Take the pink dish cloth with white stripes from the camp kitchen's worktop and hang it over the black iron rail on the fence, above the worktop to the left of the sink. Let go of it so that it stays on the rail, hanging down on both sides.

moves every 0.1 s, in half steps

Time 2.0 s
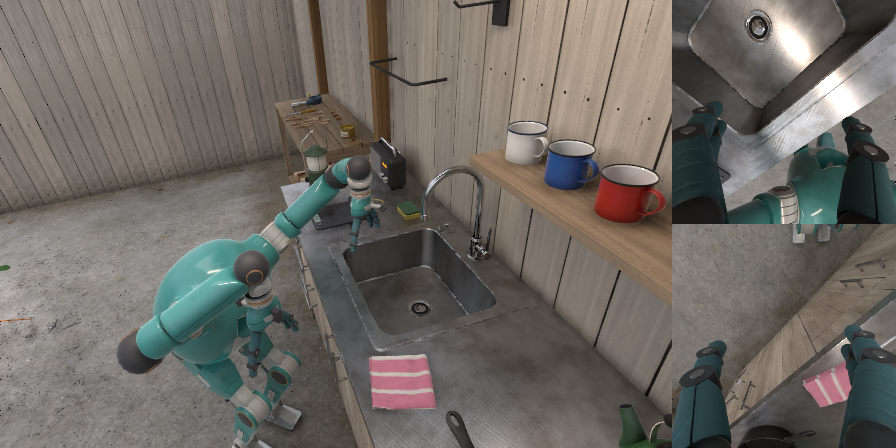C532 R444683416500600500549500587126t500425646i512574647m488574647e380660399 L503683520499600500451500413126t500575645i512426647m488426647e484660584

Lt500499500i500501500m500501500
L501502484499504498500t500491500i500509500m500509500
L500506458497512495500t500488500i500512500m500512500e512506472
L498512435493518494500t500489500i500511500m500511500
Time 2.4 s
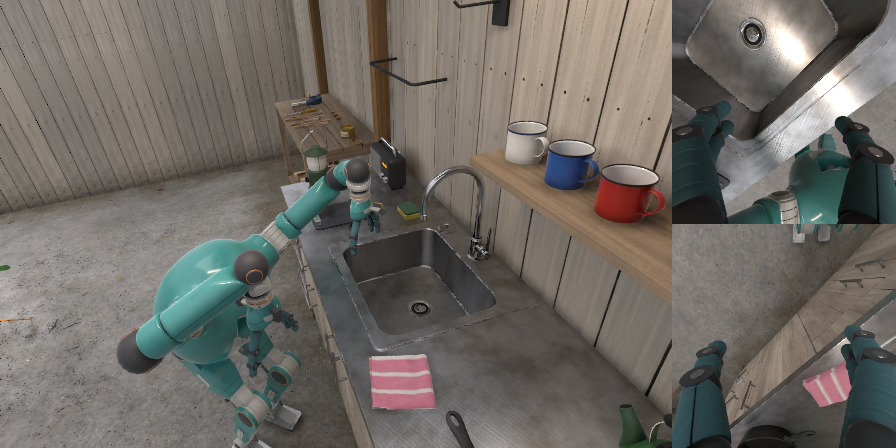C532 R444683416500600500549500587126t500425646i512574647m488574647e380660399 L503684514501600499446500416112t500565646i512436647m488436647e486660581

L500514423492520493500t500492500i500511500m500511500
L499514418492522491500t500493500i500511500m500511500
L498514414492524491500t500494500i500511500m500511500
L498514414490524491500t500494500i500511500m500511500
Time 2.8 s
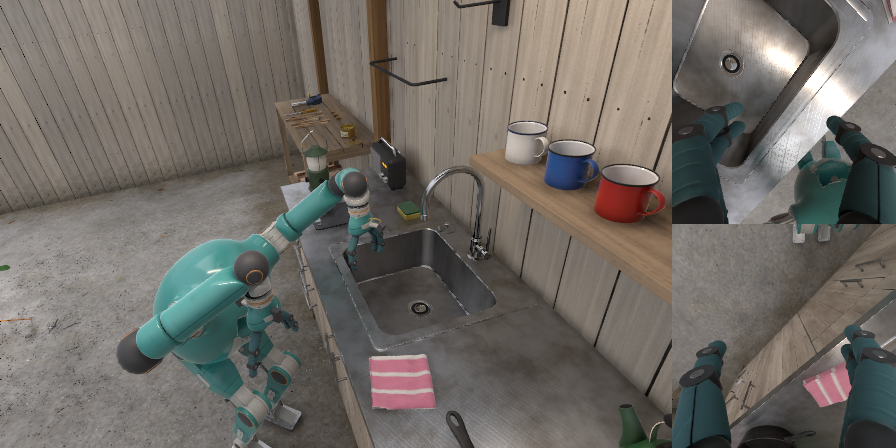C532 R444683416500600500549500587126t500425646i512574647m488574647e380660399 L503687496506599492432498426091t500557646i512449647m488449647e488660570

L499514416490522491500t500494500i500511500m500511500
L499514416490522491500t500493500i500511500m500511500e498500449
L499514416490524491500t500492500i500511500m500511500e497500447
L499514416490524491500t500491500i500512500m500512500e497504447
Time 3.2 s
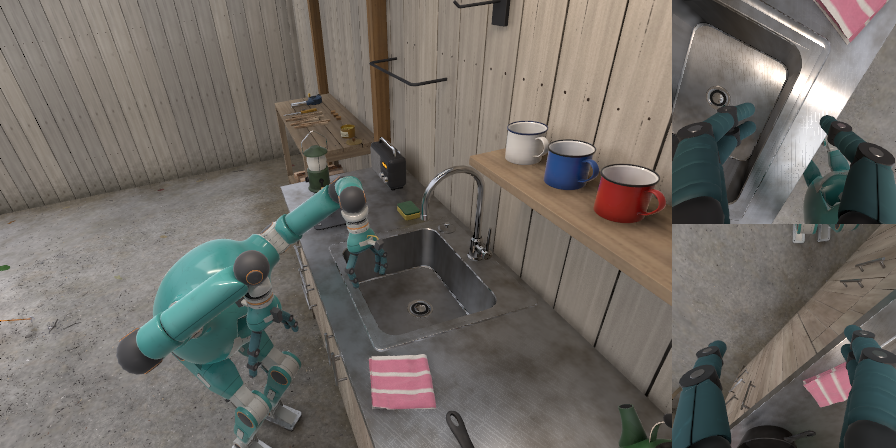C532 R444683416500600500549500587126t500425646i512574647m488574647e380660399 L503690480510598485422499437072t500550646i512460647m488460647e488660558

L499516416490522491500t500491500i500512500m500512500e495504444
L499516416491522489500t500491500i500505500m500505500
L500514415491524489500t500490500i500505500m500505500
L500514415492524491500t500489500
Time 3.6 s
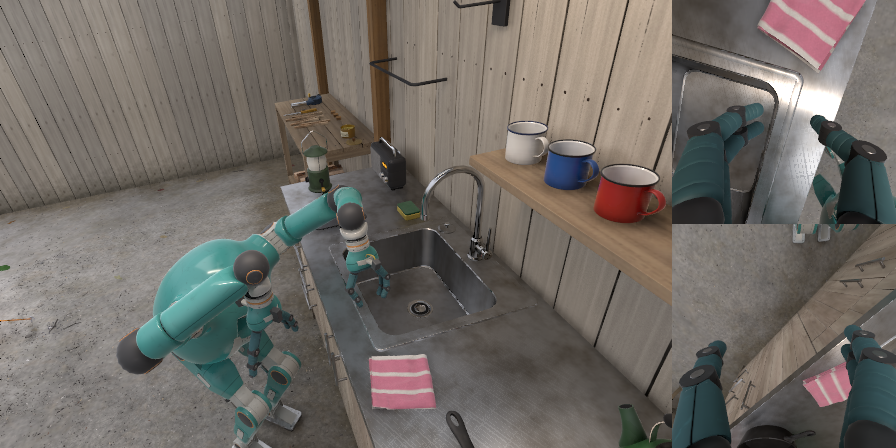C532 R444683416500600500549500587126t500425646i512574647m488574647e380660399 L503694459514596475411501454049t500537646i512470647m488470647e487662546

L499518416492522491500t500497499i500504499m500504499
L500520423492520491500t500490498i500509498m500509498
L502524430492518493500t500496499i500502499m500502499
L503528438493516494500t500490498i500505499m500505499
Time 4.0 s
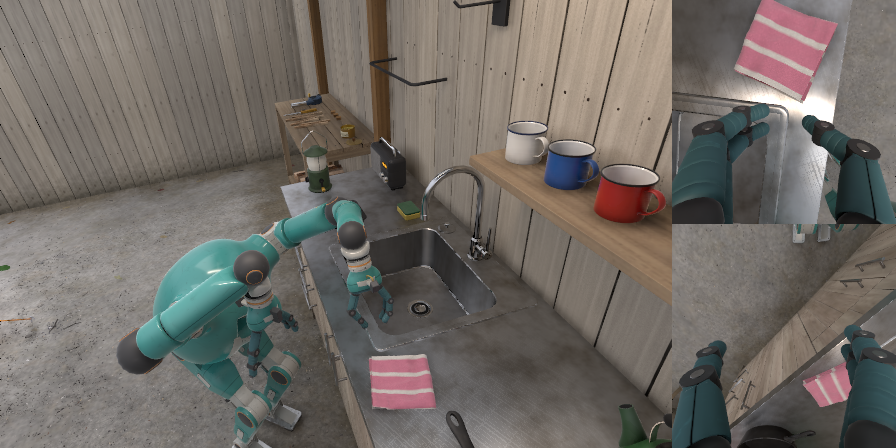C532 R444683416500600500549500587126t500425646i512574647m488574647e380660399 L504699442515594468406504467035t500529645i512476646m488476646e485666533

L503530447495512494500t500500501i500496501m500496501
L503532455495510496500
L502534459495508496500
L504538464497506497500
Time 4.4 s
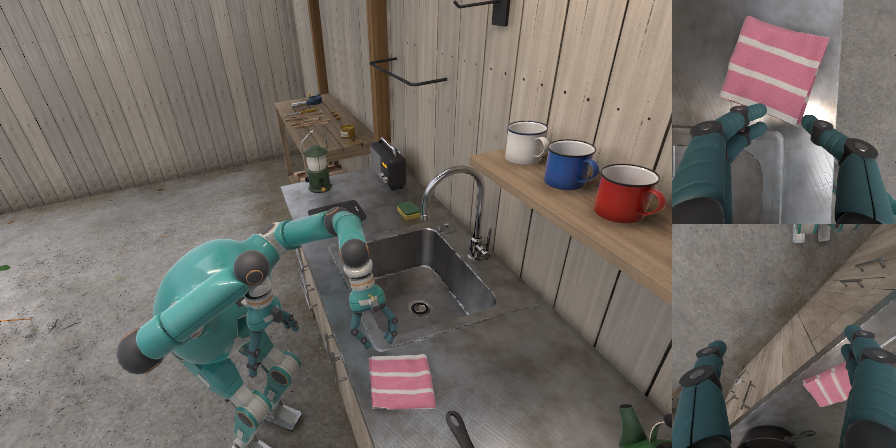C532 R444683416500600500549500587126t500425646i512574647m488574647e380660399 L504705433515592465404505474038t500528646i512473647m488473647e484671526

L503542468499504498500
L503546474
L504544478498502499500
L504532487
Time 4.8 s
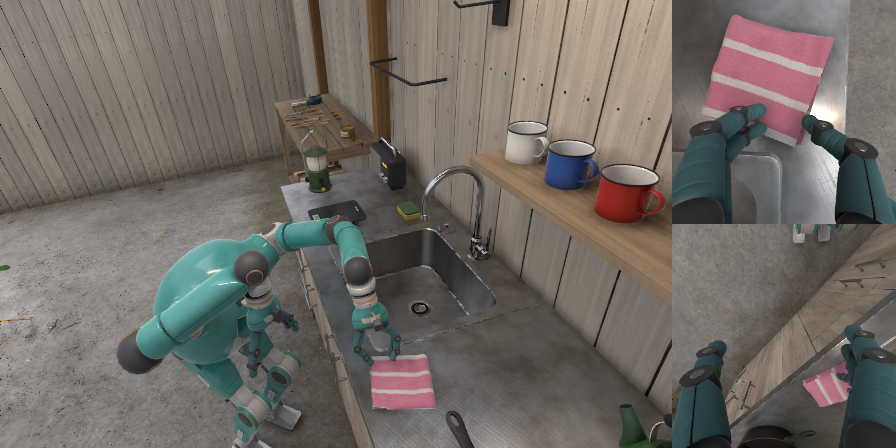C532 R444683416500600500549500587126t500425646i512574647m488574647e380660399 L505716427515592464403506476039t500529646i512473647m488473647e484676521

hold
hold
hold
hold
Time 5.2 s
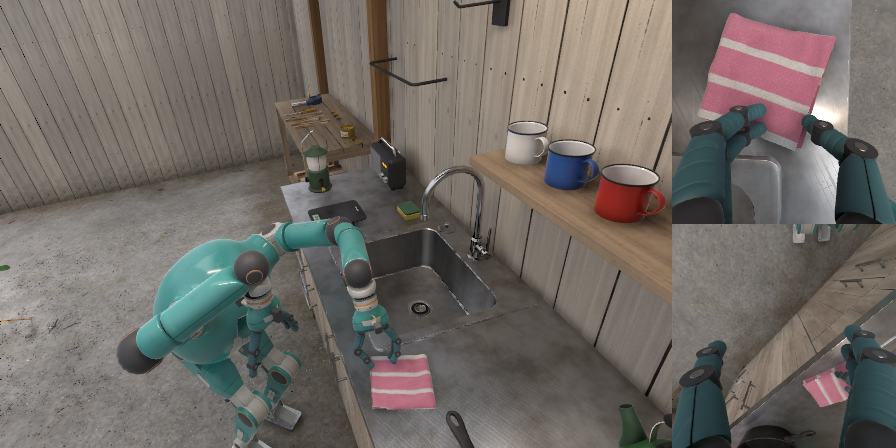C532 R444683416500600500549500587126t500425646i512574647m488574647e380660399 L505716427515592463403506476039t500529646i512473647m488473647e484677521

L499502498
L495502494
L494504492500502500500
L494504492
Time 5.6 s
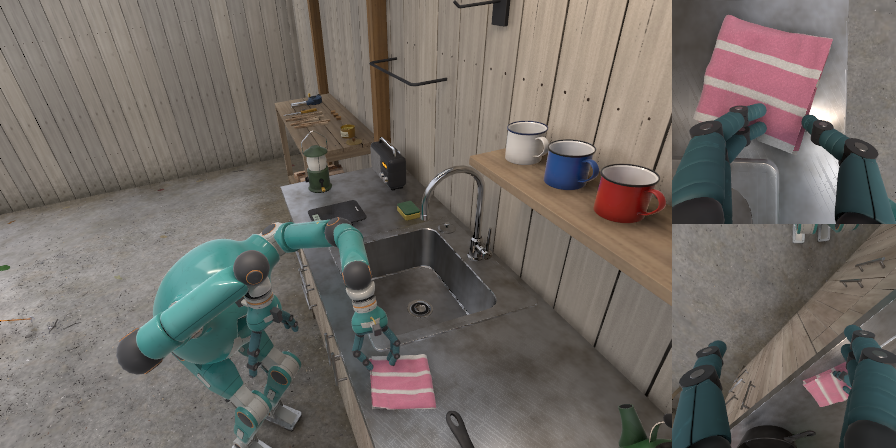C532 R444683416500600500549500587126t500425646i512574647m488574647e380660399 L505717426515592463403506477039t500529646i512473647m488473647e484677520

L494504492500502500500
L494506492
L496508493
L497510495
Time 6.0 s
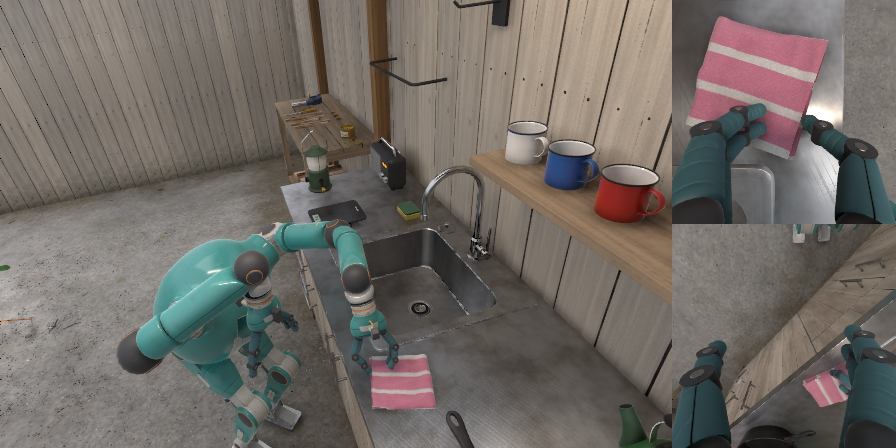C532 R444683416500600500549500587126t500425646i512574647m488574647e380660399 L503718424515592463403506477039t500529646i512473647m488473647e483678519

L498510499
L500512500
L502512501
L500512500
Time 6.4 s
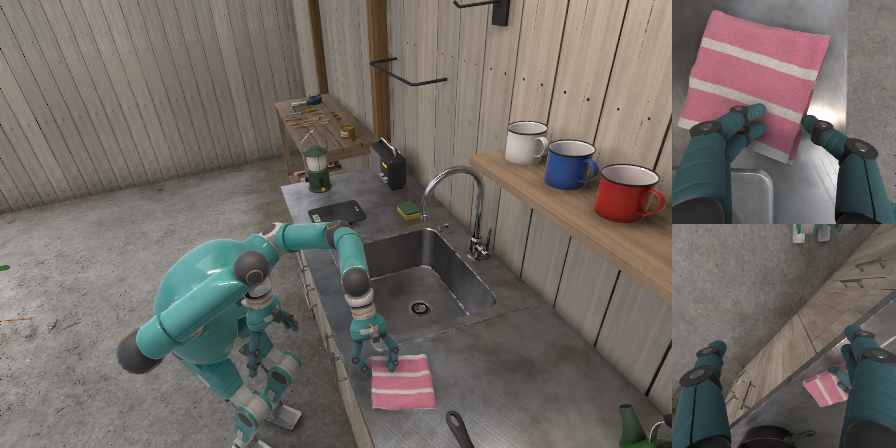C532 R444683416500600500549500587126t500425646i512574647m488574647e380660399 L503721424515592463403506477039t500529646i512473647m488473647e484679519

L500510500
L500514500m500499500
L500500500500500500500
Lt500501500
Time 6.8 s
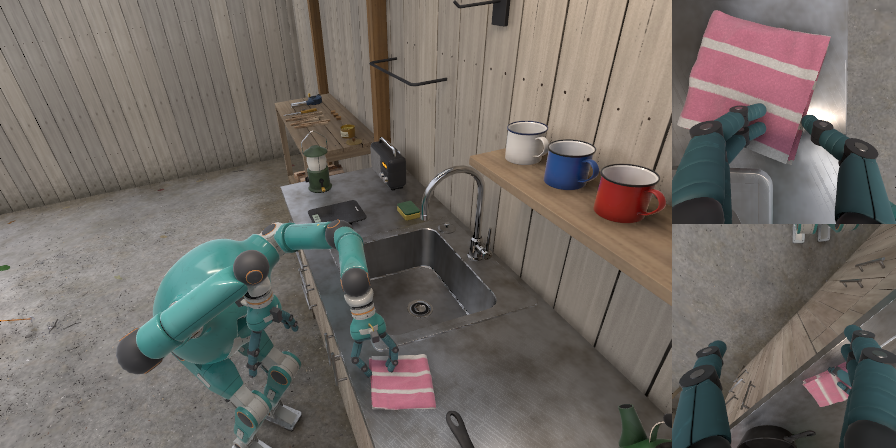C532 R444683416500600500549500587126t500425646i512574647m488574647e380660399 L503721424515592463403507477039t500529646i512473647m488472646e484679519

hold
hold
Lm500499501
hold
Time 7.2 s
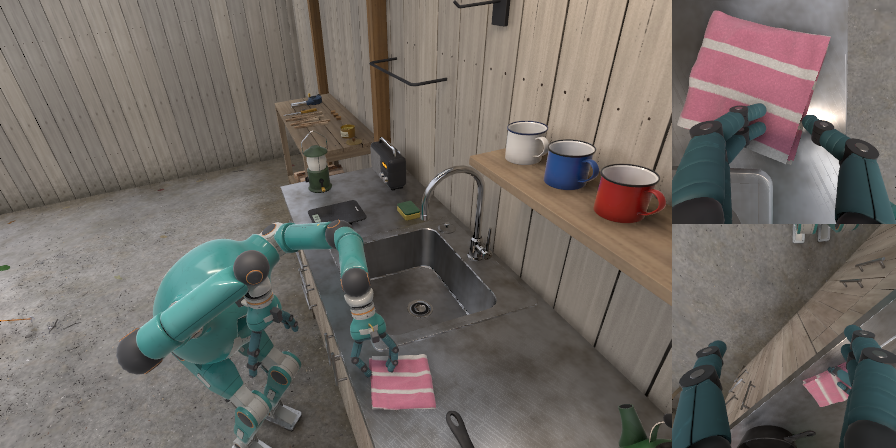C532 R444683416500600500549500587126t500425646i512574647m488574647e380661399 L503721424515592463403507477040t500529646i512473647m488472646e484679519

L500502500502502501500t500497500i500502500m500501501
L502502501t500495500i500505500m500505500
L504504501t500495500m500505500
L504506501t500495500i500505500m500505500
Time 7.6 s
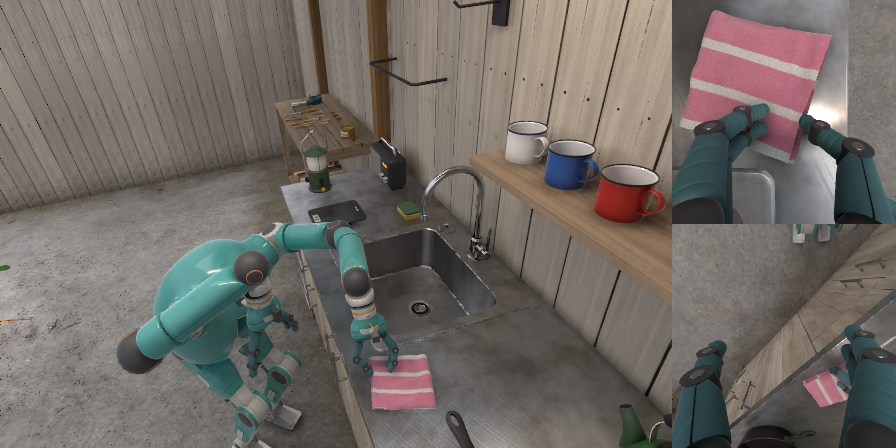C532 R444683416500600500549500587126t500425646i512574647m488574647e380660399 L504721424515592463403507478032t500525646i512477647m488475647e484679519

L504506499501500498500t500495500i500505500m500505500
L506506500t500495500i500505500m500505500
L506504500t500495500i500505500m500505500
L506504502501498498500t500495500i500505500m500505500
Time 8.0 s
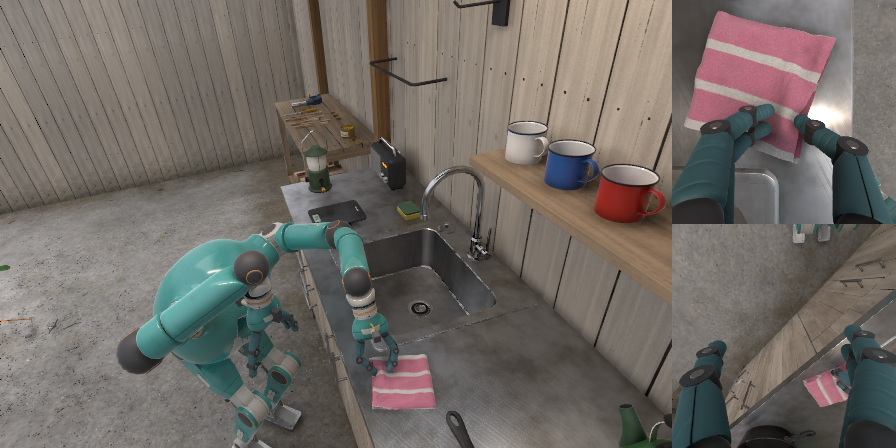C532 R444683416500600500549500587126t500425646i512574647m488574647e380660399 L505721424516592464403508478022t500520646i512482647m488479646e484679519

L506504502t500495500i500505500m500505500
L506504500501500498500t500494500i500505500m500505500
L506504500501500496500t500494500i500505500m500505500
L506504502501500496500t500494500i500505500m500504500
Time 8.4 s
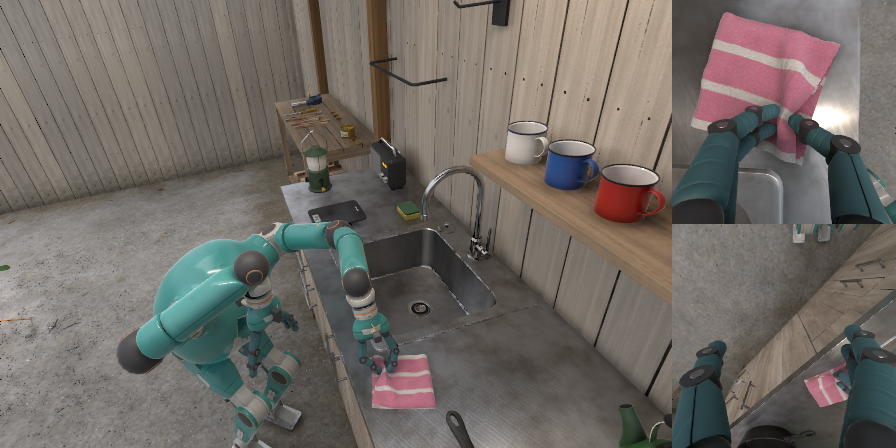C532 R444683416500600500549500587126t500425646i512574647m488574647e380660399 L506721424519591464403512478009t500513646i512488647m488484646e483679519

L506504502501500496500t500494500i500505500m500504501
L506504502502500494500t500494500i500505500m500504501
L506504502502500492500t500494500i500505500m500504501
L504506501502500494500t500493499i500506499m500505500
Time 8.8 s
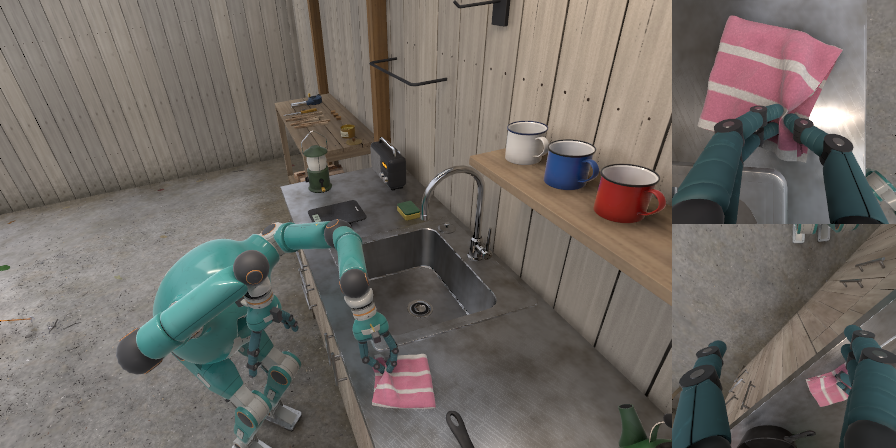C532 R444683416500600500549500587126t500425646i512574647m488574647e380660399 L507721425523591465404516478001t500508647i512491648m488488647e483678519

Lt500495499i500507499m500506500
Lt500498499i500508499m500506500
Lt500494498i500504498m500503499
Lt500486494i500509495m500508496
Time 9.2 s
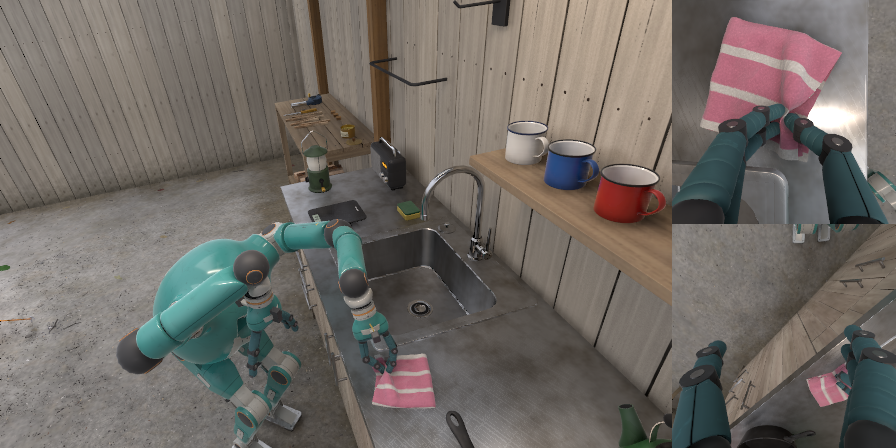C532 R444683416500600500549500587126t500425646i512574647m488574647e380660399 L507721425524591465404517478000t500508647i512493648m488490648e483678519

Lt500480490i500514493m500513494
Lt500478488i500517492m500515493
hold
hold
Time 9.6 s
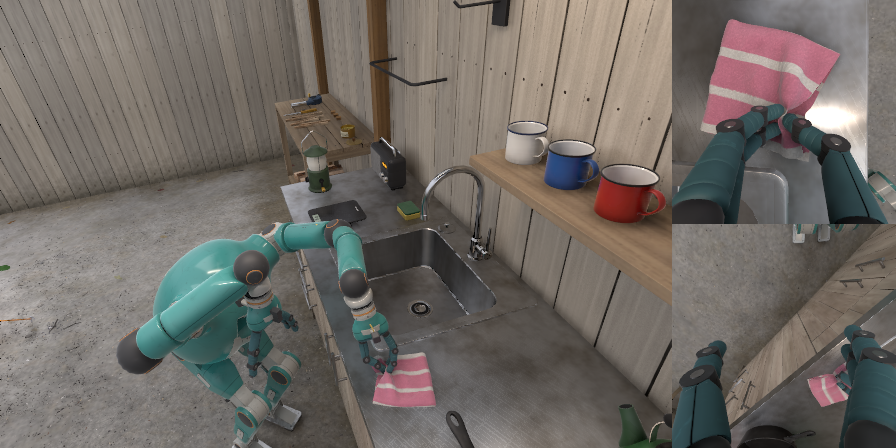C532 R444683416500600500549500587126t500425646i512574647m488574647e380660399 L507721425524591465404517478000t500507647i512492648m488491647e483678519

hold
L500506500499500504500t500483491i500514493m500511495
L498506499498500508500t500498496i500501497m500500498
L496506499498500508500t500516499i500485499m500486500
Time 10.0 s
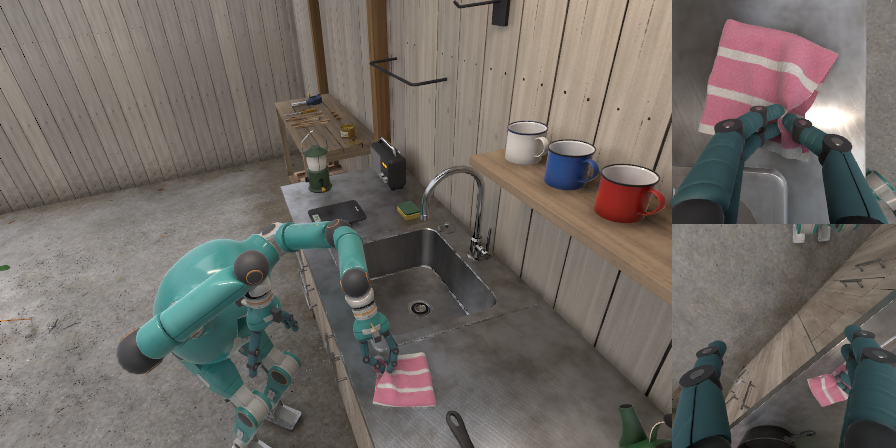C532 R444683416500600500549500587126t500425646i512574647m488574647e380660399 L507721425521591464403514478000t500507645i512491647m488489646e484678519

L494506498500500508500t500519499i500482499m500482500
L492504498500498508500t500522500i500480500m500481501
L494504498t500516500i500489500m500484501
L494504498499500504500t500513500i500495500m500489500
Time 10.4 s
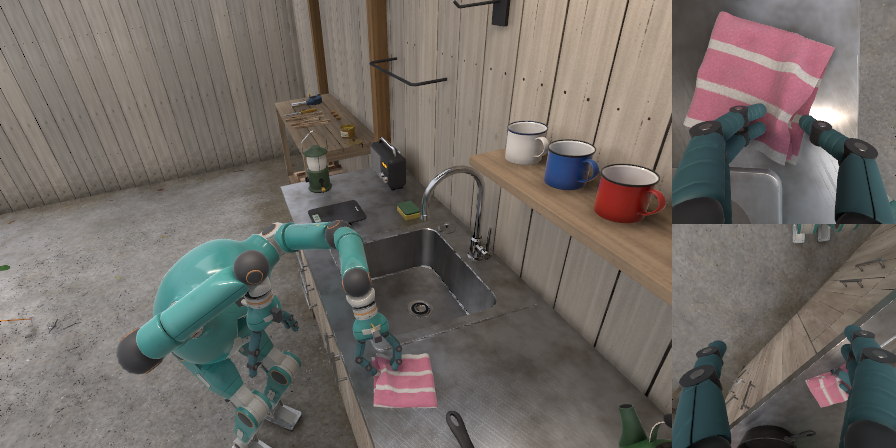C532 R444683416500600500549500587126t500425646i512574647m488574647e380660399 L506721425518592464403510478039t500527644i512472646m488470646e484679519

L494504498t500510501i500499500m500493500
L494504498499500504500
L492504498m500501500
L492504498499500502500m500505500
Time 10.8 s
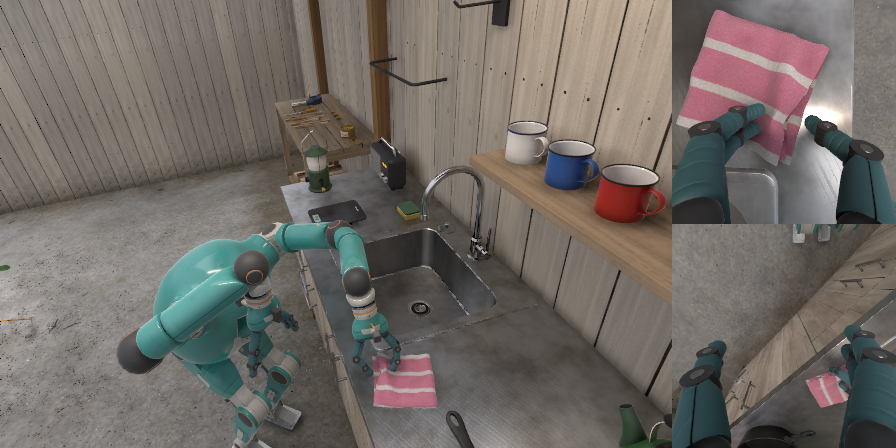C532 R444683416500600500549500587126t500425646i512574647m488574647e380660399 L504721424516592463403508478046t500532645i512472646m488466646e484679519

L493504496501500502500t500503501m500507500
L495504496t500502502m500507501
L494504498499500502500t500501502
Lt500500501m500505500
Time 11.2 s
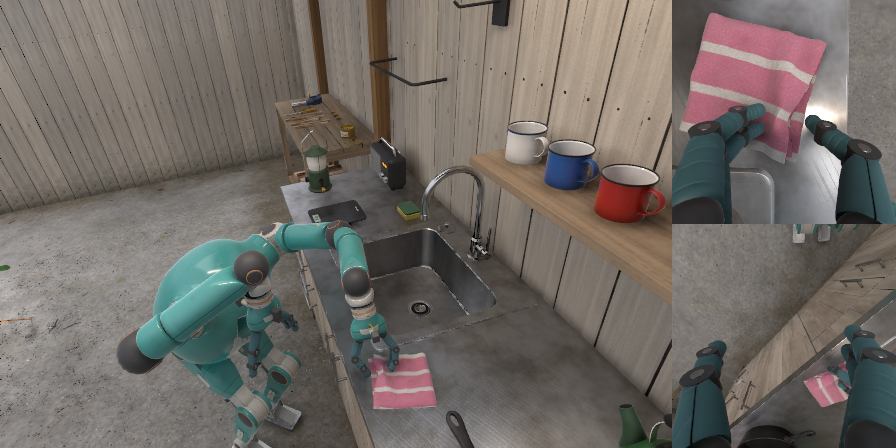C532 R444683416500600500549500587126t500425646i512574647m488574647e380660399 L503721424515592463403507478044t500532646i512472646m488471647e484679519

Lt500500501
Lt500499500
Lt500498500m500503500
hold
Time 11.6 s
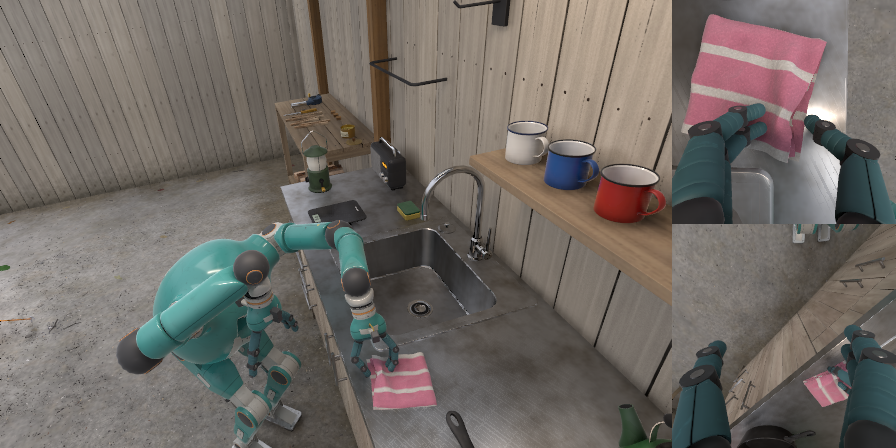C532 R444683416500600500549500587126t500425646i512574647m488574647e380660399 L503721424515592463403506478042t500532646i512472646m488473647e484679519

L499496498t500503500i500496500m500497500
L500480494m500496500
L500470485494502500500t500502499m500495500
L498472472487504500500
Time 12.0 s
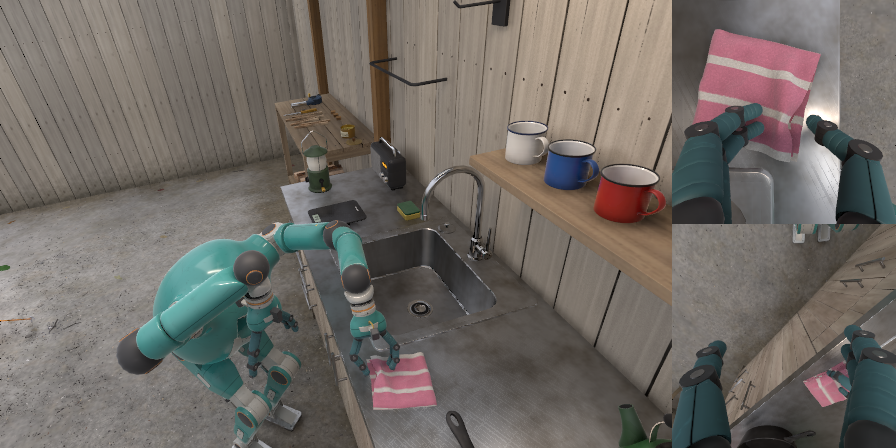C532 R444683416500600500549500587126t500425646i512574647m488574647e380661399 L503717422514591462403506478047t500534646i512469646m488470647e482678518

L499486460484504499500
L499498452479506500500
L499504452479506500500
L498504451479504500500
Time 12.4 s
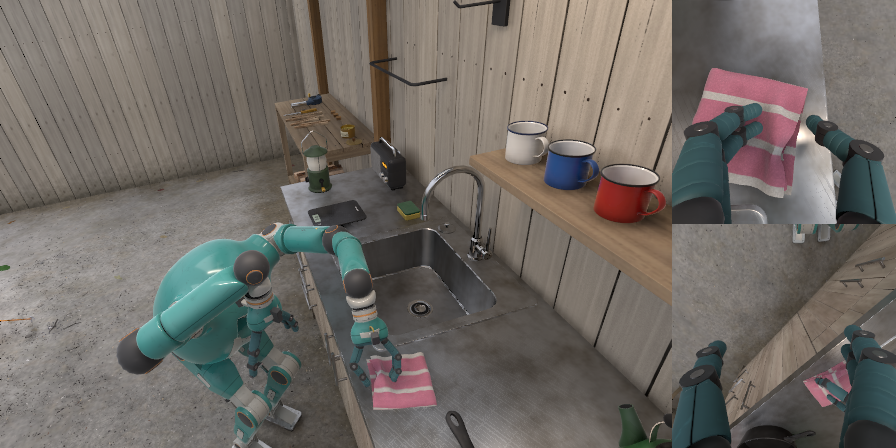C532 R444683416500600500549500587126t500425646i512574647m488574647e380660399 L503716413513585449402503481048t500533645i512468646m488468647e481681515

L497504453480504498500
L499502460482504499500
L500502473487504500500
hold
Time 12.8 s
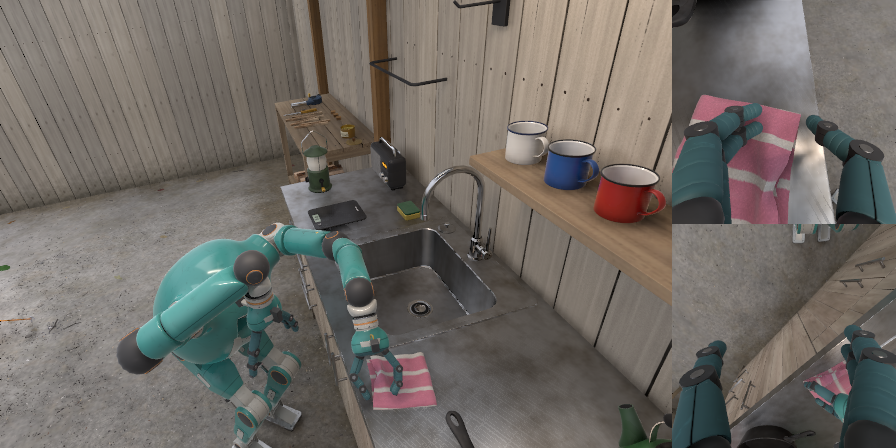C532 R444683416500600500549500587126t500425646i512574647m488574647e380660399 L503716404511578438401501484048t500533645i512468646m488468647e481685512

L501500498
hold
hold
L500502500
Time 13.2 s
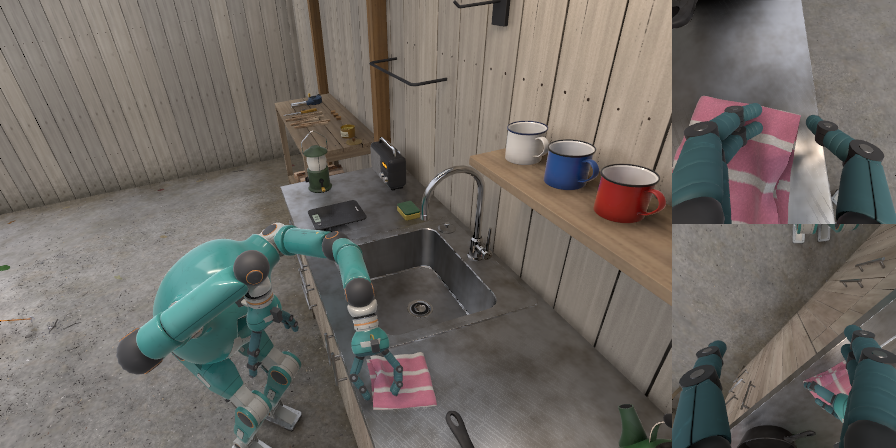C532 R444683416500600500549500587126t500425646i512574647m488574647e380660399 L503716404511578438401501484048t500533645i512468646m488468647e481685512

L499504502
L499508502
L502508501
L500508500
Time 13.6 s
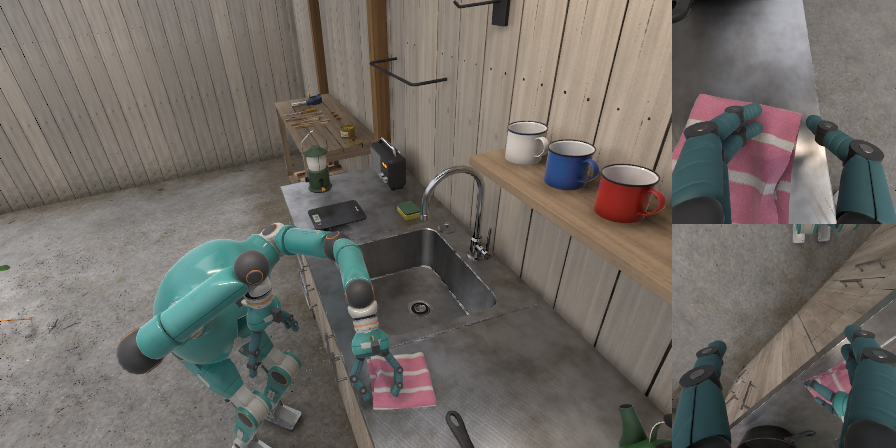C532 R444683416500600500549500587126t500425646i512574647m488574647e380661399 L503718404511578438401501484048t500533645i512468646m488468647e481685513

L500508500
L500510500
L500510500
L500512500
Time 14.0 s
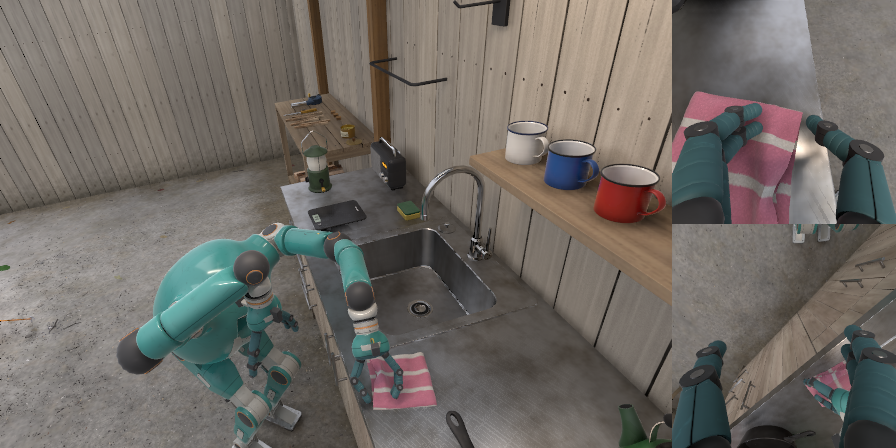C532 R444683416500600500549500587126t500425646i512574647m488574647e380661399 L503720404511578438401501484048t500533645i512468646m488468647e482686513

L500512500
L500512500
L500516500
L500500500500500500500
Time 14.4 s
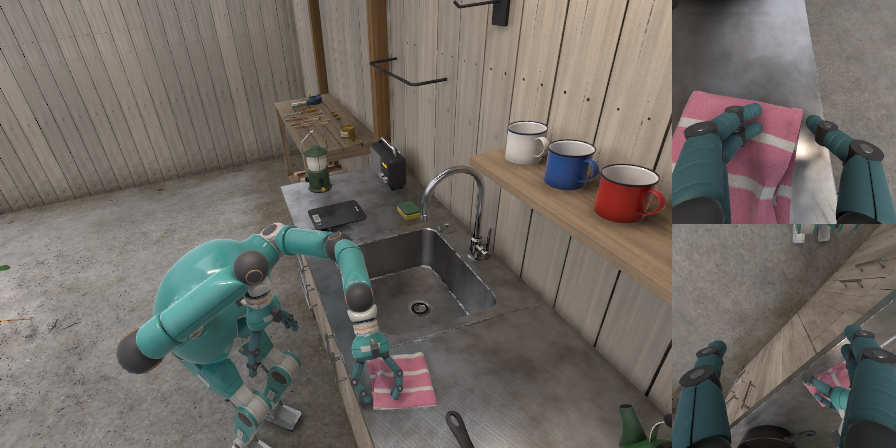C532 R444683416500600500549500587126t500425646i512574647m488574647e380660399 L503721404512577438401502484048t500533645i512468646m488468646e483687514

hold
hold
L500502500
hold
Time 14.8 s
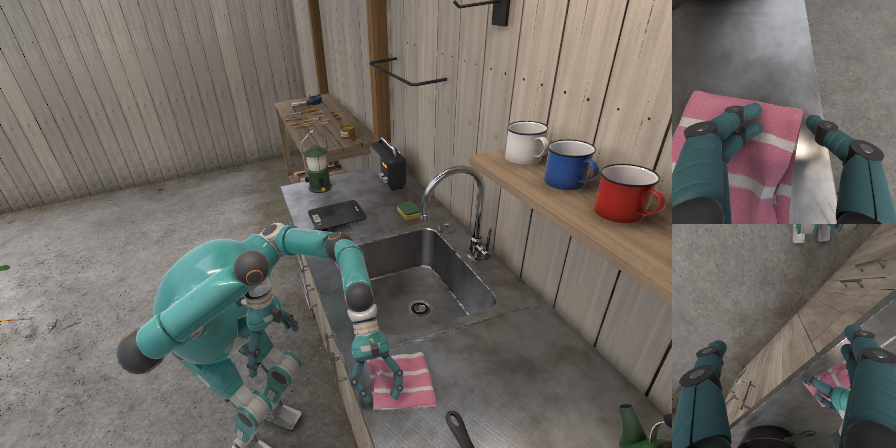C532 R444683416500600500549500587126t500425646i512574647m488574647e380661398 L503720404512577438401502484048t500533645i512468646m488468646e483687514

hold
Lt500499500i500501500
L502504501t500495500i500505500m500505500
hold
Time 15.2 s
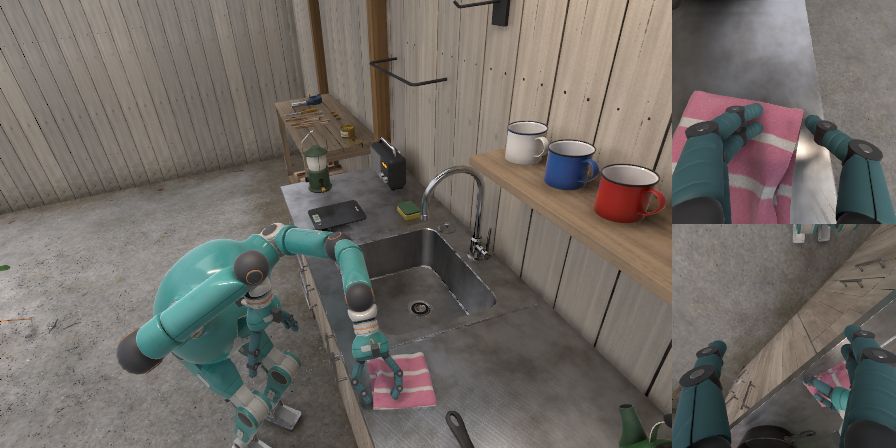C532 R444683416500600500549500587126t500425646i512574647m488574647e380660399 L503720404512577438401502483044t500531645i512470646m488470646e483687514

L504506501t500495500i500505500
L506506500t500495500i500505500m500505500
L506504500502500501500t500495500i500504500m500505500
L506504500t500495500i500504500m500504500
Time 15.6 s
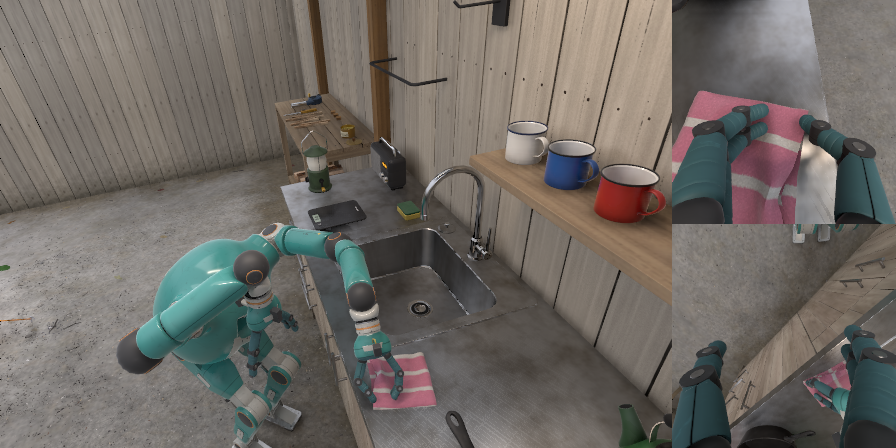C532 R444683416500600500549500587126t500425646i512574647m488574647e380660399 L504720404512578438401502484033t500525645i512476646m488474646e483687513

L504504499t500495500i500504500m500504500
L506504502t500495500i500504500m500504500
L506504502t500495500i500504500m500504500
L506504500500500500500t500495500i500504500
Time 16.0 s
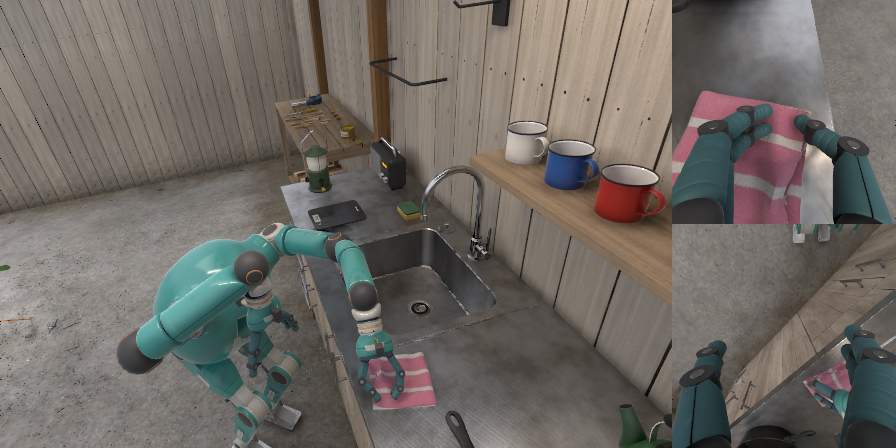C532 R444683416500600500549500587126t500425646i512574647m488574647e380661399 L506720405512578438401502483022t500519645i512480646m488479646e483687513

L506504500t500495500i500504500m500503501
L506504502t500495500i500504500m500503501
L506504502501500498500t500495500i500504500m500503501
L506504500t500495500i500504500m500503500
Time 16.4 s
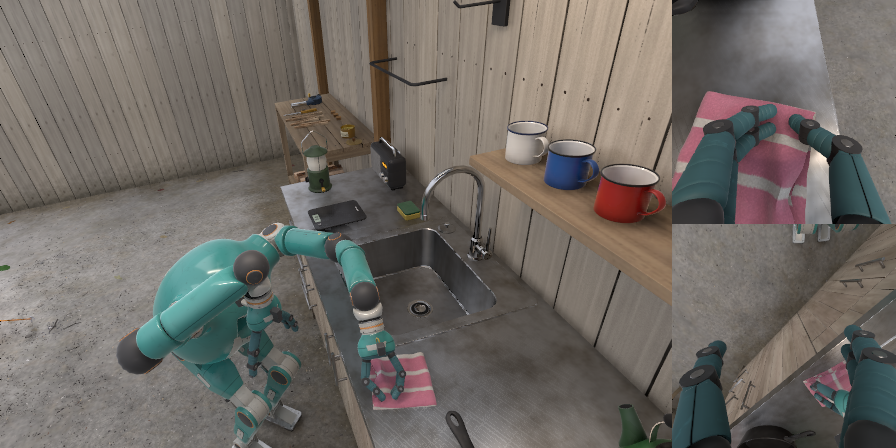C532 R444683416500600500549500587126t500425646i512574647m488574647e380661399 L507720405513577438401503484013t500514645i512484646m488484646e483687513

L506504500t500495500i500504500m500503501
Lt500495500i500504500m500503501
L504504501t500495500i500504500m500503501
Lt500495500i500505500m500504500
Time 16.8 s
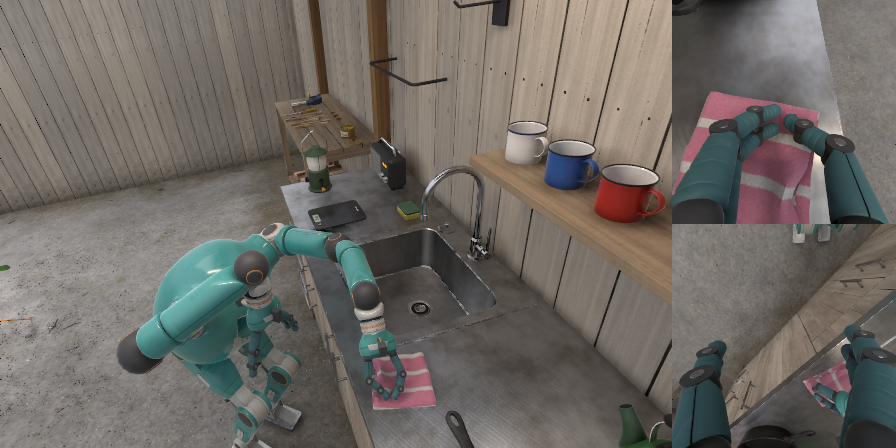C532 R444683416500600500549500587126t500425646i512574647m488574647e380661399 L508720405513577438401504483001t500507645i512489646m488489646e483687513

Lt500495500i500505500m500504500
Lt500495500i500505500m500504500
Lt500507500i500497500m500499500
L496506499501500502500t500517500i500487500m500488500
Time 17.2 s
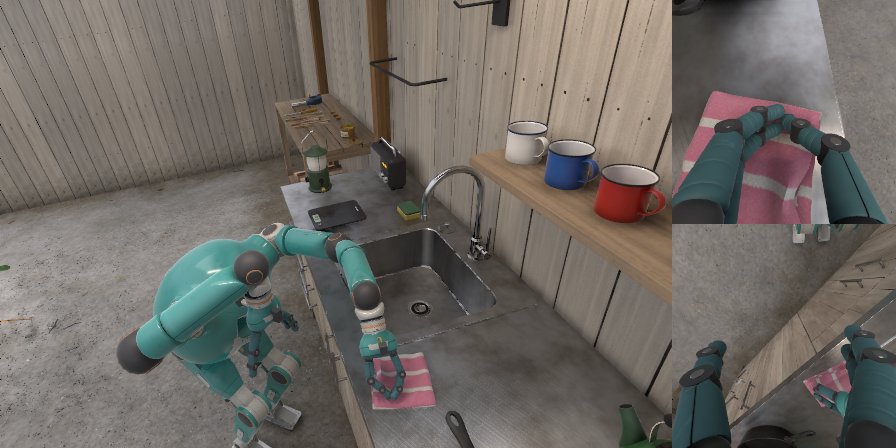C532 R444683416500600500549500587126t500425646i512574647m488574647e380661399 L508720405513577438401504483000t500507646i512491647m488490646e483687513

L494504498500500506500t500522500i500481500m500476500
L494504498500500508500t500522500i500480500m500471500
L496502499500500508500t500515500i500485500m500473500
L496502499500500508500m500480499
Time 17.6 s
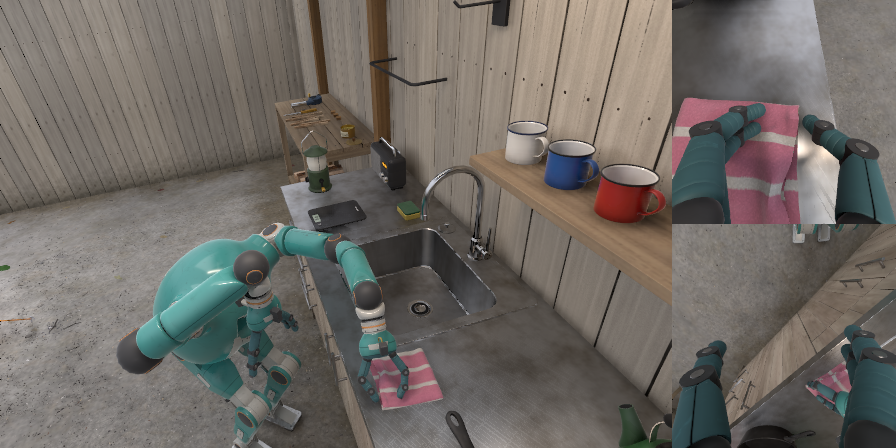C532 R444683416500600500549500587126t500425646i512574647m488574647e380661399 L507720405509578438401498483047t500531646i512470647m488464645e482688513

L496502499498500508500m500487499
L496502499498500506500m500493500
L496502499498500506500m500498501
L496502499500500506500m500502502
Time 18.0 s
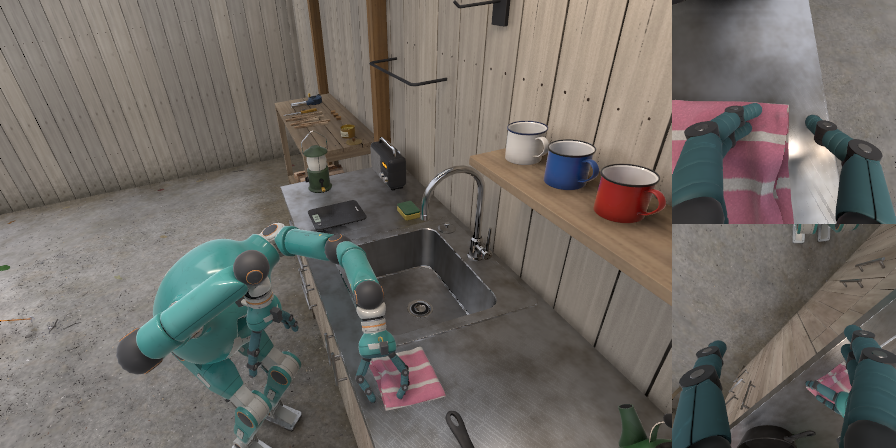C532 R444683416500600500549500587126t500425646i512574647m488574647e380661399 L506720405506577437402495483054t500533646i512468647m488456645e483688513

L496504499m500505502
L492504498m500507502
L490506497m500510501
L490506497500500500500m500511501
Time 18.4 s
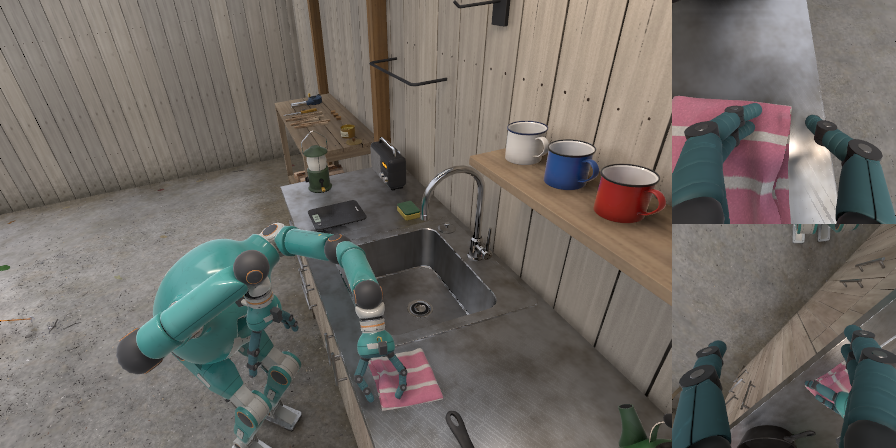C532 R444683416500600500549500587126t500425646i512574647m488574647e380660399 L504720404506578437402494483052t500533646i512468647m488460647e482688513

L490508497501500498500m500511500
L490508497502500494500m500510500
L490510497503502490500m500509500
L492510498501502488500
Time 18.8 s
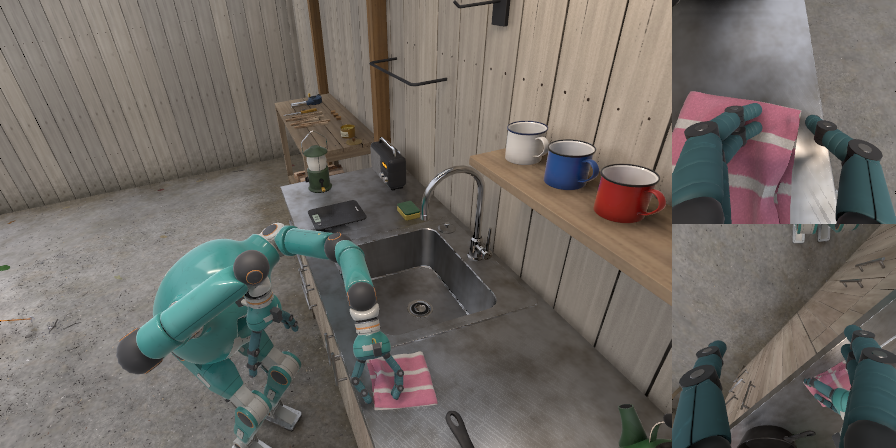C532 R444683416500600500549500587126t500425646i512574647m488574647e380661399 L503720404511578438401501484047t500533646i512468647m488468647e482687513

L494510498501500490500m500506499
L496508499502500494500m500504499
hold
Lm500502500
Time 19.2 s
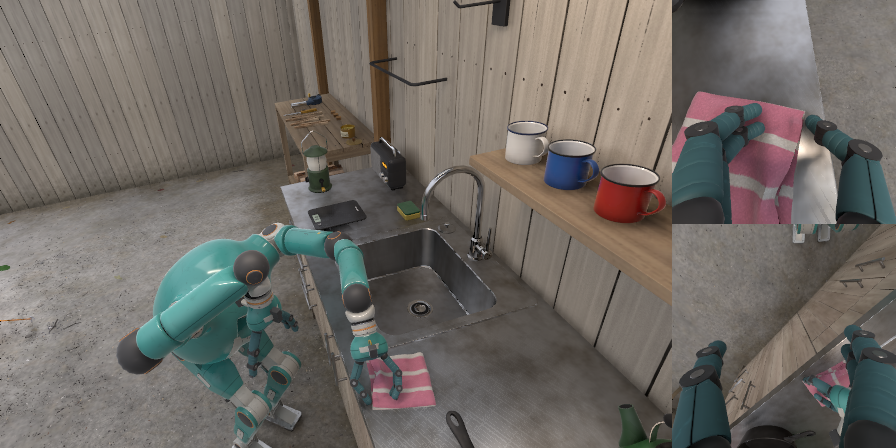C532 R444683416500600500549500587126t500425646i512574647m488574647e380661399 L503721404514577438401505484046t500533646i512468647m488471646e482686514

hold
Lt500495500i500504500m500505500
Li500505500
L500504500501500504500t500495500i500505500
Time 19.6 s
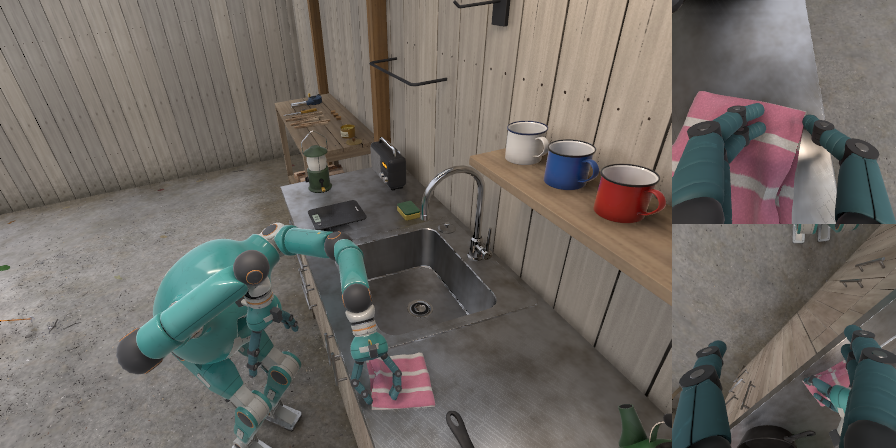C532 R444683416500600500549500587126t500425646i512574647m488574647e380661399 L503721404514577438401505484041t500530646i512470647m488472646e482686514

L504504499t500494500i500505500m500504500
L504506499500500500500t500494500i500505500m500504500
L504506501t500494500i500505500m500504501
L506506502t500494500i500505500m500504501
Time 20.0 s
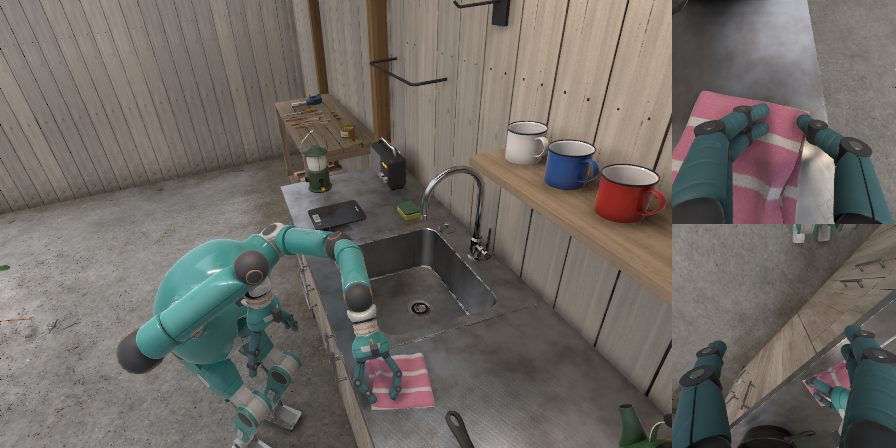C532 R444683416500600500549500587126t500425646i512574647m488574647e380661399 L504721404514577438401505484028t500522646i512477647m488476646e483686514

L506506500501500498500t500494500i500505500m500504500
L506506500t500494500i500505500m500505500
L506506500501500498500t500494500i500505500m500504500
L506506500501500498500t500494500i500505500m500504501
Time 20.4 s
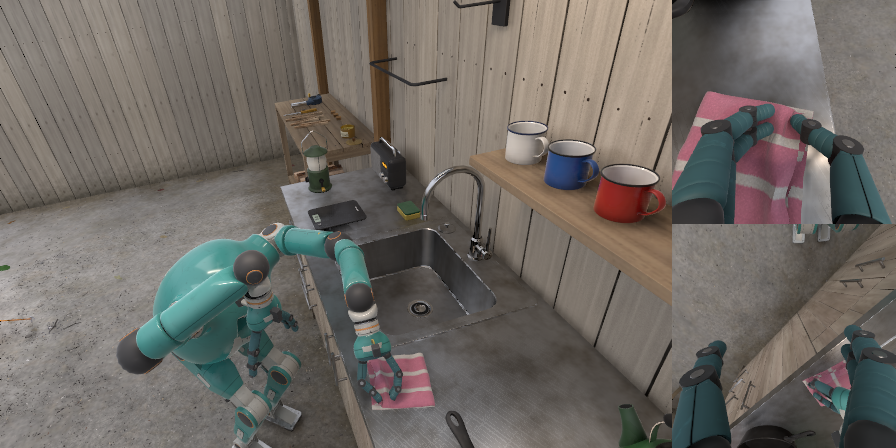C532 R444683416500600500549500587126t500425646i512574647m488574647e380661399 L505721405516577438402507484016t500515646i512483647m488482646e483686514

L506506500501500496500t500494500i500505500m500504501
L506506500501500496500t500494500i500505500m500504501
L506506500501500496500t500494500i500505500m500504500
L506506500502500494500t500494500i500505500m500505500
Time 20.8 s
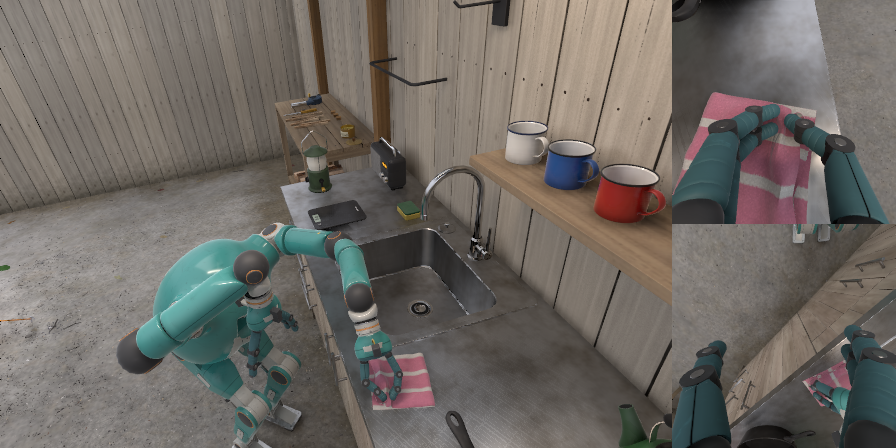C532 R444683416500600500549500587126t500425646i512574647m488574647e380661399 L506721405518577439402510484003t500508646i512488647m488487646e483686514

L506506500502500494500t500494500i500505500
L504506499502500492500t500494500i500505500m500504501
L504506501502500492500i500506500m500503501
L502506501502500494500i500506500m500504501
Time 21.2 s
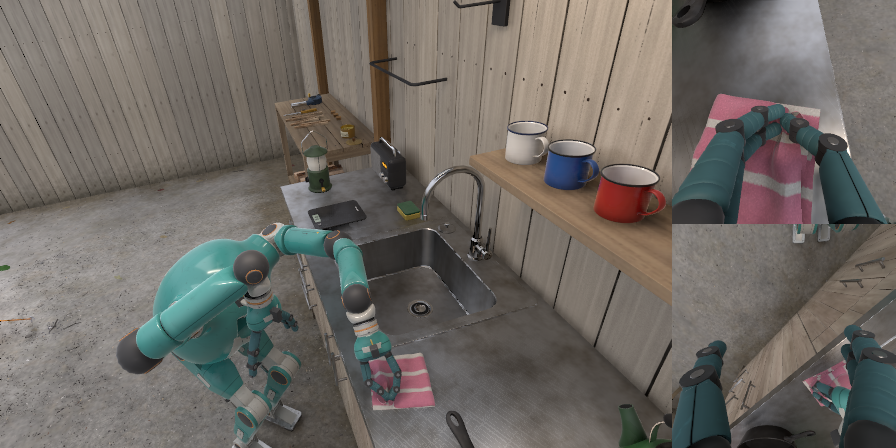C532 R444683416500600500549500587126t500425646i512574647m488574647e380661399 L507721405522577440403515484000t500504647i512493647m488490647e482685514

Li500506500m500505500
L504506499501500498500i500506499m500506499
Lt500491496i500506497m500506498
L502508499t500484491i500511494m500510495
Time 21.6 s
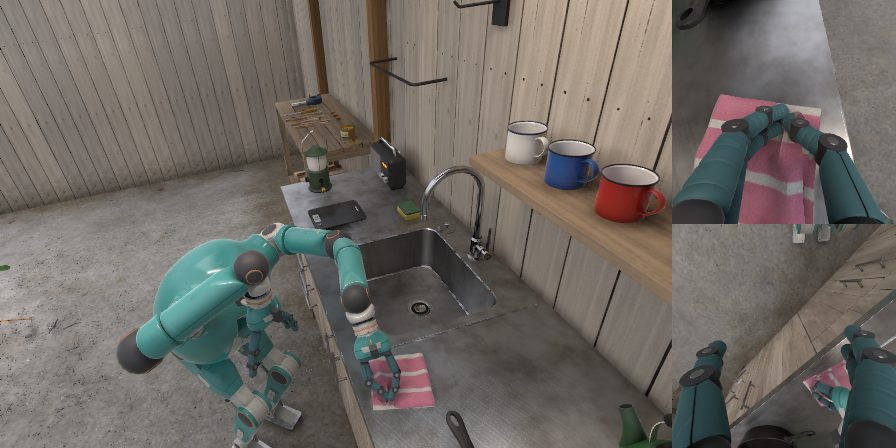C532 R444683416500600500549500587126t500425646i512574647m488574647e380661399 L507720405523576440403517484000t500505647i512497648m488492647e482685514

Lt500479488i500514492m500514493
hold
hold
hold
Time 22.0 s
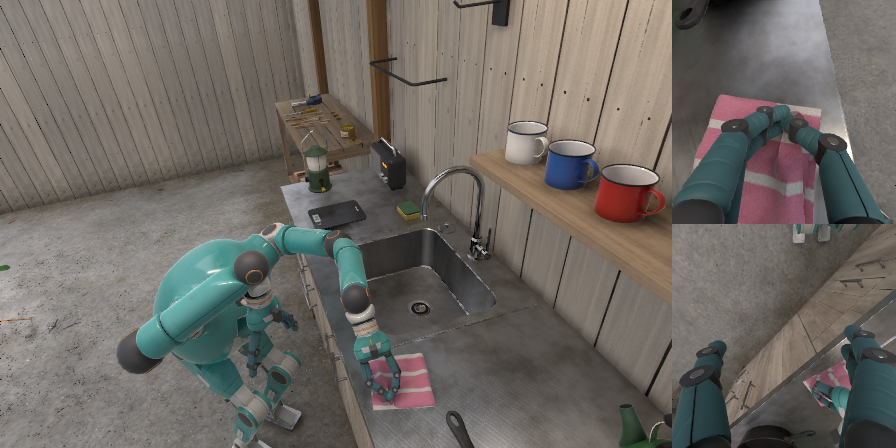C532 R444683416500600500549500587126t500425646i512574647m488574647e380661399 L507721405523576440403517484000t500503646i512498646m488492647e482685514

L502492501
L502476501
L501466498
L498466499
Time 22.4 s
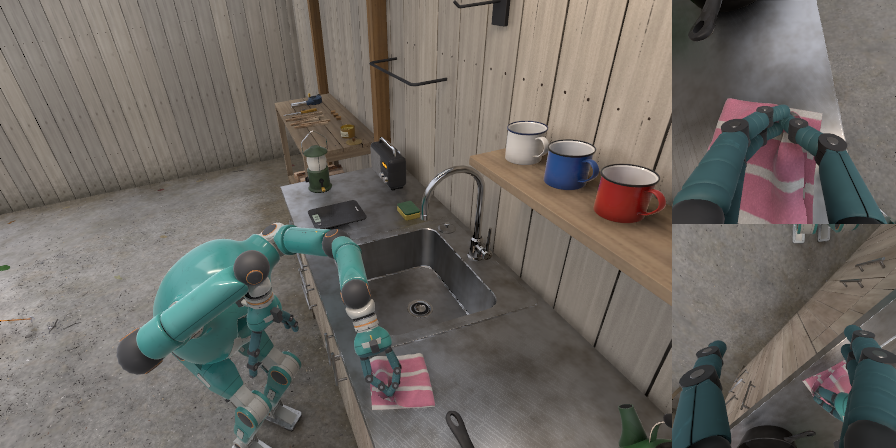C532 R444683416500600500549500587126t500425646i512574647m488574647e380661399 L508716405523577440403517484000t500503646i512498646m488492647e481683513

L498478499
hold
hold
hold
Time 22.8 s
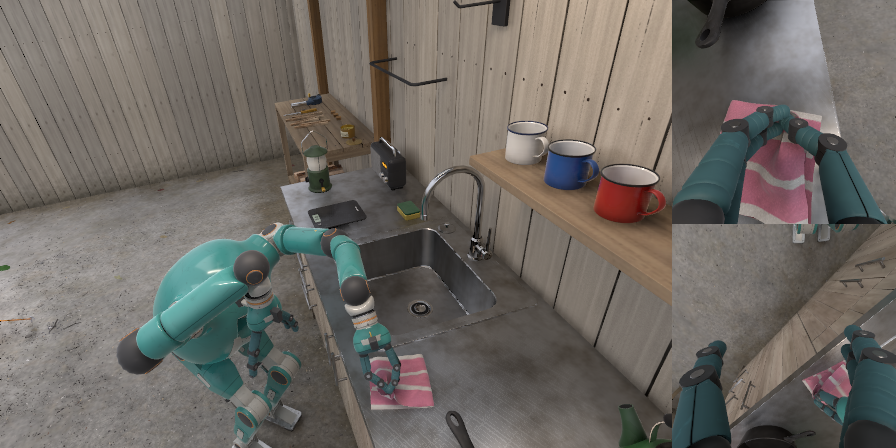C532 R444683416500600500549500587126t500425646i512574647m488574647e380661399 L507714405523577440403517484000t500503646i512498646m488492647e480682513

R500490500e498490501 L500490500e498492499
R498476501e496476505 L500474500e494482498
R498462501e496464507 L499458502e492470498
R498450501e500458508 L499448502e488464497
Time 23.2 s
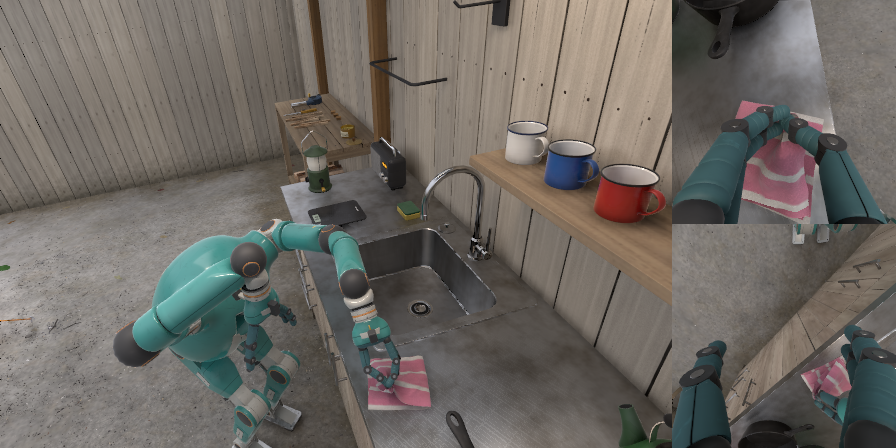C532 R444677416500600500549500587126t500425646i512574647m488574647e380656399 L507707405523577440403517484000t500503646i512498646m488492647e479679512

R500446500499500498500e500454508 L500444500498500499500e487460496
R500454500e498458508 L498456499e487464496
R500464500e498464506 L500464500e488468497
R500468500e499466504 L500468500e489470495
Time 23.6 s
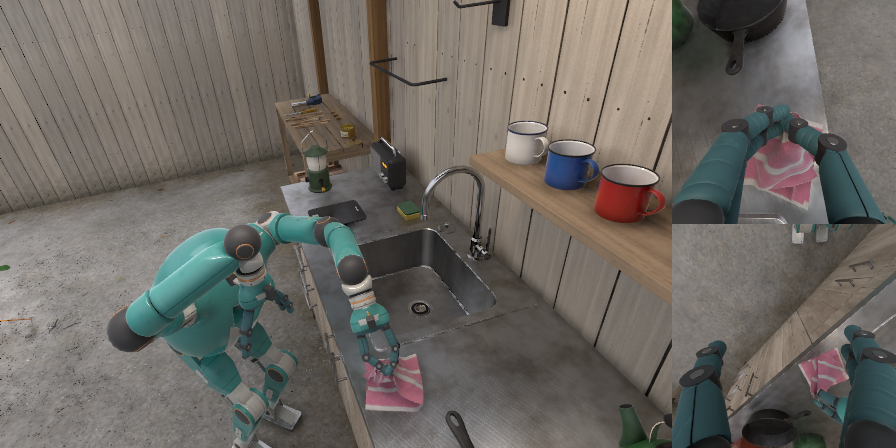C532 R444667416501600500549500587126t500425646i512574647m488574647e379647401 L507697405524576440403517484000t500503646i512498646m488492647e476670512

R500466500e499464504 L500464500e489468495
R500464500e499462504 L498464499e489466495
R500462500e501460504 L500462500e487464494
R502462501e501460504 L501462498e485464494
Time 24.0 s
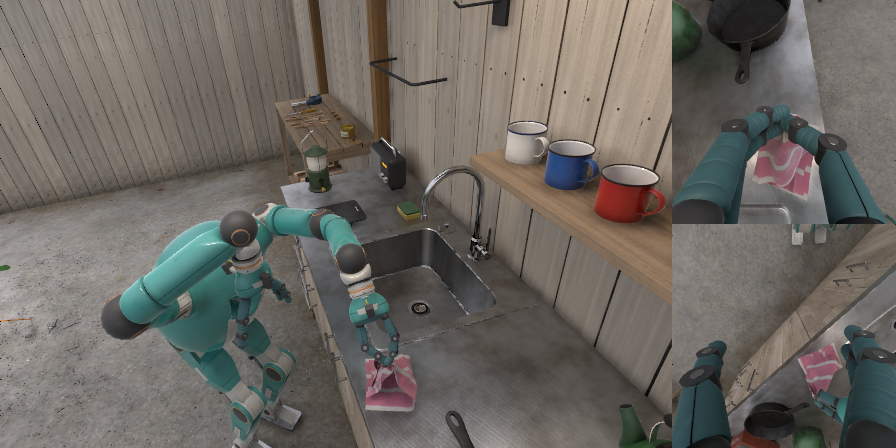C532 R444659416501600500549500587126t500425646i512574647m488574647e379639402 L507689405524576440403517484000t500503646i512498646m488492647e474663511

R502468499e499462502 L502468499e485468494
R502480499501500502500e498468501 L502484499502500501500e489474495
R503496497 L502500499
hold
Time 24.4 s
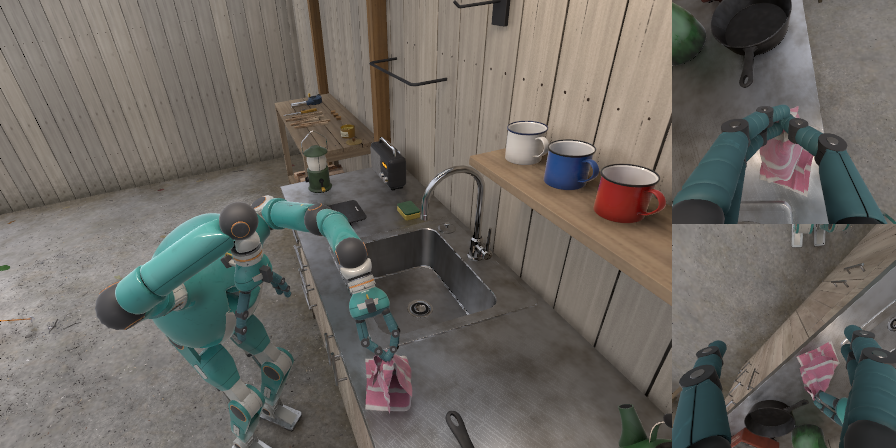C532 R444656416499600500549500587126t500425646i512574647m488574647e379632403 L507686405523577440403517484000t500503646i512498646m488492647e471658509

hold
hold
hold
hold
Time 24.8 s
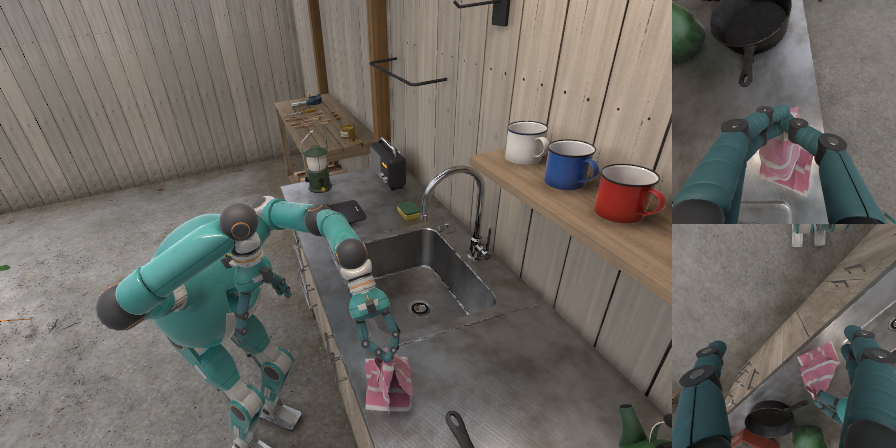C532 R444656416500600500549500587126t500425646i512574647m488574647e379632403 L507686405523577440403517484000t500503646i512498646m488492647e471658509

R500500500
hold
hold
hold
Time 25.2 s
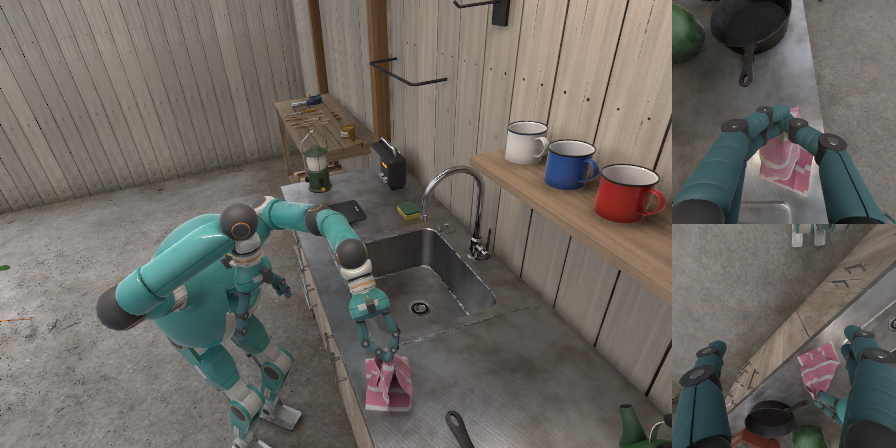C532 R444656416500600500549500587126t500425646i512574647m488574647e379633403 L507686405523577440403517484000t500503646i512498646m488492647e471658509

hold
hold
hold
hold
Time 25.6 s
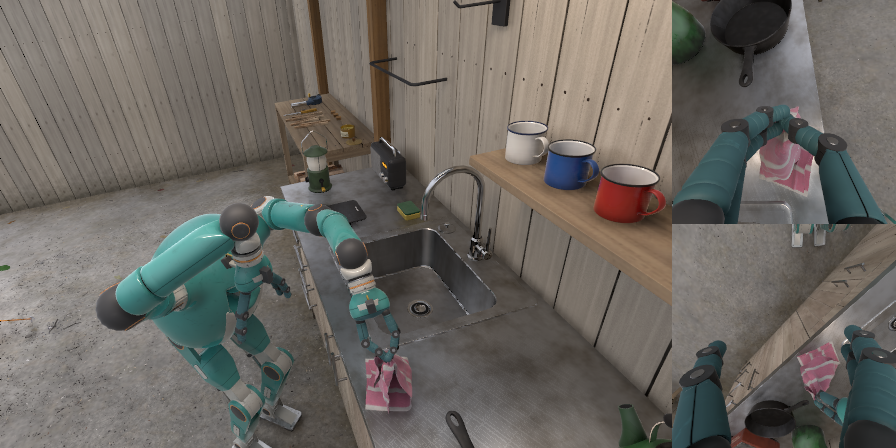C532 R444656416500600500549500587126t500425646i512574647m488574647e379633403 L508686405523577440403517484000t500503646i512498646m488492647e471658509

hold
L499476512496496501500
L495450526491492502500
L493424540487490502500
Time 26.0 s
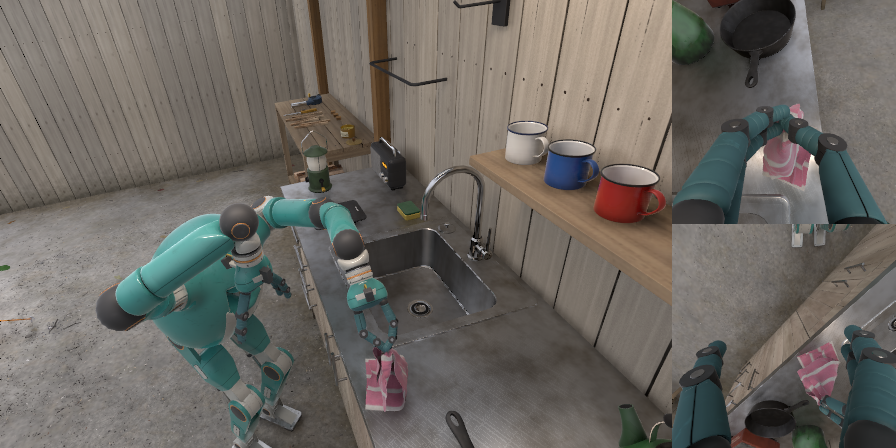C532 R444656416500600500549500587126t500425646i512574647m488574647e379632403 L507679408525574438403516479000t500503646i512498646m488492647e474655514

L491410545484488504500
L494406550484484504500
L492408556484484504500
L494414565483482501500
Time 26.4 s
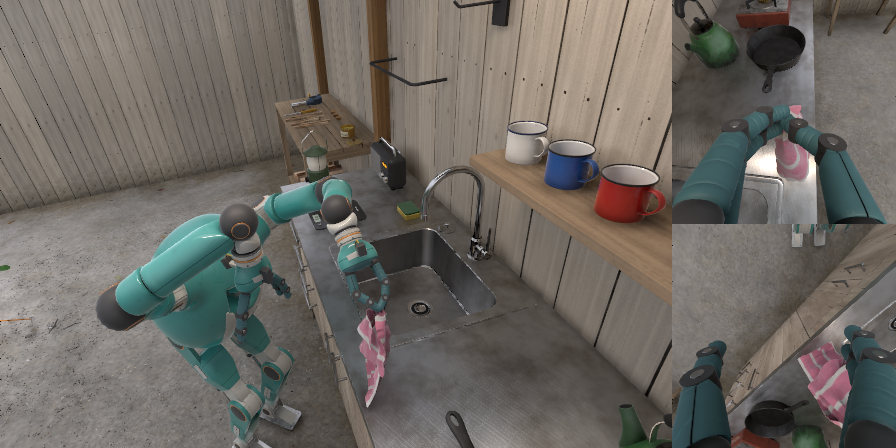C532 R444656416500600500549500587126t500425646i512574647m488574647e379632403 L505658419532567432406510467000t500503646i512498646m488492647e480645528

L496418572484480499500
L498426579486478498500
L500434585487478496500
L502444592487476494500
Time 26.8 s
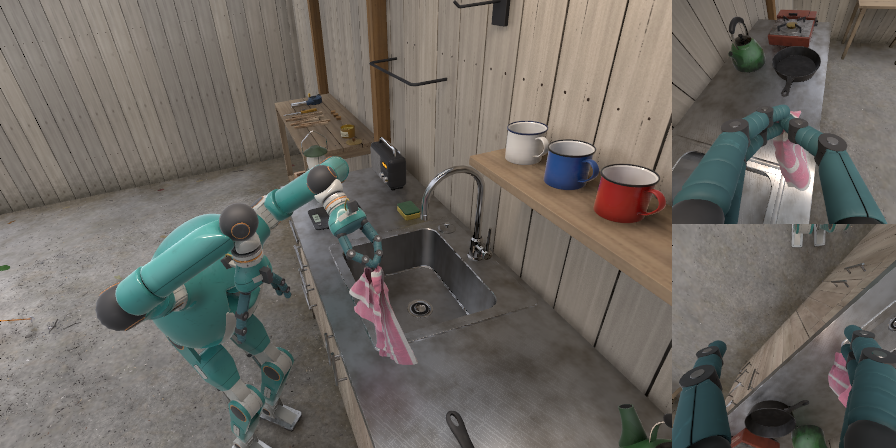C532 R444656416500600500549500587126t500425646i512574647m488574647e379633403 L505644435543559431412509452000t500503646i512498646m488492647e483636545

L503452597489474495500
L504460599492474493500
L506468602492474491500
L508472602492474491500
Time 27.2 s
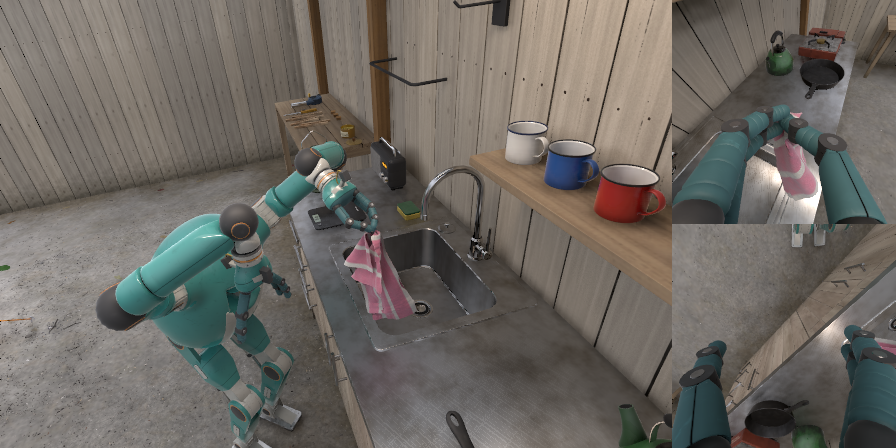C532 R444656416500600500549500587126t500425646i512574647m488574647e379633403 L506634459561549438426510434000t500503646i512498646m488492647e483632563

L508472602492474491500
L506472602492472491500e499502560
L505472604492472491500e500506556
L508472602494472492500e502512551
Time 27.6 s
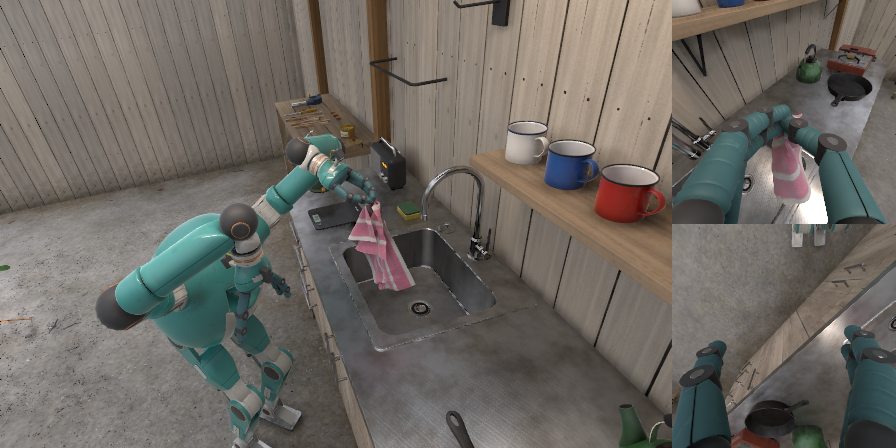C532 R444655416500600500549500587126t500425646i512574647m488574647e379632403 L508627482576541449441509420000t500503646i512498646m488492647e482632577

L508472602494472492500e498510549
L508472602492472491500
L508470602492474491500
L508472602494474492500
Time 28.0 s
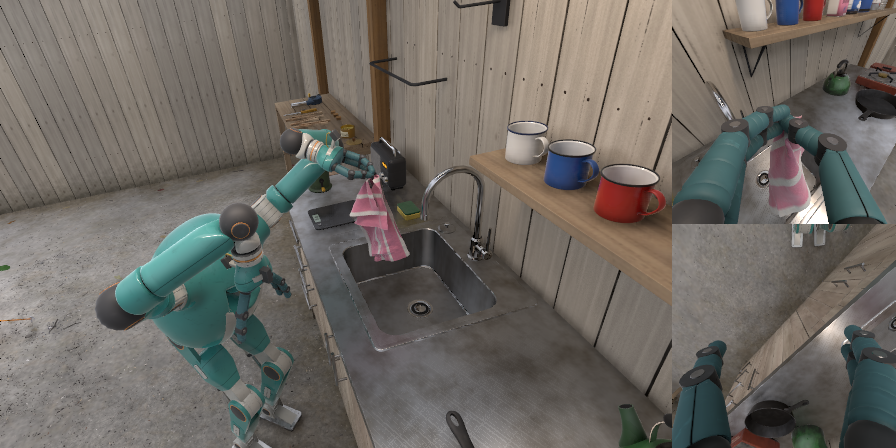C532 R444656416500600500549500587126t500425646i512574647m488574647e379632402 L509622502586534462457508410000t500503646i512498646m488492647e480634589

L508472602494474492500
L506472602494474492500
L506474602494474492500
L505474604494476492500
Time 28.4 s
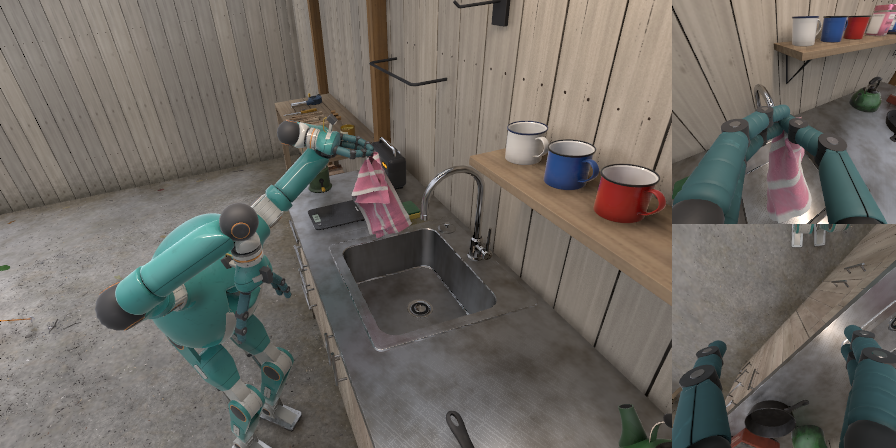C532 R444656416500600500549500587126t500425646i512574647m488574647e379632402 L510615528594526480477506403000t500503646i512498646m488492647e477636600

L505474604496476493500
L505474604495478494500
L505476604495478494500
L505476606497478495500
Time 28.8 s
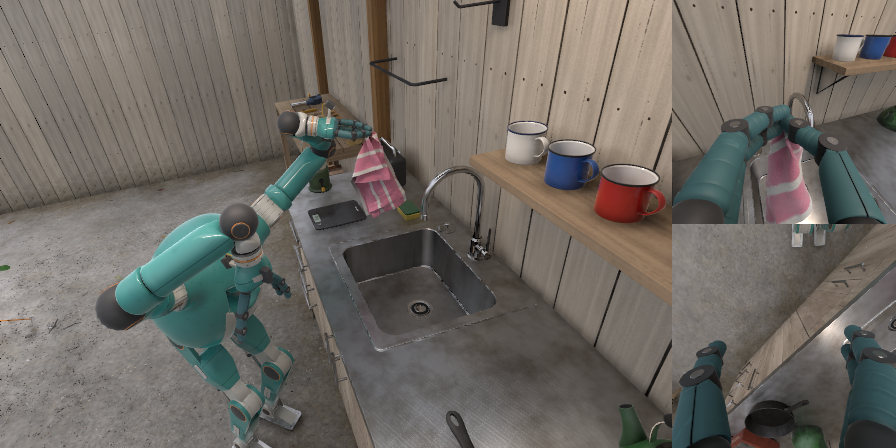C532 R444656416500600500549500587126t500425646i512574647m488574647e379632402 L511609548597521493492503400000t500503646i512498646m488492647e473641611

L503476605497480495500e488526534
L503476605497480495500
L503478603497480495500
L501476604497482495500
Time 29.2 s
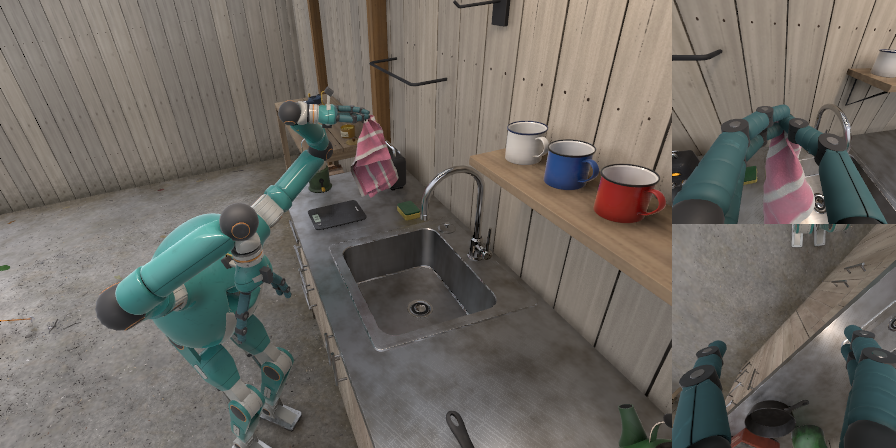C532 R444656416500600500549500587126t500425646i512574647m488574647e379632403 L511603574598517508508501400000t500503646i512498646m488492646e469647619

L501476604499482496500
L501478604499482496500
L501478604499484498500
L500478606501484498500
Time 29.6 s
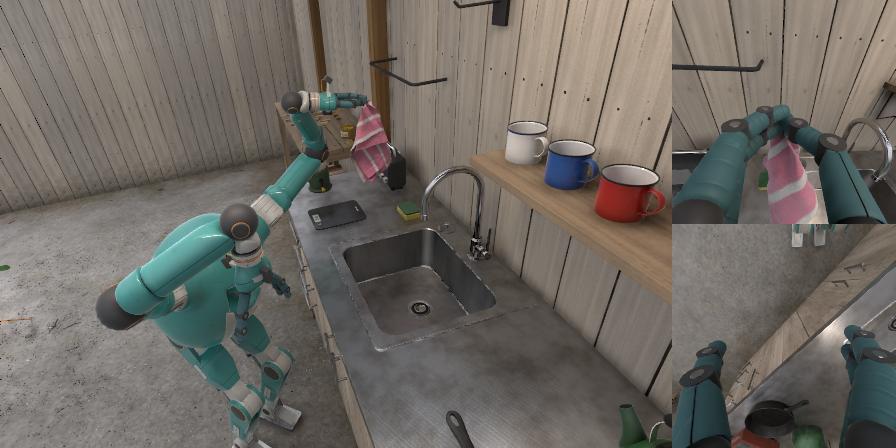C532 R444656416500600500549500587126t500425646i512574647m488574647e379632403 L511598598597515520520500402000t500503646i512498646m488492646e465652626

L498478608501484498500
L498478606501486498500
L498478606501486496500
L497480603501486496500
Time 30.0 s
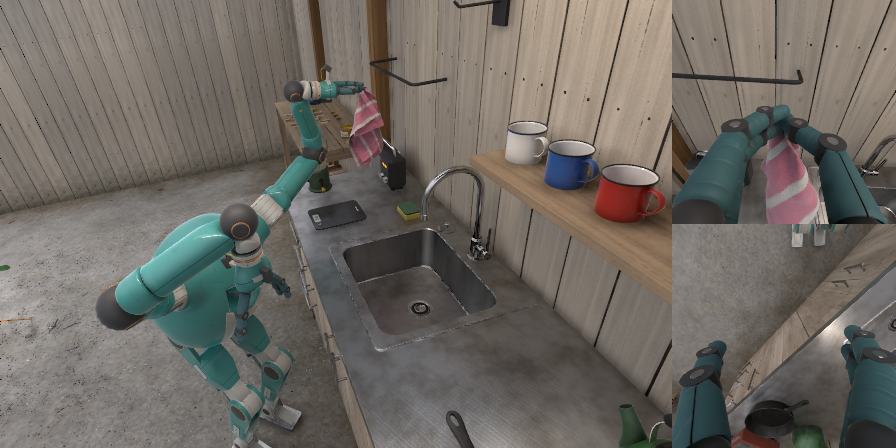C532 R444656416500600500549500587126t500425646i512574647m488574647e379632403 L510593621594513530530500405000t500503646i512498646m488492646e461656630

L499480598501486498500e482510513
L499484581501488498500e487504509
L500486565501490498500
L498492537
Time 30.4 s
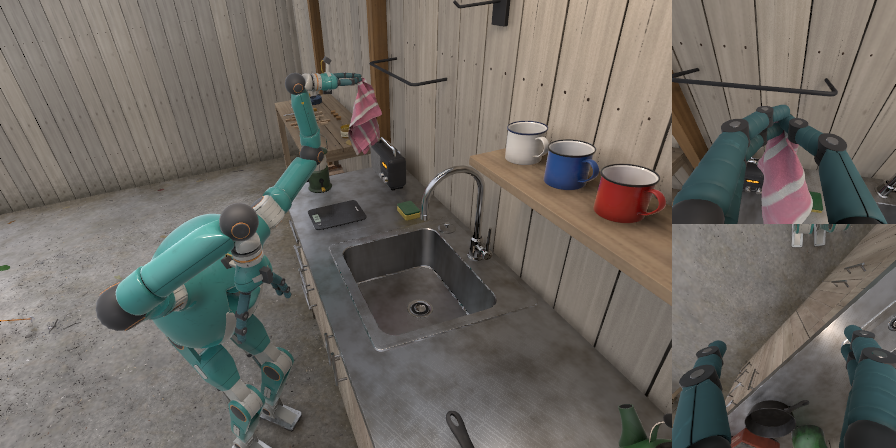C532 R444656416500600500549500587126t500425646i512574647m488574647e379633403 L510591637592513536537500407000t500503646i512498646m488492646e459657632

hold
hold
hold
hold
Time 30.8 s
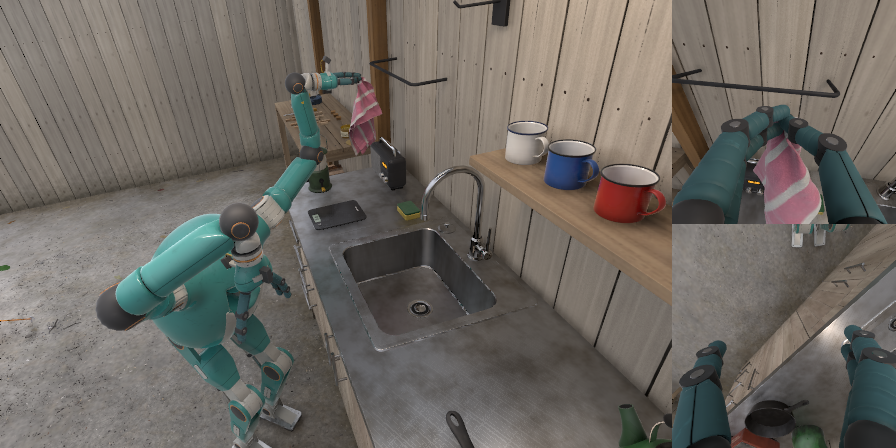C532 R444656416500600500549500587126t500425646i512574647m488574647e379632403 L510590638592512537537500407000t500503646i512498646m488492646e458657632

hold
hold
hold
hold
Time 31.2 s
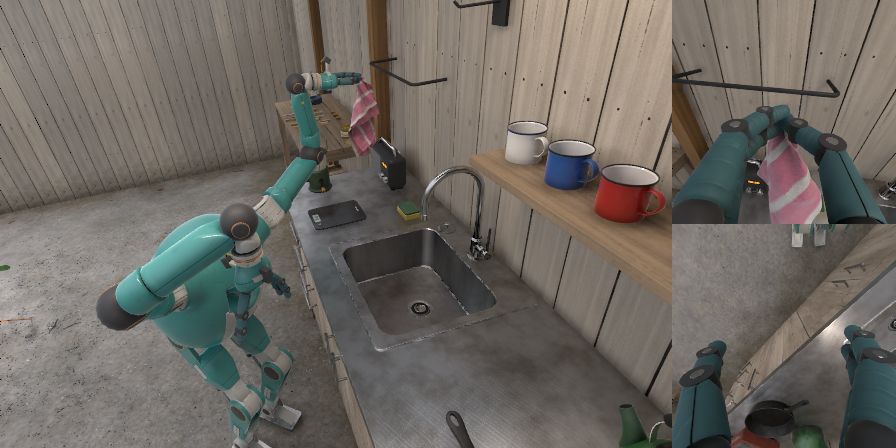C532 R444656416500600500549500587126t500425646i512574647m488574647e379632403 L510591638592512537537500407000t500503646i512498646m488492646e458657632

hold
hold
hold
hold
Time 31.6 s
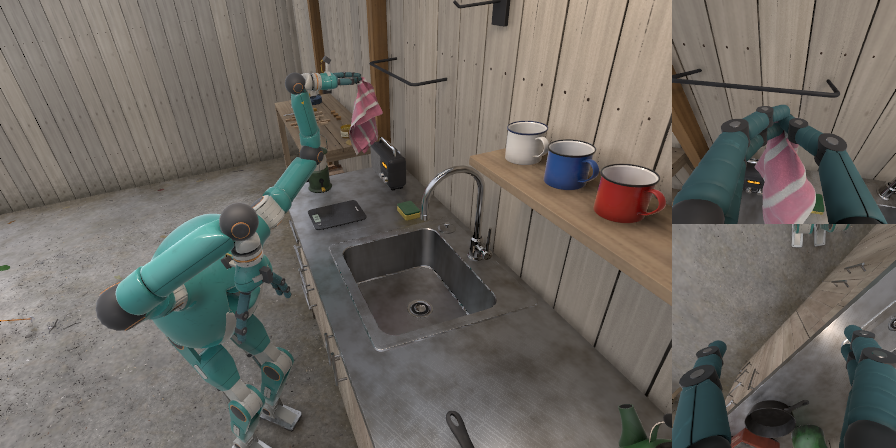C532 R444656416500600500549500587126t500425646i512574647m488574647e379632403 L510591638592512537537500407000t500503646i512498646m488492646e458657632

hold
hold
hold
hold
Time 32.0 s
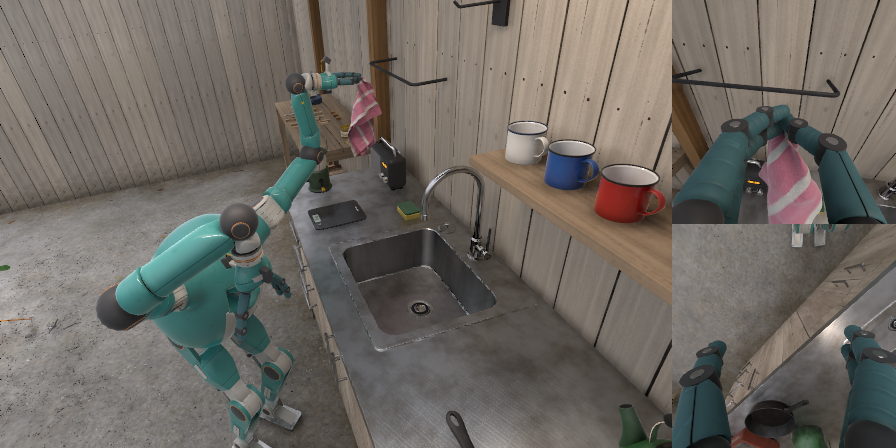C532 R444656416500600500549500587126t500425646i512574647m488574647e379632403 L510591638592512537537500407000t500503646i512498646m488492646e458657632

hold
hold
hold
hold
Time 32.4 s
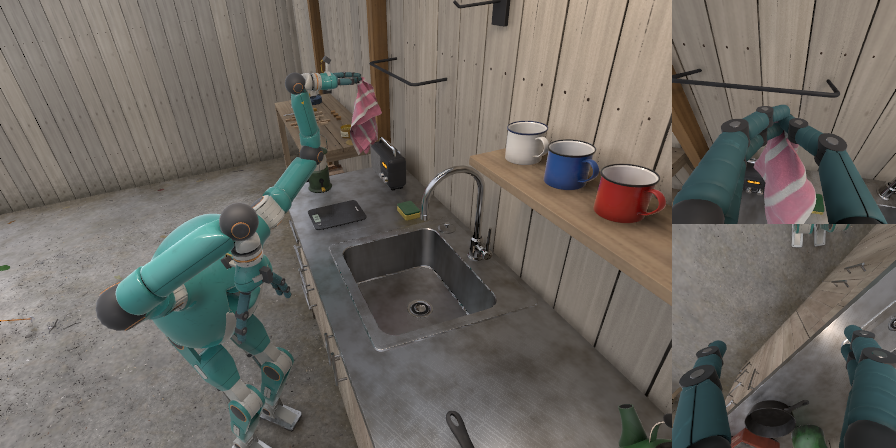C532 R444656416500600500549500587126t500425646i512574647m488574647e379632403 L510591638592512537537500407000t500503646i512498646m488492646e458657632

hold
hold
hold
hold
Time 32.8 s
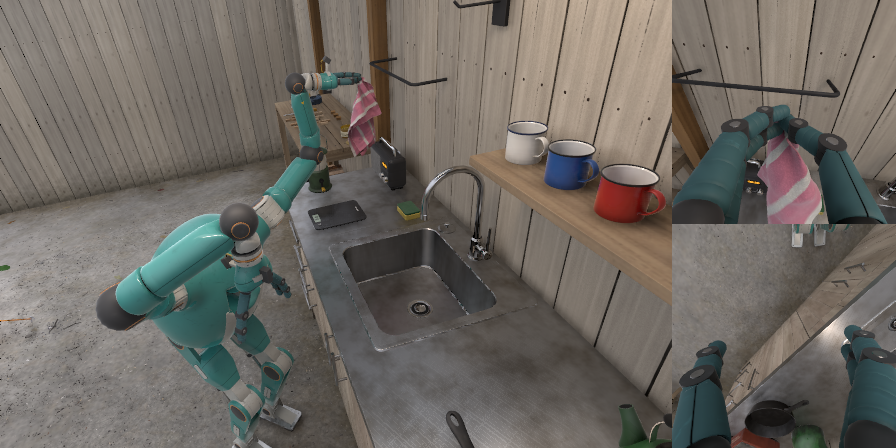C532 R444656416500600500549500587126t500425646i512574647m488574647e379632403 L510591638592512537537500407000t500503646i512498646m488492646e458657632

hold
hold
hold
hold
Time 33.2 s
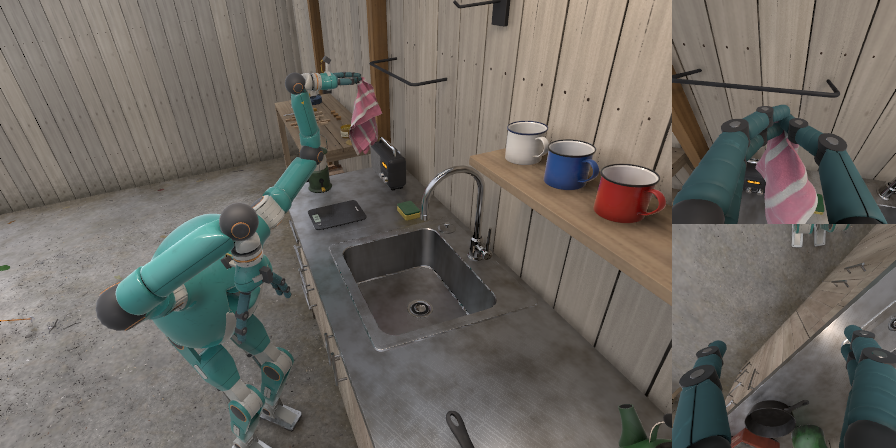C532 R444656416500600500549500587126t500425646i512574647m488574647e379632403 L510591638592512537537500407000t500503646i512498646m488492646e458657632

hold
hold
hold
hold
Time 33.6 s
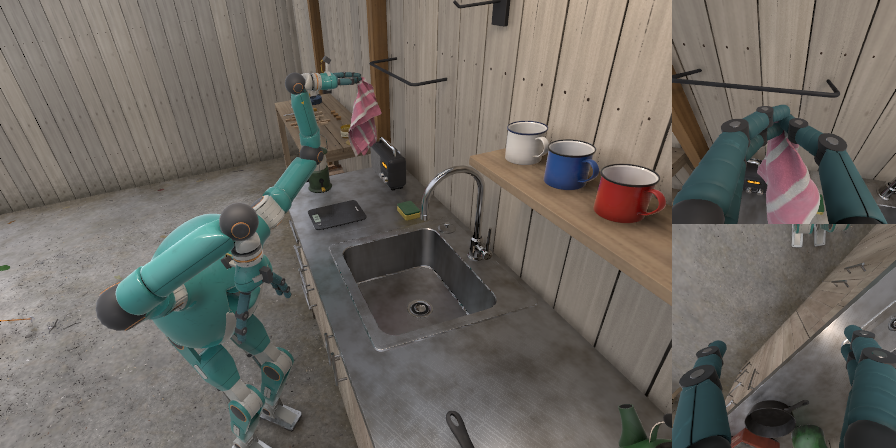C532 R444656416500600500549500587126t500425646i512574647m488574647e379632403 L510591638592512537537500407000t500503646i512498646m488492646e458657632

hold
hold
hold
hold
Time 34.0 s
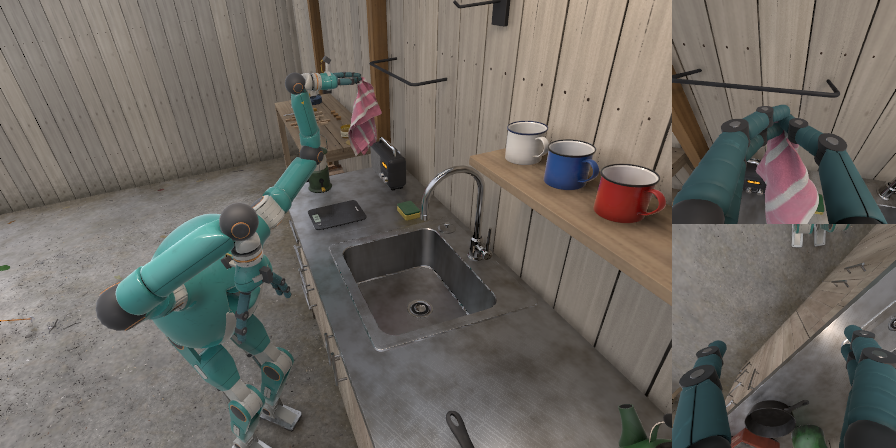C532 R444656416500600500549500587126t500425646i512574647m488574647e379632403 L510591638592512537537500407000t500503646i512498646m488492646e458657632

hold
hold
hold
hold
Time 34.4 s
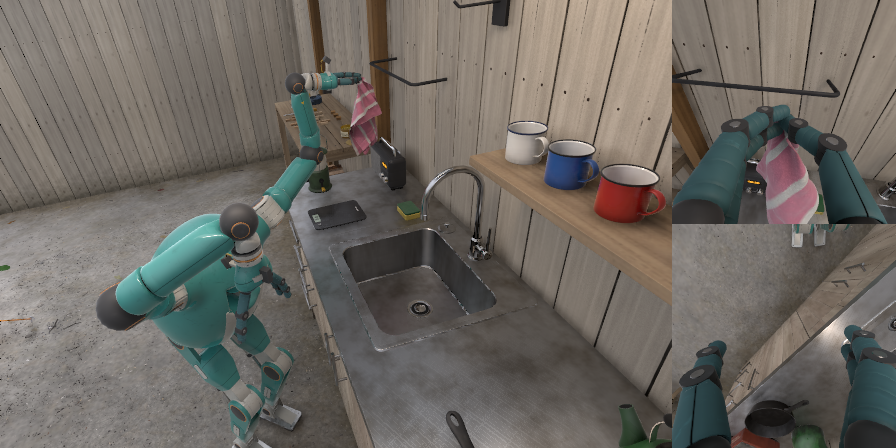C532 R444656416500600500549500587126t500425646i512574647m488574647e379632403 L510591638592512537537500407000t500503646i512498646m488492646e458657632

hold
hold
hold
hold
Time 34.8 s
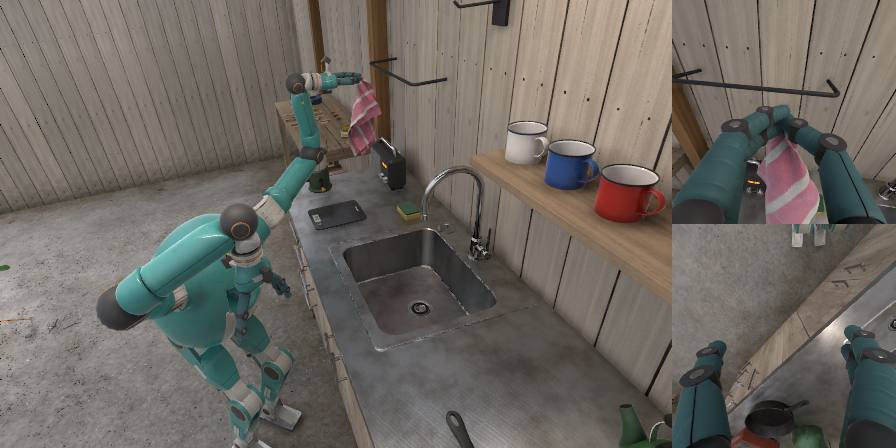C532 R444656416500600500549500587126t500425646i512574647m488574647e379632403 L510591638592512537537500407000t500503646i512498646m488492646e458657632

hold
hold
L525498507
L552496515501500498500
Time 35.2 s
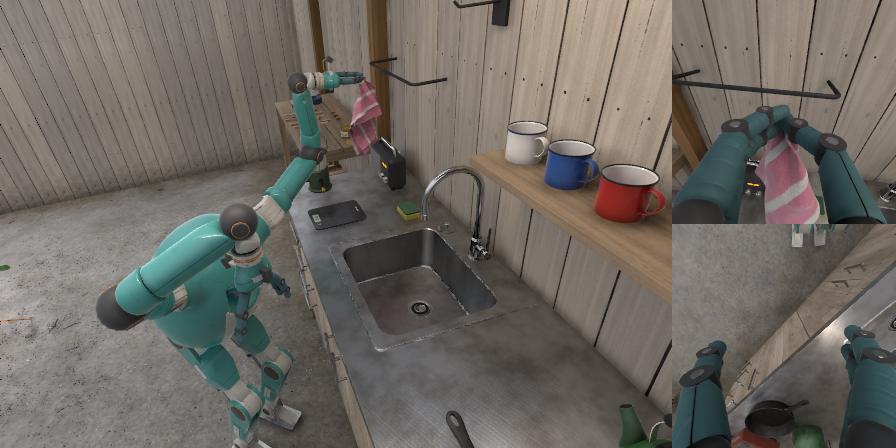C532 R444656416500600500549500587126t500425646i512574647m488574647e379632403 L514590639592512537537500407000t500503646i512498646m488492646e459657632

L572494523501502496500
L582492526503502497500
L586492527503502497500
L586492525501502496500
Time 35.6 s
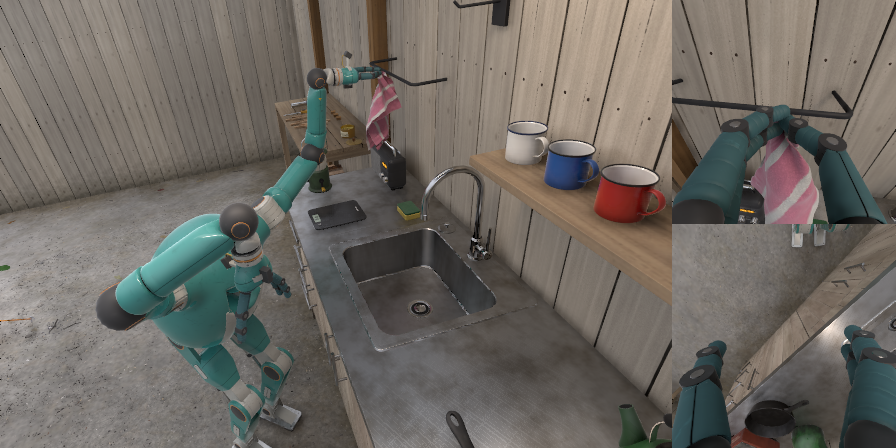C532 R444656416500600500549500587126t500425646i512574647m488574647e379632403 L531589645593510535536500407000t500503646i512498646m488492646e460656631

L584492527502500494500
L584492527502500494500
L586492527502502494500
L586492527e530476463
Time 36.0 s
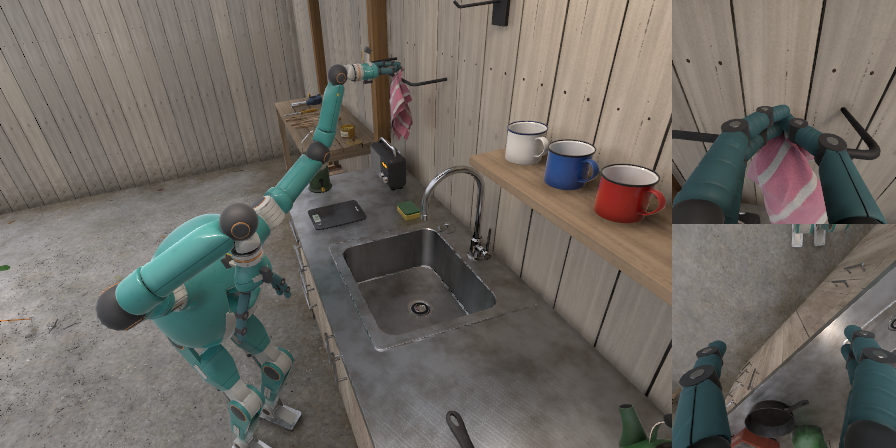C532 R444656416500600500549500587126t500425646i512574647m488574647e379632403 L550588651594507534534499406000t500503646i512498646m488492646e466653626

L583490529501500496500
L581488528502500494500
L572494523
L553496518501500496500
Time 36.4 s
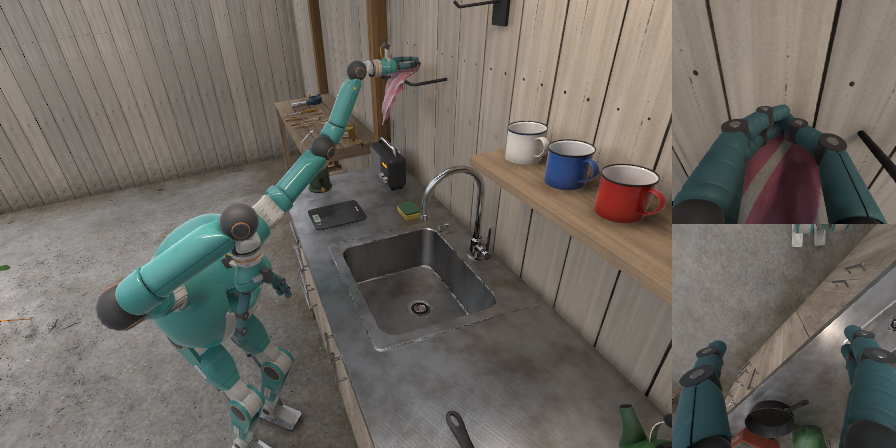C532 R444656416500600500549500587126t500425646i512574647m488574647e379632403 L565586656594505534534500406000t500503646i512498646m488492646e472644614

L528496510
hold
hold
hold
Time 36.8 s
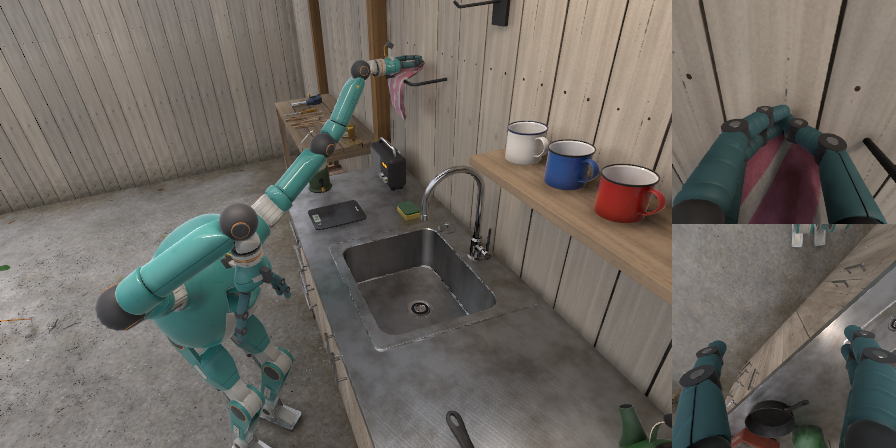C532 R444656416500600500549500587126t500425646i512574647m488574647e379632403 L569586657594504534534500406000t500503646i512498646m488492646e472640611

hold
hold
L500500500
hold
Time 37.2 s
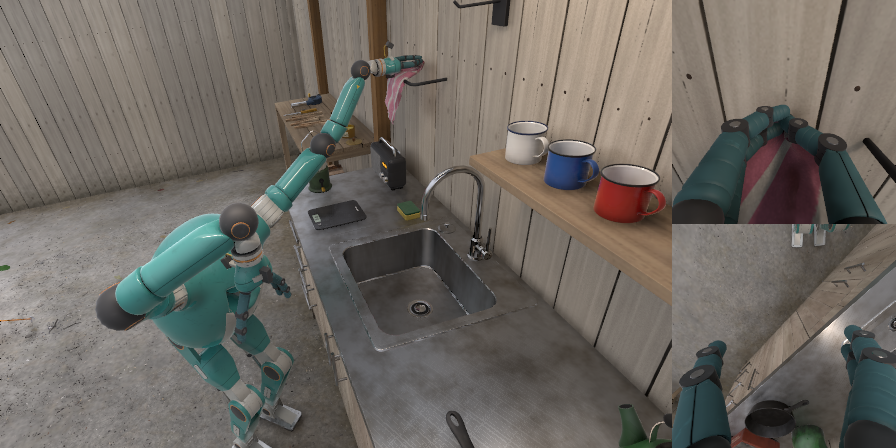C532 R444656416500600500549500587126t500425646i512574647m488574647e379632403 L569586657594503534534500406000t500503646i512498646m488492646e472640611

hold
hold
hold
hold
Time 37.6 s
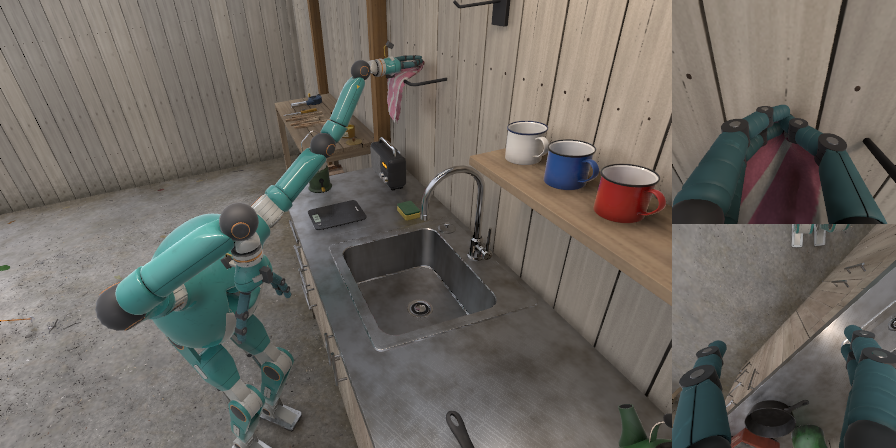C532 R444656416500600500549500587126t500425646i512574647m488574647e379632403 L569586657594503534534499406000t500503646i512498646m488492646e472640611

hold
hold
hold
hold
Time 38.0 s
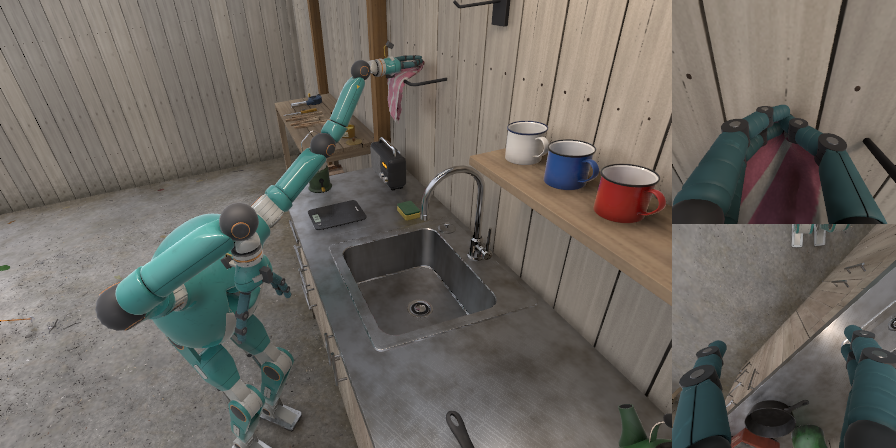C532 R444656416500600500549500587126t500425646i512574647m488574647e379632403 L569586657594503534534499406000t500503646i512498646m488492646e472640611

hold
hold
hold
hold
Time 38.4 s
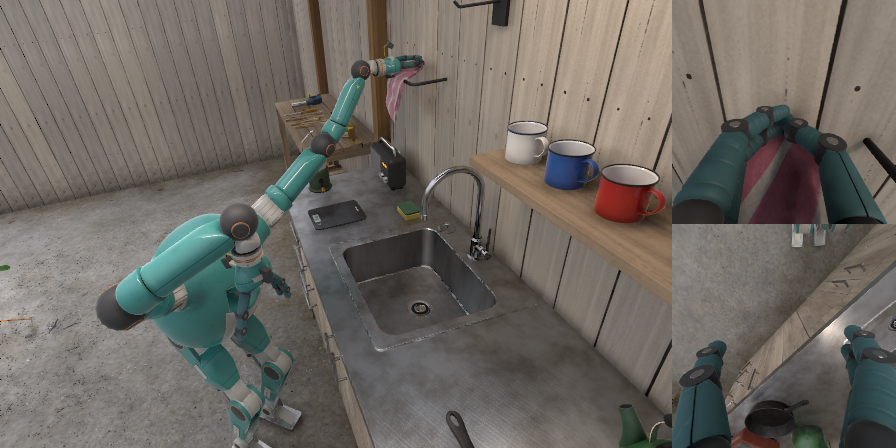C532 R444656416500600500549500587126t500425646i512574647m488574647e379632403 L569586657594503534534499406000t500503646i512498646m488492646e472640611

hold
hold
hold
hold
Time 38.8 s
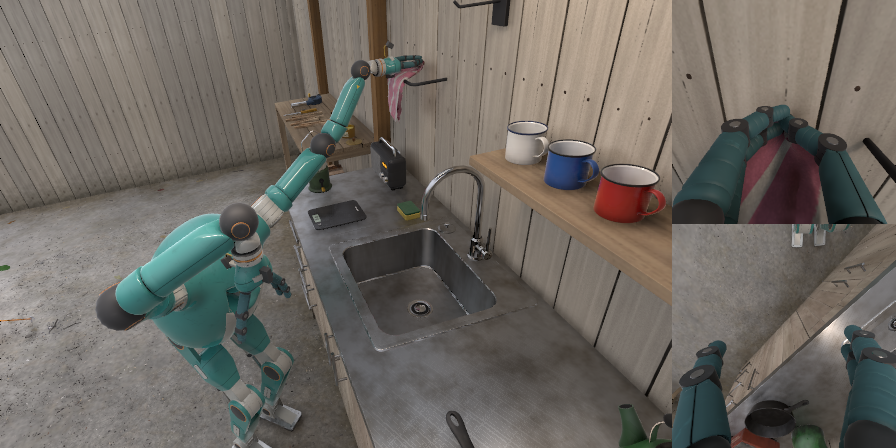C532 R444656416500600500549500587126t500425646i512574647m488574647e379632403 L569586657594503534534499406000t500503646i512498646m488492646e472640611

hold
L502502501
L504506501
L506510502
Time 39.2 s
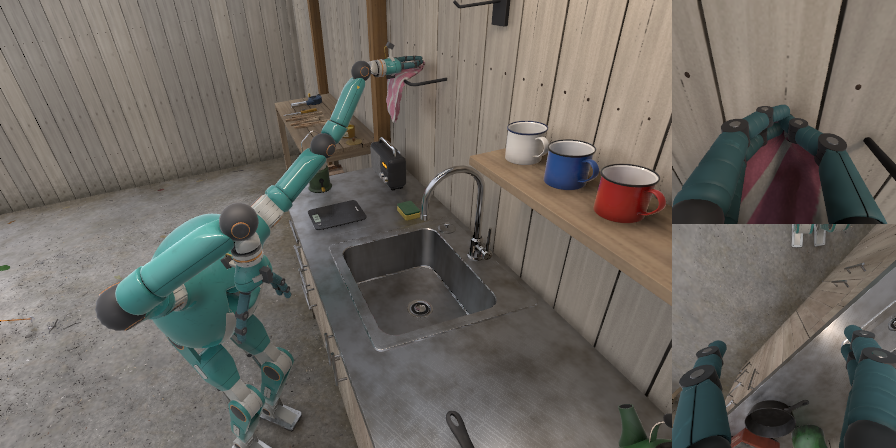C532 R444656416500600500549500587126t500425646i512574647m488574647e379632403 L569587657594503534534499406000t500503646i512498646m488492646e473641611

L508510502
L508510502
L504510501
L501510498502502501500
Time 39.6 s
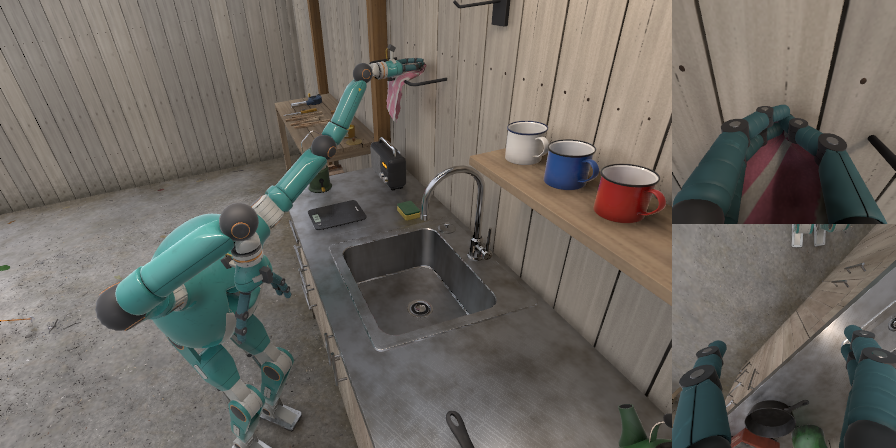C532 R444656416500600500549500587126t500425646i512574647m488574647e379632403 L571589658594503534534499406000t500503646i512498646m488492646e473643612

L501510498
L500512500
L500512500
L500512500
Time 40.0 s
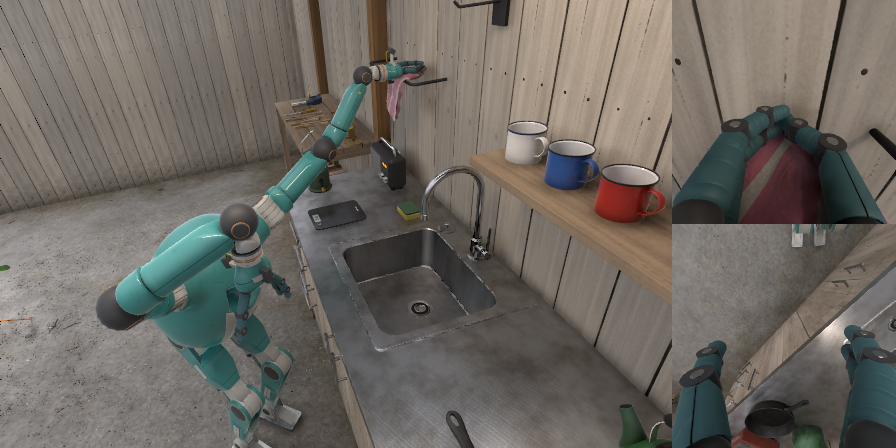C532 R444656416500600500549500587126t500425646i512574647m488574647e379632403 L571591657594503534534500406000t500503646i512498646m488492646e473646615

L500512500
L502500501
hold
hold
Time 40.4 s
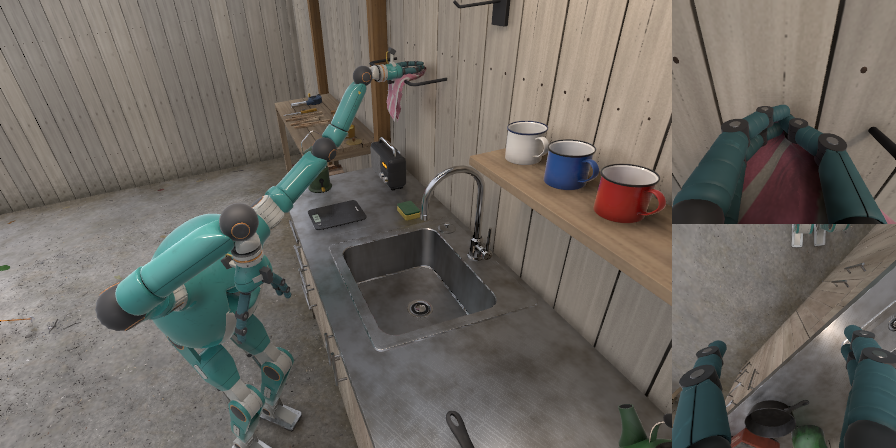C532 R444656416500600500549500587126t500425646i512574647m488574647e379632403 L571591657594504533533500406000t500503646i512498646m488492646e473646615

hold
hold
hold
Lt500482490i500512494
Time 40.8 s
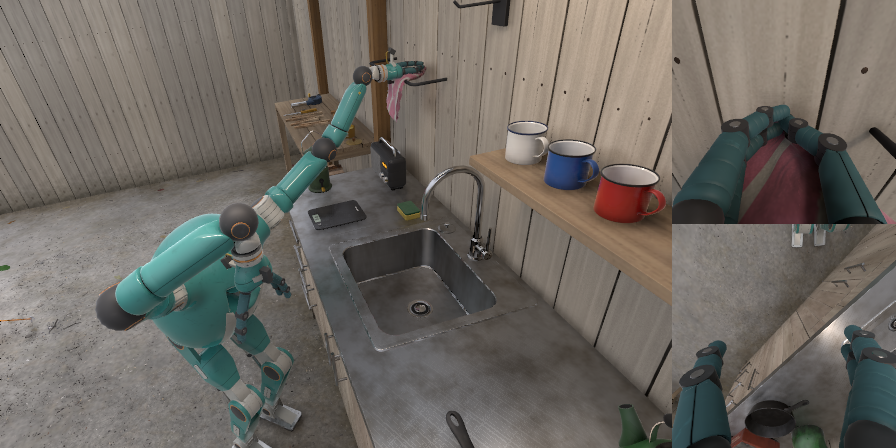C532 R444656416500600500549500587126t500425646i512574647m488574647e379632403 L571591657594504533533500406000t500503646i512498646m488492646e473647615

Lt500491494i500504497m500507497
Lt500508498i500490500m500495499
Lt500518500i500485500m500486500
Lt500518500m500484501
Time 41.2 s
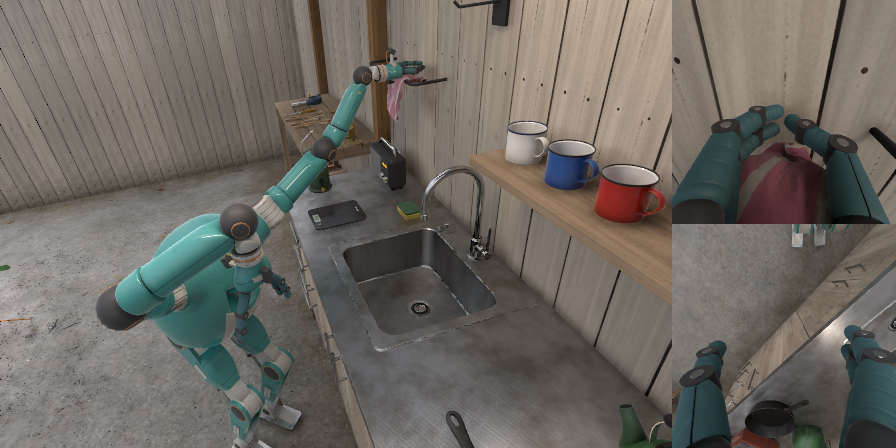C532 R444656416500600500549500587126t500425646i512574647m488574647e379632403 L570591657594504533533500406009t500513645i512489646m488485646e473647615

Lt500516501i500485501m500485501
Lt500508500m500490500
Lm500493500
Lt500501500i500498500m500496500
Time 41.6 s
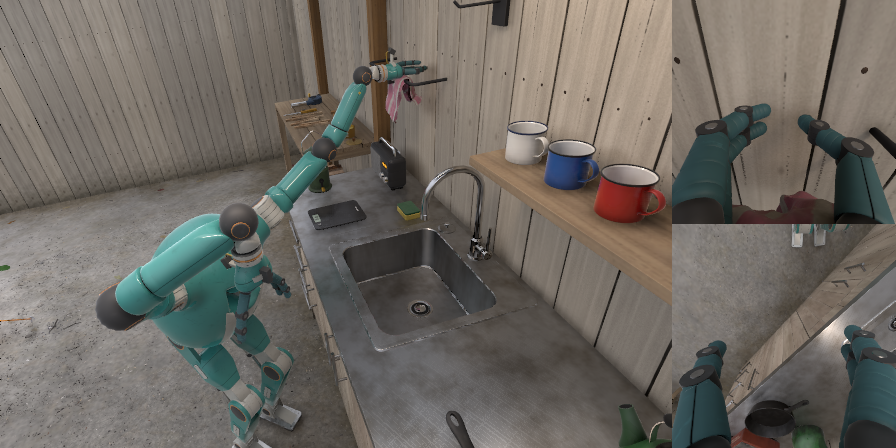C532 R444656416500600500549500587126t500425646i512574647m488574647e379632403 L571591657594504533533500406032t500524645i512477647m488472647e473646615

Lm500499500
Lm500501500
Lm500502500
Lm500503500
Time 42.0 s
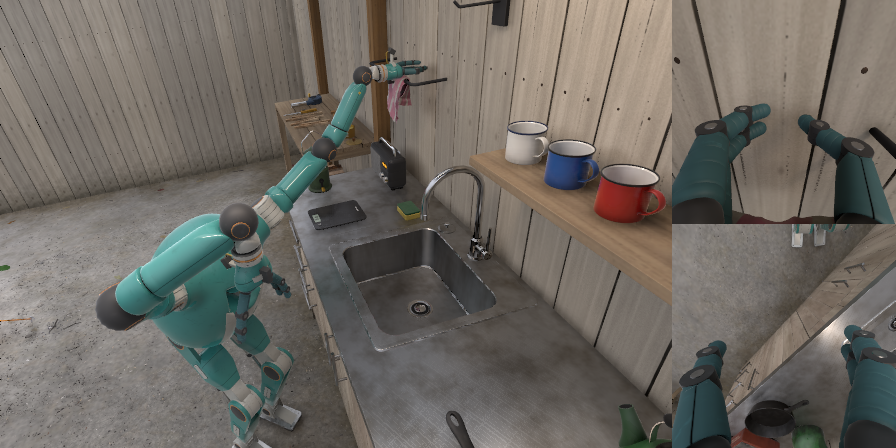C532 R444656416500600500549500587126t500425646i512574647m488574647e379632403 L571591657594504533533500406032t500525646i512477647m488473647e473646615

Lm500503500
Lm500503500
Lm500503500
Lm500503500
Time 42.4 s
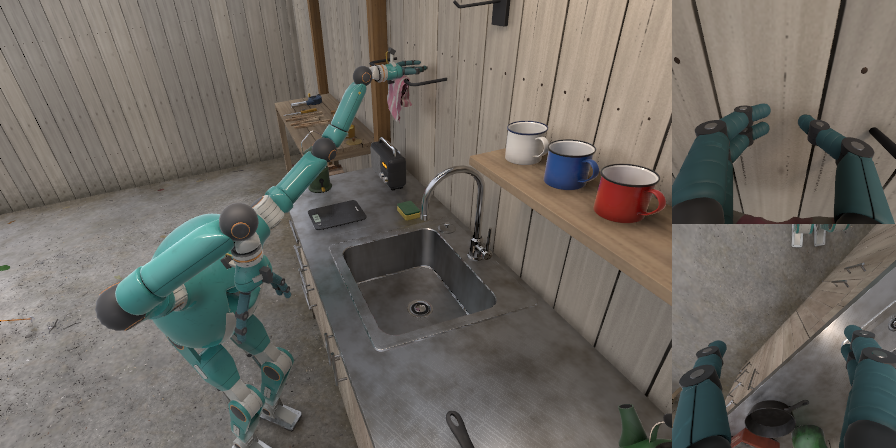C532 R444656416500600500549500587126t500425646i512574647m488574647e379632403 L571591657594504533533500406030t500525646i512477647m488476647e473647615

hold
hold
hold
L501498502i500499500m500499500
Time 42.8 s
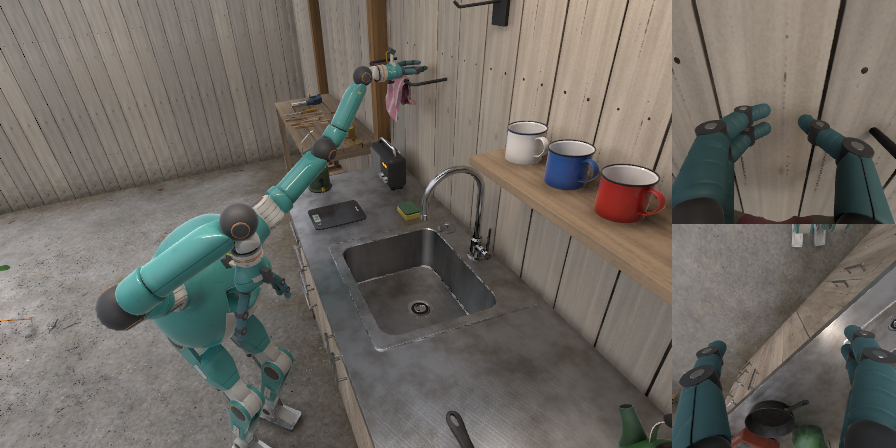C532 R444656416500600500549500587126t500425646i512574647m488574647e379632403 L570591657594504533533500406030t500525646i512477647m488478646e473647615

L498480501t500509500i500491500m500490500
L494462500498498499500t500517500i500482500m500480500
L485452496t500520500i500479500m500478500
L473452492m500485500
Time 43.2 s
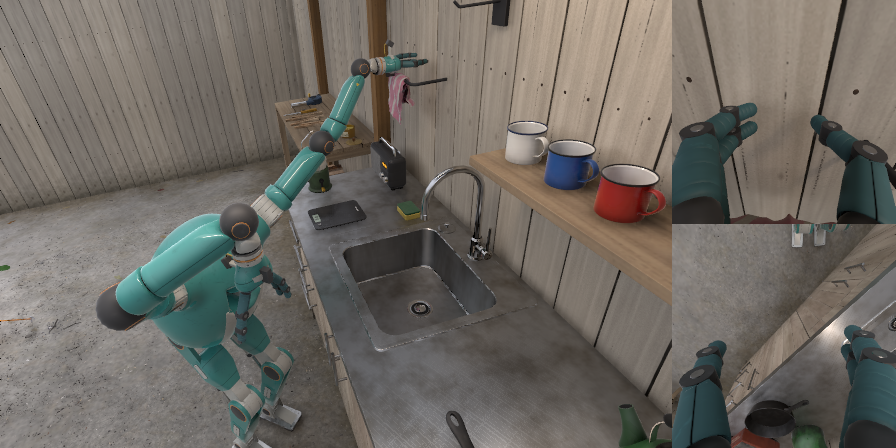C532 R444656416500600500549500587126t500425646i512574647m488574647e379632403 L569585657594504534534500406059t500539646i512463647m488462647e472637609

L459468490t500508500
L450484487500500500500
L442494485
L423496478
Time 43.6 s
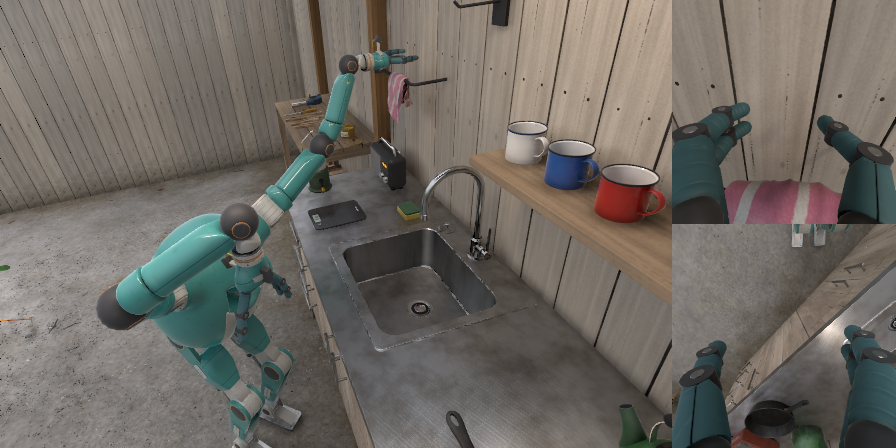C532 R444656416500600500549500587126t500425646i512574647m488574647e379632403 L559580654594504534534500406074t500546646i512455647m488455647e471642614

L408498471
L405498470
L406498472
L406498472
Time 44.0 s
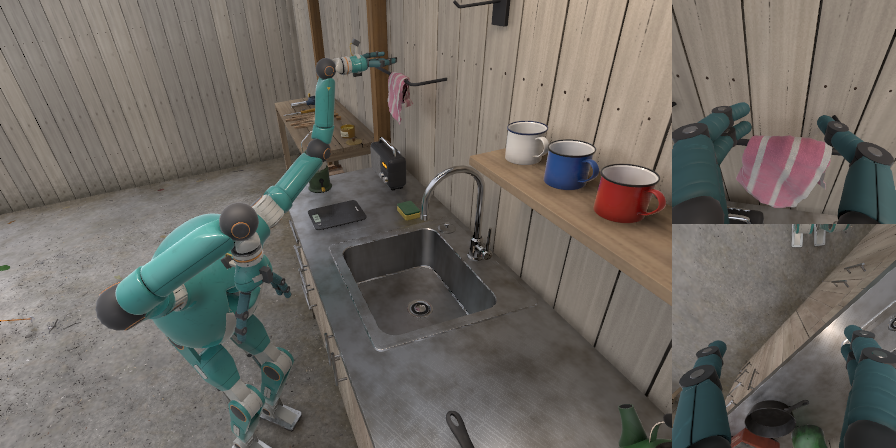C532 R444656416500600500549500587126t500425646i512574647m488574647e379632403 L538579648594503534534500406074t500547646i512455647m488455647e467650623

L406498472
L407498475
L417498478
L434498483
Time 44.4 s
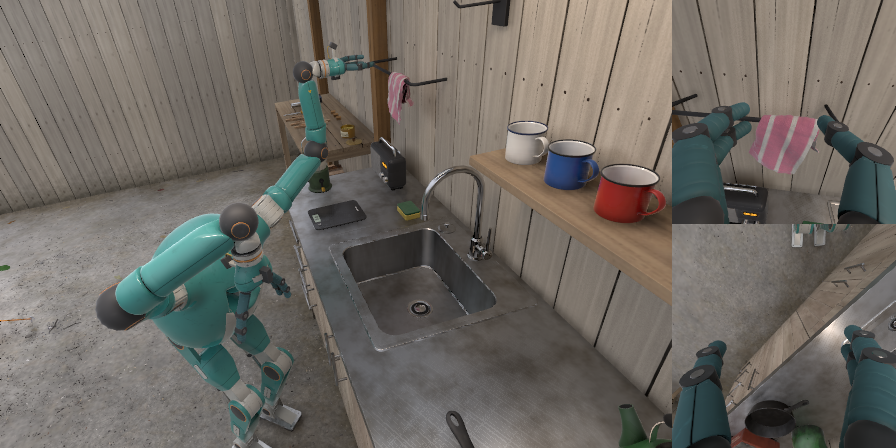C532 R444656416500600500549500587126t500425646i512574647m488574647e379632403 L517578642594503534534500406074t500547646i512455647m488455647e464651626

L458498488
L481500494
hold
hold
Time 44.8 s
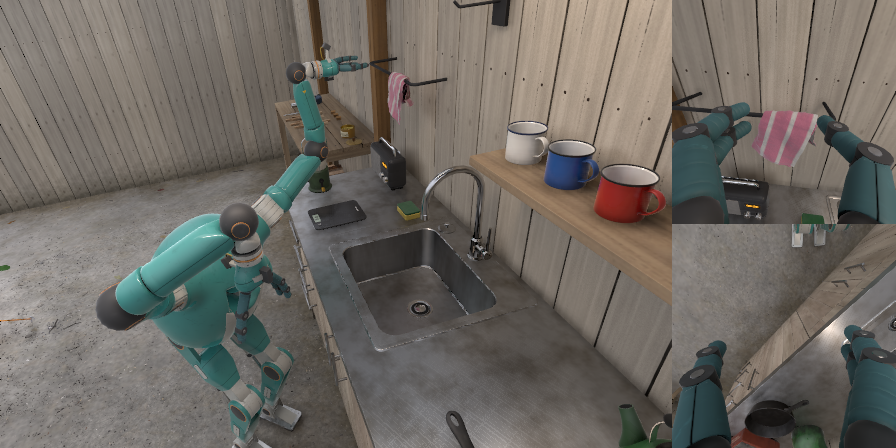C532 R444656416500600500549500587126t500425646i512574647m488574647e379632403 L513578640594504534534500406074t500547646i512455647m488455647e464650625

hold
hold
hold
hold
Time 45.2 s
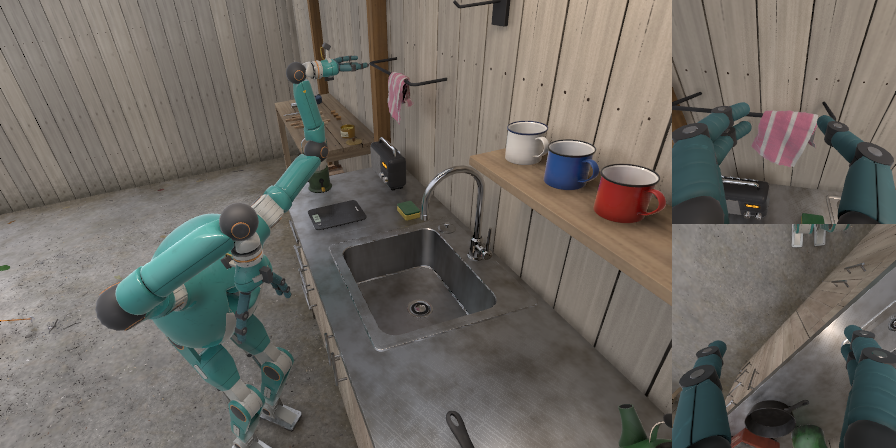C532 R444656416500600500549500587126t500425646i512574647m488574647e379632403 L513578640594504534534500406074t500547646i512455647m488455647e464650625

hold
hold
hold
hold
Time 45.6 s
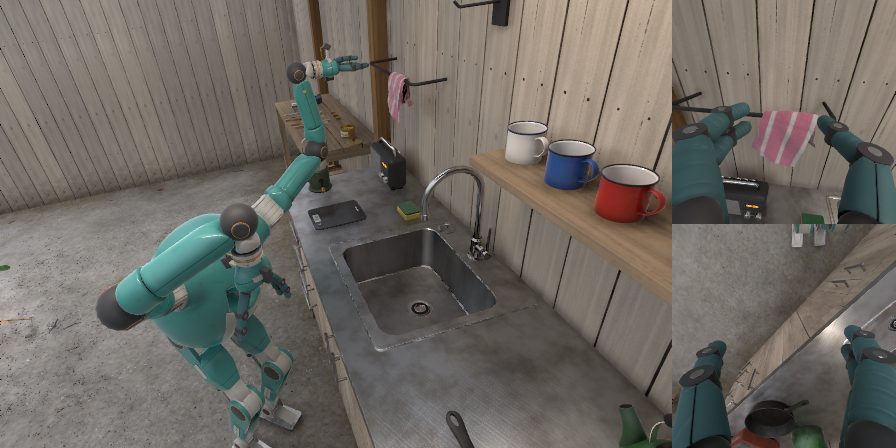C532 R444656416500600500549500587126t500425646i512574647m488574647e379632403 L513578640594504534534500406074t500547646i512455647m488455647e464650625

hold
hold
hold
hold
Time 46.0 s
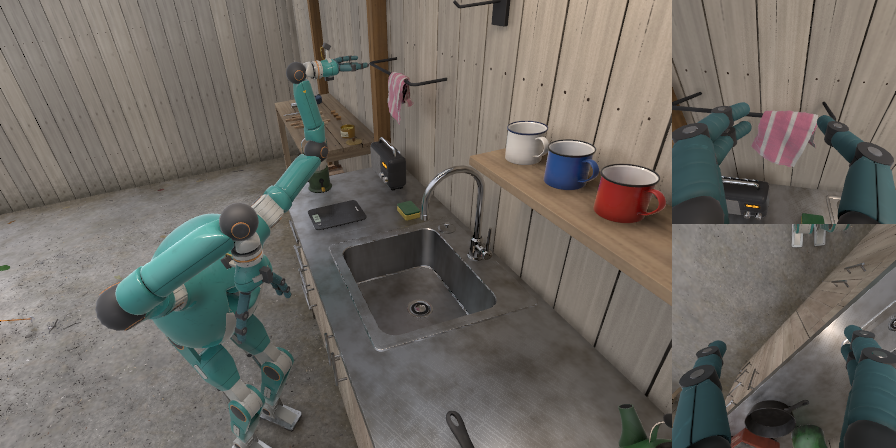C532 R444656416500600500549500587126t500425646i512574647m488574647e379632403 L513578640594504534534500406074t500547646i512455647m488455647e464650625

hold
hold
hold
hold
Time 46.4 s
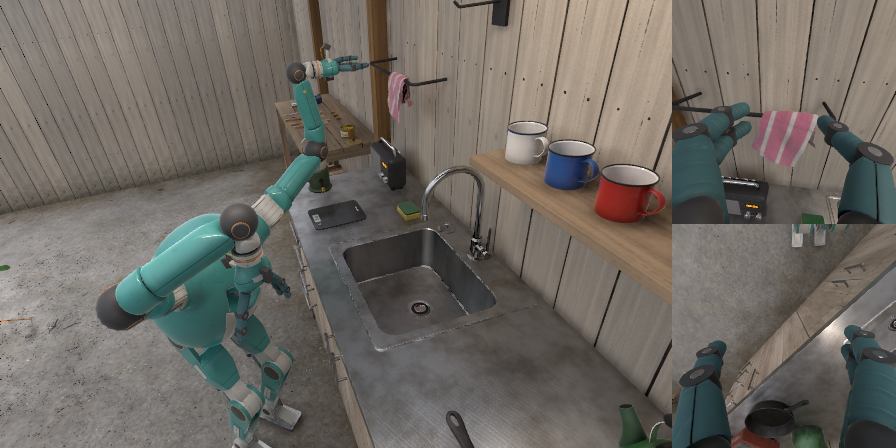C532 R444656416500600500549500587126t500425646i512574647m488574647e379632403 L513578640594504534534500406074t500547646i512455647m488455647e464650625

done
